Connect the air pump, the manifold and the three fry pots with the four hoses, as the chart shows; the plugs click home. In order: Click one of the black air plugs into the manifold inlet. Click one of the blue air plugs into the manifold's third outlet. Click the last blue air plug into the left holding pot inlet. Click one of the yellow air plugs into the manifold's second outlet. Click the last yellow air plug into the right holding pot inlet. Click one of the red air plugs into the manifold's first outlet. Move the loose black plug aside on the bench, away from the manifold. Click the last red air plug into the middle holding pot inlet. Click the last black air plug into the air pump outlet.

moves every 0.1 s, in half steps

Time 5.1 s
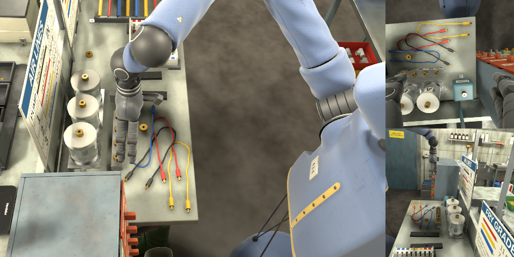C554 R475735420500600500493500400152t500408677i515590678m485590678e547630504

R503498497
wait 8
R502496499t500501500i500499500m500499500
R502494499t500509500i500491500m500491500
R502492499t500512500i500488500m500488500
Rt500511499i500489499m500489499
R503496497t500508499i500490499m500490499
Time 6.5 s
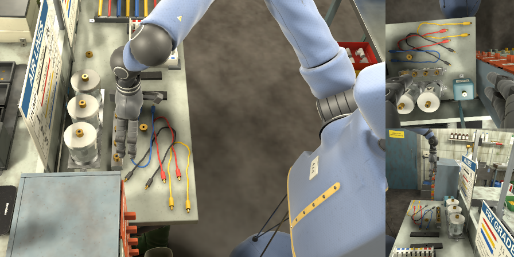C554 R475734421500600500493500400135t500420677i515578678m485578678e547630504

Rt500506500i500489500m500489500
Rt500506500i500488500m500488500
Rt500506500i500488500m500488500
Rt500507500i500488500m500488500
R503496497t500508500i500488500m500488500
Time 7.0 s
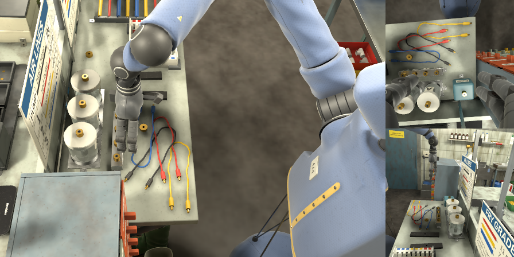C554 R475734421500600500493500400107t500430677i515560678m485560678e547630504

R504494494t500509500i500488500m500488500
Rt500509500i500488497m500488497
Rt500509500i500488492m500488492
Rt500510500i500487486m500487486
Rt500510500i500488486m500488486
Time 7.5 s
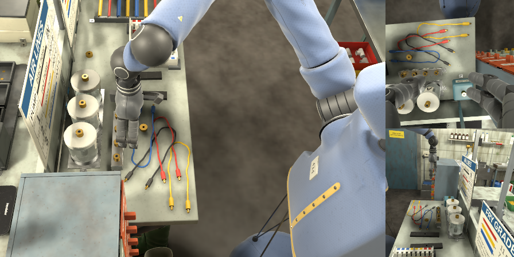C554 R476734420500600500493500400073t500444677i515540670m485540670e547630504

Rt500510496i500489490m500489490
Rt500512489i500490495m500490495
Rt500512485i500493499m500493499
Rt500512486i500495500m500495500
Rt500510492i500496500m500496500
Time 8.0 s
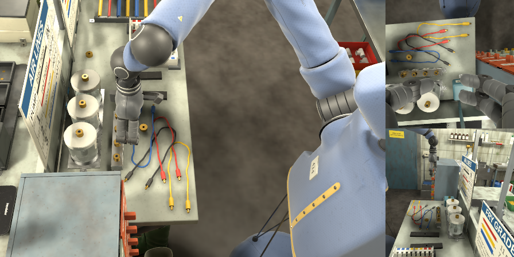C554 R476734420500600500493500400040t500464662i515526660m485526660e547630504

Rt500507497i500497500m500497500
R504490498t500506500e499494503
R504476498t500505500e499480503
R503458497e498466501
R503448497t500505498i500497499m500497499e498460501
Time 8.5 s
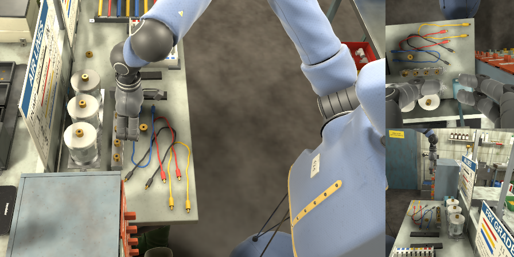C554 R476729420500600500493500400027t500473659i515523660m485523660e548625504

R501444497t500501500i500499500m500499500e500456500
R501448497t500504498i500496498m500496498e498458501
R501454497t500501501i500501500m500501500e496460502
R501456497t500500501e496462502
R503458497i500502501m500502501e496462502
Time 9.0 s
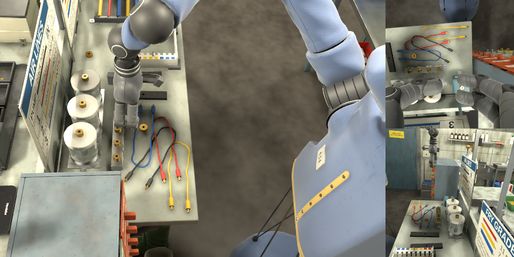C554 R476716420500600500493500400022t500476658i515521659m485521659e548613503

R503462497e495464502
R503470497e493470505
hold
hold
hold
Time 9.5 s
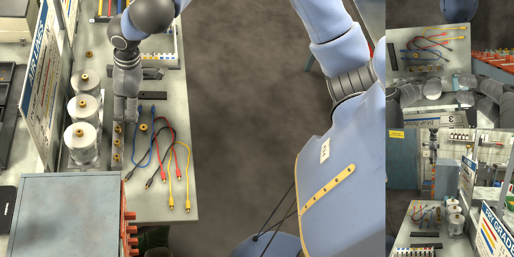C554 R476711420500600500493500400024t500476659i515522660m485522660e547607504

hold
hold
hold
B499495499
B498487498
B496478497
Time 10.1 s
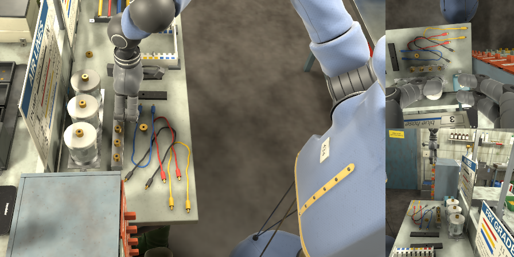C554 R476711422500600500493500400024t500476659i515522660m485522660e548607507

B494470496
B493462494
B492456493
B491452492
B490449492
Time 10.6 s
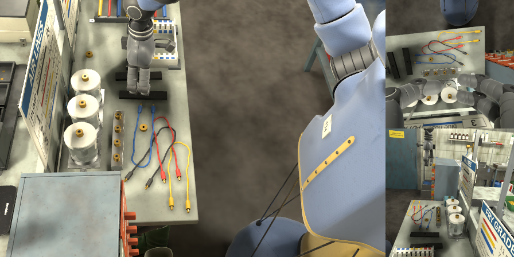C554 R483711447500600500491499400024t500476659i515522660m485522660e557607529

B490448492
B490448492
B491449492
B491452493
R501498497 B492457494
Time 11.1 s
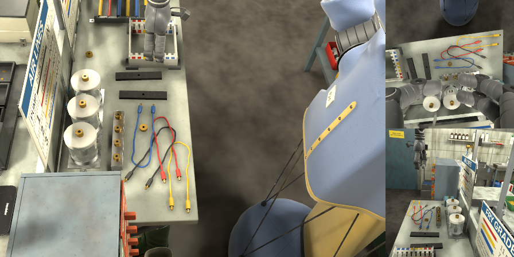C554 R491710478500600499488499401024t500476659i515522660m485522660e567607558

B493464494
B495471495
B496480497
B498489498
hold
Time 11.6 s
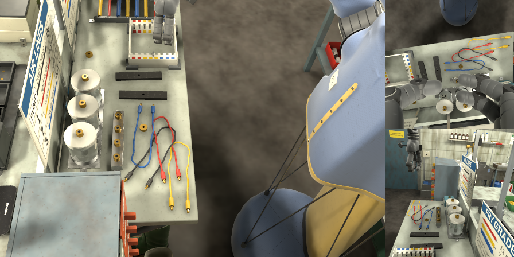C554 R496711494500600499487499401024t500476659i515522660m485522660e573607572

hold
hold
hold
hold
R498504483501488502500
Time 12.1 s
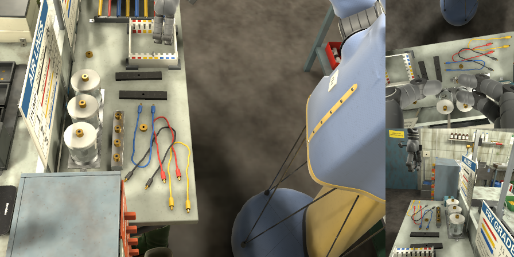C554 R496711494500600500486500401024t500476659i515522660m485522660e574607573

R489514458503476501500
R480526431504464503500
R474536416504456503500e453502432
R472540411504452503500e451504424
R473544410504452503500e450510425
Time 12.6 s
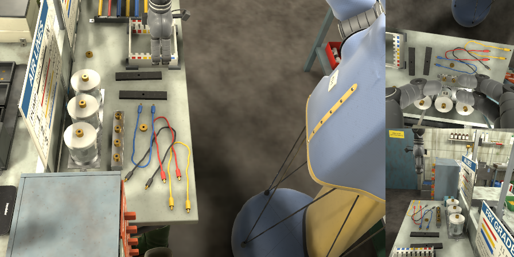C554 R490718477498600502520503402024t500476659i515522660m485522660e564606557

R474546412501452502500e449516428
R473548415501454502500e450518427
R473552415501456502500e450524427
R473556413501456502500e452528426
R473560415500456500500e454532425
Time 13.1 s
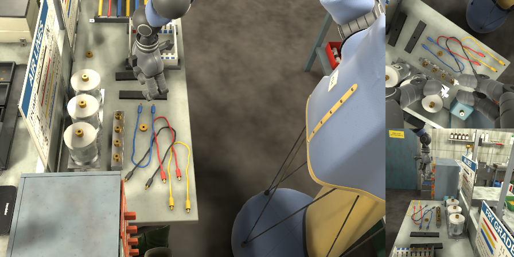C554 R483731457497600504555505417024t500476659i515522660m485522660e551611535

R473562417498458501500e455534427
R473564422498458501500
R474568424498458501500
R477574426499460498500
R477578431499462498500
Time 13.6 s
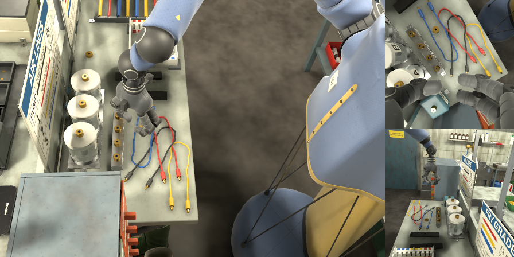C554 R475751434498600502585503447024t500476659i515522660m485522660e540621514

R478586437497462499500e461556434
R479592443497464499500e464558440
R483598455497466499500e464566449
R486602464497470499500e457584469
R491600482497476499500e453592493
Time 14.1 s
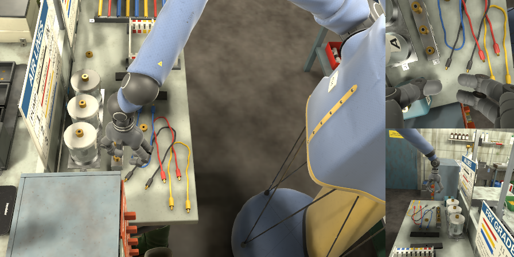C554 R470777421500600501597500477024t500476659i515522660m485522660e530637499

R496592493497482499500e462580500
R501572502498488501500e469568509
R502546504e475560517
R502520504e485538515
R503506501e494518505
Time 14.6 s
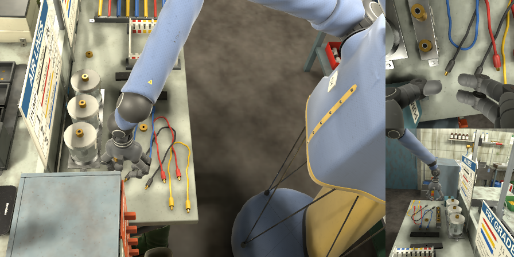C554 R469794420500600500599500487024t500476659i515522660m485522660e523653501

hold
hold
hold
hold
R500498500
hold
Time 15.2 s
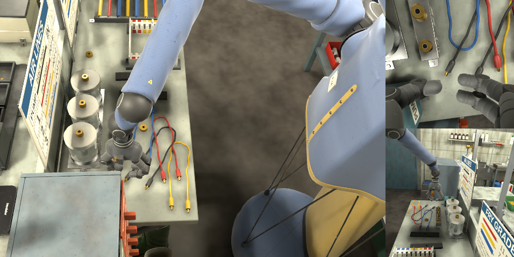C554 R469794421500600500599500487024t500476659i515522660m485522660e523653501

hold
hold
R505508504500504500500
R506520511500508500500
R507534514500514500500
R507542514500518500500
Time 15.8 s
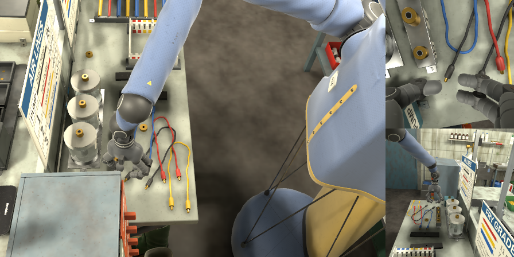C554 R469799423500600500598500479024t500476659i515522660m485522660e521656504

R508548511500516500500
R506544508501510502500
R506540503
R505534502500500500500
R509526509500492500500
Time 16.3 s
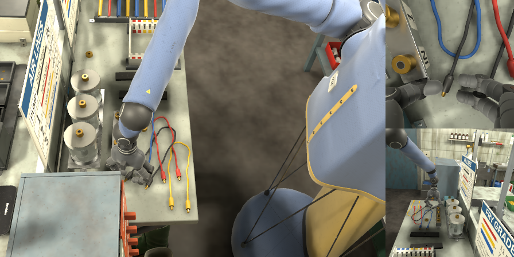C554 R471810424500600500597500474023t500477658i515522660m485522660e519664505

R512514519500484500500e500498504
R514504518499480498500e502492508
R513502511499484498500
R508502507499492498500
R505502504
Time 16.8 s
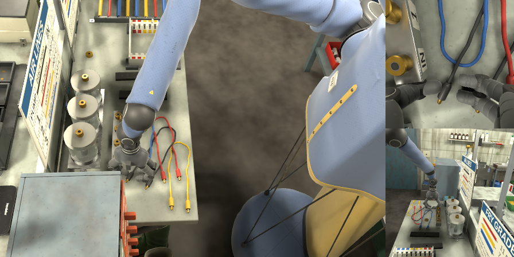C554 R473811426500600501599500489024t500475659i515522660m485522660e519662505

hold
hold
Rt500501500
Rt500506500i500496500m500496500
Ri500495500m500495500
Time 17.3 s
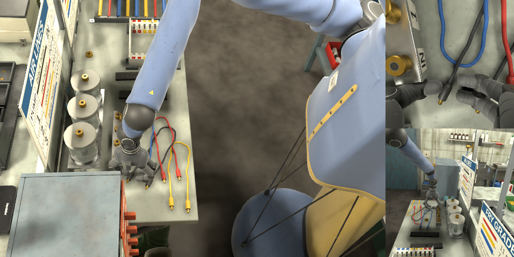C554 R473812426500600501599501489020t500478659i515520660m485520660e519663505

Ri500495500m500495500
Rt500503500i500495500m500495500
Rt500503500i500495500m500495500
Rt500499500i500495500m500495500
Ri500495500m500495500
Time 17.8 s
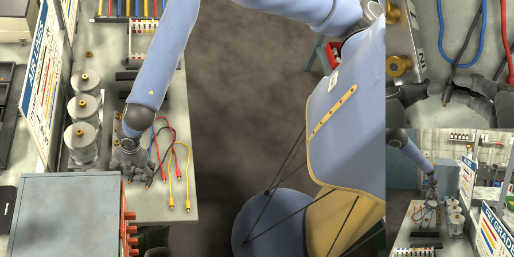C554 R473812426500600500599500489011t500481659i515514661m485514660e519663505

Ri500494500m500501500
Ri500494500m500501500
Ri500494500
Ri500494500
Ri500494499
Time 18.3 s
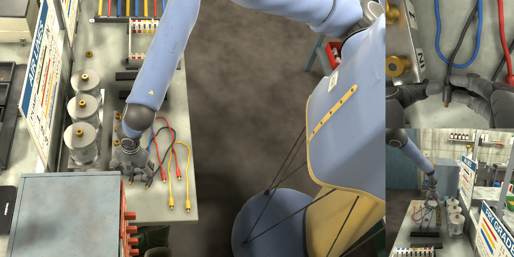C554 R473812426500600500599500489010t500479659i515508661m485514660e519663505

Ri500494499
Rt500507497i500496497m500495498
Rt500517491i500489492m500487493
Rt500525484i500482487m500480488
R501498502t500526483i500480486m500479487
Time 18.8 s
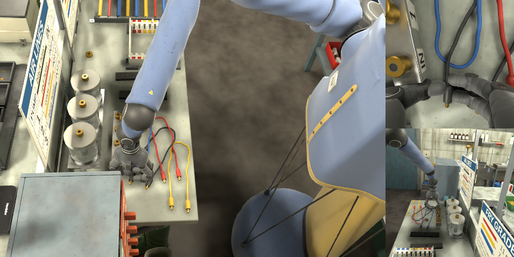C554 R473812426500600500599500489004t500483657i515506659m485514660e519663505

Rt500524485
Rm500478487
Ri500480487
Rm500478487
R503494501
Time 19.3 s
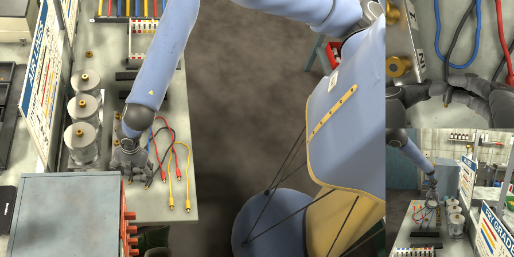C554 R473812426500600500599500488002t500485657i515506659m485513660e519663505

R501474502t500523485
R499450503496498502500
R497428506491490509500
R496422509484480517500e521444570
R494428510477472525500i500479486m500478486e525448591
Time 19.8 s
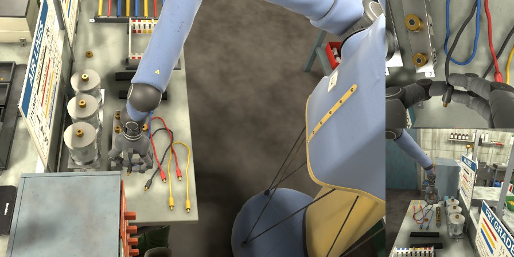C554 R471797428491599492600508497002t500485657i515506660m485513660e522653514

R494440510475466534500
R492448511477462539500t500523484
R492454511481460541500
R491460509487460545500e519506596
R489464510492460549500e513526599
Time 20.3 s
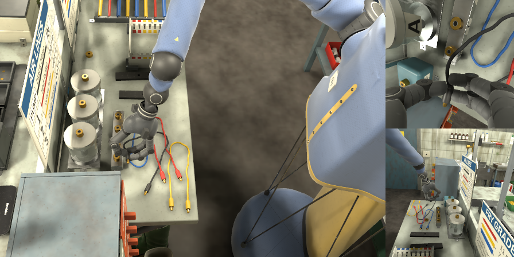C554 R469785430466589471588541522002t500485657i515506660m485513660e529646539

R489468513498462553500
R489472510504462555500e509532570
R490476507512464557500e505544561
R488482511520468560500e498560557
R487484509527472560500e494558539
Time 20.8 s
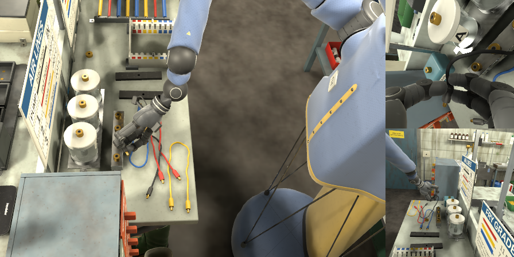C554 R464778434435565460542574553002t500485657i515506660m485513660e531654556

R489490508531476559500e489564531
R489494506538482559500e483566515
R489496508541488557500e480572506
R491502505547492556500t500524484i500478486m500479487e475546470
R491506505552496552500e469506419
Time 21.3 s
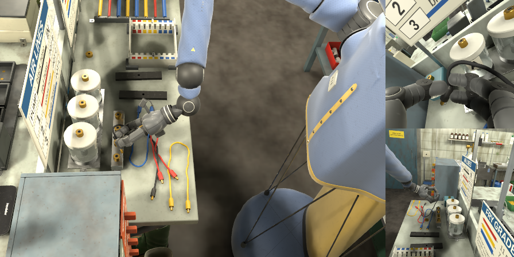C554 R460776437413539470498558581002t500484658i515507660m485511660e527668557

R491510500554502548500t500525482i500477485m500479487e465494390
R493512499555508546500e466526400
R493516499555512541500e469588444
R493518499553514533500e472630481
R494524501551516528500e479646491
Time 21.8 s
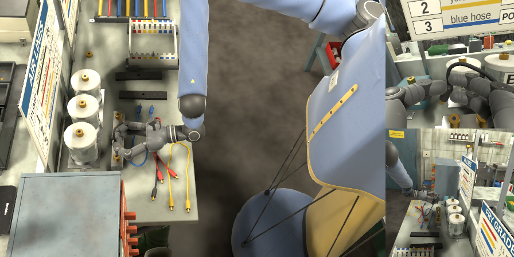C554 R457780438402515491493513599002t500484659i515507660m485511660e519683541

R496526500550518526500
R498530496540514520500m500479487
R499530494524508512500
R501522493512504505500
hold
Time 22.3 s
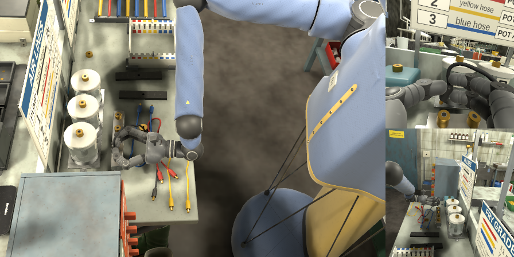C554 R456787439400504503502490599002t500484659i515507660m485510660e516706536

hold
R502498499504500500500
hold
hold
R501498497505500497500
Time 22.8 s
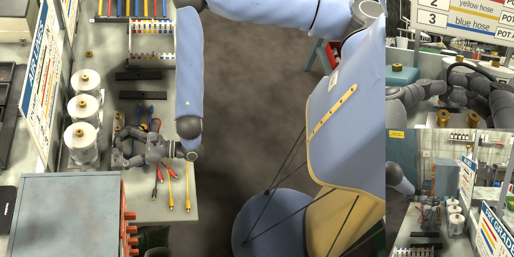C554 R456787439400504503502489599002t500484659i515507660m485510660e516706536

R503494496512502496500
R503490496518506495500
R503490496528510492500
R503492496535512489500
R503496496535510489500
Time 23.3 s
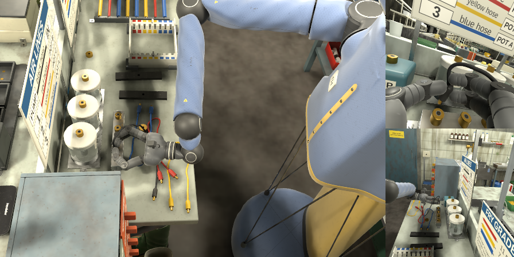C554 R457785439401510512509470595002t500484659i515507660m485510660e520725544

R501500497531508491500
R501502497524506494500
R503504496514504497500
R503502496508500498500
hold
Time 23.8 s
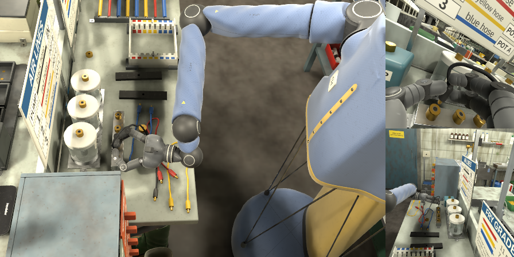C554 R457787439402513517510458590002t500484659i515507660m485510660e524739545

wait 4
R503498496
hold
R503498496
hold
hold
R506502495504500500500
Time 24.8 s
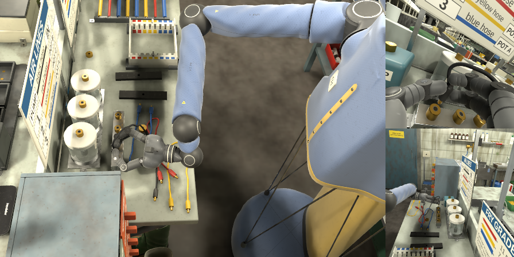C554 R457787438402512517510458590002t500484659i515507660m485510660e523738545

R511506494
R511510494505500502500
R506510495
R501508497503500501500
R499508498
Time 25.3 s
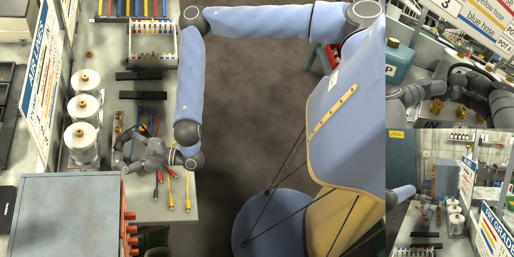C554 R458790438402510517511458590002t500484659i515507660m485510660e523738543

R497506499
R497506499
R497504499
R501504497
hold
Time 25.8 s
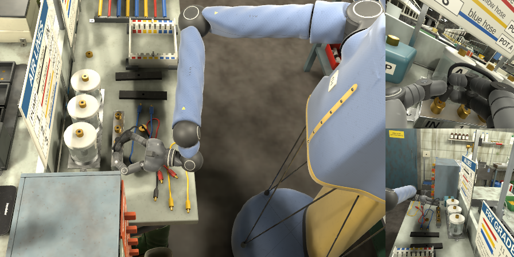C554 R457791438402510517511458590002t500484659i515507660m485510660e522737542

hold
hold
R504506498
R504510498
R504514498
R504514498
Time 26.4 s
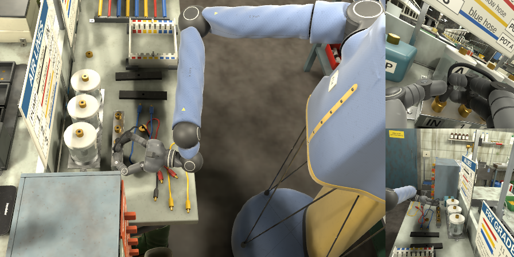C554 R457792438402510517511458590002t500484659i515507660m485510660e522737541

R504516498
R504520498
R502522499
R502524499
hold
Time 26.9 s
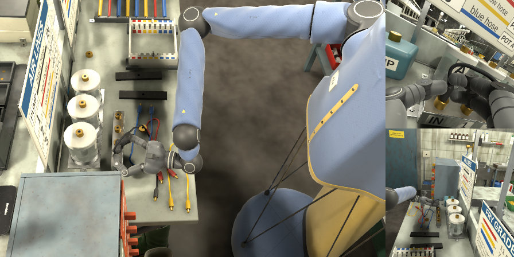C554 R457794438402510517511458590002t500485659i515507660m485511660e522737540

R503518501
R503514501
R503510501
R503504501e499492503
R503500501e496490502
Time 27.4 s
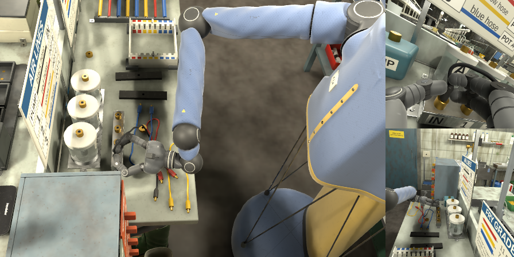C554 R457794438402511517511458590002t500485659i515507660m485511660e522737541

R503498501e498494501
Re500498500
hold
hold
R503496501
R503494501
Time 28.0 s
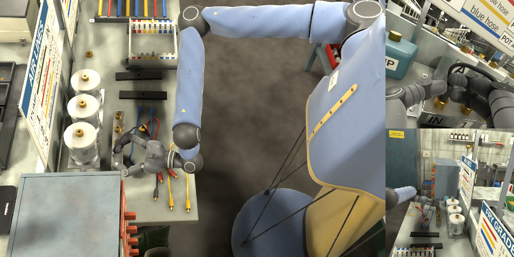C554 R457794438402511517511457590002t500484659i515507660m485510660e522737541

hold
hold
R503496501501500502500t500524483i500479487m500481488
R506498499t500513491i500492493m500492493
R527494495502500499500t500500498i500507498m500504498
R547484491501500497500t500495500i500512499m500509499
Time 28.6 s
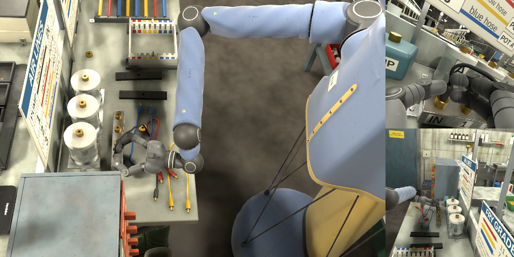C554 R459794438402511517511458590007t500482661i515512662m485511660e522737541

R563460494492498497500t500496498i500510498m500510500
R559442505478494496500t500499499i500504499m500504501
R532444515456490494500t500496499i500505500m500505501
R511458517439488491500
R499466516434488490500
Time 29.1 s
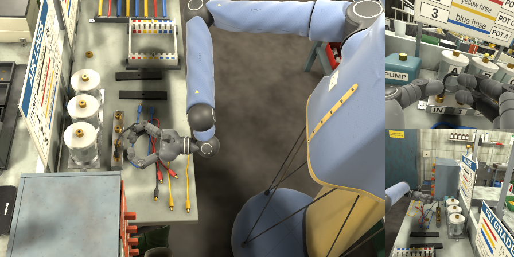C554 R469783440402519506504486599021t500477658i515522660m485521660e526735555

R496468518437488488500i500501500
R495470516447492485500
R498474513456494485500
R500484513462494488500e504360521
R496480513465494489500e505336504
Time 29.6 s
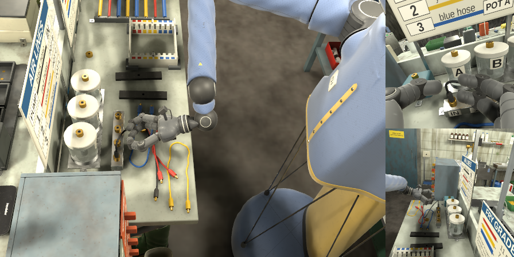C554 R468777443405528489498531595024t500476658i515523660m485522660e526702565

R494478514460494485500e516364519
R493474522451496480500e533392541
R492472529443496478500e547434573
R492466536437496474500e562478601
R489466540434498469500e573516622
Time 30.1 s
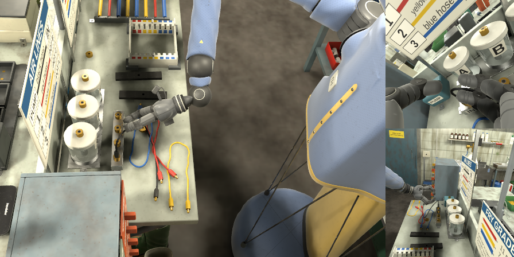C554 R466770450411534470504573569024t500476658i515523660m485522660e535678579

R489466544434502464500e577526618
R489470548439508462500
R492476554444512457500
R496482556446518453500e567494576
R501490558452524451500e553484554
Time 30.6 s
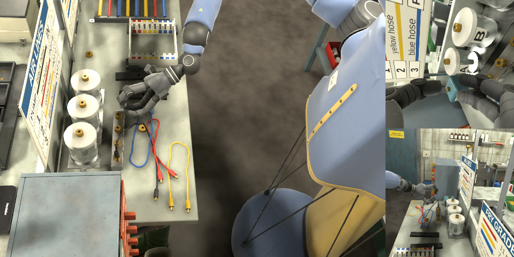C554 R464764463421543456539590518024t500476658i515523660m485522660e553680603

R505494556458528450500e543480539
R505500554464532449500e534474525
R509506552466538448500e523474513
R511510544469542449500e510474502
R510512540470546448500e502476495
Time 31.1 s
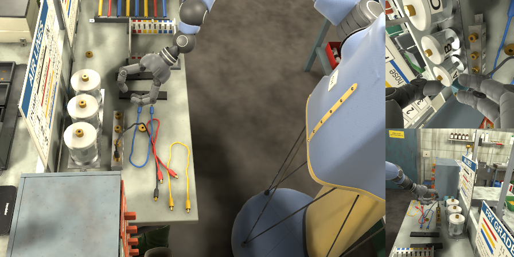C554 R466766478432562460573562471024t500476658i515523660m485522660e561674609

R510516537473550449500e497476490
R511516535475554452500e490482485
R511516530476558454500e485482481
R511518526477560456500e481486476
R512520523480562457500e478490475
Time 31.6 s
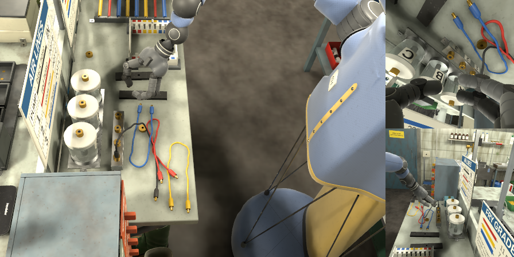C554 R469771488447580472564517425024t500476658i515523660m485522660e559669606

R510518524480564458500e474496473
R508516520482568462500e474496471
R507518519483570464500e473498469
R507518519486572464500
R507518517487574466500
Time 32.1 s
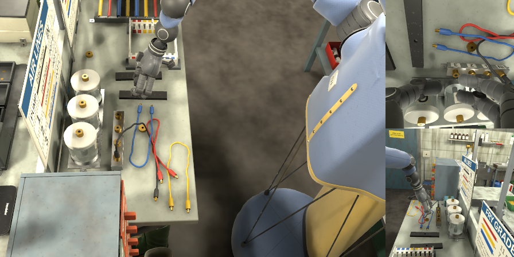C554 R471777495464592484508486401024t500476658i515523660m485522660e553668599

R506518515488574468500
R507520514489576470500e473504469
R505520513492578472500e473494465
R504518512494578476500e473502466
R506518511495580478500e474518473
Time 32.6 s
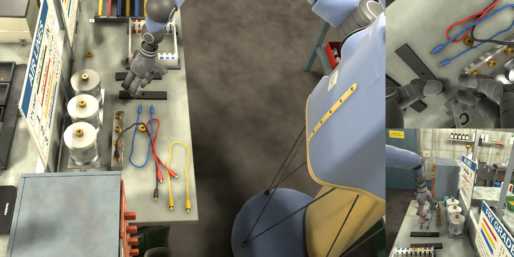C554 R473783500482598494438484423024t500476658i515523660m485522660e546669591

R504518512495582478500e475518474
R503520510498582479500e475508470
R502522508500580482500e479486464
R502522504502574487500e479496468
R503520501502564490500e483514480
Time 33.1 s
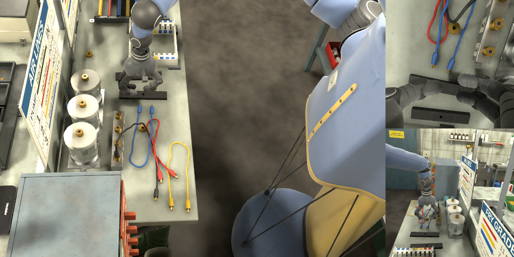C554 R474789503497600499401497485024t500476658i515523660m485522660e541669584

R502524499501544493500
R502524499501524497500
R501514497
hold
hold
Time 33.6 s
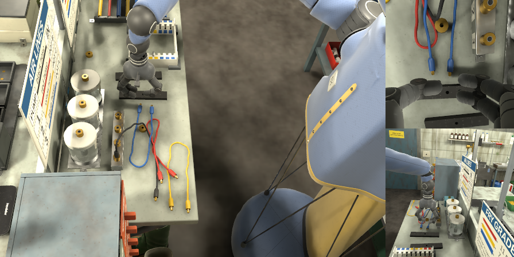C554 R474794503500600500400500507024t500476658i515523660m485522660e539673582

hold
R498508488
R497522477
R495540469502502499500
R494552467
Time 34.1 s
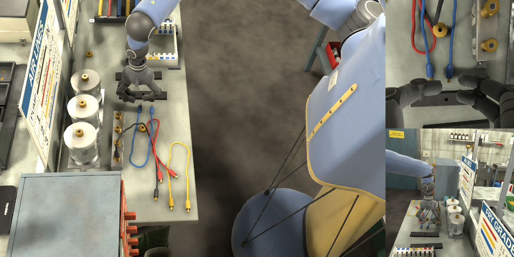C554 R473799499500600500400500508024t500476658i515523660m485522660e536676579

R496552475500500500500e479536477
R498542488e487530489
R495524494e494520497
R492510497e495514494
R489506497e494512492
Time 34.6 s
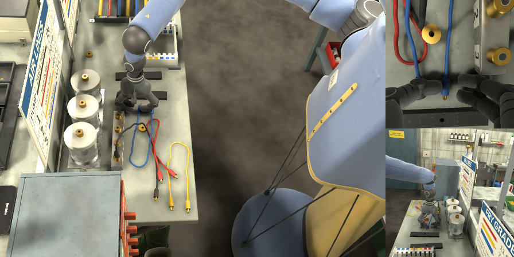C554 R471809496500600500400500508024t500476658i515522660m485522660e532682575

R487508496e494512492
R487508498i500500501e494512492
R487508498e494508489
R492504497
R498502496t500500501i500501501
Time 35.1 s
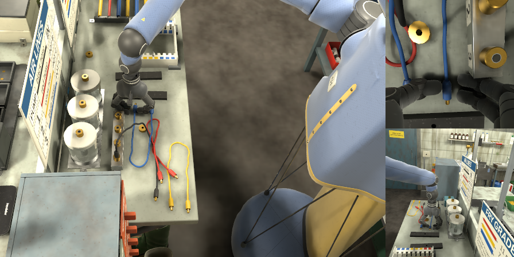C554 R467812496500600500400500508024t500476658i515522660m485522660e531684573

hold
hold
hold
hold
R502500495i500502500
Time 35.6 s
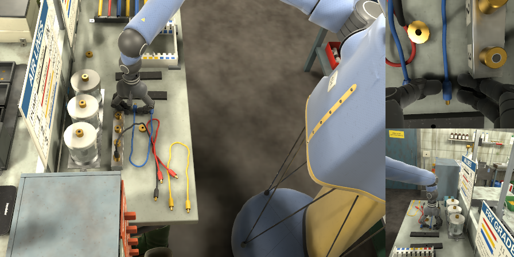C554 R467812496500600500400500508024t500476659i515522660m485522660e531684573

R502502495t500505500i500496500m500495500
R502502495i500495500
R502502495t500505500m500495500
Rt500503500i500495500m500495500
Rt500498500i500495500m500498500
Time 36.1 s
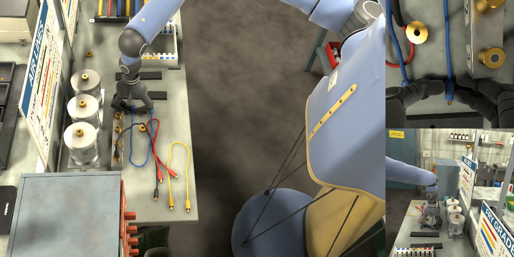C554 R467812496499600500400499508015t500481659i515519660m485517660e531684573

Ri500495500m500501500
Ri500494500m500501500
hold
Ri500494500
Ri500494500
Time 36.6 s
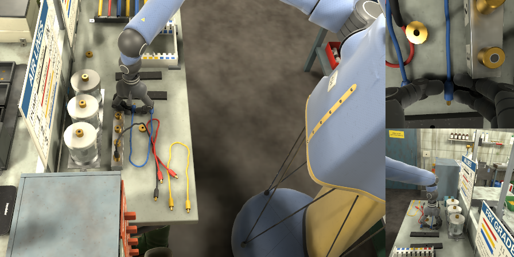C554 R467812496500600500400500508014t500479659i515515660m485517660e531684573

hold
Ri500494500
hold
Ri500494500
Rt500511495i500493496m500492496
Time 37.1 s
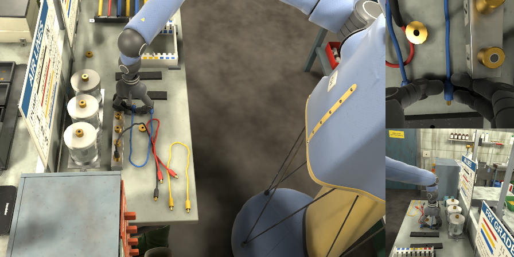C554 R467812496500600500400500509013t500479659i515511660m485517660e531684573

Rt500520489i500486491m500485492
Rt500526483i500480487m500479488
Rt500523485
Rt500522485m500480489
Rt500521486i500479488m500480489
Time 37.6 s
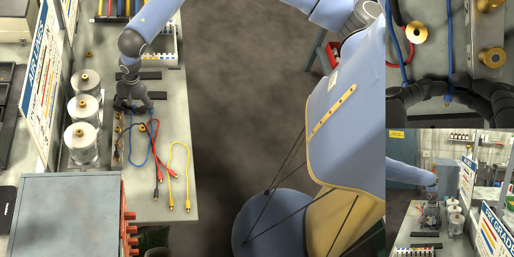C554 R467812496500600500400500509004t500485656i515510659m485514659e531684573

hold
Rt500521486
hold
hold
hold
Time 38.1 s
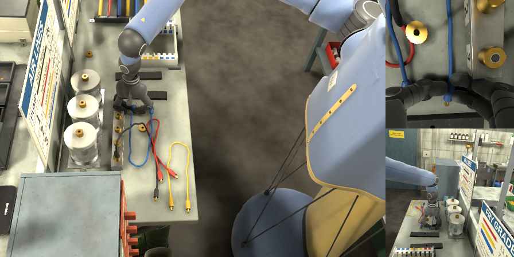C554 R467812496500600500400500509004t500486656i515509659m485514659e531684573

hold
hold
hold
hold
R503476494
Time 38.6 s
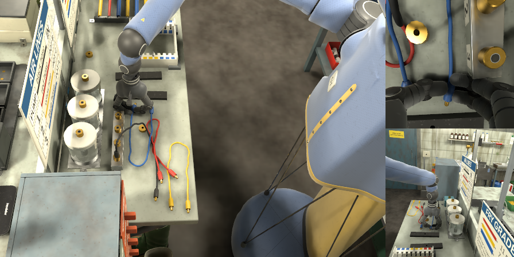C554 R467812496500600500400500509003t500486656i515509660m485514659e531684573

R503450492501494502500
R501432488505480513500
R502430486508462525500t500522485i500479486m500479488e516440510
R501440488512448532500t500521487i500480487m500480489
R500454491512442536500t500518489i500482489m500482491
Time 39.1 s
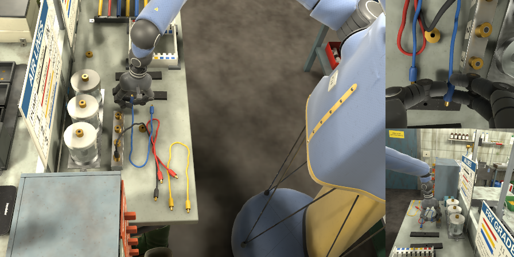C554 R466797494481598504404482479003t500486656i515509660m485514660e534672575

R501468493514438536500t500519488i500481489m500481490
R500470491516434535500t500522486i500479487m500479488e527476534
R500476491518432534500t500523485i500478486m500478487e527482534
R500478491519430533500e529488539
R500480491523430531500e529494539
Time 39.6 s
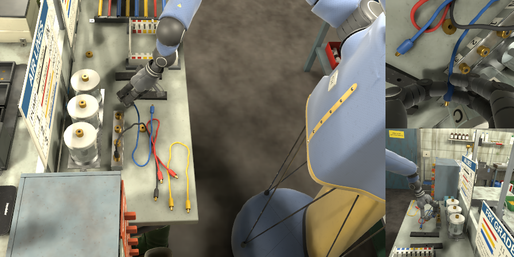C554 R465790492451587497444466425003t500486657i515508661m485514660e541665583

R500480491526430532500e530500541
R497484490529432530500e528504540
R498486492533432528500e528506540
R498488492534434527500e526506536
R496486493537436528500e525504534
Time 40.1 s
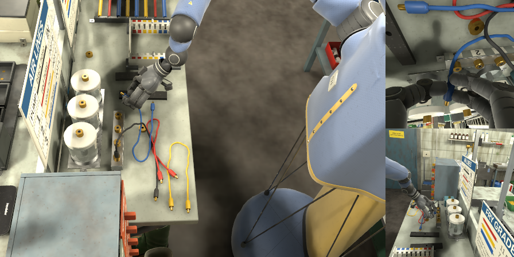C554 R463787490435575485507487401003t500486657i515508661m485514660e548664591

R495486491542434528500e520500526
R495488491545436526500e516498519
R495488491549438529500e513494511
R496488493553438529500e509490504
R496488493558440529500e502484495
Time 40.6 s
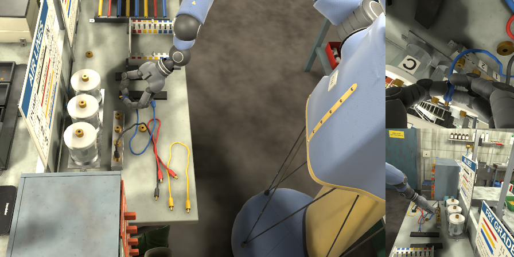C554 R461783489428566478556536426003t500486657i515508661m485514660e551660594

R495488491560442529500e497480486
R494488489560448529500e496510500
R494488489562452528500e500546522
R495490494565454529500e500564530
R495492494567458528500e497580529
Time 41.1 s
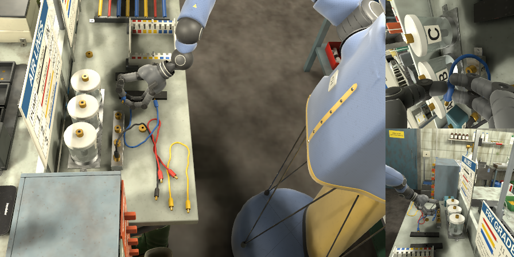C554 R459781487422559480562578490003t500486657i515508661m485514660e550664595

R494492492569460529500e492578520
R494494489572464530500e488564506
R494492489575470531500e471530475
R494494489575474531500e467514463
R494496488575478531500e457508448
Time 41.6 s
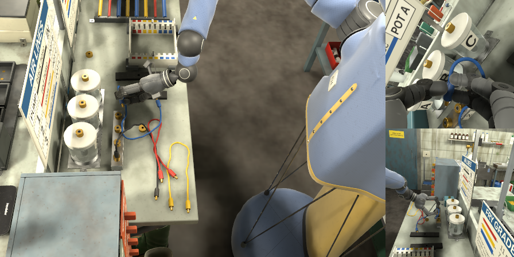C554 R457780485412547492534574559003t500486657i515508661m485514660e545675592

R495500491576484528500
R494502489576488528500
R494504489574492529500e441510404
R493506490574496529500e451568431
R494512492575500531500e461614455
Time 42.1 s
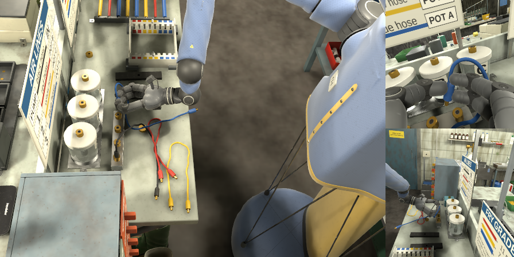C554 R455780484403523507513524596003t500486657i515508661m485514660e531679571

R495518494568502530500e467624463
R497524495560504528500e472606458
R498526492543504523500e477574456
R501530493525504514500e482544462
R502524495511502508500t500522486i500479487m500479488
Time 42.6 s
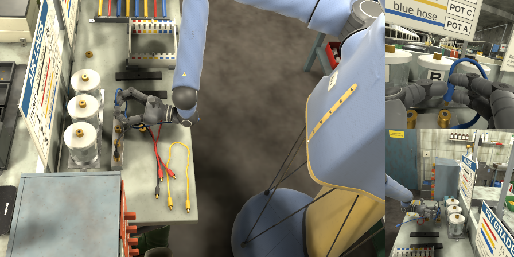C554 R453787483401500514514486598003t500486657i515508661m485514660e525702563

Rt500519489i500482489m500482490
Rt500518489i500483489
Rt500520487i500481487m500481489
Rt500523484i500478485m500478487
Rt500524484
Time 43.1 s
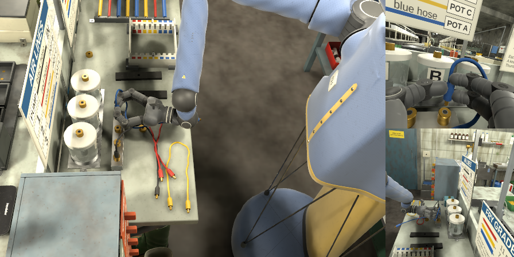C554 R453788483401499515515487598003t500485657i515508661m485514660e524703561

R505500497
R510504497t500521486i500481487m500480488
R510506497503500501500t500518489i500483489m500483490
R507508496t500517490i500484490m500483491
R503508496
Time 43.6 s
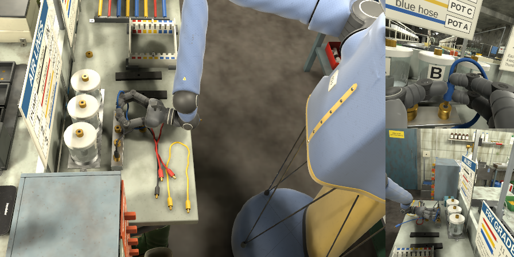C554 R455790483401499515515486598003t500485657i515508661m485514661e524705561

R501508497t500519489i500482489m500482490
R497506499t500521486i500481487m500480488
R496506500t500523484i500479485m500478486
R497504499t500524484i500478485m500477486
R502504499
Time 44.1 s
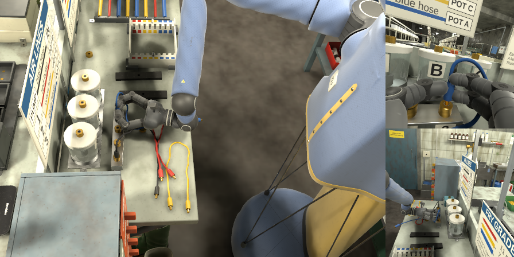C554 R454792483401499515515486598003t500486657i515508661m485514661e523705559

hold
hold
R502502499
R504506498
R504510498
R504514498
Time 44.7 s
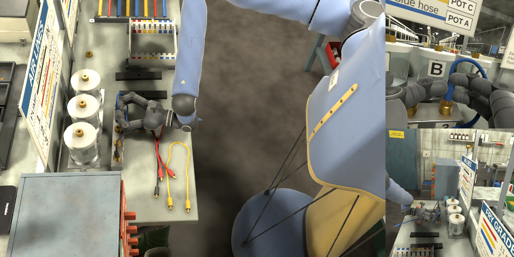C554 R454793483401499515515486598003t500486658i515508661m485514661e523706559

R504516498500500500500
R504516498
R504520498
R504522498
R504524498
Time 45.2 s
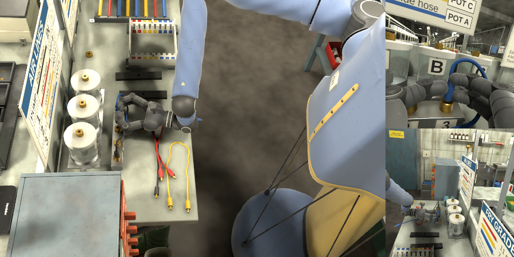C554 R454794483401499515515486598003t500486658i515508661m485514661e523707558

R504518498
R504518498
R504514498
R504510498
R504504498
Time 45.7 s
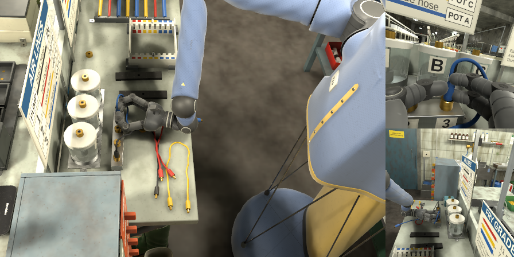C554 R454795483401499515515486598003t500486658i515508661m485514661e523707558

R504500498
R504498498
hold
hold
R504496498
R504494498
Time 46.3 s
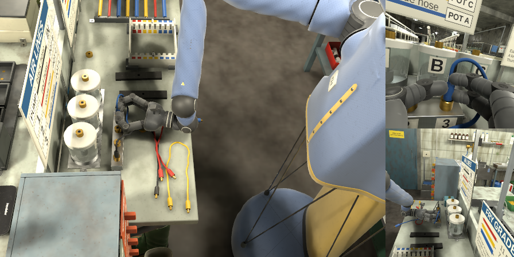C554 R454795483401499515515486598003t500486658i515508661m485514661e523707559

hold
hold
R504496498t500521485i500481487m500479487
R507498496t500511492i500492493m500489493
R526494493t500498499i500506498m500501498
R553486488499500498500t500494501i500511499m500506499
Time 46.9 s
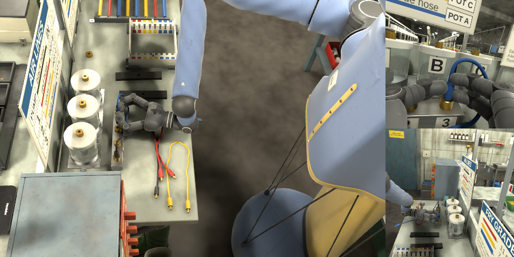C554 R455795483401499515515486598006t500484659i515511661m485513660e524709560

R579474479494498497500t500494500i500510499m500507500e520526543
R589470472487494493500t500495501i500506501m500504501e520514542
R575472470474486484500t500493500i500505500m500505500
R556478473463482472500t500493500i500503500
R544480477464482462500m500503500
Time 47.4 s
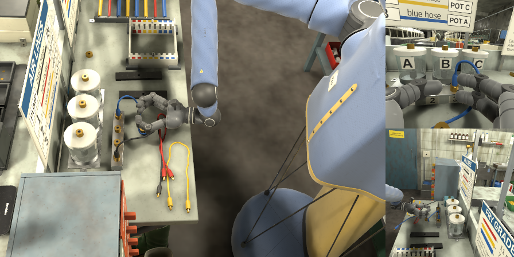C554 R474789477401514506507503600024t500475658i515521660m485521660e529708572

R543486482473482453500
R542486485489482449500t500502500e533440555
R544486489504480446500t500503500e535464554
R547490496516478449500t500503500
R546482497527476452500
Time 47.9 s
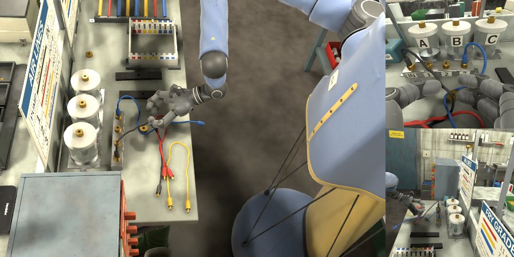C554 R485788474417555489494510599025t500475659i515522660m485522660e536693584

R547486503535474455500
R549490508539470457500
R552492513540466461500
R553494520540464464500
R558496524535464464500e513442500
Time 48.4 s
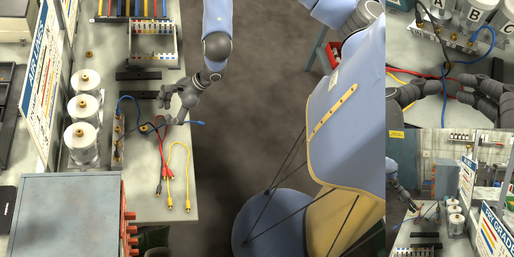C554 R499787478445583494466484592024t500476659i515522660m485522660e538675582

R564500528529466465500e519426497
R569504534520472465500e526444511
R576508537511482465500
R578516541499500464500
R576522537491520469500
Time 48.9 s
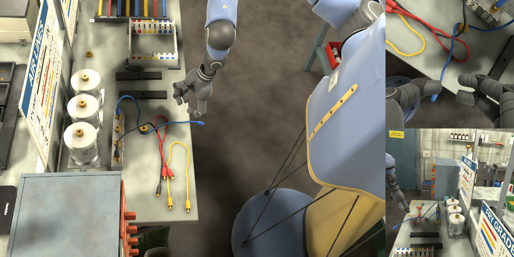C554 R518790488473596498444486582024t500476659i515522660m485522660e545665588

R564528528486536478500
R553532515488542486500e519532537
R539530506492534493500
R525524500496520497500
R513514500499508498500
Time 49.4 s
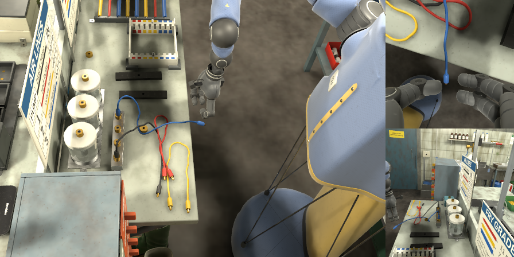C554 R531797492483598495468499595024t500476659i515522660m485522660e548672595

hold
hold
hold
R503506496499500503500
R506520495498500505500
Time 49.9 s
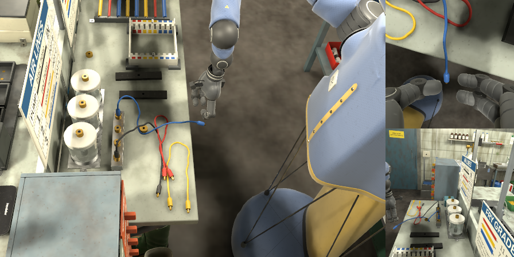C554 R532799493484599495470500595024t500476659i515522660m485522660e548674596

R507532496496498513500
R507538496494498519500
R507540496491498523500
R506538495492496524500e517562532
R503534494492496524500e523564535
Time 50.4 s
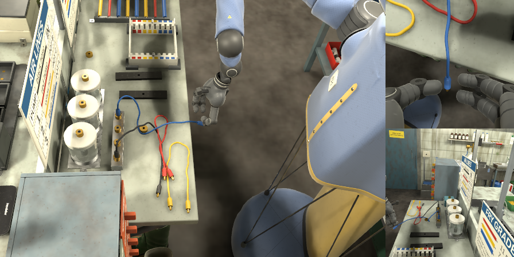C554 R532809492468594489468500595024t500476659i515522660m485522660e549686600

R501534493492496524500e530572541
R499536494493498522500e536578542
R497532495493498517500e535568541
R495526494e531552533
R497522495e520534521
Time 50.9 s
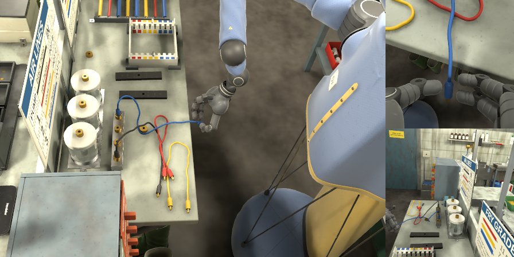C554 R531818491454588484466500594024t500476659i515522660m485522660e554702606

Re515514515
R500502496
hold
hold
R504500498
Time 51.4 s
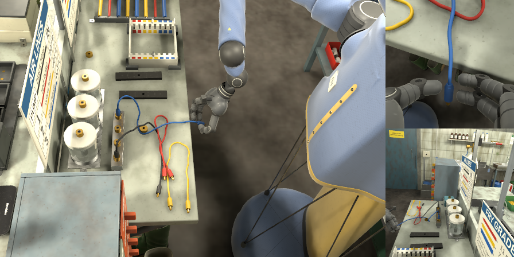C554 R530820490454587483466500594024t500476659i515522660m485522660e554703607

Rt500504500i500496500m500496500
R504500498t500505500i500495500m500495500
Ri500495500m500495500
Rt500503500i500495500m500495500
Rt500503500i500495500m500495500
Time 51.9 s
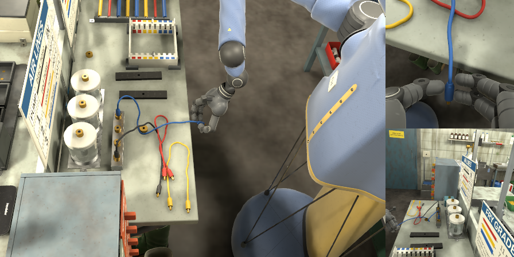C554 R531820490454587483466500594014t500480659i515517660m485517660e554704607

Rt500498500i500495500m500495500
Ri500495500m500501500
Ri500495500
Ri500495500
Ri500495500
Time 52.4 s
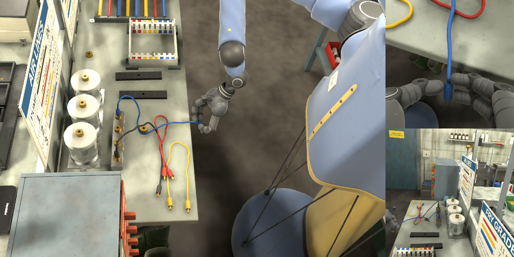C554 R531820490454587483466500594012t500478659i515510660m485516660e555704607

Ri500495500
Ri500498500
Rt500511495i500493495m500492496
Rt500520490i500487491m500486493
Rt500525484i500482487m500481489
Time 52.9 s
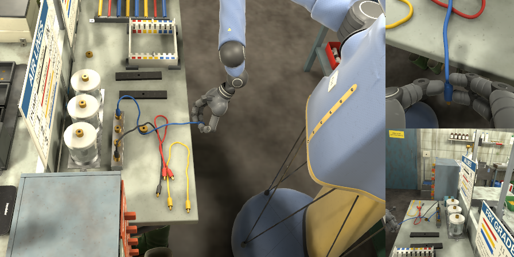C554 R531820490454587483466500594007t500481658i515507660m485514659e555704607

Rt500524485i500481488m500482490
hold
hold
Rt500522486i500480488m500482491
R501492497m500482490
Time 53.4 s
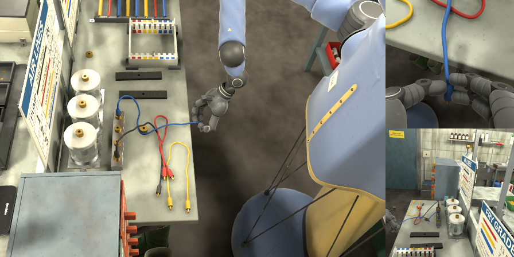C554 R531820490454587483466500594003t500484658i515507660m485513659e554704607

R495472496
R487448493
R470424486499502498500t500524483i500477485m500479488
R450408478499504494500e492410484
R433406472499506489500e487408475
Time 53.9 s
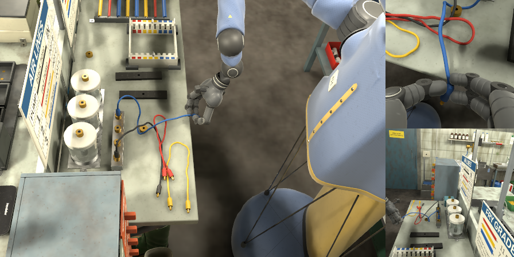C554 R522803488456588483468503595002t500484658i515508662m485511659e553690604

R422412466498508492500t500525483e488416472
R416422465500506496500i500475482m500481488e485434467
R413426462502504499500
R412428460504502503500i500474482
R411434459504502507500
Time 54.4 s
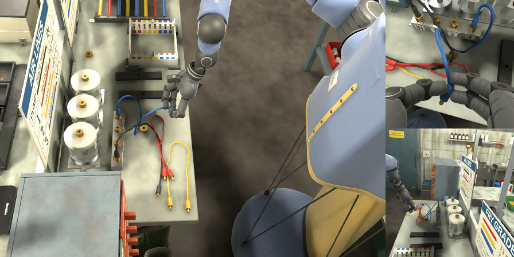C554 R499783478458589485475504597002t500485658i515509663m485511659e547672593

R412436458506500511500e474462450
R414438457507500517500e473464449
R414438457508502520500e471462441
R418444459508502525500e472472442
R420446458509502529500e473474440
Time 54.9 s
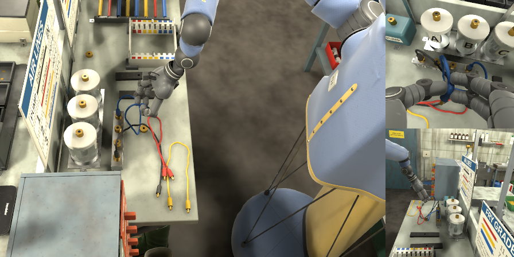C554 R475768468444582491479496598003t500485658i515509663m485511660e539662578

R422448459509502531500
R428452461509504534500
R429456463509504538500
R430460462506506542500
R430466462504508543500
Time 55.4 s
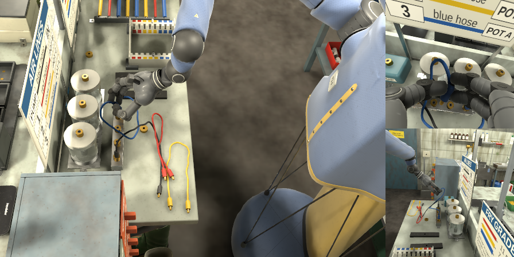C554 R455756459421562499488487598002t500485658i515509663m485511660e532657560

R431476464501508545500e467516429
R433488463496508545500e467528432
R431504464490508546500e464548435
R431520464487508545500
R438536467488506538500
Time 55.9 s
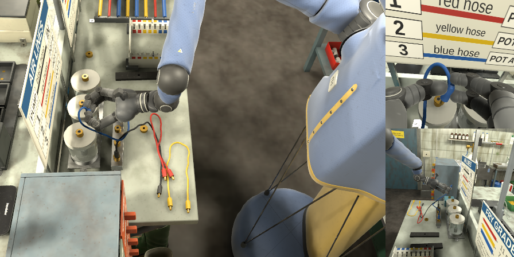C554 R435755449404529503502494600002t500485658i515509663m485511660e523665542

R447548471490502528500
R463548481496500518500
R480536488
R495520494
hold
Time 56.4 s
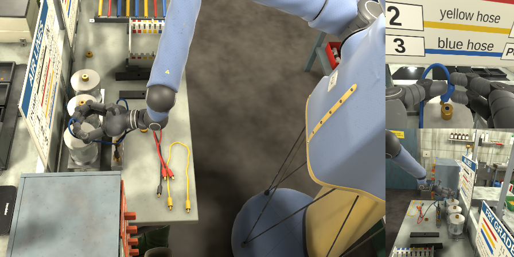C554 R427764446402519503503498600002t500485658i515508663m485511660e519673533

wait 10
R503498496
hold
hold
hold
hold
hold
hold
hold
hold
hold
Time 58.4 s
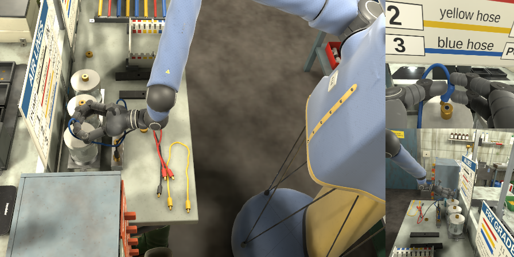C554 R427764446402520503503499600002t500485658i515508663m485511660e519672533

hold
R503492496508498503500
R504488495516498505500
R505488493530496509500
R505490493538496512500
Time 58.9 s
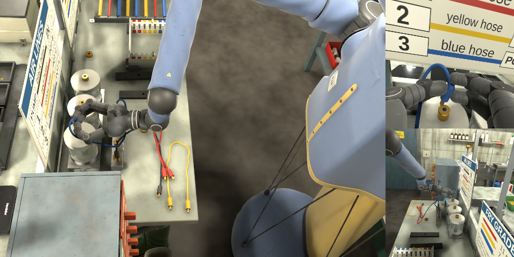C554 R428763445401515503501485599002t500485658i515508663m485511660e519670530

R503492494539496514500
R503498496536498513500
R503502496527500508500
R504508498516500505500
hold
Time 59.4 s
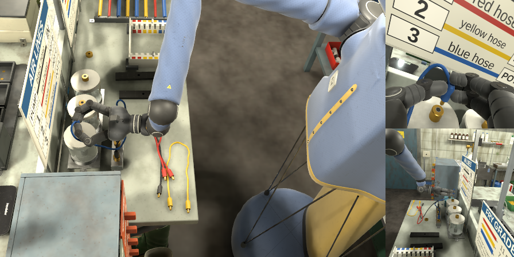C554 R428763445400506503501464593002t500485658i515508663m485511660e518671522

hold
hold
R503498496
hold
hold
R506502495504500503500
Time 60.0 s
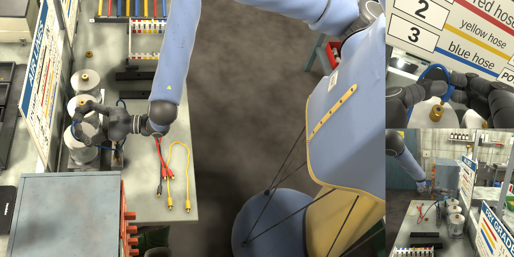C554 R428763445400506504501464593002t500485658i515508663m485511660e518671522

R511504494
R509508495
R507508496
R503508496
R499506498
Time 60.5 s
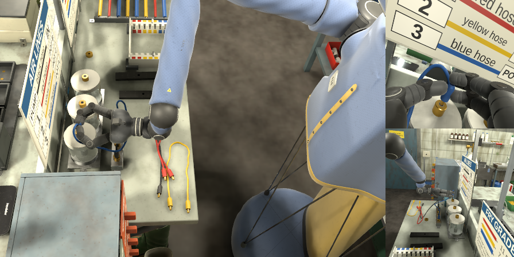C554 R429766445400505504501464593002t500485658i515508663m485511660e517675522

R497506499
R497504499
R499504498505500502500
R501504497
R503502496504500500500
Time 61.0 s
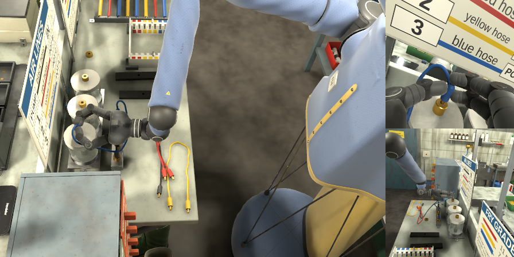C554 R428767445400505503502463593002t500485658i515508663m485511660e517675519

hold
hold
hold
R504504498
R504508498
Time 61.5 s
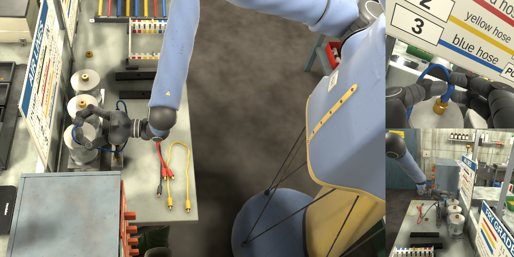C554 R428768445400505504501463593002t500485658i515508663m485511660e517674519

R503512496
R503512496
R504514498
R504518498
R504516498
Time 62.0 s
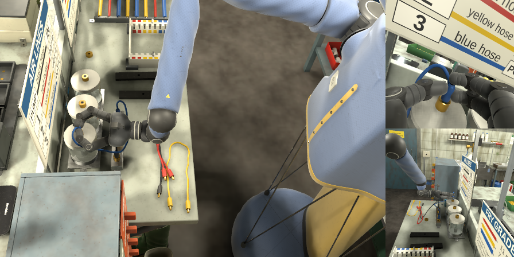C554 R428770445400504504502463593002t500486658i515508663m485512660e516676518

R504518500
hold
R503518501
R503514501t500524483i500474481m500478487
R504510500
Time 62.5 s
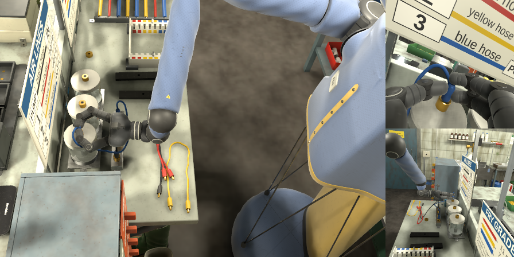C554 R428770445400505503501463593001t500486658i515508663m485512660e516675517

R503504501
R503500501
R504498500
hold
hold
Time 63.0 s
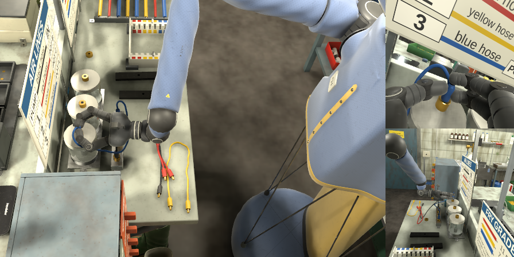C554 R428770445400505503501462593001t500486658i515508663m485512660e516676518

R502496499
R502494499
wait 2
R502498499501500502500t500522484i500478483m500481488
R506500499t500512492i500491490m500491494
R526496498502500499500t500498499i500506496m500503499
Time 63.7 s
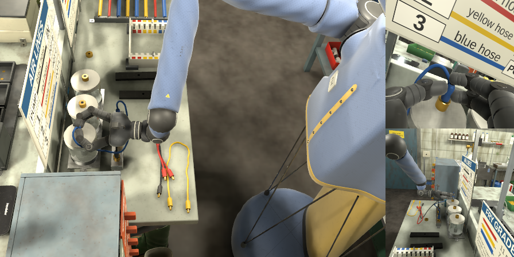C554 R428770445400505504502463593003t500485658i515509663m485512660e516676519

R551492494t500494501i500510497m500508500
R583480486501496497500t500494500i500507496m500509500
R595470487495494496500t500498501i500504499m500504501e508600611
R572472487487490493500t500496500i500506500m500505500e510506567
R545484488484488490500i500504500e511394499
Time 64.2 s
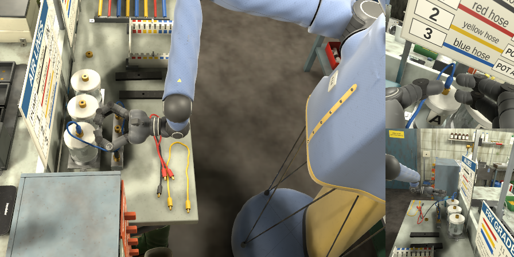C554 R445766443401510500496467594018t500479659i515520660m485520660e518695542

R530484480483486489500e514324457
R527486483483486484500i500501500e523316454
R533486485476486476500e537334481
R537482485470484468500e546364523
R543482478464484462500e545404551
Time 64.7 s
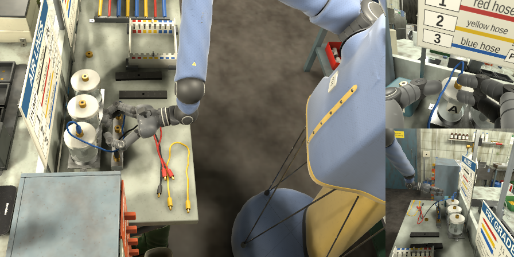C554 R452763439404524484481489597024t500476659i515523660m485523660e524659539

R545484470463486459500e539446570
R546486463461490455500e531478572
R546490458462494452500e524498567
R547494455465500450500e515506551
R549500456467506450500e507510530
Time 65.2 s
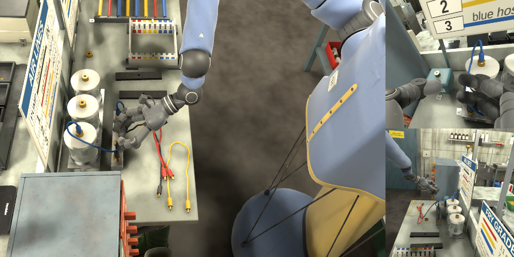C554 R464761430421550465479531593024t500476659i515523660m485523660e531652553

R551504455469512449500
R548506454471516449500
R548508454477520451500
R548512454481524451500e487504466
R550516454486528451500
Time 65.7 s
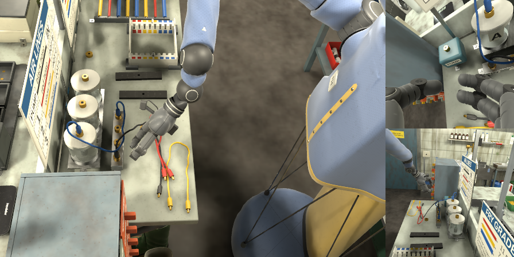C554 R477765419443572461514555582024t500476659i515523660m485523660e529653550

R549520452489532454500
R548522454492534455500
R549524456495536455500
R548526457498540458500
R546530458504542460500e479516421
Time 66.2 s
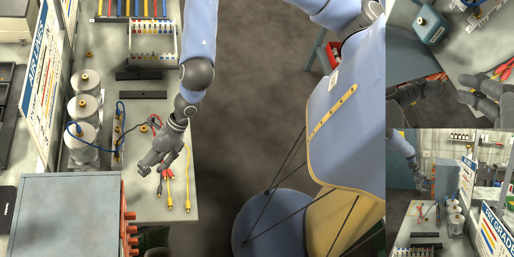C554 R491772408465589470560546565024t500476659i515523660m485523660e524656534

R544534459506542461500e481520415
R543538462510544463500e486510408
R541540465514546466500e488512403
R537542467516548469500e488526403
R531548473517546473500
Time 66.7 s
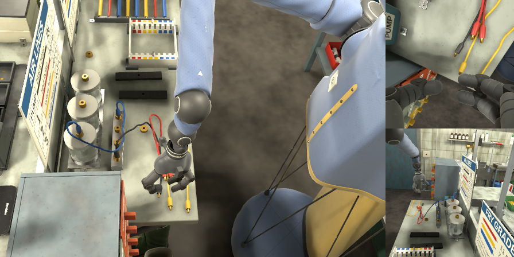C554 R502783399488599489592515535024t500476659i515523660m485523660e520660509

R524548481519542476500
R519544488516532483500
R512538496509518491500
R507526501504508498500
R504510503
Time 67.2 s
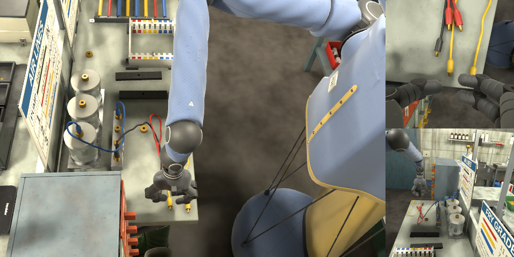C554 R506794396500600501599500512024t500476659i515523660m485523660e518669497

R503500501500500500500
hold
hold
hold
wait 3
R499508507
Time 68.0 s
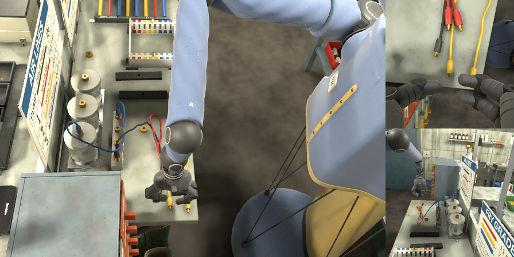C554 R506795397500600501599500512024t500476659i515523660m485523660e518670497

R497522515
R493536522500498500500
R492544524
R495546521
R498544514
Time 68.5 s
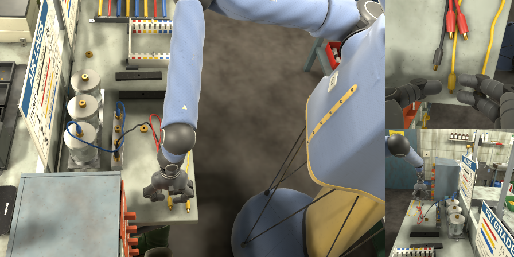C554 R504804402500600501599500512024t500476659i515523660m485523660e516676500

R500540509e496524500
R499534503
R502520499
R502510499
hold
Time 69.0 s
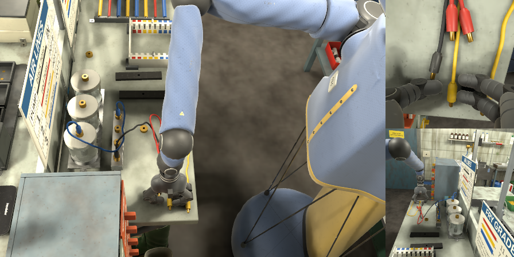C554 R504812403500600501599500512024t500476658i515523660m485523660e515680500

hold
R504500498
R503502496t500504500i500496500m500496500
R503502496500498500500t500505500i500495500
Rm500496500
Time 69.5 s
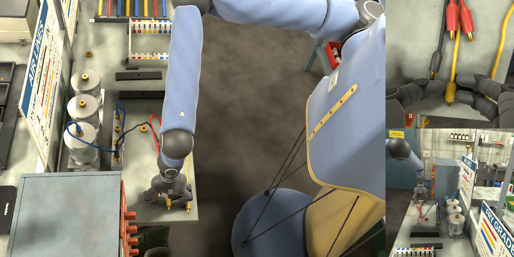C554 R504812403500600500599500513016t500480658i515519660m485520659e515680500

Rt500503501i500496501m500496501
Rt500502501i500496501m500496501
Rt500502500i500495500m500496500
Rt500503500i500495500m500499500
Rt500498500i500495500m500501500
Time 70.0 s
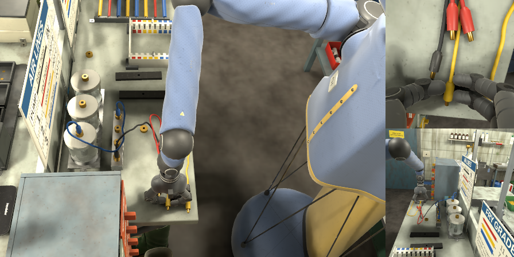C554 R504812403500600500599500513010t500483659i515514660m485516660e515680500

Rt500498500i500495500
Ri500495500
Ri500495500
Ri500495500
Rt500510496i500493496m500493497
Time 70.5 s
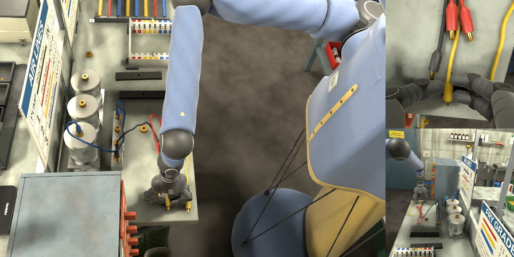C554 R504812403500600501599500513010t500480658i515509660m485517660e515680500

Rt500519489i500486491m500485492
Rt500526483i500480486m500479488
Ri500480487
Rt500523485
hold
Rt500523485i500480488m500480489
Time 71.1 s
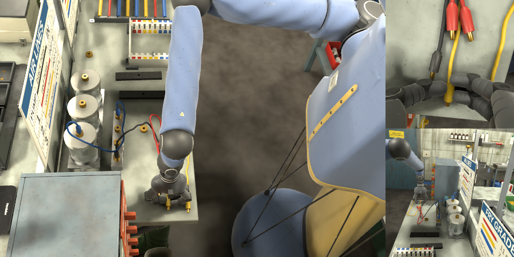C554 R504812403500600501599500513004t500485657i515509659m485514659e515680500

R504496498
R518482504
R534462514t500522485m500480489
R548438531t500519488i500482490m500482491
R555422548t500516490i500485491m500485493
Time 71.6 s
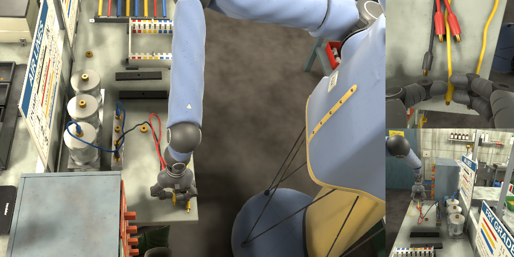C554 R510805406500600500599500513003t500486657i515508660m485514659e516675505

R547418564496498505500t500519487i500483489m500483491
R533426573492492511500t500522485i500480487m500481489e520442603
R519440571486484521500t500524483i500479486m500479488
R508450563482478530500
R499460559481474537500i500479486
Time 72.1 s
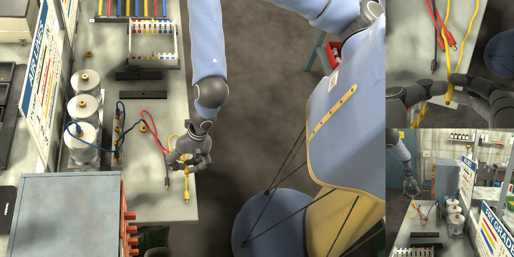C554 R517788424485598489596517523002t500486658i515508660m485514659e522662532

R491464557484472542500
R487470552487472545500
R481474550493472547500e528504593
R475478551498472548500t500522485i500480487m500480489e527510583
R470478550504474550500t500524483i500479486m500479488
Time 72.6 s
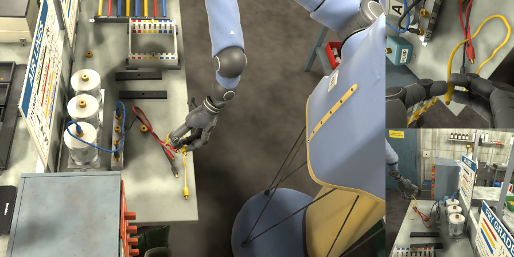C554 R511780438452583472572556542002t500486658i515508660m485514659e529660557

R464482548511476551500t500522485i500480487m500480489
R459486546515478551500t500524483i500478486m500479488
R455490544520482551500e510546549
R452494543524486551500i500478485e507546539
R449496536530490550500m500478487e499546521
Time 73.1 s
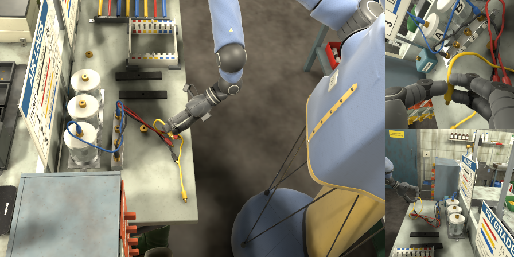C554 R501776450427562470536571560002t500486658i515508661m485514660e532669570

R446500535534492548500e492526502
R444502531537496546500e484518481
R446502526538500543500e477536474
R456504516533504533500e486584498
R468506512524506524500e497600524
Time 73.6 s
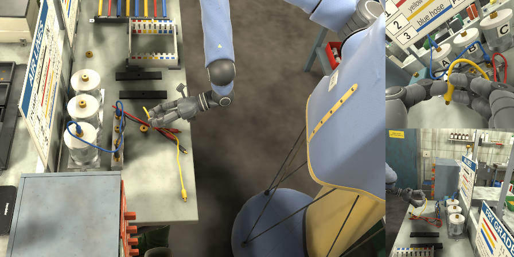C554 R484776460408535483505554584002t500486658i515507661m485513660e529681568

R475506513521506518500e500582518
R477504508521504518500e491550491
R466504504527506522500e486544478
R453512504539510527500e486566473
R441520513544516529500e488578468
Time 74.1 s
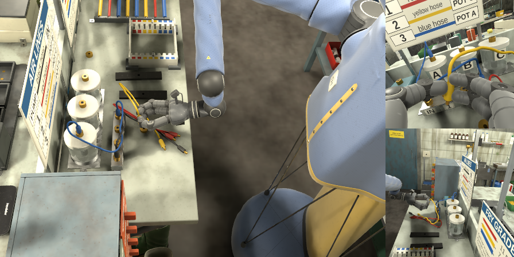C554 R474779464402520496502532595002t500486658i515507661m485513660e528703571

R436524515546520528500e482568457
R438528512545520522500
R442530510541520517500
R449526506529514512500
R461522502514506506500
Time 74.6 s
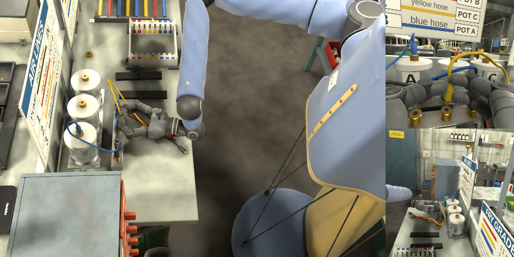C554 R458786468401500516516497599002t500486658i515507661m485513660e525720561

R476514501504502503500t500523484i500480486m500480488
Rt500520486i500482488m500482490
R498500501t500521486i500481488m500481490
Rt500524483i500479486m500479488
Rt500525482i500478485m500478487
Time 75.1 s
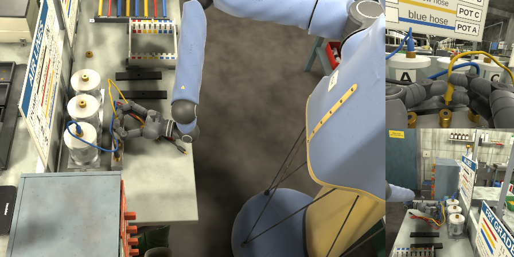C554 R454788469401499516516496599002t500486658i515507661m485513660e524719558

hold
R504500495503500496500
R511502494503500494500
R511506494503500494500
R507510496503500494500
R503512496
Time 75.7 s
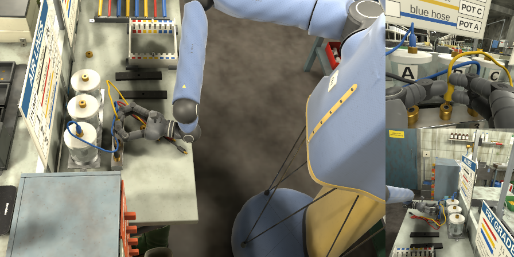C554 R456790468401503516516493598002t500486658i515507661m485513660e525722560

R498510496501500497500
R496506497
R496504500t500523483i500480486m500479488
R497506499t500521486i500482488m500482490
R499504498t500518489i500484490m500484492
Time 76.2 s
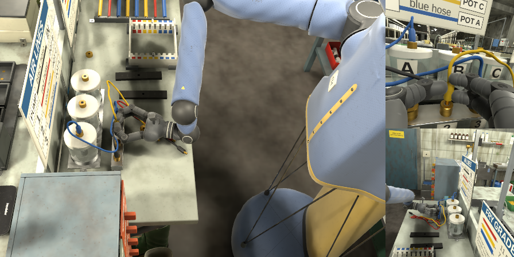C554 R455792468401504516516492598002t500486658i515507661m485513660e525722559

R500504500t500521486i500482488m500482490
Rt500523484i500480487m500480489
Rt500525482i500478485m500478487
hold
hold
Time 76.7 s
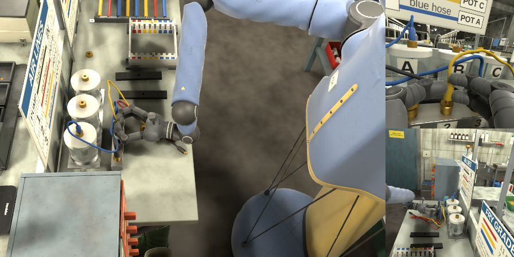C554 R455792468401504516516493598002t500486658i515507661m485513660e524722559

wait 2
R502506499
R502510499
R502514499
R502514499
R502516499
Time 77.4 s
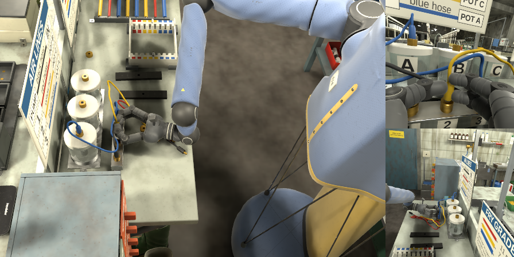C554 R455794468401504516516493598002t500486658i515507661m485513660e524722558

R502520499
R500518500
R500518500
R500520500
hold
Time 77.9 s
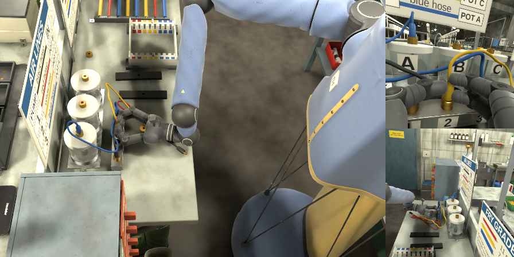C554 R455795468401504516516493598002t500486658i515507661m485513660e524722557

R500516500
R500512500
R500506500
R500502500
hold
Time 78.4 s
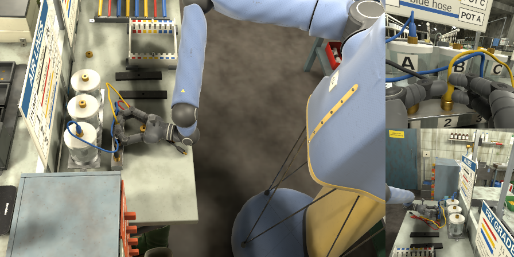C554 R455795468401504516516492598002t500486658i515507661m485513660e524723557

hold
R500496500
R500492500
hold
hold
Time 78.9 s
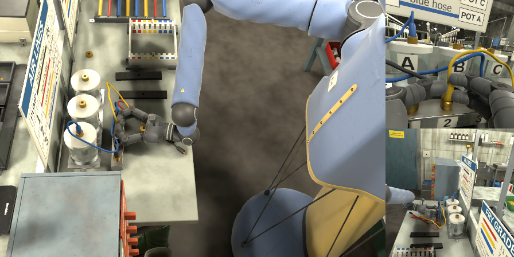C554 R455795468401505516516492598002t500486658i515507661m485513660e524723558

R502496499t500523484i500481487m500481489
R504498500t500512491i500493493m500491494
R524494494t500499499i500507498m500502499e505506506
R546490489499500498500t500494500i500512499m500507500
R566478484491498496500t500494500i500511499m500507500
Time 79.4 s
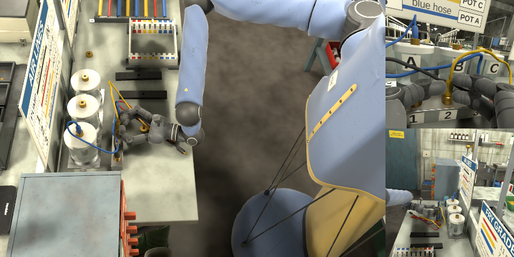C554 R459794468401505516516493598008t500483658i515513659m485515659e526726560

R569470480477496491500t500497501i500506501m500504501
R547470482458494484500t500495500i500505500m500505500
R523478488443492478500i500503500
R508484494449492479500t500497500m500503500
R504488495462492484500
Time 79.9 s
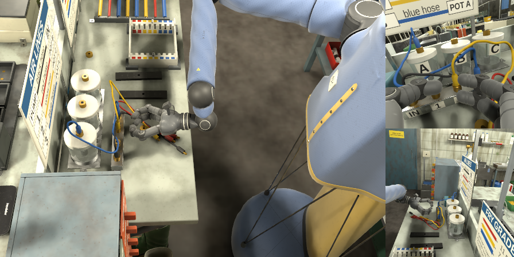C554 R469789465403524506513527596023t500476658i515522660m485522660e532725573

R504490495469494484500
R503490496471494483500
R505492497472494485500
R503486496475496486500e489340474
R503490496476496483500e505372493
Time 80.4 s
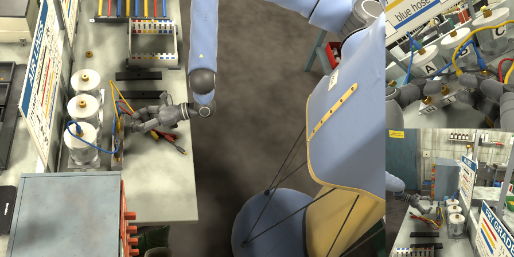C554 R470787464407536492513552585024t500476659i515522660m485522660e529694571

R503494501476496483500e518392504
R503492501474494484500
R501488502467494479500e534414530
R502484499454490472500e553450572
R502480499443488469500e569488606
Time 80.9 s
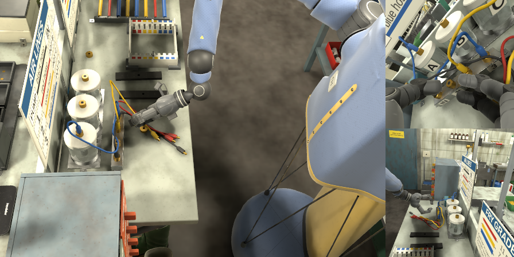C554 R470786464416547473521574564024t500476659i515522660m485522660e536672578

R499476503439486466500
R499478507439486464500
R500478509439488464500
R501478511438490463500e570550592
R501476515436494463500e569564586
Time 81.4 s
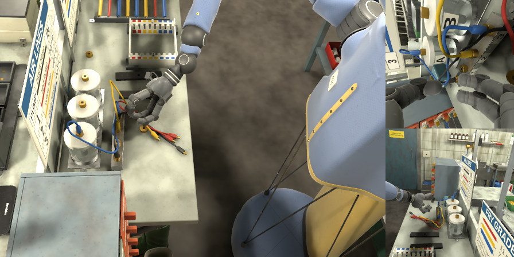C554 R470780466436547440545587520024t500476659i515522660m485522660e554678604

R506470524439504462500e578584588
R512466536447518458500e586596588
R514462544461530455500e572552564
R517464545475536452500e548490536
R518466538486540451500e523448510
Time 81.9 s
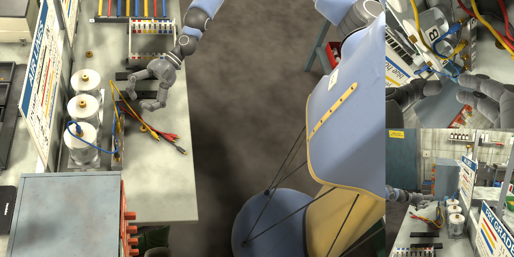C554 R474771476439547437574563475024t500476659i515522660m485522660e572690621

R518472534492544450500e510428497
R516476535496546448500
R516480535496546445500
R515482533495548446500
R513484529493550447500e479428464
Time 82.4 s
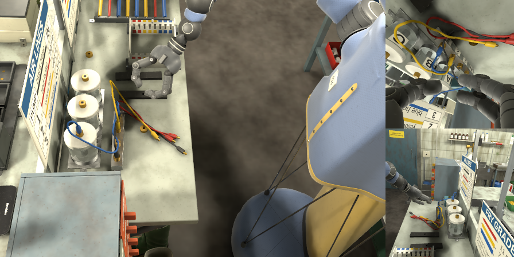C554 R478767486444571456576522439024t500476659i515522660m485522660e571671617

R512488528493552447500e478432462
R510488524491556448500e474444459
R512492523490560451500e475456461
R511494521491562453500
R510494520493566456500
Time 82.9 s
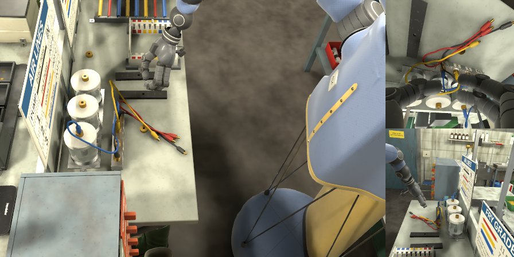C554 R482765493462588472535486407024t500476659i515522660m485522660e566658608

R509496518492570459500
R508500516493572461500e471484466
R507502514492572463500e473486466
R508500511496574466500
R507502510498576470500
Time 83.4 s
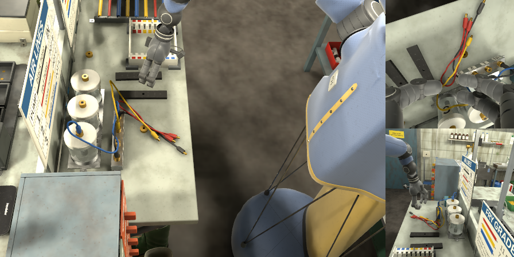C554 R484766498477596484471478407024t500476659i515522660m485522660e559654599

R506506508500578473500e469500467
R506510508500580475500e472490463
R505510506501580477500e471492461
R505512504505580479500e468504465
R503514501506578481500e467514467
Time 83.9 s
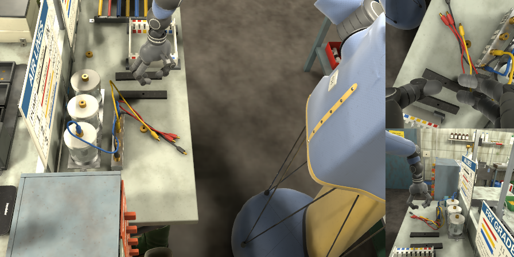C554 R485769501493600496410492458024t500476659i515522660m485522660e552653590

R504518498506572486500e468518469
R504520498506554490500
R504522495505534493500
R504516495503516496500
R503508496
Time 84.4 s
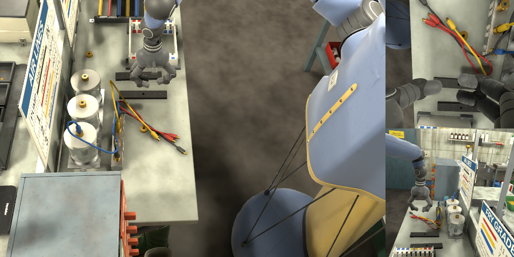C554 R486775501501600500400501493024t500476659i515522660m485522660e546657585

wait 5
R503496496
hold
hold
hold
R503496494500484500500
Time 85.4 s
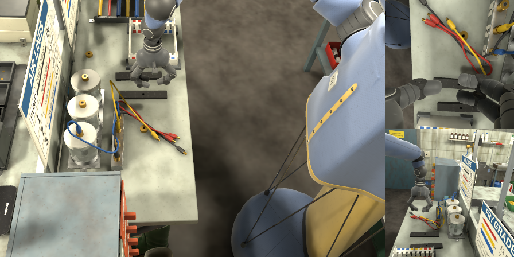C554 R486775500500600500400500491024t500476659i515522660m485522660e545657585

R505498488500464500500
R506500481501442502500e493488483
R508502476501426502500e492484477
R509502470500420500500e492484477
R510504472502420499500
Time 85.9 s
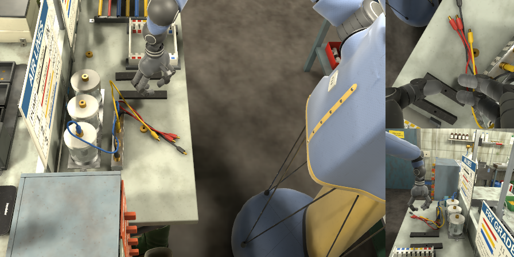C554 R487776495500600501423500436024t500476659i515522660m485522660e544653580

R508502471500420500500
R508504473500420500500e491488478
R510504472500418500500e492484475
R511504469503418501500e491484473
R510506468503420501500e490488472
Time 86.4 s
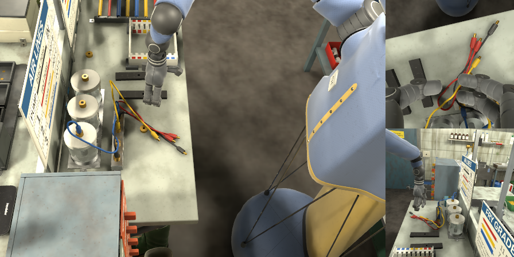C554 R489778488498600502488502401024t500476659i515522660m485522660e542648573

R509506470502420499500e491488473
R509506470502420499500e492488475
R509506470502418499500e492486472
R509508470502418499500e491486471
R508508469502418499500e491488469
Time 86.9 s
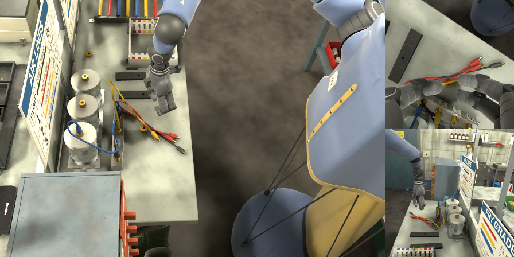C554 R491780481498600502560503420024t500476659i515522660m485522660e539644564

R509506470502420499500e491488469
R509508470502420499500e492488468
R508508471502420499500e492488468
R509510470502420499500e491490466
R508512473502418499500e491490466
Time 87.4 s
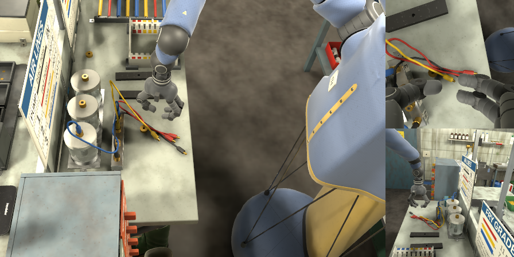C554 R493783473497600503598503481024t500476659i515522660m485522660e537639555

R508512473502418499500e492490463
R507512474503418501500e492490463
R507514474504420500500e491492462
R505516475504420498500e484518481
R506520477504420498500e482530491
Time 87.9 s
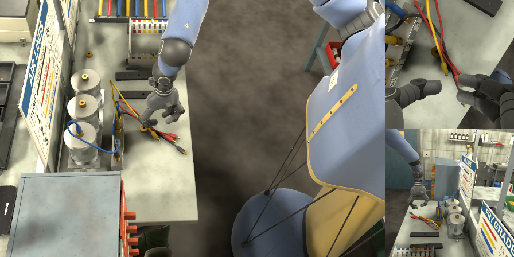C554 R494788467496600503584501554024t500476659i515522660m485522660e535637545

R502522483502426499500e486518487
R503520485502436499500e489508479
R502518490502454499500e487524496
R501518493502470499500e484542513
R499512498500486500500e488536515
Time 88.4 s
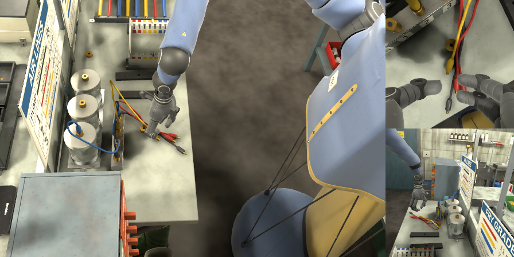C554 R494794465496600503552499585024t500476659i515522660m485522660e532643543

Re495516507
hold
hold
hold
R496502502505502504500
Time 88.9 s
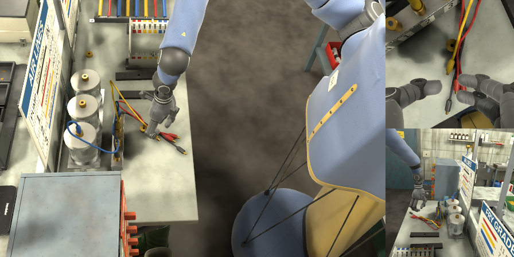C554 R494794465495600503552500585024t500476659i515522660m485522660e531644544

R489506506510504511500
R487510505515508517500
R486512503521510523500
R489512501523510526500
R492512502524510528500e480514423
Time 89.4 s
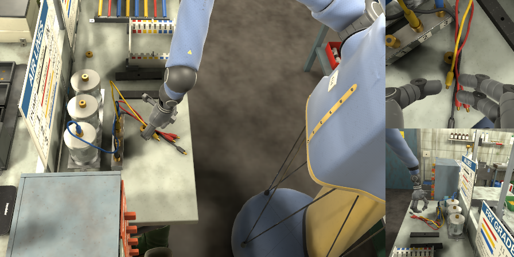C554 R490797467479596520559496581024t500476659i515522660m485522660e529643530

R493512504523510531500e479522416
R494512501523510531500
R496510500521510527500
R499510498518508527500
R499512498517508525500
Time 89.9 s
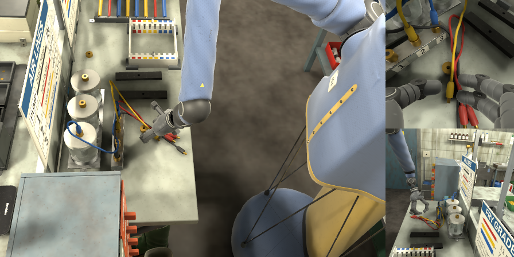C554 R488800468459583538566498575024t500476659i515522660m485522660e525647508

R499516498517508523500
R498522496510508515500
R495524496505508506500
R492518493501506502500
R490510489500506500500
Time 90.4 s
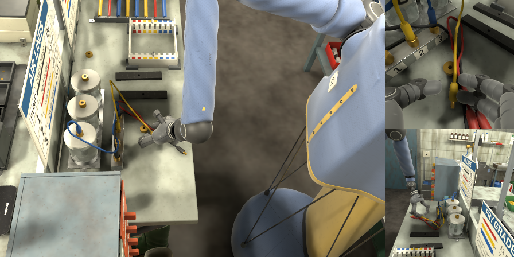C554 R486806467455577546571500570024t500476659i515522660m485523660e523655493

R485506485500510500500
R484506481496512497500
R481506481491514491500
R480504483485518488500e487526557
R483504489475520482500e486526591
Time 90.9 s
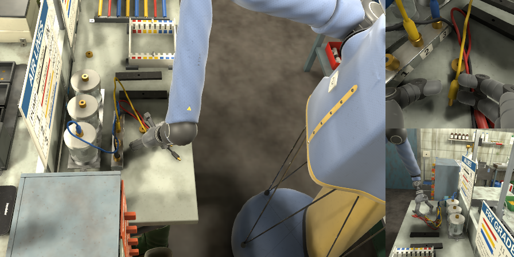C554 R481808463467583545580499560024t500476659i515522660m485523660e521659497

R488506495468518478500m500499500e490520611
R492504497464514478500
R497504499464510478500
R500502500471506483500
R502502499481502490500m500498500
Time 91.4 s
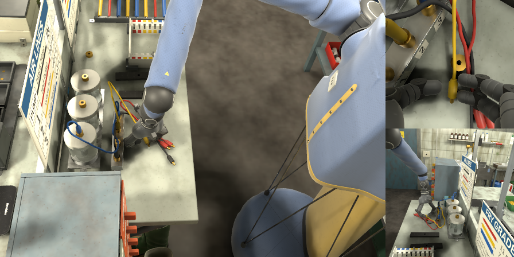C554 R480810462487597522586499552024t500476659i515522660m485523660e520663525

hold
Ri500500501
hold
R501500497
hold
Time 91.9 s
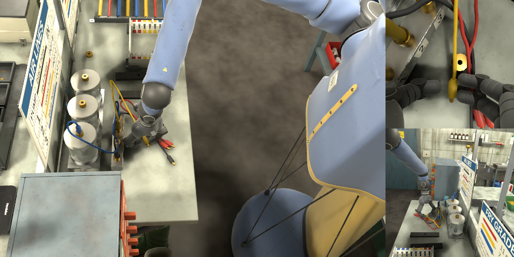C554 R480810462489597520586499552024t500476659i515522660m485522660e520664528

R502500499
hold
hold
Ri500501501
hold
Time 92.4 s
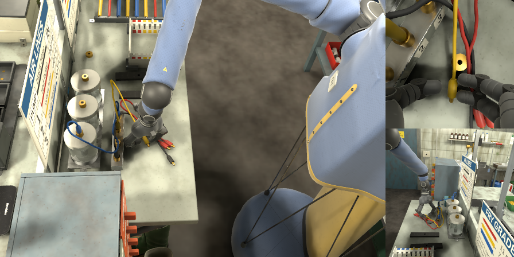C554 R480810462489597520586499552024t500476659i515522660m485522660e520664528

R496502497i500501500
R493502495
R491504496m500499499
R492504497t500504500i500496500m500495500
R498504501t500505500i500495500
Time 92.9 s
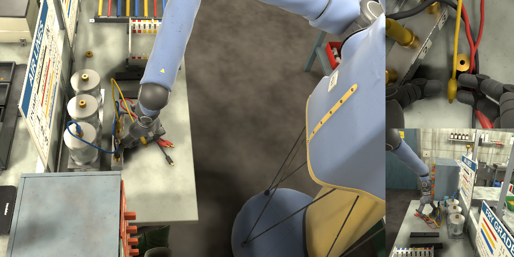C554 R478810462489597520586499552023t500477659i515523660m485522660e520665527

R503502501i500495500m500495500
R504500500t500503500i500495500m500495500
Rt500503500i500495500m500495500
Rt500503500i500495500m500495500
Rt500504500i500495500m500494500
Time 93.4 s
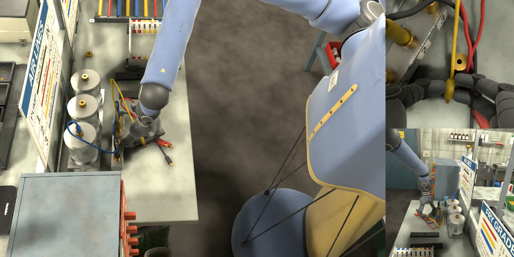C554 R478810462489597520586499552011t500482659i515516660m485516661e520665528

Rt500498500i500495500m500500499
Ri500494499
Rt500506496i500495497m500494497
Rt500517490i500489493m500486493
Rt500525484i500482489m500479489
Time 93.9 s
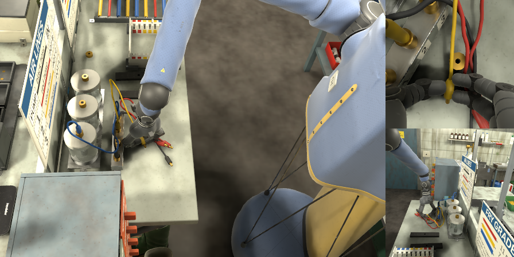C554 R478811462489597520586499552007t500484658i515513659m485514659e520665528

Rt500524483i500481488m500479488
Rm500479488
Rt500523484
Rm500478488
Rt500522485i500482489m500480489
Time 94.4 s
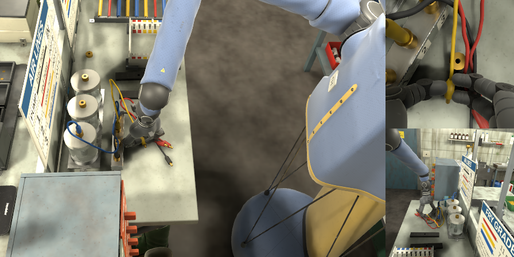C554 R478811462489597520586499552006t500485658i515513659m485514659e520665528

Rt500514491i500489493m500488493
Rt500501498i500500499m500499499
Rt500495501i500506501m500505501
Rt500494501i500506501m500505501
Rt500495501i500506501m500505501
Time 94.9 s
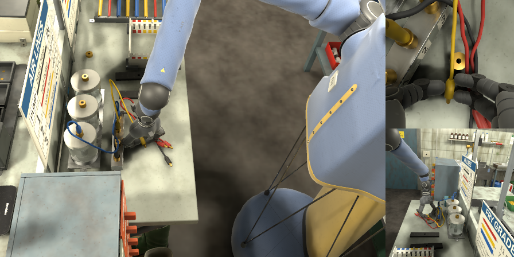C554 R478811462489597520586500552015t500480658i515517660m485518660e520665528

Ri500505500
Rt500499500i500504500
Rt500501500
R499498503
R498498505i500500501m500501500
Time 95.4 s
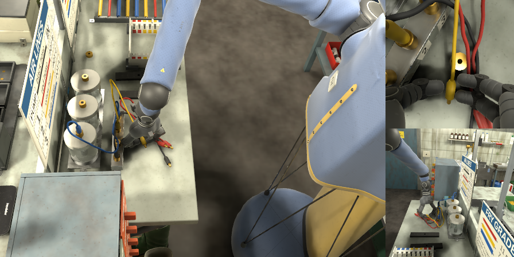C554 R478811462489597520586500552019t500479659i515521660m485520660e520665528

hold
hold
Rt500505500i500495500m500496500
Rm500495500
Ri500495500
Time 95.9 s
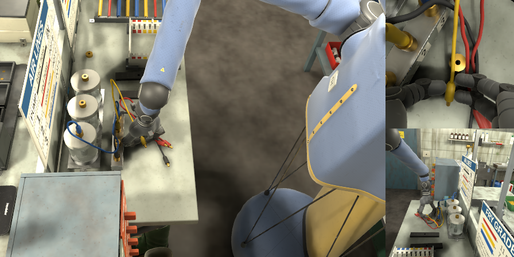C554 R478810463488597520586500552012t500483659i515517660m485518660e520665528

Rt500503500i500495500m500495500
Rt500498500i500495500m500501500
Ri500494500m500501500
Ri500494499
Ri500494499
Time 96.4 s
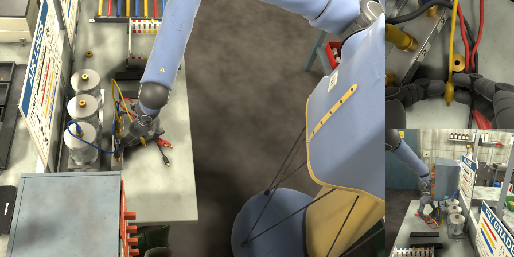C554 R478810463488597520586500552011t500481659i515512661m485517660e520665528

Ri500494499
Ri500494499
Ri500494499
Ri500493499
Rt500504498i500496497m500498499
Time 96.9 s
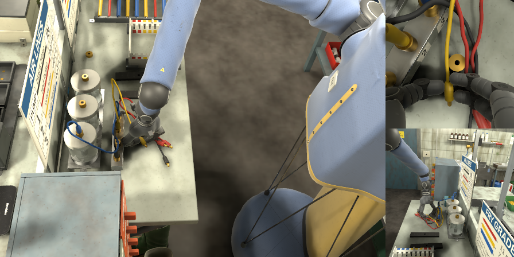C554 R478810463488597520586500552010t500480659i515508662m485518660e520665528

Rt500514492i500489492m500489495
Rt500523485i500482486m500482490
Rt500525483i500478485m500479488
Rt500522486
hold
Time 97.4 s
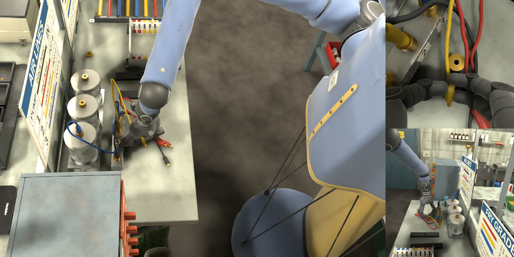C554 R478810463488597520586500552003t500486656i515507661m485516659e520665528

Rt500522486
Rt500522485i500478485m500479489
hold
R502492499
R504470500
R506440508499498503500t500522485
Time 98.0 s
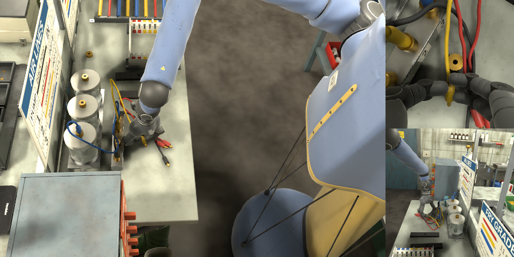C554 R478808463488597520586500552002t500486657i515507661m485515660e521663529

R507414519496492505500t500519488i500481487m500482490e529438546
R508402528494482510500t500516490i500483489m500484492
R507404535490472516500t500517489i500482488m500483491
R504416538489466522500t500516490i500483489m500484492
R499426541489464526500t500519488i500481487m500482490
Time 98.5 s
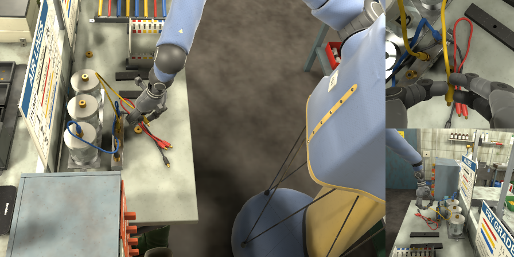C554 R479785471474596510573513566003t500486657i515507661m485515660e532645549

R496432540491464530500t500521486i500479486m500480489e563468616
R493436542493464533500t500523484i500477484m500478487e566476614
R490438541494466537500
R487442540498470539500
R481446541500472543500
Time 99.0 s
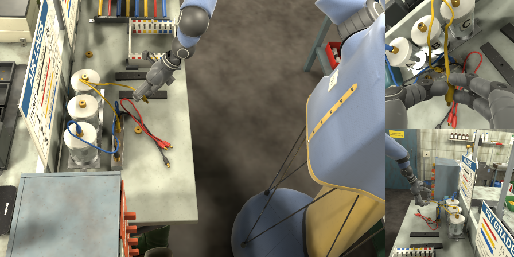C554 R475768482445583492541535584002t500486657i515507661m485515660e549639577

R478452541503476546500
R474456541506482546500e547568604
R469458536512486548500e537584596
R463464537514492549500e527578574
R459466533517500550500e513564547
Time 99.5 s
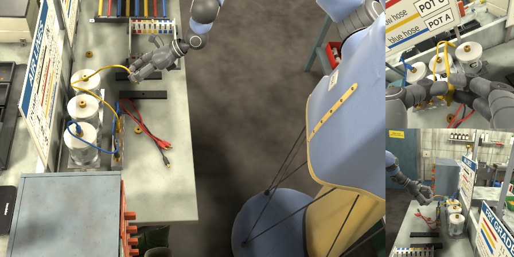C554 R467756493418555487511539592002t500486657i515506661m485515660e560653600

R455472530520506548500e498570530
R450478526524512546500e482580518
R444484527526520541500e467566493
R440492524526526536500e444552462
R440496515525528530500e437558449
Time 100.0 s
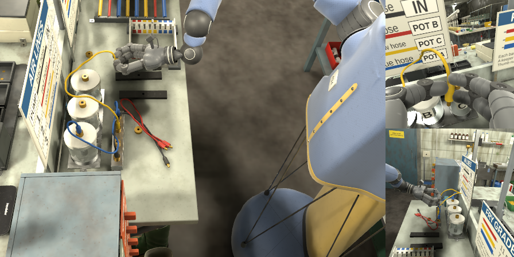C554 R452750503403522507512521597002t500486657i515506661m485515660e554670601

R450502504520524521500e444572462
R457504500517522516500e455576469
R460506501515522512500e461572469
R451514501517526511500e454576454
R436522499519532510500e449594436
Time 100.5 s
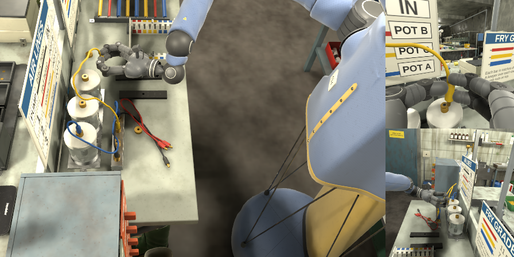C554 R439751506405506531532507595002t500486657i515506661m485515660e543694594

R432538495519532506500
R435546496515526503500
R450544495508516503500
R466534495
R482520496500502500500
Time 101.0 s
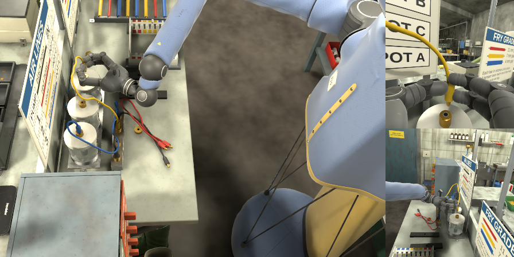C554 R424762507413499550550499587002t500486657i515506661m485515660e533710579

hold
Rm500479488
Rt500520487i500480487m500481490
Rt500517490i500483489m500484492
hold
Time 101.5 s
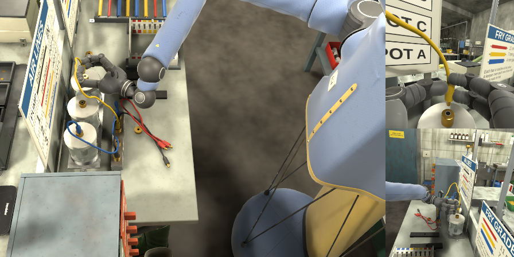C554 R423763507413499550550499587002t500486657i515506661m485515660e533711578

R504500495502500499500
R508504494501500497500
R510508493501500497500
R506510495
R503510496
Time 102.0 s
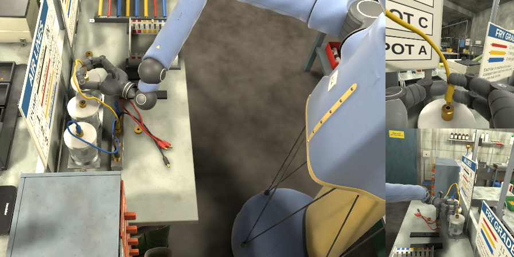C554 R424765506413500550550497587002t500486657i515506661m485515660e533713578

R499506498
R498506501
R496506502
R498504501
R501502497
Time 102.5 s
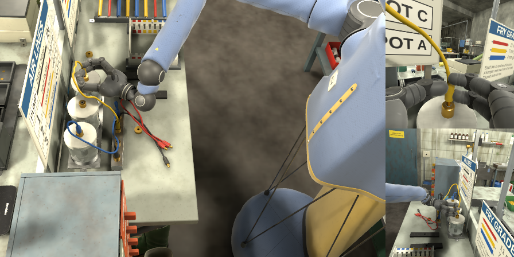C554 R423768507413500550550497587002t500486657i515507662m485515660e532712577

Rt500519488i500481487m500482490
Rt500522486i500479486m500480489
Rt500524484i500477484m500478487
Rt500524483
Ri500477483
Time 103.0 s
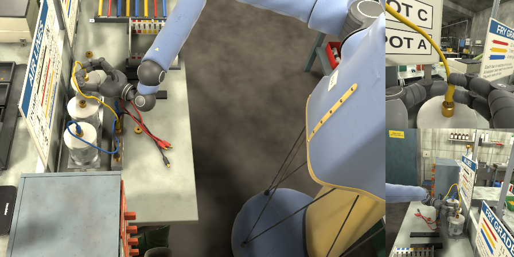C554 R423768507413501550550497587002t500486658i515506662m485515660e532713577

R501504497
R503508496
R503510496
R503512496
R503514496
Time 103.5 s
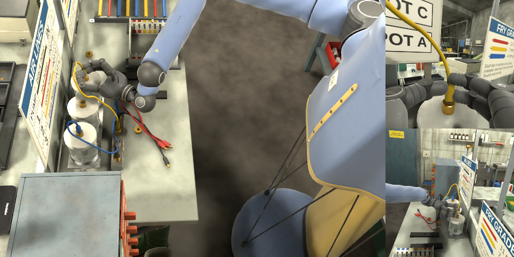C554 R423769507413500550550497587002t500486658i515506662m485515660e532713577

R501518497
R501520497
R503522496
R501516497
R501518497
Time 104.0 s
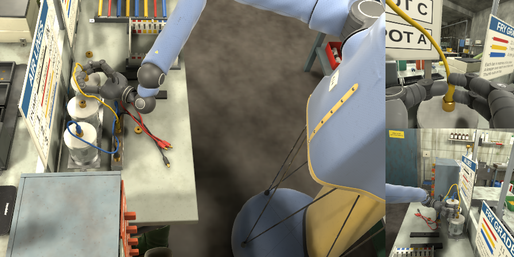C554 R423770507413500550550498587002t500487657i515506662m485515660e532713576

R501514497
R501510497
R501504497
R501500497
R503498496
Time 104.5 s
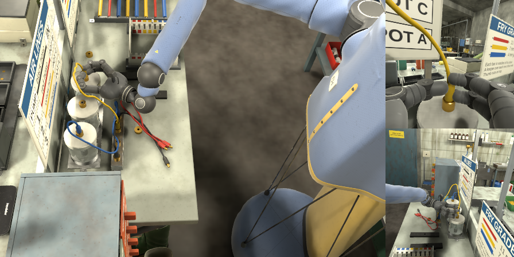C554 R423770507413501550550497587002t500487657i515506661m485515660e532714576

hold
hold
R501494497
R501492497
R501490497500500500500
hold
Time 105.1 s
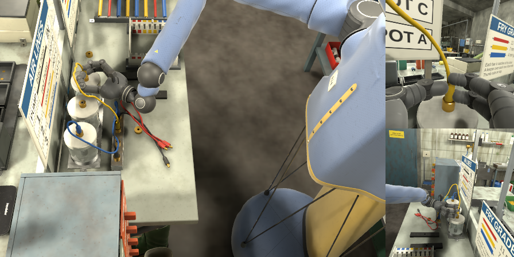C554 R423770507413501550550497587002t500486658i515506661m485515660e532714577

hold
R503494496i500478484
R506496495t500517489i500485489m500484491
R526492489t500504496i500501495m500495496
R550490483t500494501i500512499m500504500e512512514
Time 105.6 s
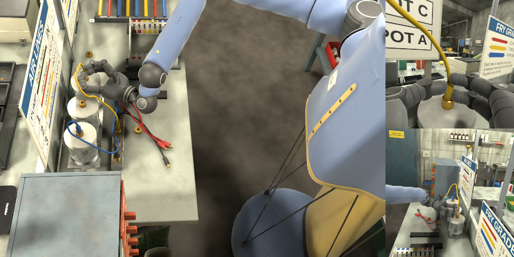C554 R426770506413501550550497587005t500484660i515509660m485513659e532714577

R583488486501496497500t500494500i500512498m500506500
R604490496501488493500t500497501i500508501m500504502
R585492507496474484500t500494500i500508500m500506501
R559496510493462474500i500505500
R543498509494458467500t500496500
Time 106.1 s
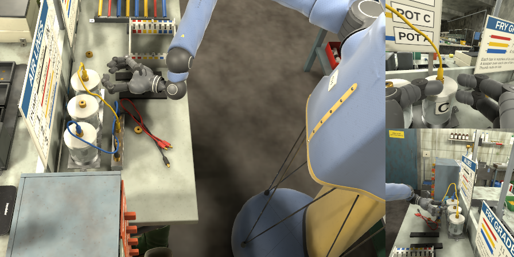C554 R445768506407511534534495594021t500478658i515521660m485521660e542708593

R539500506495460464500e563386573
R541500501496462462500e576426580
R546500498494462458500e584462583
R548500493494464454500e566466562
R549496486495470451500
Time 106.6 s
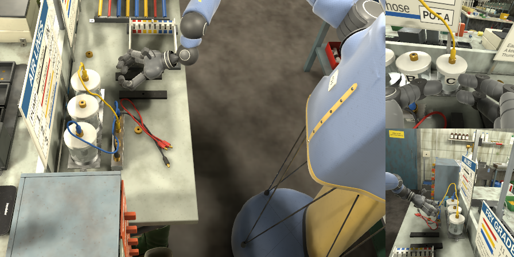C554 R457770505412548498494495600024t500476659i515523660m485522660e559689611

R551496476497476447500
R556498469499484446500
R558498465501490445500
R557500461502496447500e466440452
R556500455502504447500e454442438
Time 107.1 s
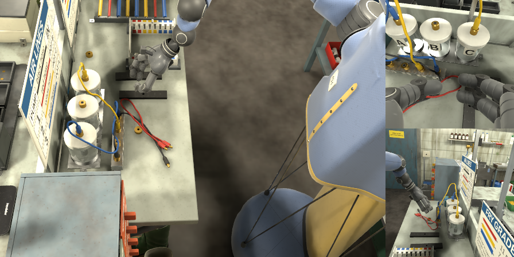C554 R472771496443581488483502598024t500476659i515523660m485522660e557675606

R556502448501510450500e448444426
R556504444502516452500e445446416
R555506442502522452500e444460414
R555510437501530454500e443478412
R552514435501534459500e447480411
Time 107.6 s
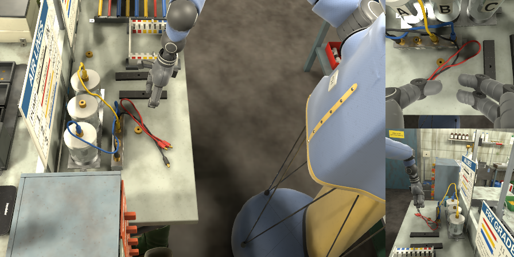C554 R487774481478597495504506600024t500476659i515523660m485522660e543662585

R548522432499540464500e452474408
R544526429499548469500e455480410
R538536430501554477500e455510422
R530544432501556484500e456536433
R520552440502554490500e460544444
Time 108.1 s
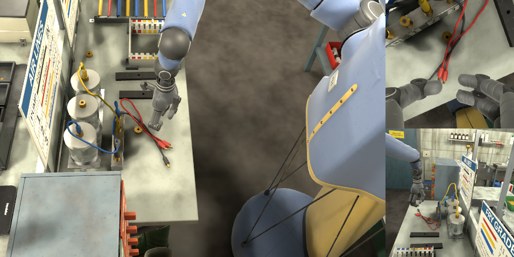C554 R497783465498600499545502589024t500476659i515523660m485522660e531661563

R513554448502548495500e469520440
R509550461502532499500e478510449
R502538474501516502500e484516470
R502524486
hold
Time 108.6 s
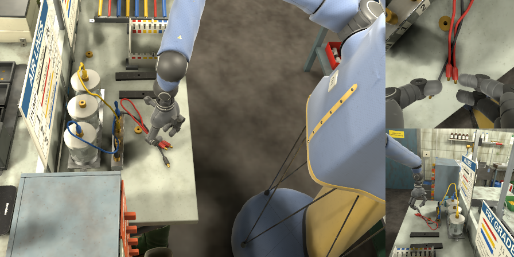C554 R498795457500600501566500575024t500476659i515523660m485522660e526665552

R502500499500500500500
hold
hold
R495500503501498502500
R483504511501494502500
R471510522502488504500
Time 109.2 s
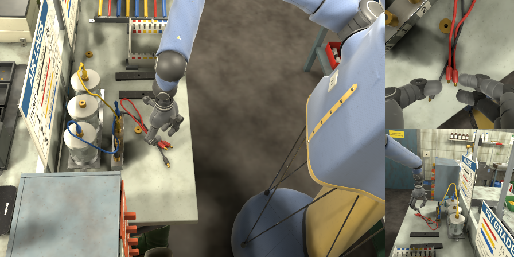C554 R496795458499600501565500576024t500476659i515523660m485522660e526666552

R463518528503482505500
R465522527504476507500
R469522523505474509500
R477526516505476509500
R485530510505478509500
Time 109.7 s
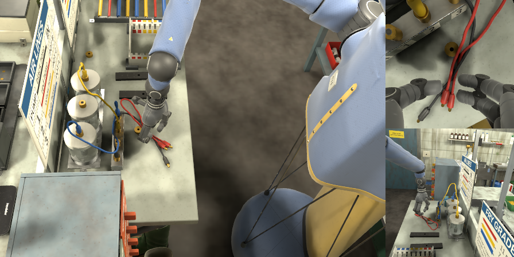C554 R487802465493600503548500588024t500476659i515523660m485522660e525667553

R493532504504484507500e494512488
R496528497
R493518490501500502500
R489508483500504500500
R484500479499508498500
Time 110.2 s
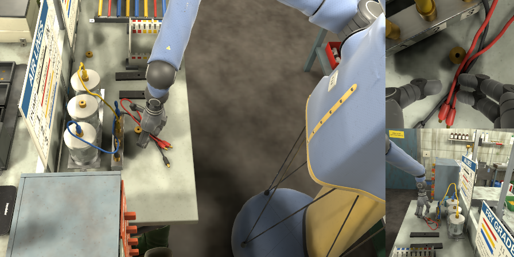C554 R484808464490599504542500591024t500476659i515523660m485522660e524670549

R484498477499512498500
R484502479498518496500
R487506480496524493500
R490504485497518495500
R496500493499508498500
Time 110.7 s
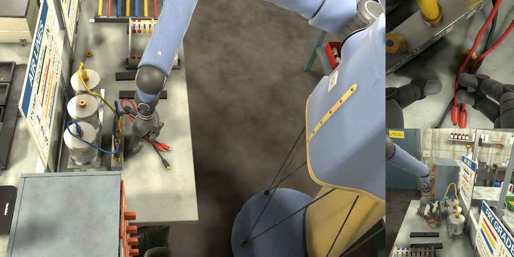C554 R480810459496600504556500583024t500476659i515523660m485522660e522674545

R501498497
hold
hold
hold
R503502501506500495500t500502500i500499501m500498500
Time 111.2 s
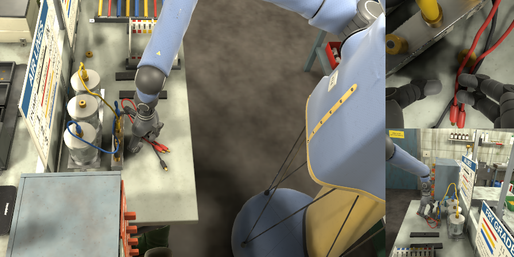C554 R480810459496600504557500582024t500476659i515523660m485522660e521674545

R504504503511500492500t500504499i500498500m500498499
R504502500513500491500t500511496i500493498m500493497
R504500500513502491500t500504500i500495500m500495500
R506498503512502494500t500502501i500496501
R505498504509500495500t500500502i500497501m500497501
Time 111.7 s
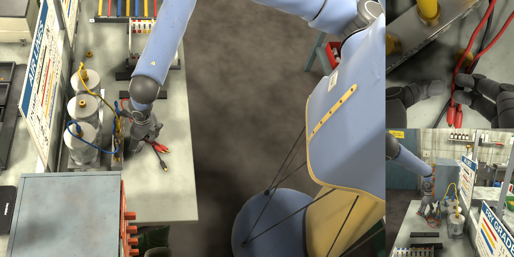C554 R481810461503599514557487581011t500483658i515517659m485516659e519674535

R506498503507500496500t500502501i500496501m500496501
R504498503505500497500t500500499i500499500m500499500
R503498501t500507495i500494497m500494497
Rt500502499i500498499m500499499
Rt500506498i500495498m500495498
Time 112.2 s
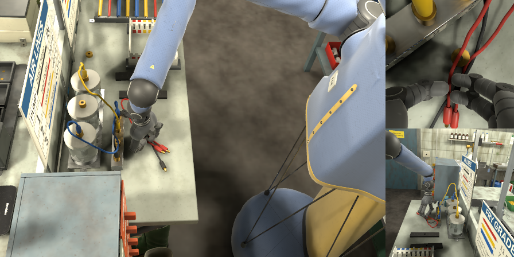C554 R482810462505598517557483581001t500488656i515512658m485511658e519674533

Rt500501503i500497502m500497502
Rt500502503
Rt500497502i500496501m500497501
Ri500494499m500495500
Ri500494499m500495500
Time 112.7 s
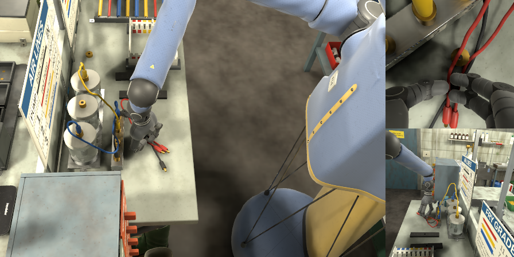C554 R482810462505598517557483581000t500486659i515509661m485508660e519674533

Ri500494499m500495500
Rt500508496i500495497m500495497
Rt500518489i500488491m500488491
Rt500525482i500481486m500481486
R501496497t500524482i500480485m500480486
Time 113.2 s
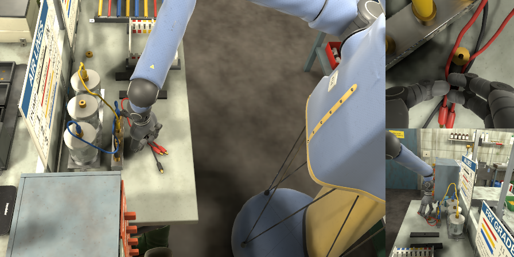C554 R482810462505598517557483581000t500488658i515506660m485506660e519674533

R502490499t500524482
R502480499m500480486
R502470499492500506500t500524482i500479485m500480486
R503466501483500511500m500479486
R505478502487500509500i500478485
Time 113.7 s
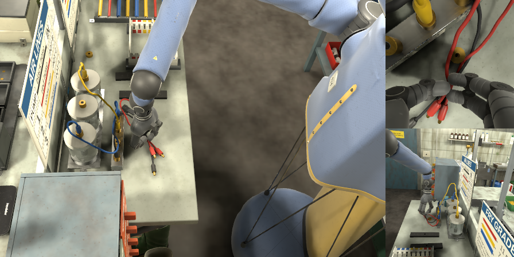C554 R482805462501599512557490581000t500489658i515506661m485505660e521671540

R504490498t500524481m500479485
Rt500525481
hold
hold
Ri500477484
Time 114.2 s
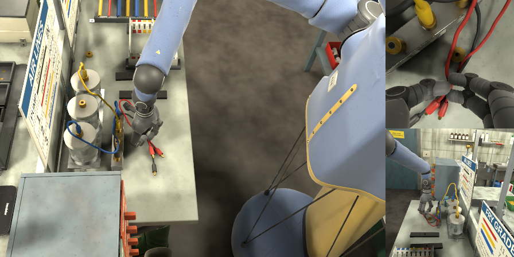C554 R482804461500600509557492582000t500490659i515506661m485505661e522670542

R504496503498498501500m500478484
R507490510497494499500
R514484518497488499500
R518480527496480497500e516478535
R524480533495472498500e521480548
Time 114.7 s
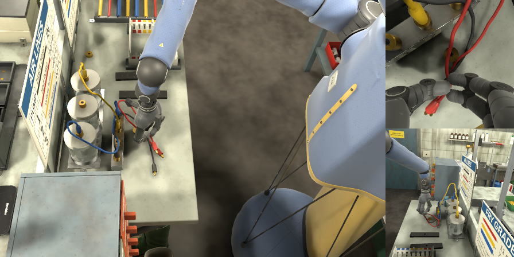C554 R484802466500600507550494586000t500490659i515506661m485505661e524667548

R525486534493468499500e522488554
R527496535492468497500
R525508534494470497500
R524518533495474498500
R519528528497482499500
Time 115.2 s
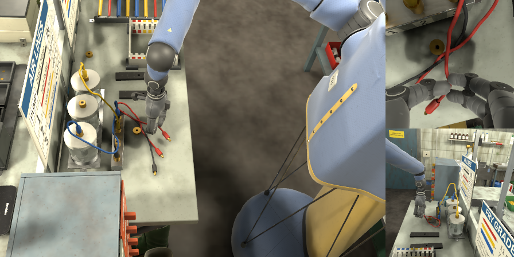C554 R490803475500600501524499597000t500490659i515506661m485505661e529666562

R514534522497490499500
R508532511
R505524506500500500500m500479484
R503512501t500517486i500486489m500487489
R502502499t500500495i500503496m500504496
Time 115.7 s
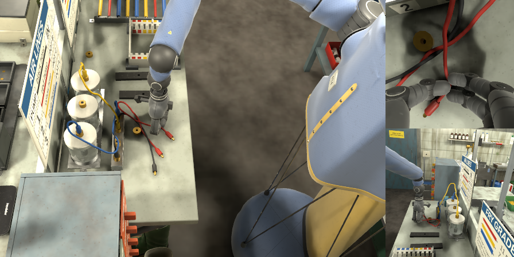C554 R492810479500600500520500598000t500489659i515506661m485505661e530671565

Rt500488500i500515499m500516499
Rt500485501i500517500m500518500
Rt500486503i500515502m500515502
Rt500495501i500506501m500506501
Ri500501500
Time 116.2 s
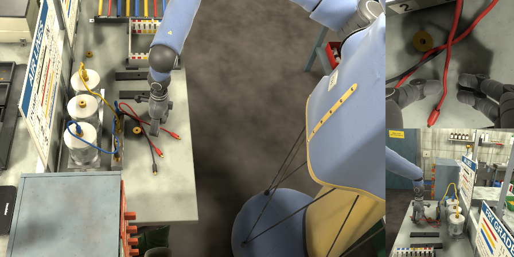C554 R492810479500600500520500598026t500475659i515523660m485523660e530671565

Rm500499500
Rt500501500
hold
hold
R511496492500508500500
R521494484500516500500
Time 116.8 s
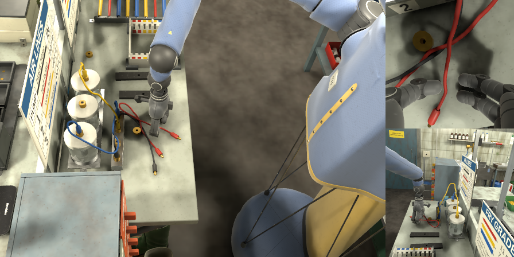C554 R493810478500600500522500598024t500476659i515523660m485522660e530671565

R530494480500522500500
R533496476500526500500
R535500477500530500500e494510489
R534504478502530499500
R530504480500528500500
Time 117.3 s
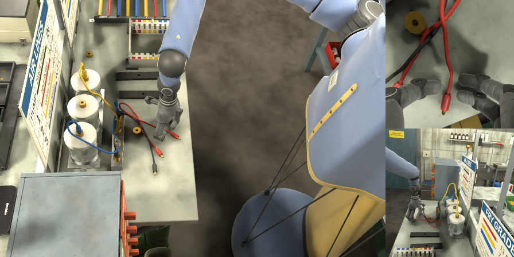C554 R501810473500600500545500589024t500476659i515523660m485522660e529672564

R528506481500524500500
R524506485500514500500
R517504489
R510502493
hold
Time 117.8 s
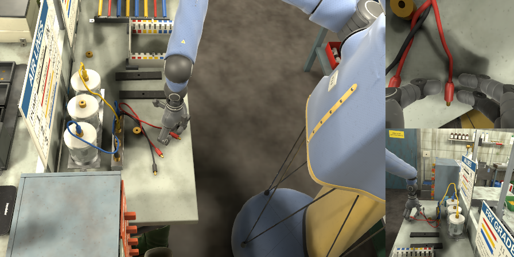C554 R506812470500600500555500584024t500476659i515523660m485522660e528675563

hold
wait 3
Rt500503500i500496500m500496500
R501500497t500504500i500495500m500495500
Rt500504500i500495500m500495500
Rt500503500i500495500m500495500
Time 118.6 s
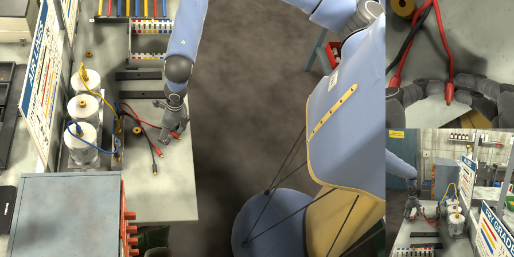C554 R506812470500600500555500584015t500480658i515518660m485518660e528675563

R502500499t500503500i500495500m500495500
Rt500503500i500495500m500495500
Rt500499500i500495500m500501500
Rt500498500i500495500m500501500
Ri500495500
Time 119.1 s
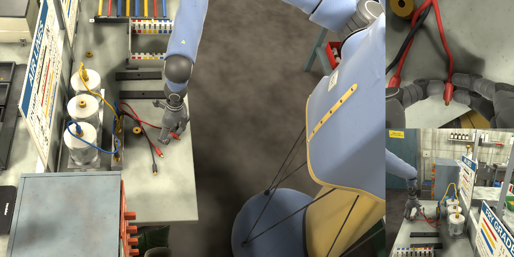C554 R506812470500600500555500584011t500480658i515511660m485515660e528675563

Ri500495500
Ri500495500
Ri500495500
Rt500502500i500499500
Rt500512495i500493496m500492496
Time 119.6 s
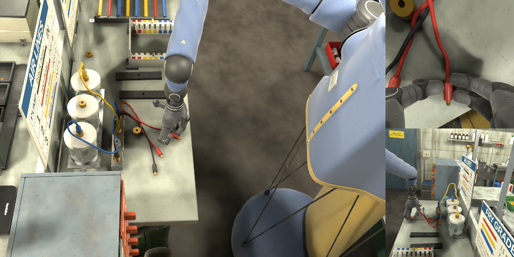C554 R506812470500600500555500584010t500480659i515508660m485516660e528675563

Rt500521488i500486490m500484491
Rt500526483i500480486m500479488
Ri500479487
Rt500521487i500480488
hold
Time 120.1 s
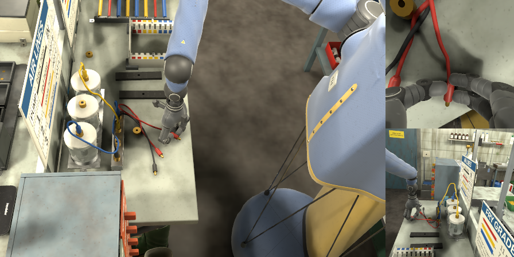C554 R506812470500600500555500584003t500485656i515508660m485514659e528675563

Rt500522486i500479487m500479488
Ri500479486
R501496497
R500476496
R496448493i500480487m500479488
R488414486t500519489i500482489m500482490
R478396480501500502500t500516491i500484491m500484492e514434493
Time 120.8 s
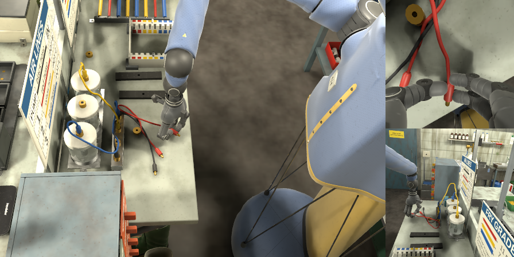C554 R504802469500600500555500584003t500485657i515508660m485514660e529669563

R464398474499496507500t500517490i500483490m500482491e514432484
R456414471499488516500t500520487i500480487m500480489
R458438472498480530500t500518489i500483489m500483490
R467460479498472544500t500517490
R471474484499470550500t500519488i500481488m500481489
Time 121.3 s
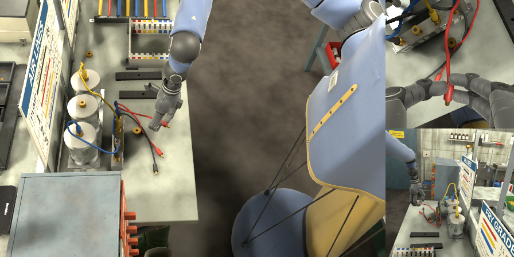C554 R494783463479598497542511590003t500485657i515508661m485514661e533654561

R471480484501470554500t500522486i500480486m500479488
R471486483502472555500t500524484i500478485m500477486e503500505
R471492483505474556500e496510500
R469496484505476558500e486524487
R468500485508480559500
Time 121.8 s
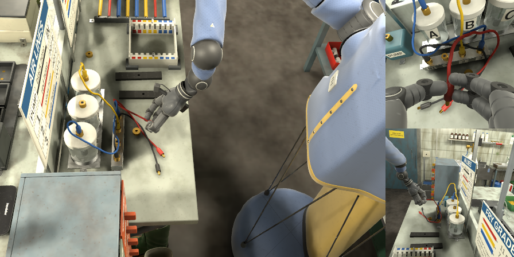C554 R484779459437577490509521597003t500485657i515507661m485514661e533654560

R466502486510484558500
R466508486513488559500
R461512486513492559500
R460514485513496556500
R466514486513500547500
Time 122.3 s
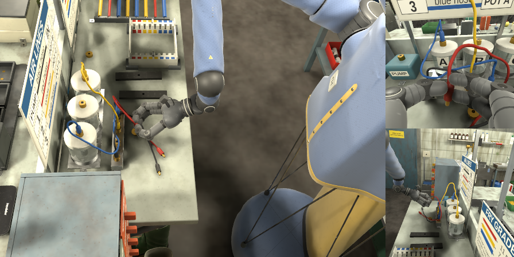C554 R472780456408539488491509599003t500485657i515507661m485514661e523669547

R473514487510502536500
R475516495507502530500e486624512
R475514495509502529500e493578495
R468520490510504533500e489566470
R459526485510506533500e483554446
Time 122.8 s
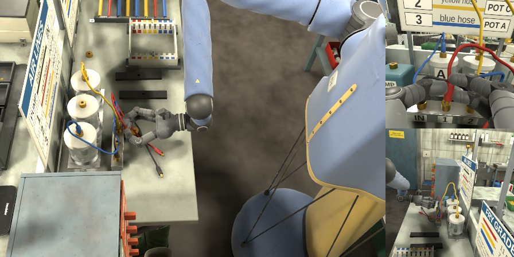C554 R463783455401513493492498600003t500485657i515507661m485514661e519701548

R460526487507506526500e484526439
R467522493504504516500e487504446
R483512498t500523485m500478487e490494464
Rt500520488i500481488m500480489e497492481
Rt500520487i500480487m500480488
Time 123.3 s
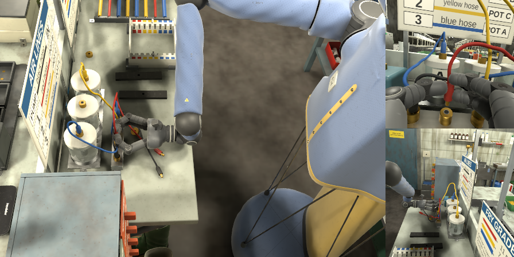C554 R456788453400500496496494600003t500485657i515507661m485514661e517705539

R501498497t500523485i500478486m500478487
Rt500524483i500478484m500477485
hold
R501498497t500523484i500479485m500478486
Rt500520488i500481488m500480489
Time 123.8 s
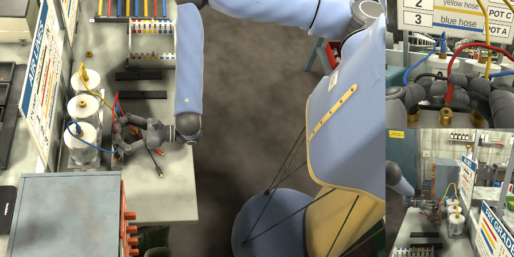C554 R456788453400500496496494600003t500485657i515507661m485514661e517705539

Rt500519489i500482489m500482490
Rt500522485i500479486m500479487
R505500497t500524483i500477484m500477485
R508504498501500502500
R509510500
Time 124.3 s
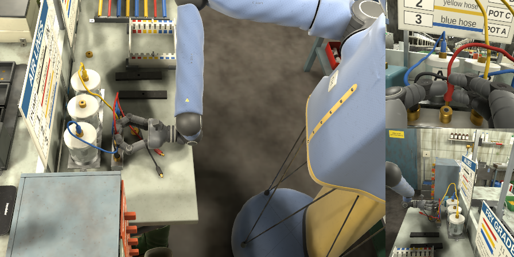C554 R457789453400500496496494600002t500485658i515507661m485514661e517706539

R506512499
R503510496
R498508496
R496506497
R495506498
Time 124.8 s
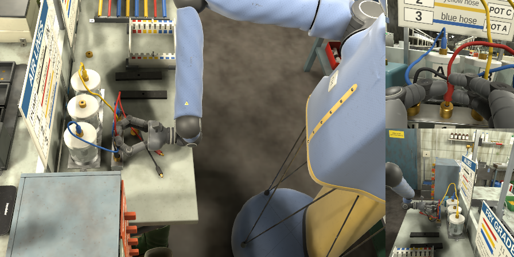C554 R456791453400499495495494600002t500485658i515507661m485514661e517707537

R497506499
R501506497
hold
hold
hold
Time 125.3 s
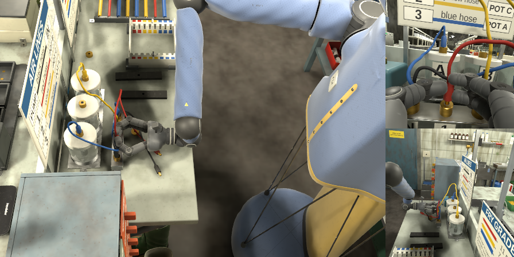C554 R456792453400500495495494600002t500485658i515506661m485513661e517707536

hold
hold
hold
hold
hold
hold
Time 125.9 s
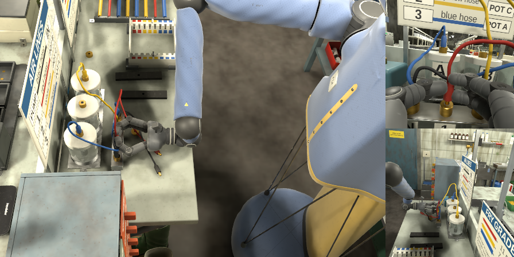C554 R456792453400500495495494600002t500485658i515506661m485513661e517707536

hold
R501506497
R503512496
R503514496
R503514496
R503516496
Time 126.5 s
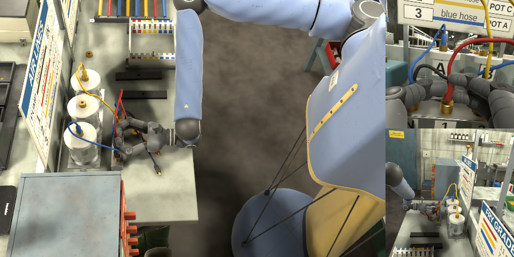C554 R456793453400499495495494600002t500485658i515506661m485514661e516707535

R501520497
R501520497
R501518497
R501520497
hold
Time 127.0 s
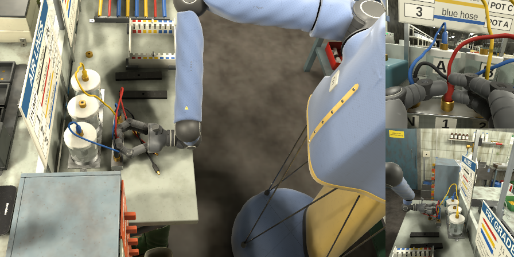C554 R456795453400499495495494600002t500486658i515506661m485514661e516708534

R500516500
R500510500
R501506497
R501502497
R501500497
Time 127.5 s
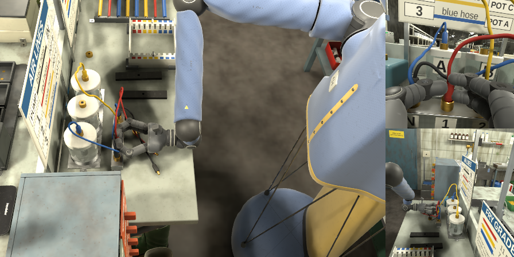C554 R456795453400500495495494600002t500486658i515506661m485514661e516708534

hold
hold
R501498497
R501494497
hold
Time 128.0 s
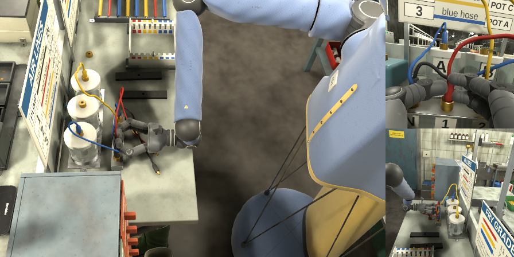C554 R456795453400500495495494600002t500485658i515506661m485513660e516708535

hold
R501496497t500522485i500481486m500479488
R505498497t500512492i500493492m500489493
R526496498t500500499i500507498m500500499
R550492496501500497500t500499501i500508499m500501500
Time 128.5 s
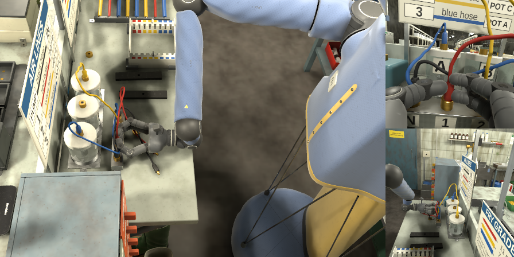C554 R458795453400500496496494600005t500484659i515510661m485513660e517710538

R574476491500496491500t500494500i500511499m500507500
R579460488499494485500t500496500i500506500m500504500
R554460483496494479500t500493500i500508500m500508500
R525474483494494476500m500505500
R511478483492492475500e491414487
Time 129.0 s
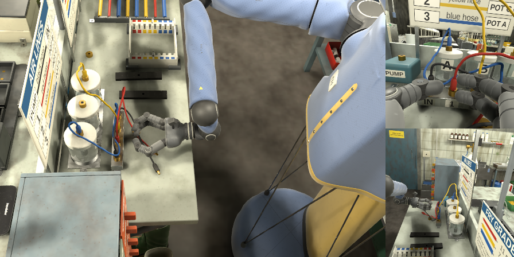C554 R472788451401515492491497600021t500478658i515521660m485521660e521714553

R511478483491492473500i500501500
R512476485487496475500t500499500
R511476487484500477500e497332447
R512478489481502476500e511334460
R512478489481502476500e521364489
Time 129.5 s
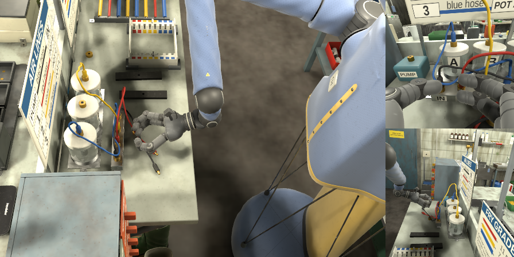C554 R474783448407533485489514598024t500476658i515523660m485522660e520681545

R516478483474504473500e522430529
R523472479458514468500e519496558
R527470479452524464500e512524548
R527476483458528468500e499514507
R526484489467530472500
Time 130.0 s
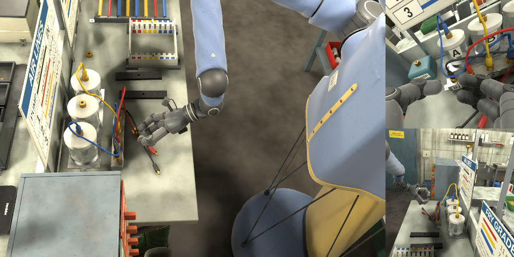C554 R479778444416552482511547587024t500476658i515523660m485522660e523676551

R527488491473534474500e493478465
R533492494476540467500e499424433
R538496496479544459500e512380424
R538500498485542454500e522386448
R537506501490536446500e526414477
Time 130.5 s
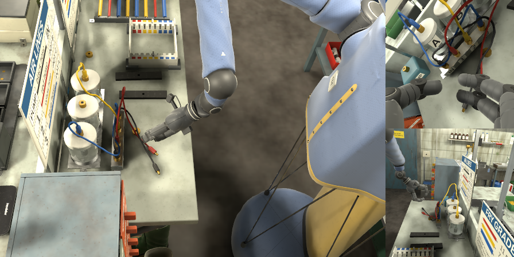C554 R488778444433574496555554564024t500476658i515523660m485523660e524656536

R531512504495526444500e518462513
R526518502499516442500e505506536
R522528504500504439500e496536545
R517532502501496441500
R512538501502488447500
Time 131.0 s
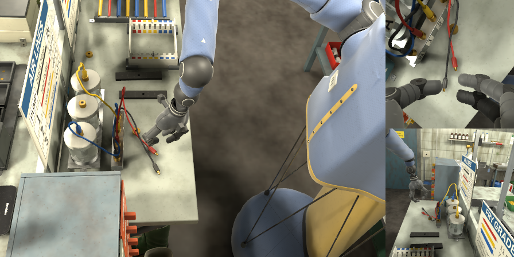C554 R496784445478598501581518555024t500476658i515523660m485523660e526655541

R507544501500484457500
R502542504500488473500
R500534504500494487500
R501520502
hold
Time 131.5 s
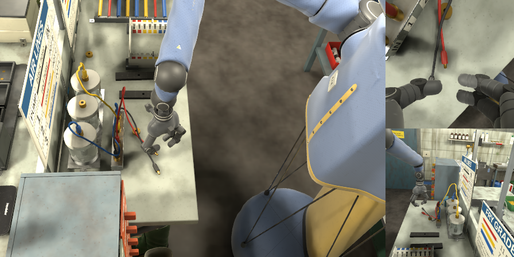C554 R497794446500600501578499562024t500476658i515522660m485523660e523664541

hold
R502494495
R500484482500502500500
R497476463500508500500
R493482434500516500500
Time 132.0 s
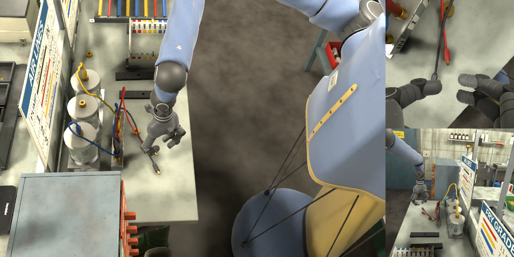C554 R497792443500600500580500560024t500476658i515522660m485523660e523663539

R491496414501520502500e482512426
R493512431501516502500e485516440
R496518462500510500500
R500514487
hold
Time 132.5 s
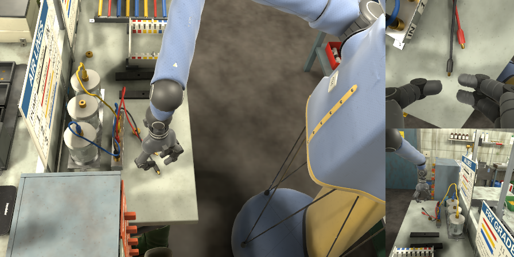C554 R495794429501600501587499550024t500476658i515522660m485523660e519667526

hold
hold
R497510504
R492526511
R490542519500502500500
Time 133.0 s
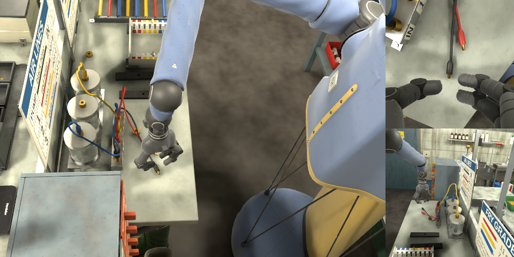C554 R494797431500600500586499550024t500476658i515522660m485523660e519669527

R487552523498504501500
R491558518
R495552512
R497540504501500502500
R498526501
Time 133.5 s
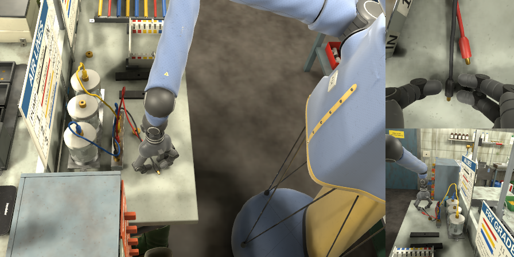C554 R491810435500600500587500549024t500476658i515522660m485523660e517678530

hold
R504502498
hold
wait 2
R504500498t500504500i500496500m500496500
Rt500505500
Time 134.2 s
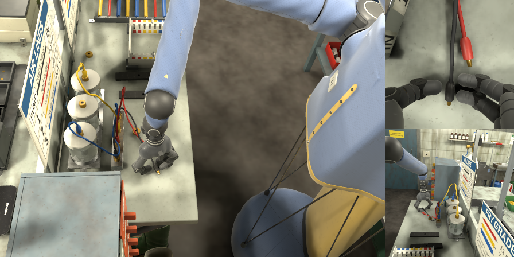C554 R491812435500600500587500549023t500476658i515522660m485522660e517679530

Ri500496500m500495500
Rt500503501i500496501m500496501
Rt500503501i500496501m500496501
Ri500496500m500495500
Rt500498500i500495500m500501500
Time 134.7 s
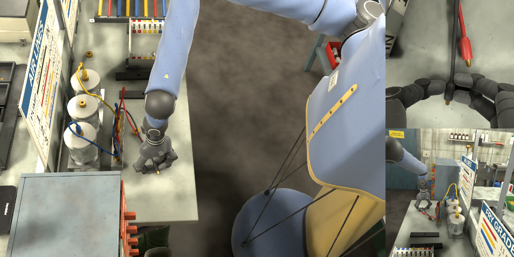C554 R491812435500600500587500549011t500482659i515515660m485516660e517679530

Ri500495500
Ri500495500
Ri500495500
Rt500501500i500499500
Rt500511495i500493496m500492496
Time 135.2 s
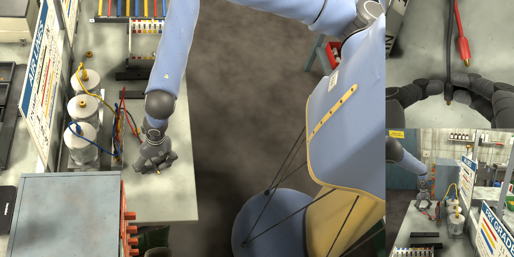C554 R491812435500600500587500549012t500480659i515511660m485517660e517679530

Rt500520489i500486491m500485492
Rt500525483i500480487m500479488
hold
Rt500519488i500482490m500483491
Rt500515492i500485492m500485493
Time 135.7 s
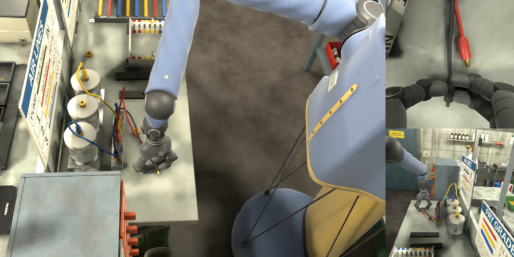C554 R491812435500600500587500549004t500486655i515510659m485515659e517679529

Rt500514493
Rt500517491i500483491m500483491
R504498498t500520488i500480488m500480489
R504484498t500522487i500479487m500479488e502488499
R504466503500498500500t500520488i500480488m500480489
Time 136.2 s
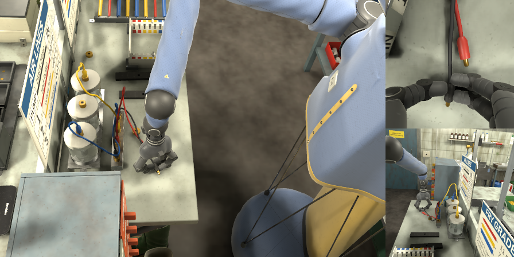C554 R492812435500600500587500549004t500486656i515510659m485515660e517678529

R513448511500494500500t500518490i500483490m500483490
R524444524500488500500t500515492i500485492m500485492
R529452534500478500500
R530466541500470500500t500516491i500484490m500484491
R529478543502466499500t500519489i500481489m500481490
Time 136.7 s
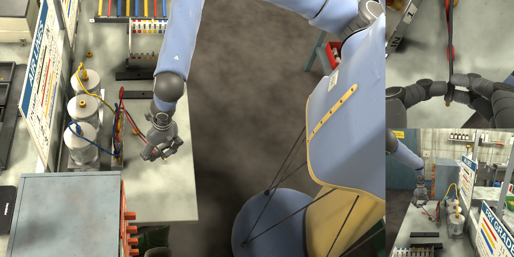C554 R497799442499600499579501561004t500486656i515510660m485515660e521668538

R529486546502466499500t500521487i500480487m500480488
R527494547502466499500t500522486i500479486m500479487e517480541
R525500548500466500500e517484541
R522508547500466500500m500478487
R519518549501468497500t500519489i500482489m500480489
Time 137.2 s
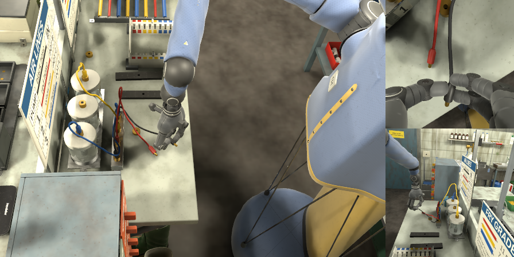C554 R503799456499600500556501583002t500487656i515509660m485515660e526663549

R515530542501474497500t500516492i500484491m500483491
R511538535502484499500t500515492i500485491m500484491
R508540520500492500500
R503534510
R502526504
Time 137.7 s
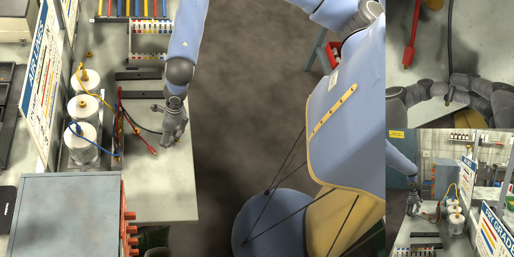C554 R506809464500600500544500590003t500487656i515509660m485515661e526668555

R502518499
R503510496
R503504496
R501500497
hold
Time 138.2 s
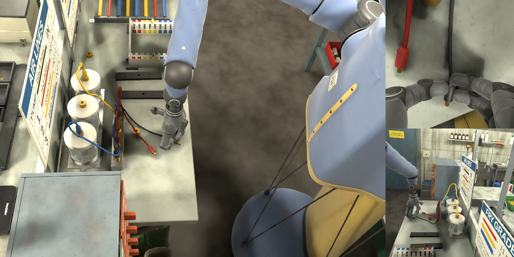C554 R506812464500600500544500590003t500487656i515509660m485515661e525671555

hold
Ri500485491
Rt500509495i500492494m500489493
Rt500497500i500505498m500500497
Rt500489502i500514500m500508499
Rt500488503i500514500m500509500
Rt500490502i500511501m500509501
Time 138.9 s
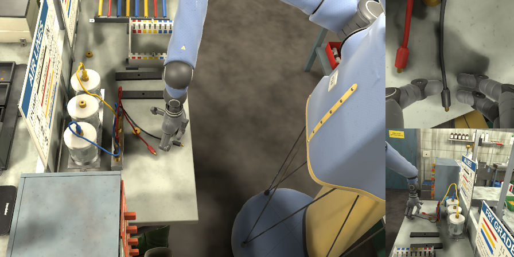C554 R506812464500600500544500590024t500476659i515523660m485522660e525671555

Rt500496500i500505500m500504500
Rt500499500i500501500m500501500
Rt500501500
R504486498i500499500
R501470497e506478499
R499452494
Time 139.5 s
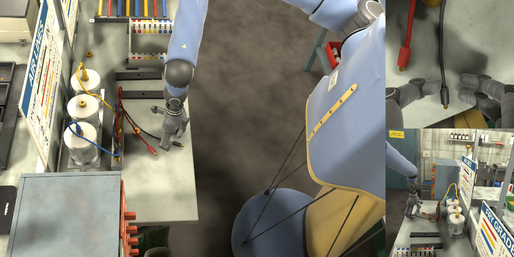C554 R506809464500600500544500590028t500474659i515525660m485525660e526669555

R495442491501502502500
R493446486504512503500t500503499i500497499m500497499
R484454479505522504500t500502500i500498500m500498500
R480466470505528506500t500504499i500497499m500496499
R475474466505528506500t500499500i500500501m500500501
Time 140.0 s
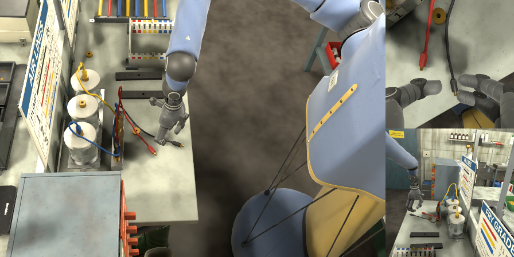C554 R502797460497600502556500583023t500476658i515522660m485522660e527661551

R473482462505526506500t500499500
R469486458505524506500m500501500
R470492459505518504500
R471496461503514505500e488500452
R478496471
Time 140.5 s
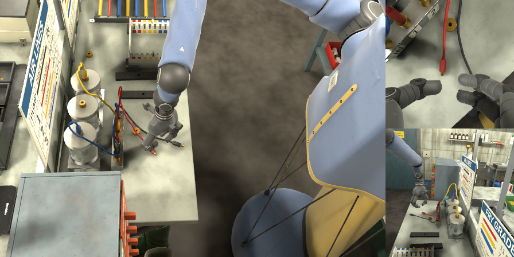C554 R494794450494600507571500570025t500476658i515523661m485523660e523660538

R486496478501504502500
R492498489
hold
hold
hold
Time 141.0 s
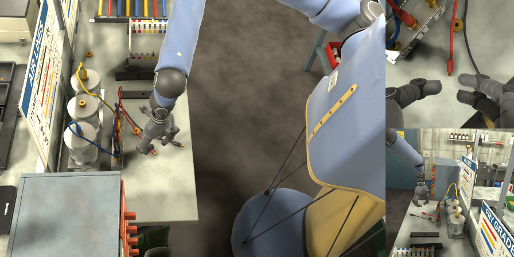C554 R492794447493599507572500569025t500476658i515523661m485523660e523660534

R496508505
R489522510
R482540518
R479552520498502501500
R484554517
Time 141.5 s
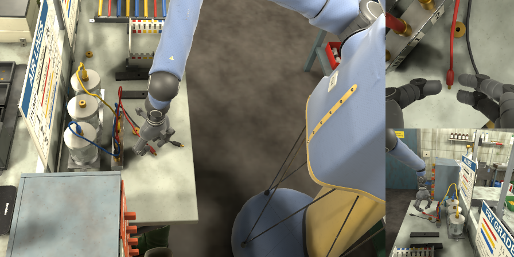C554 R487804451493600507573500569025t500476658i515523661m485523660e521666536

R487548514
R493538508
R498524501
R502512499
hold
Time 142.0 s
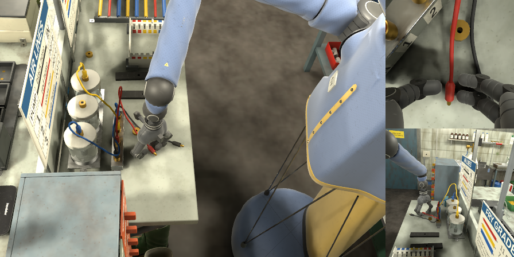C554 R486812453493600507573500569024t500476658i515523661m485522659e520672537

hold
Rm500500501
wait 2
R500500500t500504501i500495500m500496501
Rt500505500m500495500
R501500497i500494499
Rt500504500i500494500m500496501
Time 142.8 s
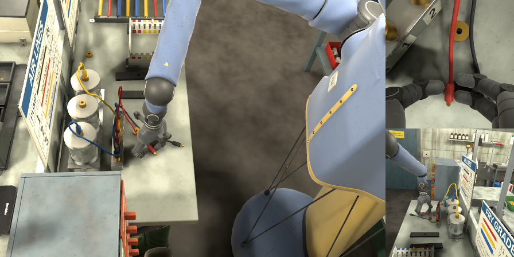C554 R486812454493600507573501569017t500479659i515519661m485518659e520673538

Ri500495500m500496501
Rt500503500i500495500m500499501
Rt500498500i500494500m500501501
Rm500502500
Ri500494499
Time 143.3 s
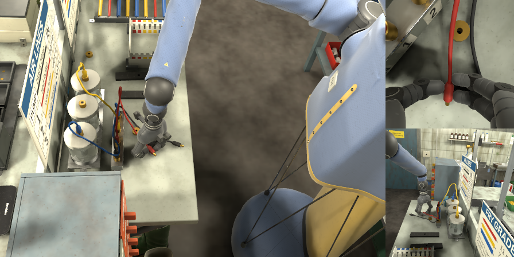C554 R486812453493600507573501569012t500480659i515511661m485516660e520673537

Ri500494499
Ri500494499
Rt500506498i500496498m500498500
Rt500516492i500489493m500489496
Rt500525485i500482488m500482491
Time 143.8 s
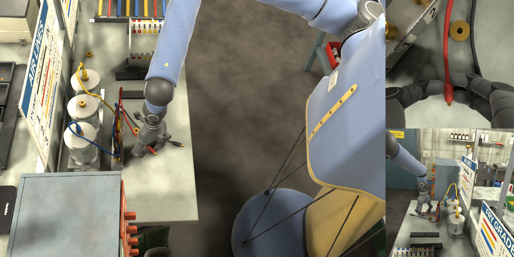C554 R486812453493600507573501569010t500480659i515508661m485516659e520673537

Rt500526482i500479485m500480488
Rt500525483i500479486m500480489
hold
hold
Rt500524484
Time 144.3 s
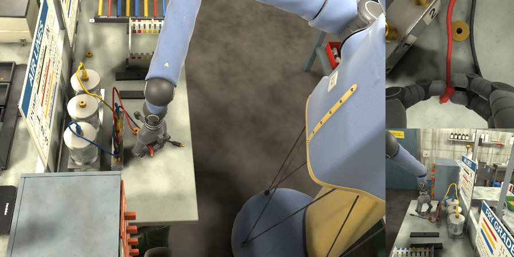C554 R486812453493599507573501568002t500484657i515507658m485510657e520672537

Ri500479489
Rm500485492
hold
R501498497500500500500t500525483
hold
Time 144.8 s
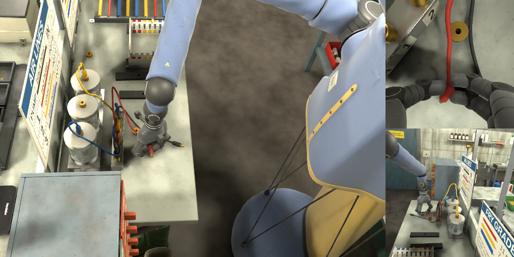C554 R485811453492599507575502566002t500484658i515507657m485510657e520672537

Rm500484491
hold
hold
Rt500520486i500485493m500489493
Rt500507495i500500499m500500498
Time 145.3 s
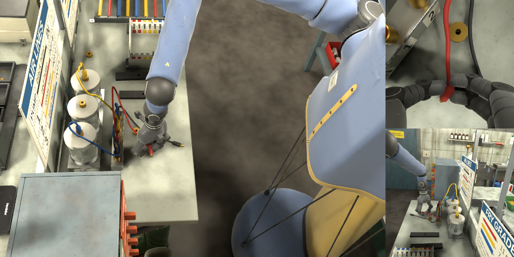C554 R485811453491599507575502566002t500484658i515507657m485510658e520672537

Rt500495500i500513503m500510502
Rt500493500i500515503m500512503
Rt500493500i500515502m500511503
Ri500507500m500506501
Rt500499500i500502500m500502500
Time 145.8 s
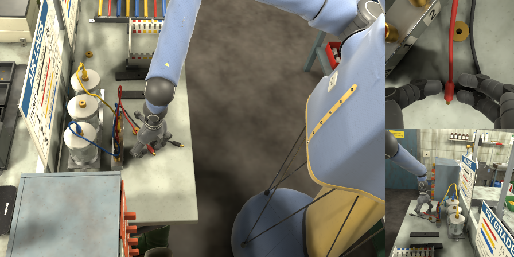C554 R485811453492599507574501567025t500476659i515524660m485523660e520672537

Ri500499500
hold
Ri500499500m500499500
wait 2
R504498498510496506500
R505500497515496512500t500504500i500496500m500496500
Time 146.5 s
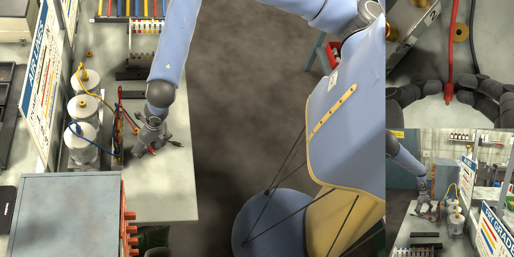C554 R485811453489599510573501569024t500476659i515523660m485522660e520672535

R506500495513498511500t500505500i500495500m500496500
Ri500495500m500496501
Rt500503500i500495500m500496501
Rt500503500i500495500m500496501
Rt500503500i500495500m500496501
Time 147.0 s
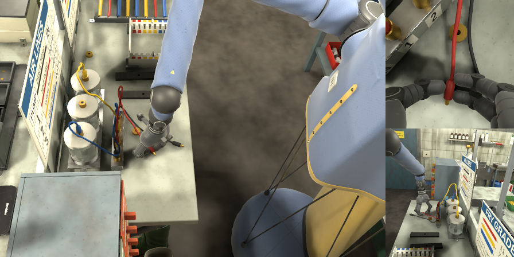C554 R486811454486598514573501569011t500482659i515515660m485515659e519670531

Rt500499500i500495500m500501501
Ri500494499
Rt500510495i500492496m500494498
Rt500520488i500486491m500486493
Rt500526482i500481487m500480489
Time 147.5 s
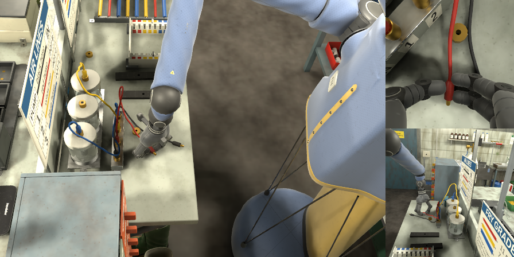C554 R486811454486598514573501569007t500484658i515512660m485515658e519670531

Rm500480489
Rt500524484
hold
hold
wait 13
R506474495
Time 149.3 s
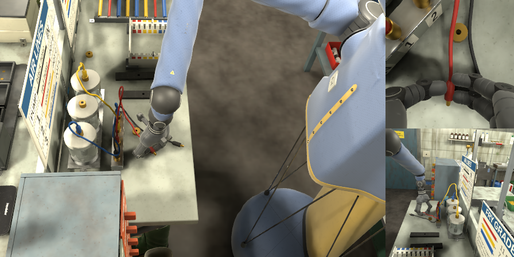C554 R486811453486598514573500569006t500485657i515512660m485515658e519670531

R510446493501498502500
R507420492497488511500
R504410495491478518500
R496408502489470526500e535436567
R489416506487468532500e539446574
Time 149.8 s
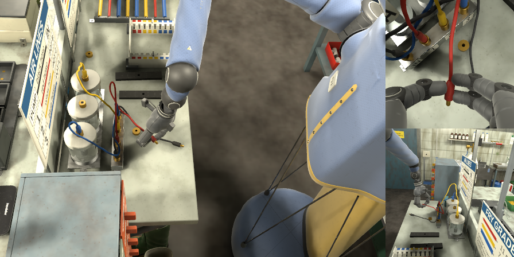C554 R486790453469595504558515580006t500485657i515512660m485515659e525656539

R480424508488468533500e539460583
R473432509489468535500e538478586
R467434506491468539500e536490587
R466438504492470540500e534504586
R462442502493472542500e531514581
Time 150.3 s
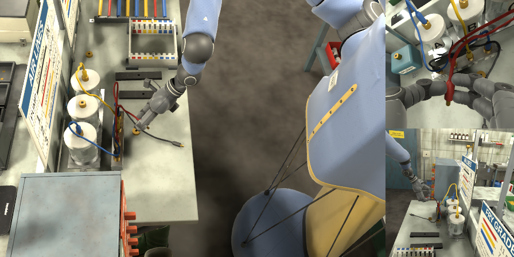C554 R477772454441579484525537590006t500485657i515512660m485514659e535649560

R460446501495476546500e525524575
R455448501498480548500
R454450502503484548500
R453456500506490551500
R450460499509496552500e495544521
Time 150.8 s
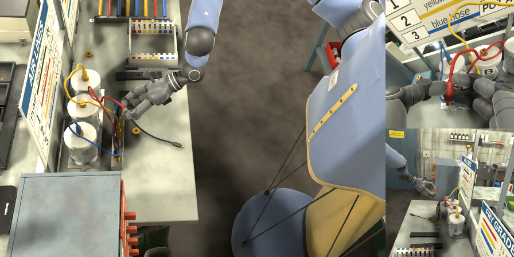C554 R464758455416548475494538592006t500485657i515512660m485514659e539655573

R448466500513502552500e484530490
R447468498516510553500e472516458
R449476497520520548500
R453482495522526543500
R462490493519526533500
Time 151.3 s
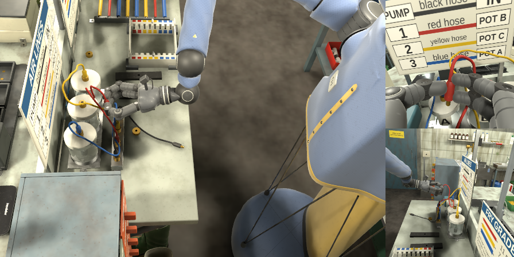C554 R449751456401513493496518598006t500485657i515512660m485514659e531667565

R472494494515524524500
R479500499511522517500e479592486
R480498497513522516500
R474504493516526514500e477574460
R466512491520534512500e474590446
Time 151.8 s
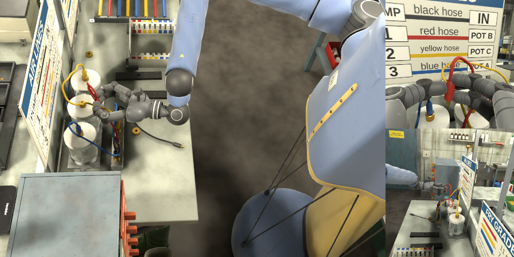C554 R442750457401500517517505598006t500485657i515512660m485514659e525696562

R456522503519536510500e479592443
R446540526514528506500e485562458
R441548551511518503500
R450544569
R465534568
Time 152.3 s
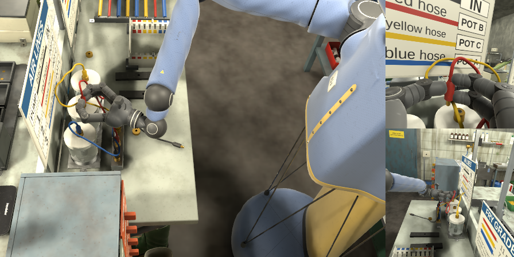C554 R429760468406493534535497594006t500485657i515512660m485514659e522708555

R480522556
R488514533499502498500
R496506513
hold
hold
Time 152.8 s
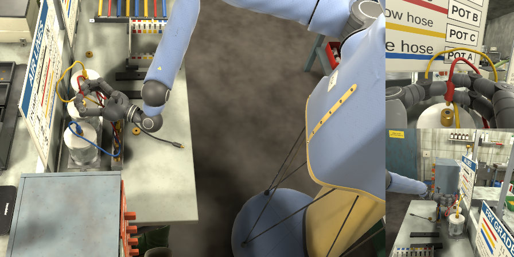C554 R426764476407494535535497593006t500485657i515512660m485514659e523705558

R505500497
R507506496
R506510495502500499500
R504510495
R501508497
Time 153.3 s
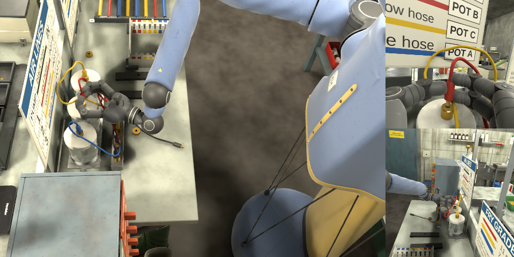C554 R427766476407494535536496593006t500485657i515512660m485514659e523706558

R497506499
R496504500
R496504500
R497506499
R501504497
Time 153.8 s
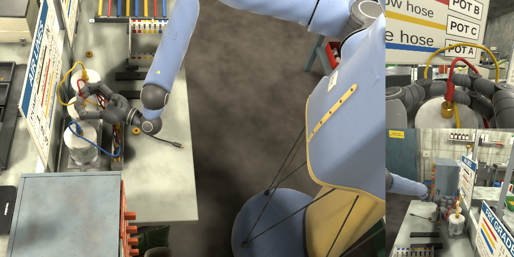C554 R425768476407494535536496593006t500485657i515512660m485514659e522706557

hold
R504498498
hold
hold
hold
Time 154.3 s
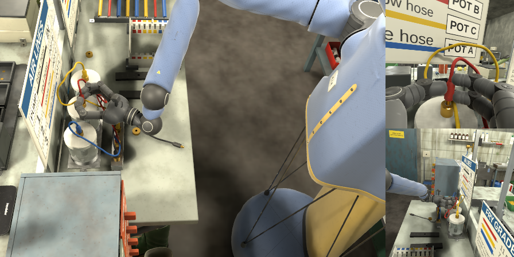C554 R425768477407494535536496593005t500485657i515512660m485514659e522706557

R503504496
R503508496
R503510496
R503514496
R503518496
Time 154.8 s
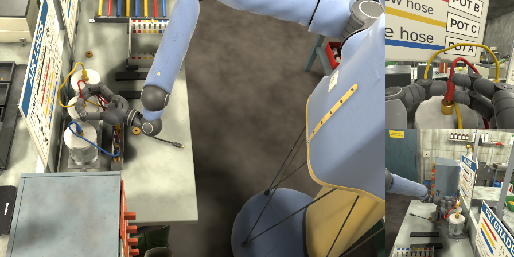C554 R425770476407494535536496593005t500485657i515512660m485515659e522706556

R503518496
R501522497
R501524497
R501526497
hold
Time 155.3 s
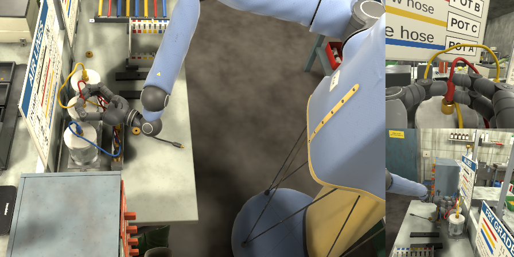C554 R425770476407494536536496593006t500485657i515512660m485515659e522707555

R504522498
R504518498
R503512496
R503508496
R504506498
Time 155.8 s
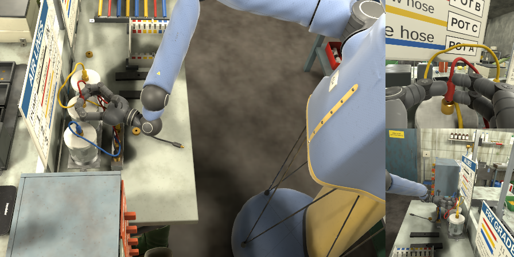C554 R425770476407495535536496593005t500485657i515512660m485515659e522707556

hold
hold
R503502496
R501496497
hold
hold
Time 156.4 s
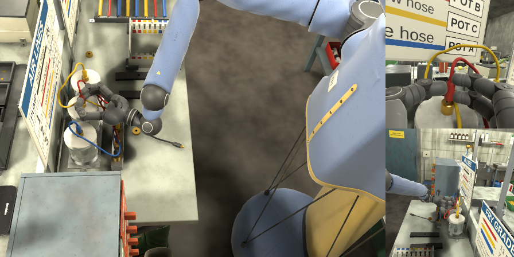C554 R425770476407495535536496593005t500485657i515512660m485515659e522707556

R503504496i500479487m500479488
R503510496
R501514497
R501520497
R501526497
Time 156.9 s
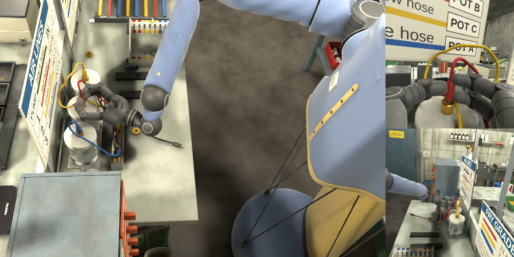C554 R425770476407494535536496593005t500485657i515512660m485515659e522707556

R501530497
R501532497
hold
R501526497
R501520497
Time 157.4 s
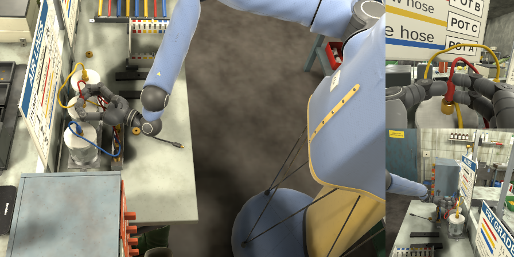C554 R425770476407495536536496593005t500485657i515512660m485515659e522707555

R501514497
R501508497
hold
R503508496
hold
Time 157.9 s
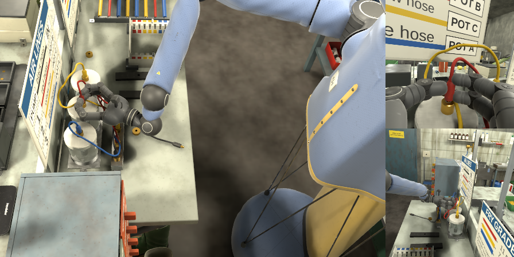C554 R425770476407495535536495593005t500485657i515512660m485515659e522708556

hold
R501502497
R501498497
R501504497
R501510497
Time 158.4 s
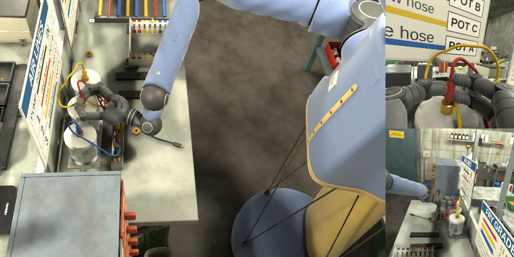C554 R425770476407495535535496593005t500485657i515512660m485515659e522707556

R501516497
R502524499
R499526498
R498528496
hold
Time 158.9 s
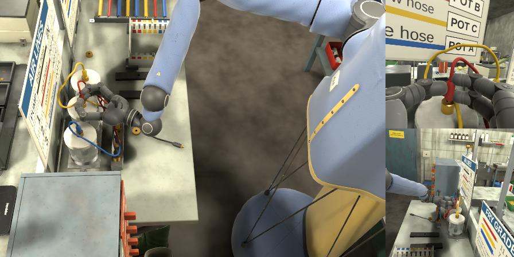C554 R425770476407494535536496593005t500485657i515512660m485515659e522707555

R499528494
R502530495
R504530495
R504532498
R502532499
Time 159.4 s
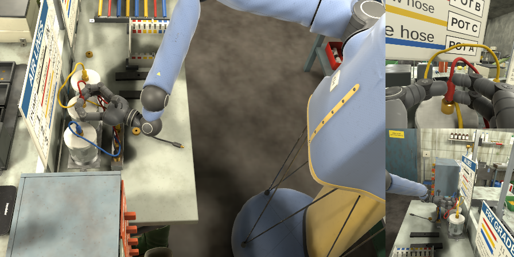C554 R425770476407495536536495593006t500486657i515512660m485515659e522708555

R501526497e495490487
R501520497e499488489
R501514497e500492491
R501508497e496494493
Re497494490
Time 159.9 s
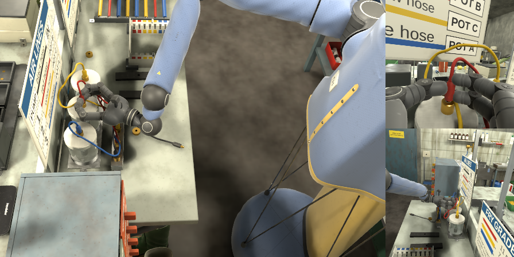C554 R425770476407495535536495593005t500486657i515512660m485515659e522707556

R503508496
hold
hold
R501496497
R502486499
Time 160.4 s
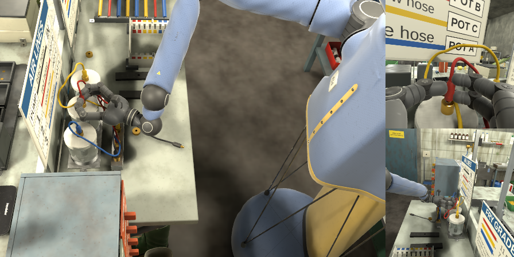C554 R425770476407495535536495593005t500486657i515512660m485515659e522706556

R502476499
R505466497
R520462492
R535464489
R550472483
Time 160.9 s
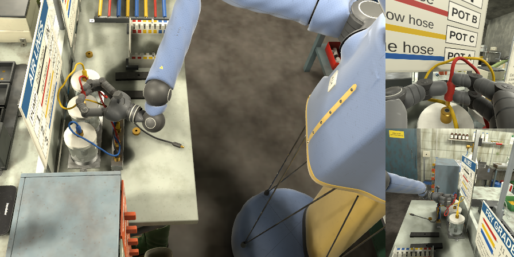C554 R429762475407495535535496593005t500485657i515512660m485514659e524706560

R561480482
R566486484501498502500
R567488490501496502500
R567492499501494502500
R566494510501494502500e509480527
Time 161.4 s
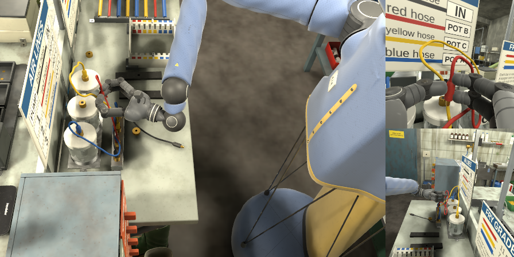C554 R444759473406495533533496594005t500485657i515512660m485514659e527710566

R554496530501492502500e516458535
R537500546501492502500
R515500555500492500500
R500500552
R494500539500498500500
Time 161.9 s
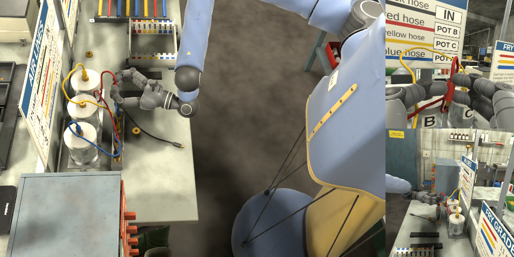C554 R453759484404494525526496597005t500486657i515512660m485514659e531697575

R493502526
R497496511
R501498502
hold
hold
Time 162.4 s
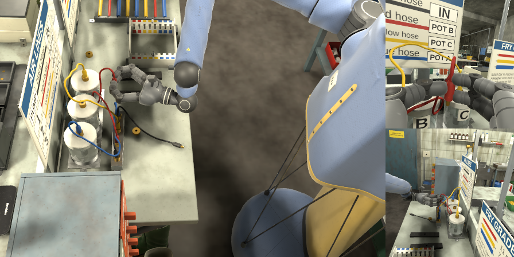C554 R452759488403494525526496597005t500486657i515512660m485514659e532694577

hold
hold
hold
R502498495
hold
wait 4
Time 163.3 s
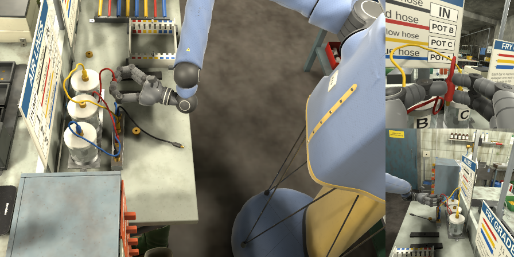C554 R452760488403494525526496597005t500486657i515512660m485514659e532695576

R488496499
R470496500
R451496501
R439496500502500499500
R433494497
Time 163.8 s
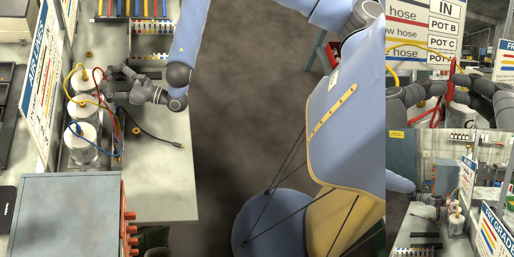C554 R444759489403494525526496597005t500486657i515512660m485514659e530690572

R434496490502500499500
R436500477503500496500
R445502463504502495500
R463508456
R481512451504500498500
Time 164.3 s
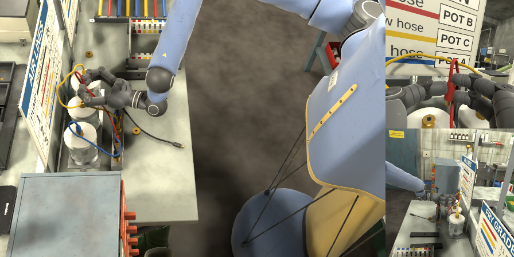C554 R426760482404495526527493596005t500486657i515512660m485514659e525691562

R494516458504500498500
R500516466
R504512482
hold
hold
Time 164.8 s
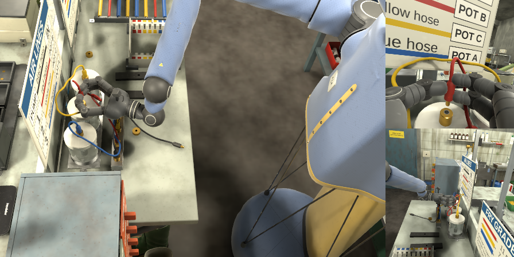C554 R425764476404495527527491596005t500486657i515512660m485514659e523696557

hold
hold
R504502495
R507506496
R507510496
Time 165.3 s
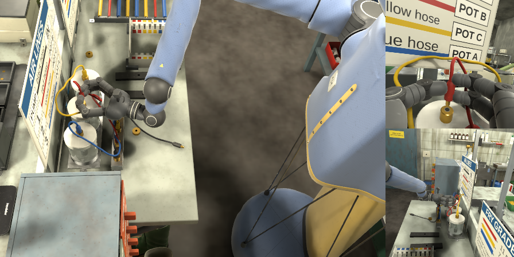C554 R426765476404495526527492596005t500486657i515512660m485514659e523696557

R504510495
R501508497
R499506498
R497506499
R496506500
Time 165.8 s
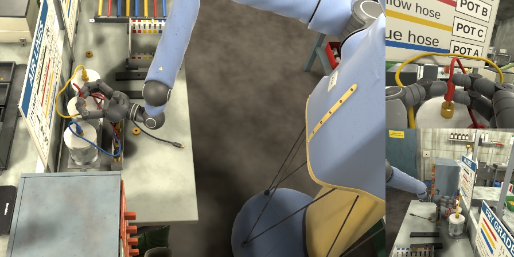C554 R425768476404495526527491596005t500486657i515512660m485514659e522697555

R498504501
R502504499
hold
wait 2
R503504496
R503510496
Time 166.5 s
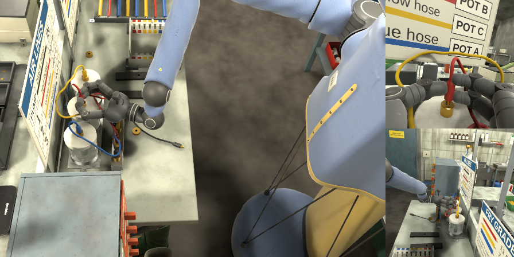C554 R425769476404495526527491596005t500486657i515512660m485515659e522697554

R504512495
R503516496
R503520496
R503518496
R503522496
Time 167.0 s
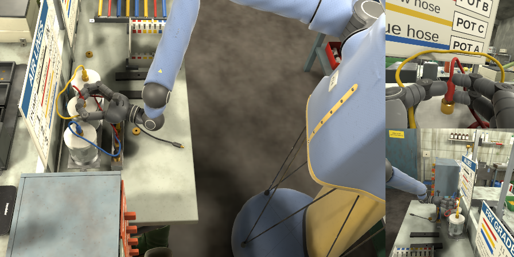C554 R425770476404495527527492596005t500486657i515512660m485515659e521697554

R503524496
R503524496
hold
R504512495
R504508495
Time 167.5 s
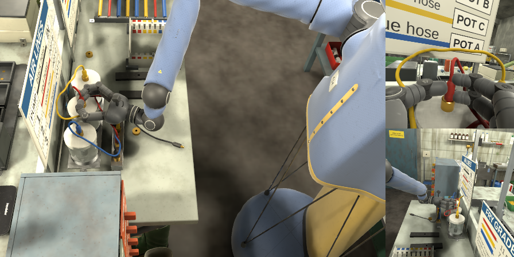C554 R425771476404496527527492596005t500486657i515512660m485515659e521698554

R504502495e498486492
R504498495e499484494
Re497490490
R504498495
hold
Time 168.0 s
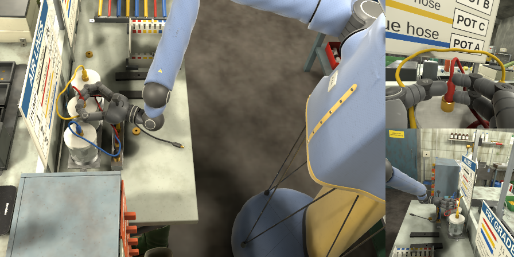C554 R425771476404496527527491596005t500486657i515512660m485515659e521697554

hold
R504496495
R504494495
R504492495
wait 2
R504496495t500520487i500481489m500481490
R508498494t500510494i500491494m500490495
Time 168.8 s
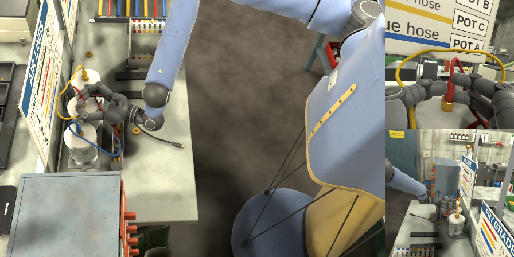C554 R425771476404496527527491596005t500486657i515512660m485515659e521696554

R526496489t500498500i500503499m500501500
R552492482500498500500t500494501i500507499m500505500
R582484475498496496500t500493501i500507499m500505500
R594476476498492492500i500505501
R585470481496480484500t500494501i500505501m500504501
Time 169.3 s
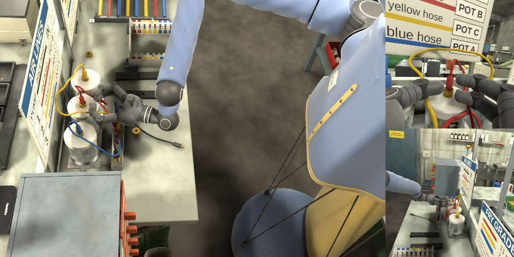C554 R439768472403500524524492597018t500479658i515519660m485519660e525703563

R570470484492470475500t500497500m500503500
R563472487490468467500
R562476488488468464500i500501500e552434586
R563480487486470460500e555470589
R566480484488472459500e554490578
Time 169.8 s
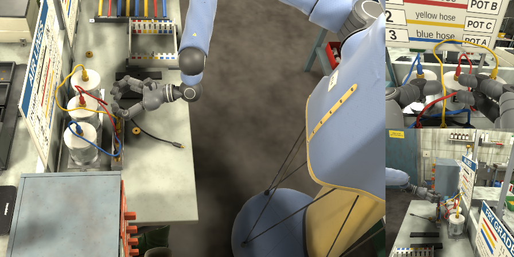C554 R456763469404529496495499600024t500476658i515522660m485522660e536692584

R570488484489476458500e543486557
R572492483489480456500
R575498484490486455500
R577500483492490455500
R578510484494494454500
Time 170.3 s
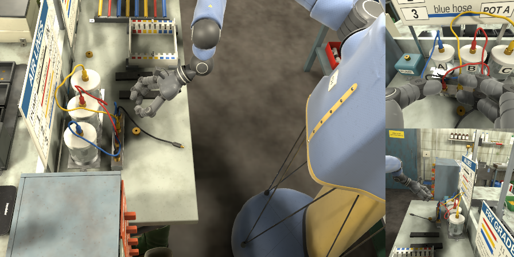C554 R475764465424560477482514597024t500476658i515522660m485522660e543685592

R578514484497498454500e501462493
R577520483498502454500e493464481
R574522482500508453500e485470472
R572528483503512453500e480474461
R570532484505514454500
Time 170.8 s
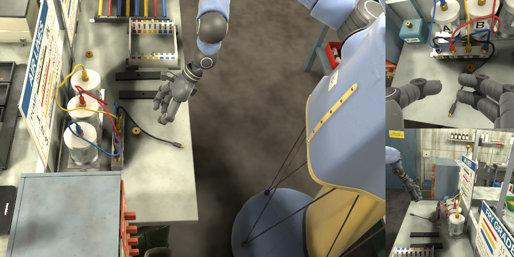C554 R495771461452585477493522597024t500476658i515522660m485522660e540676585

R568536483506518456500e472476447
R563540483508520455500e473460440
R557544484511524456500e471456427
R549550486514526459500e469460419
R538552487516526462500e467484425
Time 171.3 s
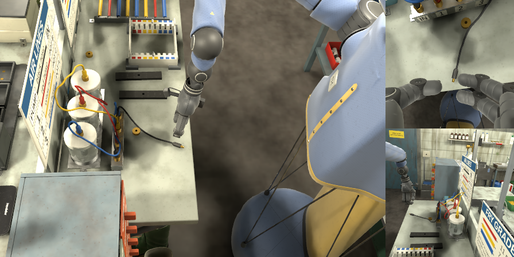C554 R511783458485598491520512597024t500476658i515522660m485522660e532667567

R527550491516524469500e471494432
R516546496512516480500e480488445
R505536497506508490500e489494470
R502520499
hold
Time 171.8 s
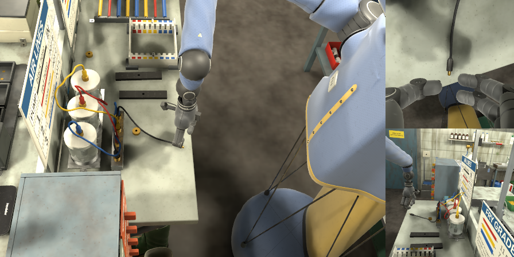C554 R515794457500600500533500594024t500476658i515522660m485522660e527665555

hold
hold
R493510499
R485524501
R478542505500502500500
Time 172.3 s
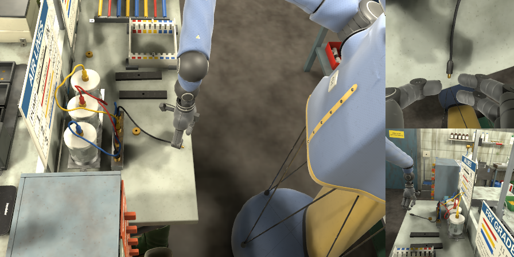C554 R514797458500600500533500594024t500476658i515522660m485522660e526667555

R474554507
R479556504
R487552500
R494538501e494526497
R499526498
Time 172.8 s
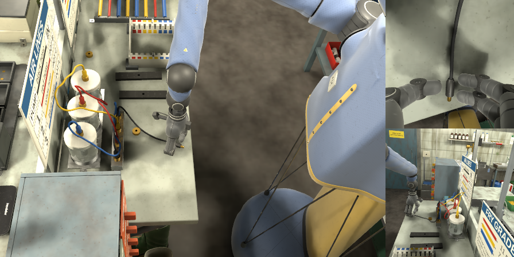C554 R508811459501600500534500594024t500476658i515522660m485522660e524677554

R501510497
R502502499
hold
hold
R502500499
R503500501t500505500i500496500m500496500
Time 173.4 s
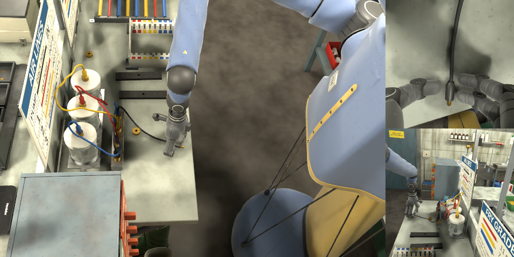C554 R508812459500600500534500594024t500476658i515522660m485522660e524678554

Rm500495500
R502500499t500505500i500495500
Rt500503500i500496500m500495500
Rt500503501i500496501m500496501
Ri500496501m500496501
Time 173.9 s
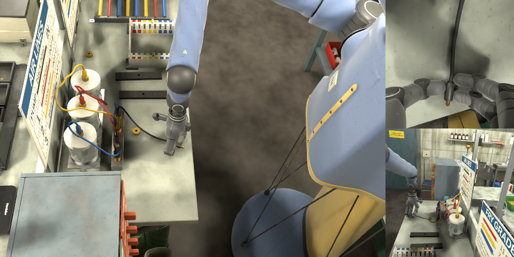C554 R508812459500600500534500594012t500482658i515516660m485516660e524678554

Rt500498500i500496500m500501500
Ri500495500
Ri500495500
Ri500495500
Ri500495500
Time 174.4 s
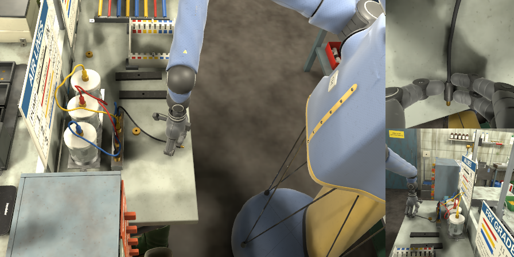C554 R508812460500600500534500594011t500480658i515510660m485517660e524678554

Ri500495500
Rt500501500i500499500
Rt500511495i500493496m500493497
Rt500520489i500486491m500485492
Rt500526483i500480486m500479488
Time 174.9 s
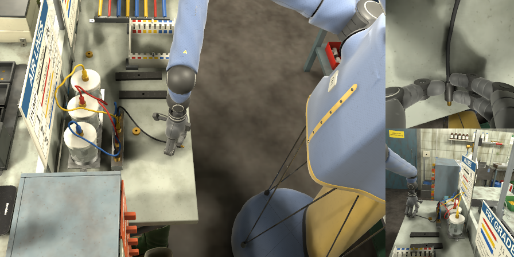C554 R508812459500600500534500594006t500483657i515508659m485515659e524678554

Ri500480487
Rt500522486i500480487
Rt500519489i500482489m500482491
Rt500517490i500483490m500484491
Rt500519488i500481488m500481490
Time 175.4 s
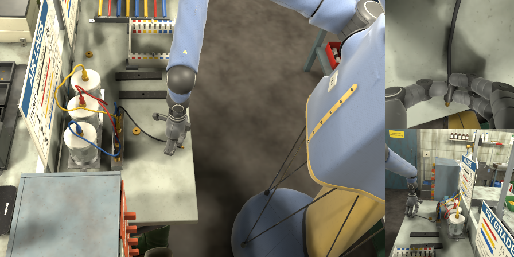C554 R508812459500600500534500594003t500486656i515508660m485515659e524678554

R502496499t500522486i500479487m500479488
R500476500
R498448501t500521487i500480487m500480489
R493416499497500504500t500518490i500482489m500482491
R491396496492498506500t500516491i500484490m500484492e530438536
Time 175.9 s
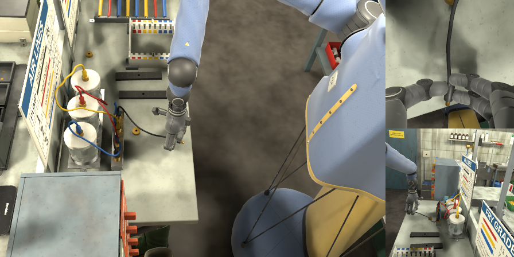C554 R508805460500600500534500594003t500486656i515508660m485515660e526672557

R488392490484496513500
R486402487476494519500t500517490i500483490m500483491
R482412482472492524500t500520488i500481488m500481489
R479420477472490528500t500522486i500479486m500479488
R475426470472490533500t500523485i500478485m500478487e543502579
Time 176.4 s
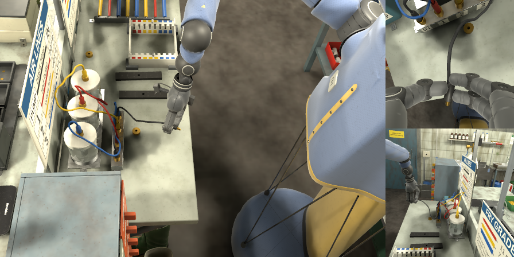C554 R503779456484597481527523594003t500486657i515508661m485515660e537662575

R472432467473490534500e539512570
R467438463476490537500e530520557
R465444459478490541500e521530545
R460450453482492543500e509534529
R454458452486494543500e498534513
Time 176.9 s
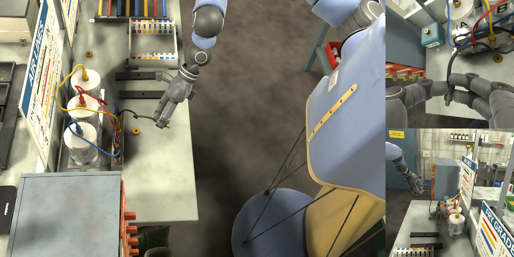C554 R494762447457580459506548588002t500486657i515507661m485515660e543665586

R451466449492494545500e486536494
R449472445495496547500e476544485
R446478445499500550500e466548470
R444486444504502550500e459552456
R441494443510504549500e457546443
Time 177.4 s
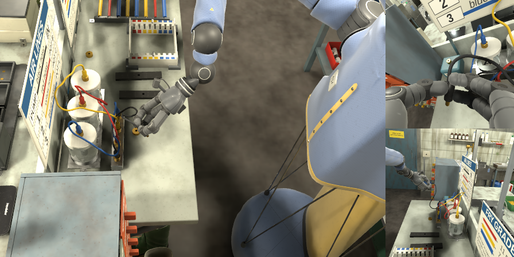C554 R477753432428553455481547586002t500486657i515507661m485515660e536673578

R441500443513508547500
R440506446518512547500
R440512446521514545500
R441518447525516543500
R442522449526520541500
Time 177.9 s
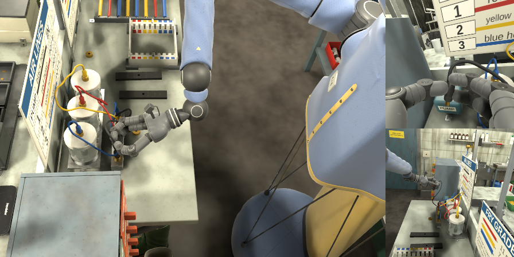C554 R460754419408526470475522594002t500486657i515507661m485515660e523679553

R440528450528522537500
R443534451529522534500
R452532460528520528500
R466526470522518520500
R484516483513510511500
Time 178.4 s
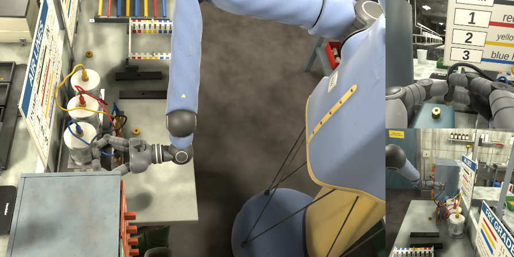C554 R445761410401505491491494599002t500486657i515507661m485515660e515690524

hold
hold
hold
hold
hold
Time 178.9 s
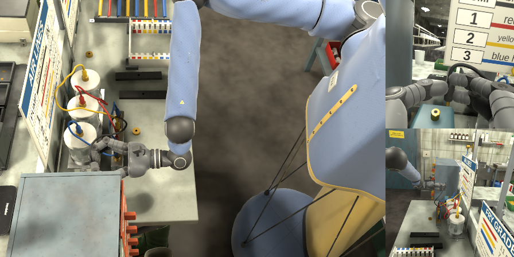C554 R445762409400503492492492599002t500486657i515507661m485515660e515691521

R499500498
hold
hold
hold
R491504491
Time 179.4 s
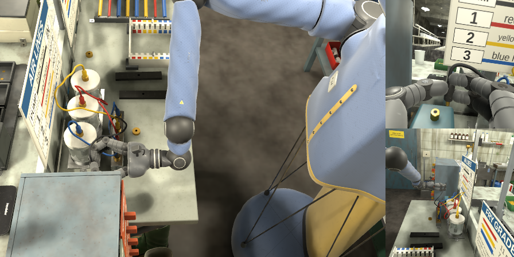C554 R445763409400503492492492599002t500486657i515507661m485515660e515690521

R477512482
R464522474503502501500
R457532469
R461542473
R471540479501498502500
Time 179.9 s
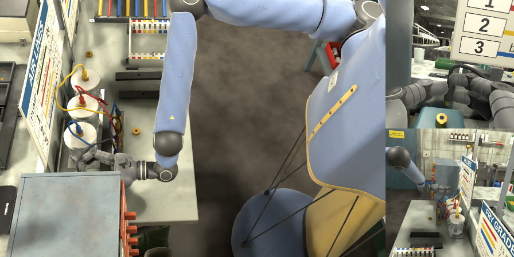C554 R434771403400502493493492599002t500486657i515507661m485515660e514691509

R485538488
R492530493
R498520496
hold
hold
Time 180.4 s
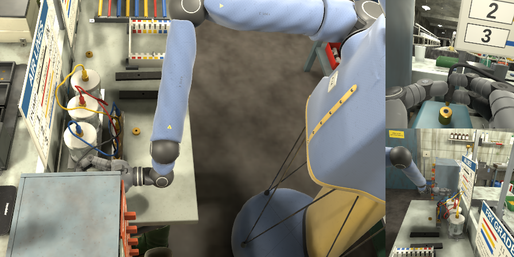C554 R432777402400501492492491599002t500486657i515507661m485515660e514691502

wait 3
R504496498
hold
hold
R502498499
hold
hold
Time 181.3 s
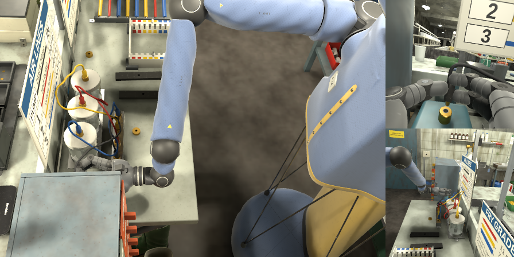C554 R433777402400502492492491599002t500486657i515507661m485515660e514691503

R505500497499500498500
R508504498
R506508499501500497500
R504510498
R501508497
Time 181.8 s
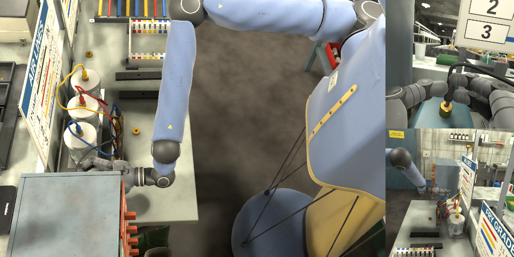C554 R433779402400503492492492599002t500486657i515507661m485515660e514693503

R498506496
R495506498
R495506498
R499504498
R502504499
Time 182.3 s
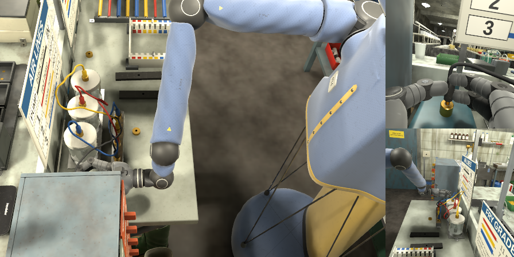C554 R432781402400503492492492599002t500486657i515507661m485515660e514693502

hold
hold
hold
R502504499
R504510498
R504512498
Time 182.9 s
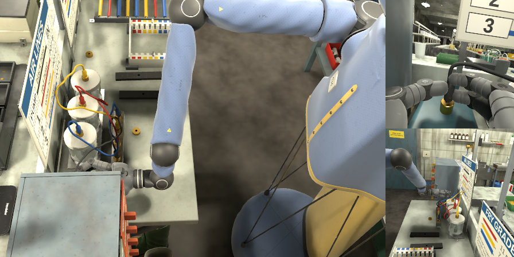C554 R432782402400503492492492599002t500486657i515507661m485515660e514694501

R504512498e499510498
R504516498e499512498
R503520501e499508489
R502516499
R502518499
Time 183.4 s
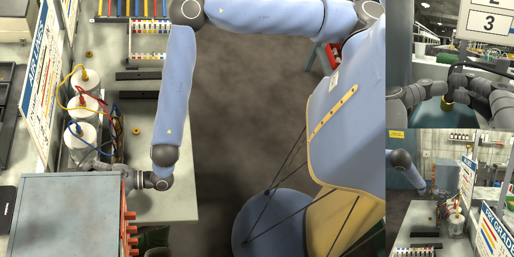C554 R433783402400503492492492599002t500486657i515507661m485515660e514695501

R502520499
hold
R502516499
R502512499
R502506499
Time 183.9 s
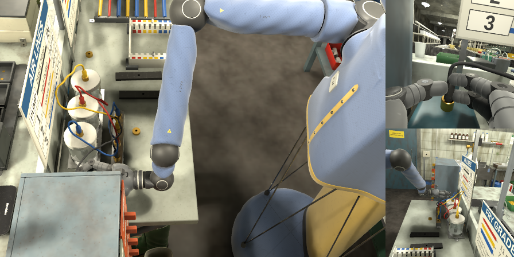C554 R433783402400504492492492599002t500486657i515507661m485515660e514695501

R502502499
hold
hold
R502496499
R502492499
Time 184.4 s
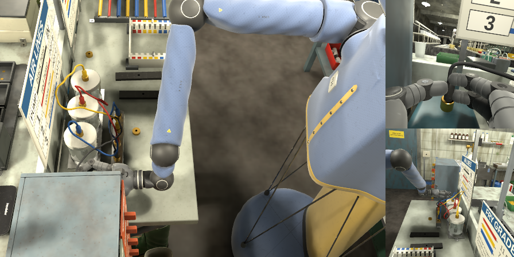C554 R433783402400504492492491599002t500486657i515507661m485514660e514695501

hold
hold
R502496499t500521486i500481487m500480488
R506498499t500510494i500493493m500490494
R528494501t500498500i500507498m500501498
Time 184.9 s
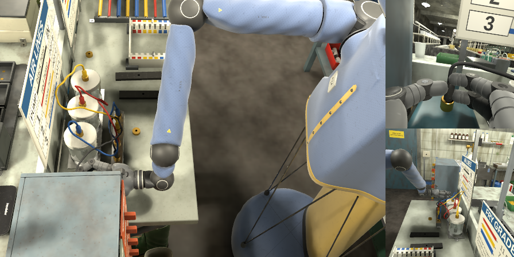C554 R433783402400503492492492599004t500485657i515509661m485514660e514694501

R555490505t500493502i500512500m500505500
R590484507t500494501i500510499m500507501
R613482513500498500500t500496501i500506500m500504501
R617480516500492500500t500495500i500505500m500505500
R613478518500484500500t500497500m500503500
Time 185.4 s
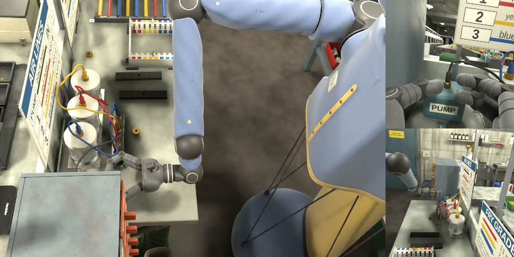C554 R458779406401504488488492599021t500478659i515521660m485521660e514698512

R609474518500478500500e508398494
R609470518500474500500t500499500e513368468
R607466519499474498500e521362453
R604464522499476498500e529368442
R595464523501480497500e530392453
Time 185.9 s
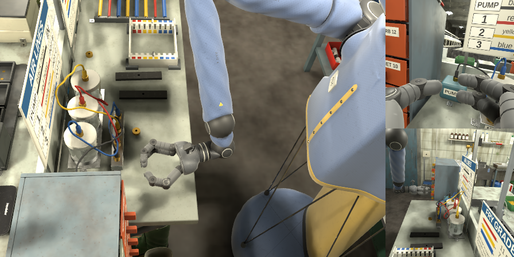C554 R486771411406505465465493593024t500476659i515522660m485522660e518666504

R585468521501484497500e519436481
R565474516499490498500e508472503
R544480511500494500500e504488507
R523490506e502494504
hold
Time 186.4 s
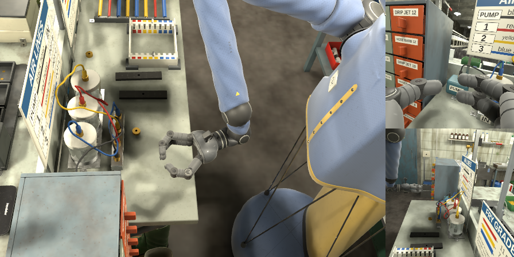C554 R499766414409506459458493591024t500476659i515522660m485522660e521657503

R503498496
hold
hold
hold
hold
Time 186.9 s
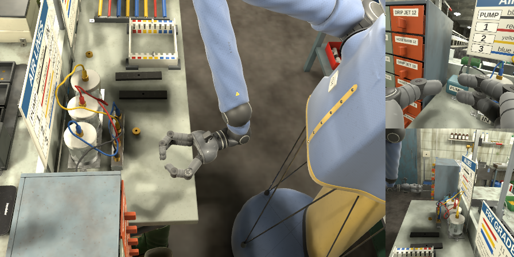C554 R499766414409506459458493591024t500476659i515522660m485522660e521657503

hold
hold
hold
hold
hold
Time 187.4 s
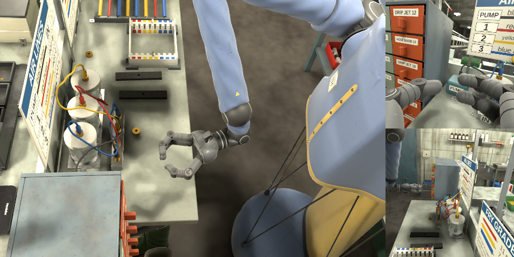C554 R499766414409506459458493591024t500476659i515522660m485522660e521657503

done
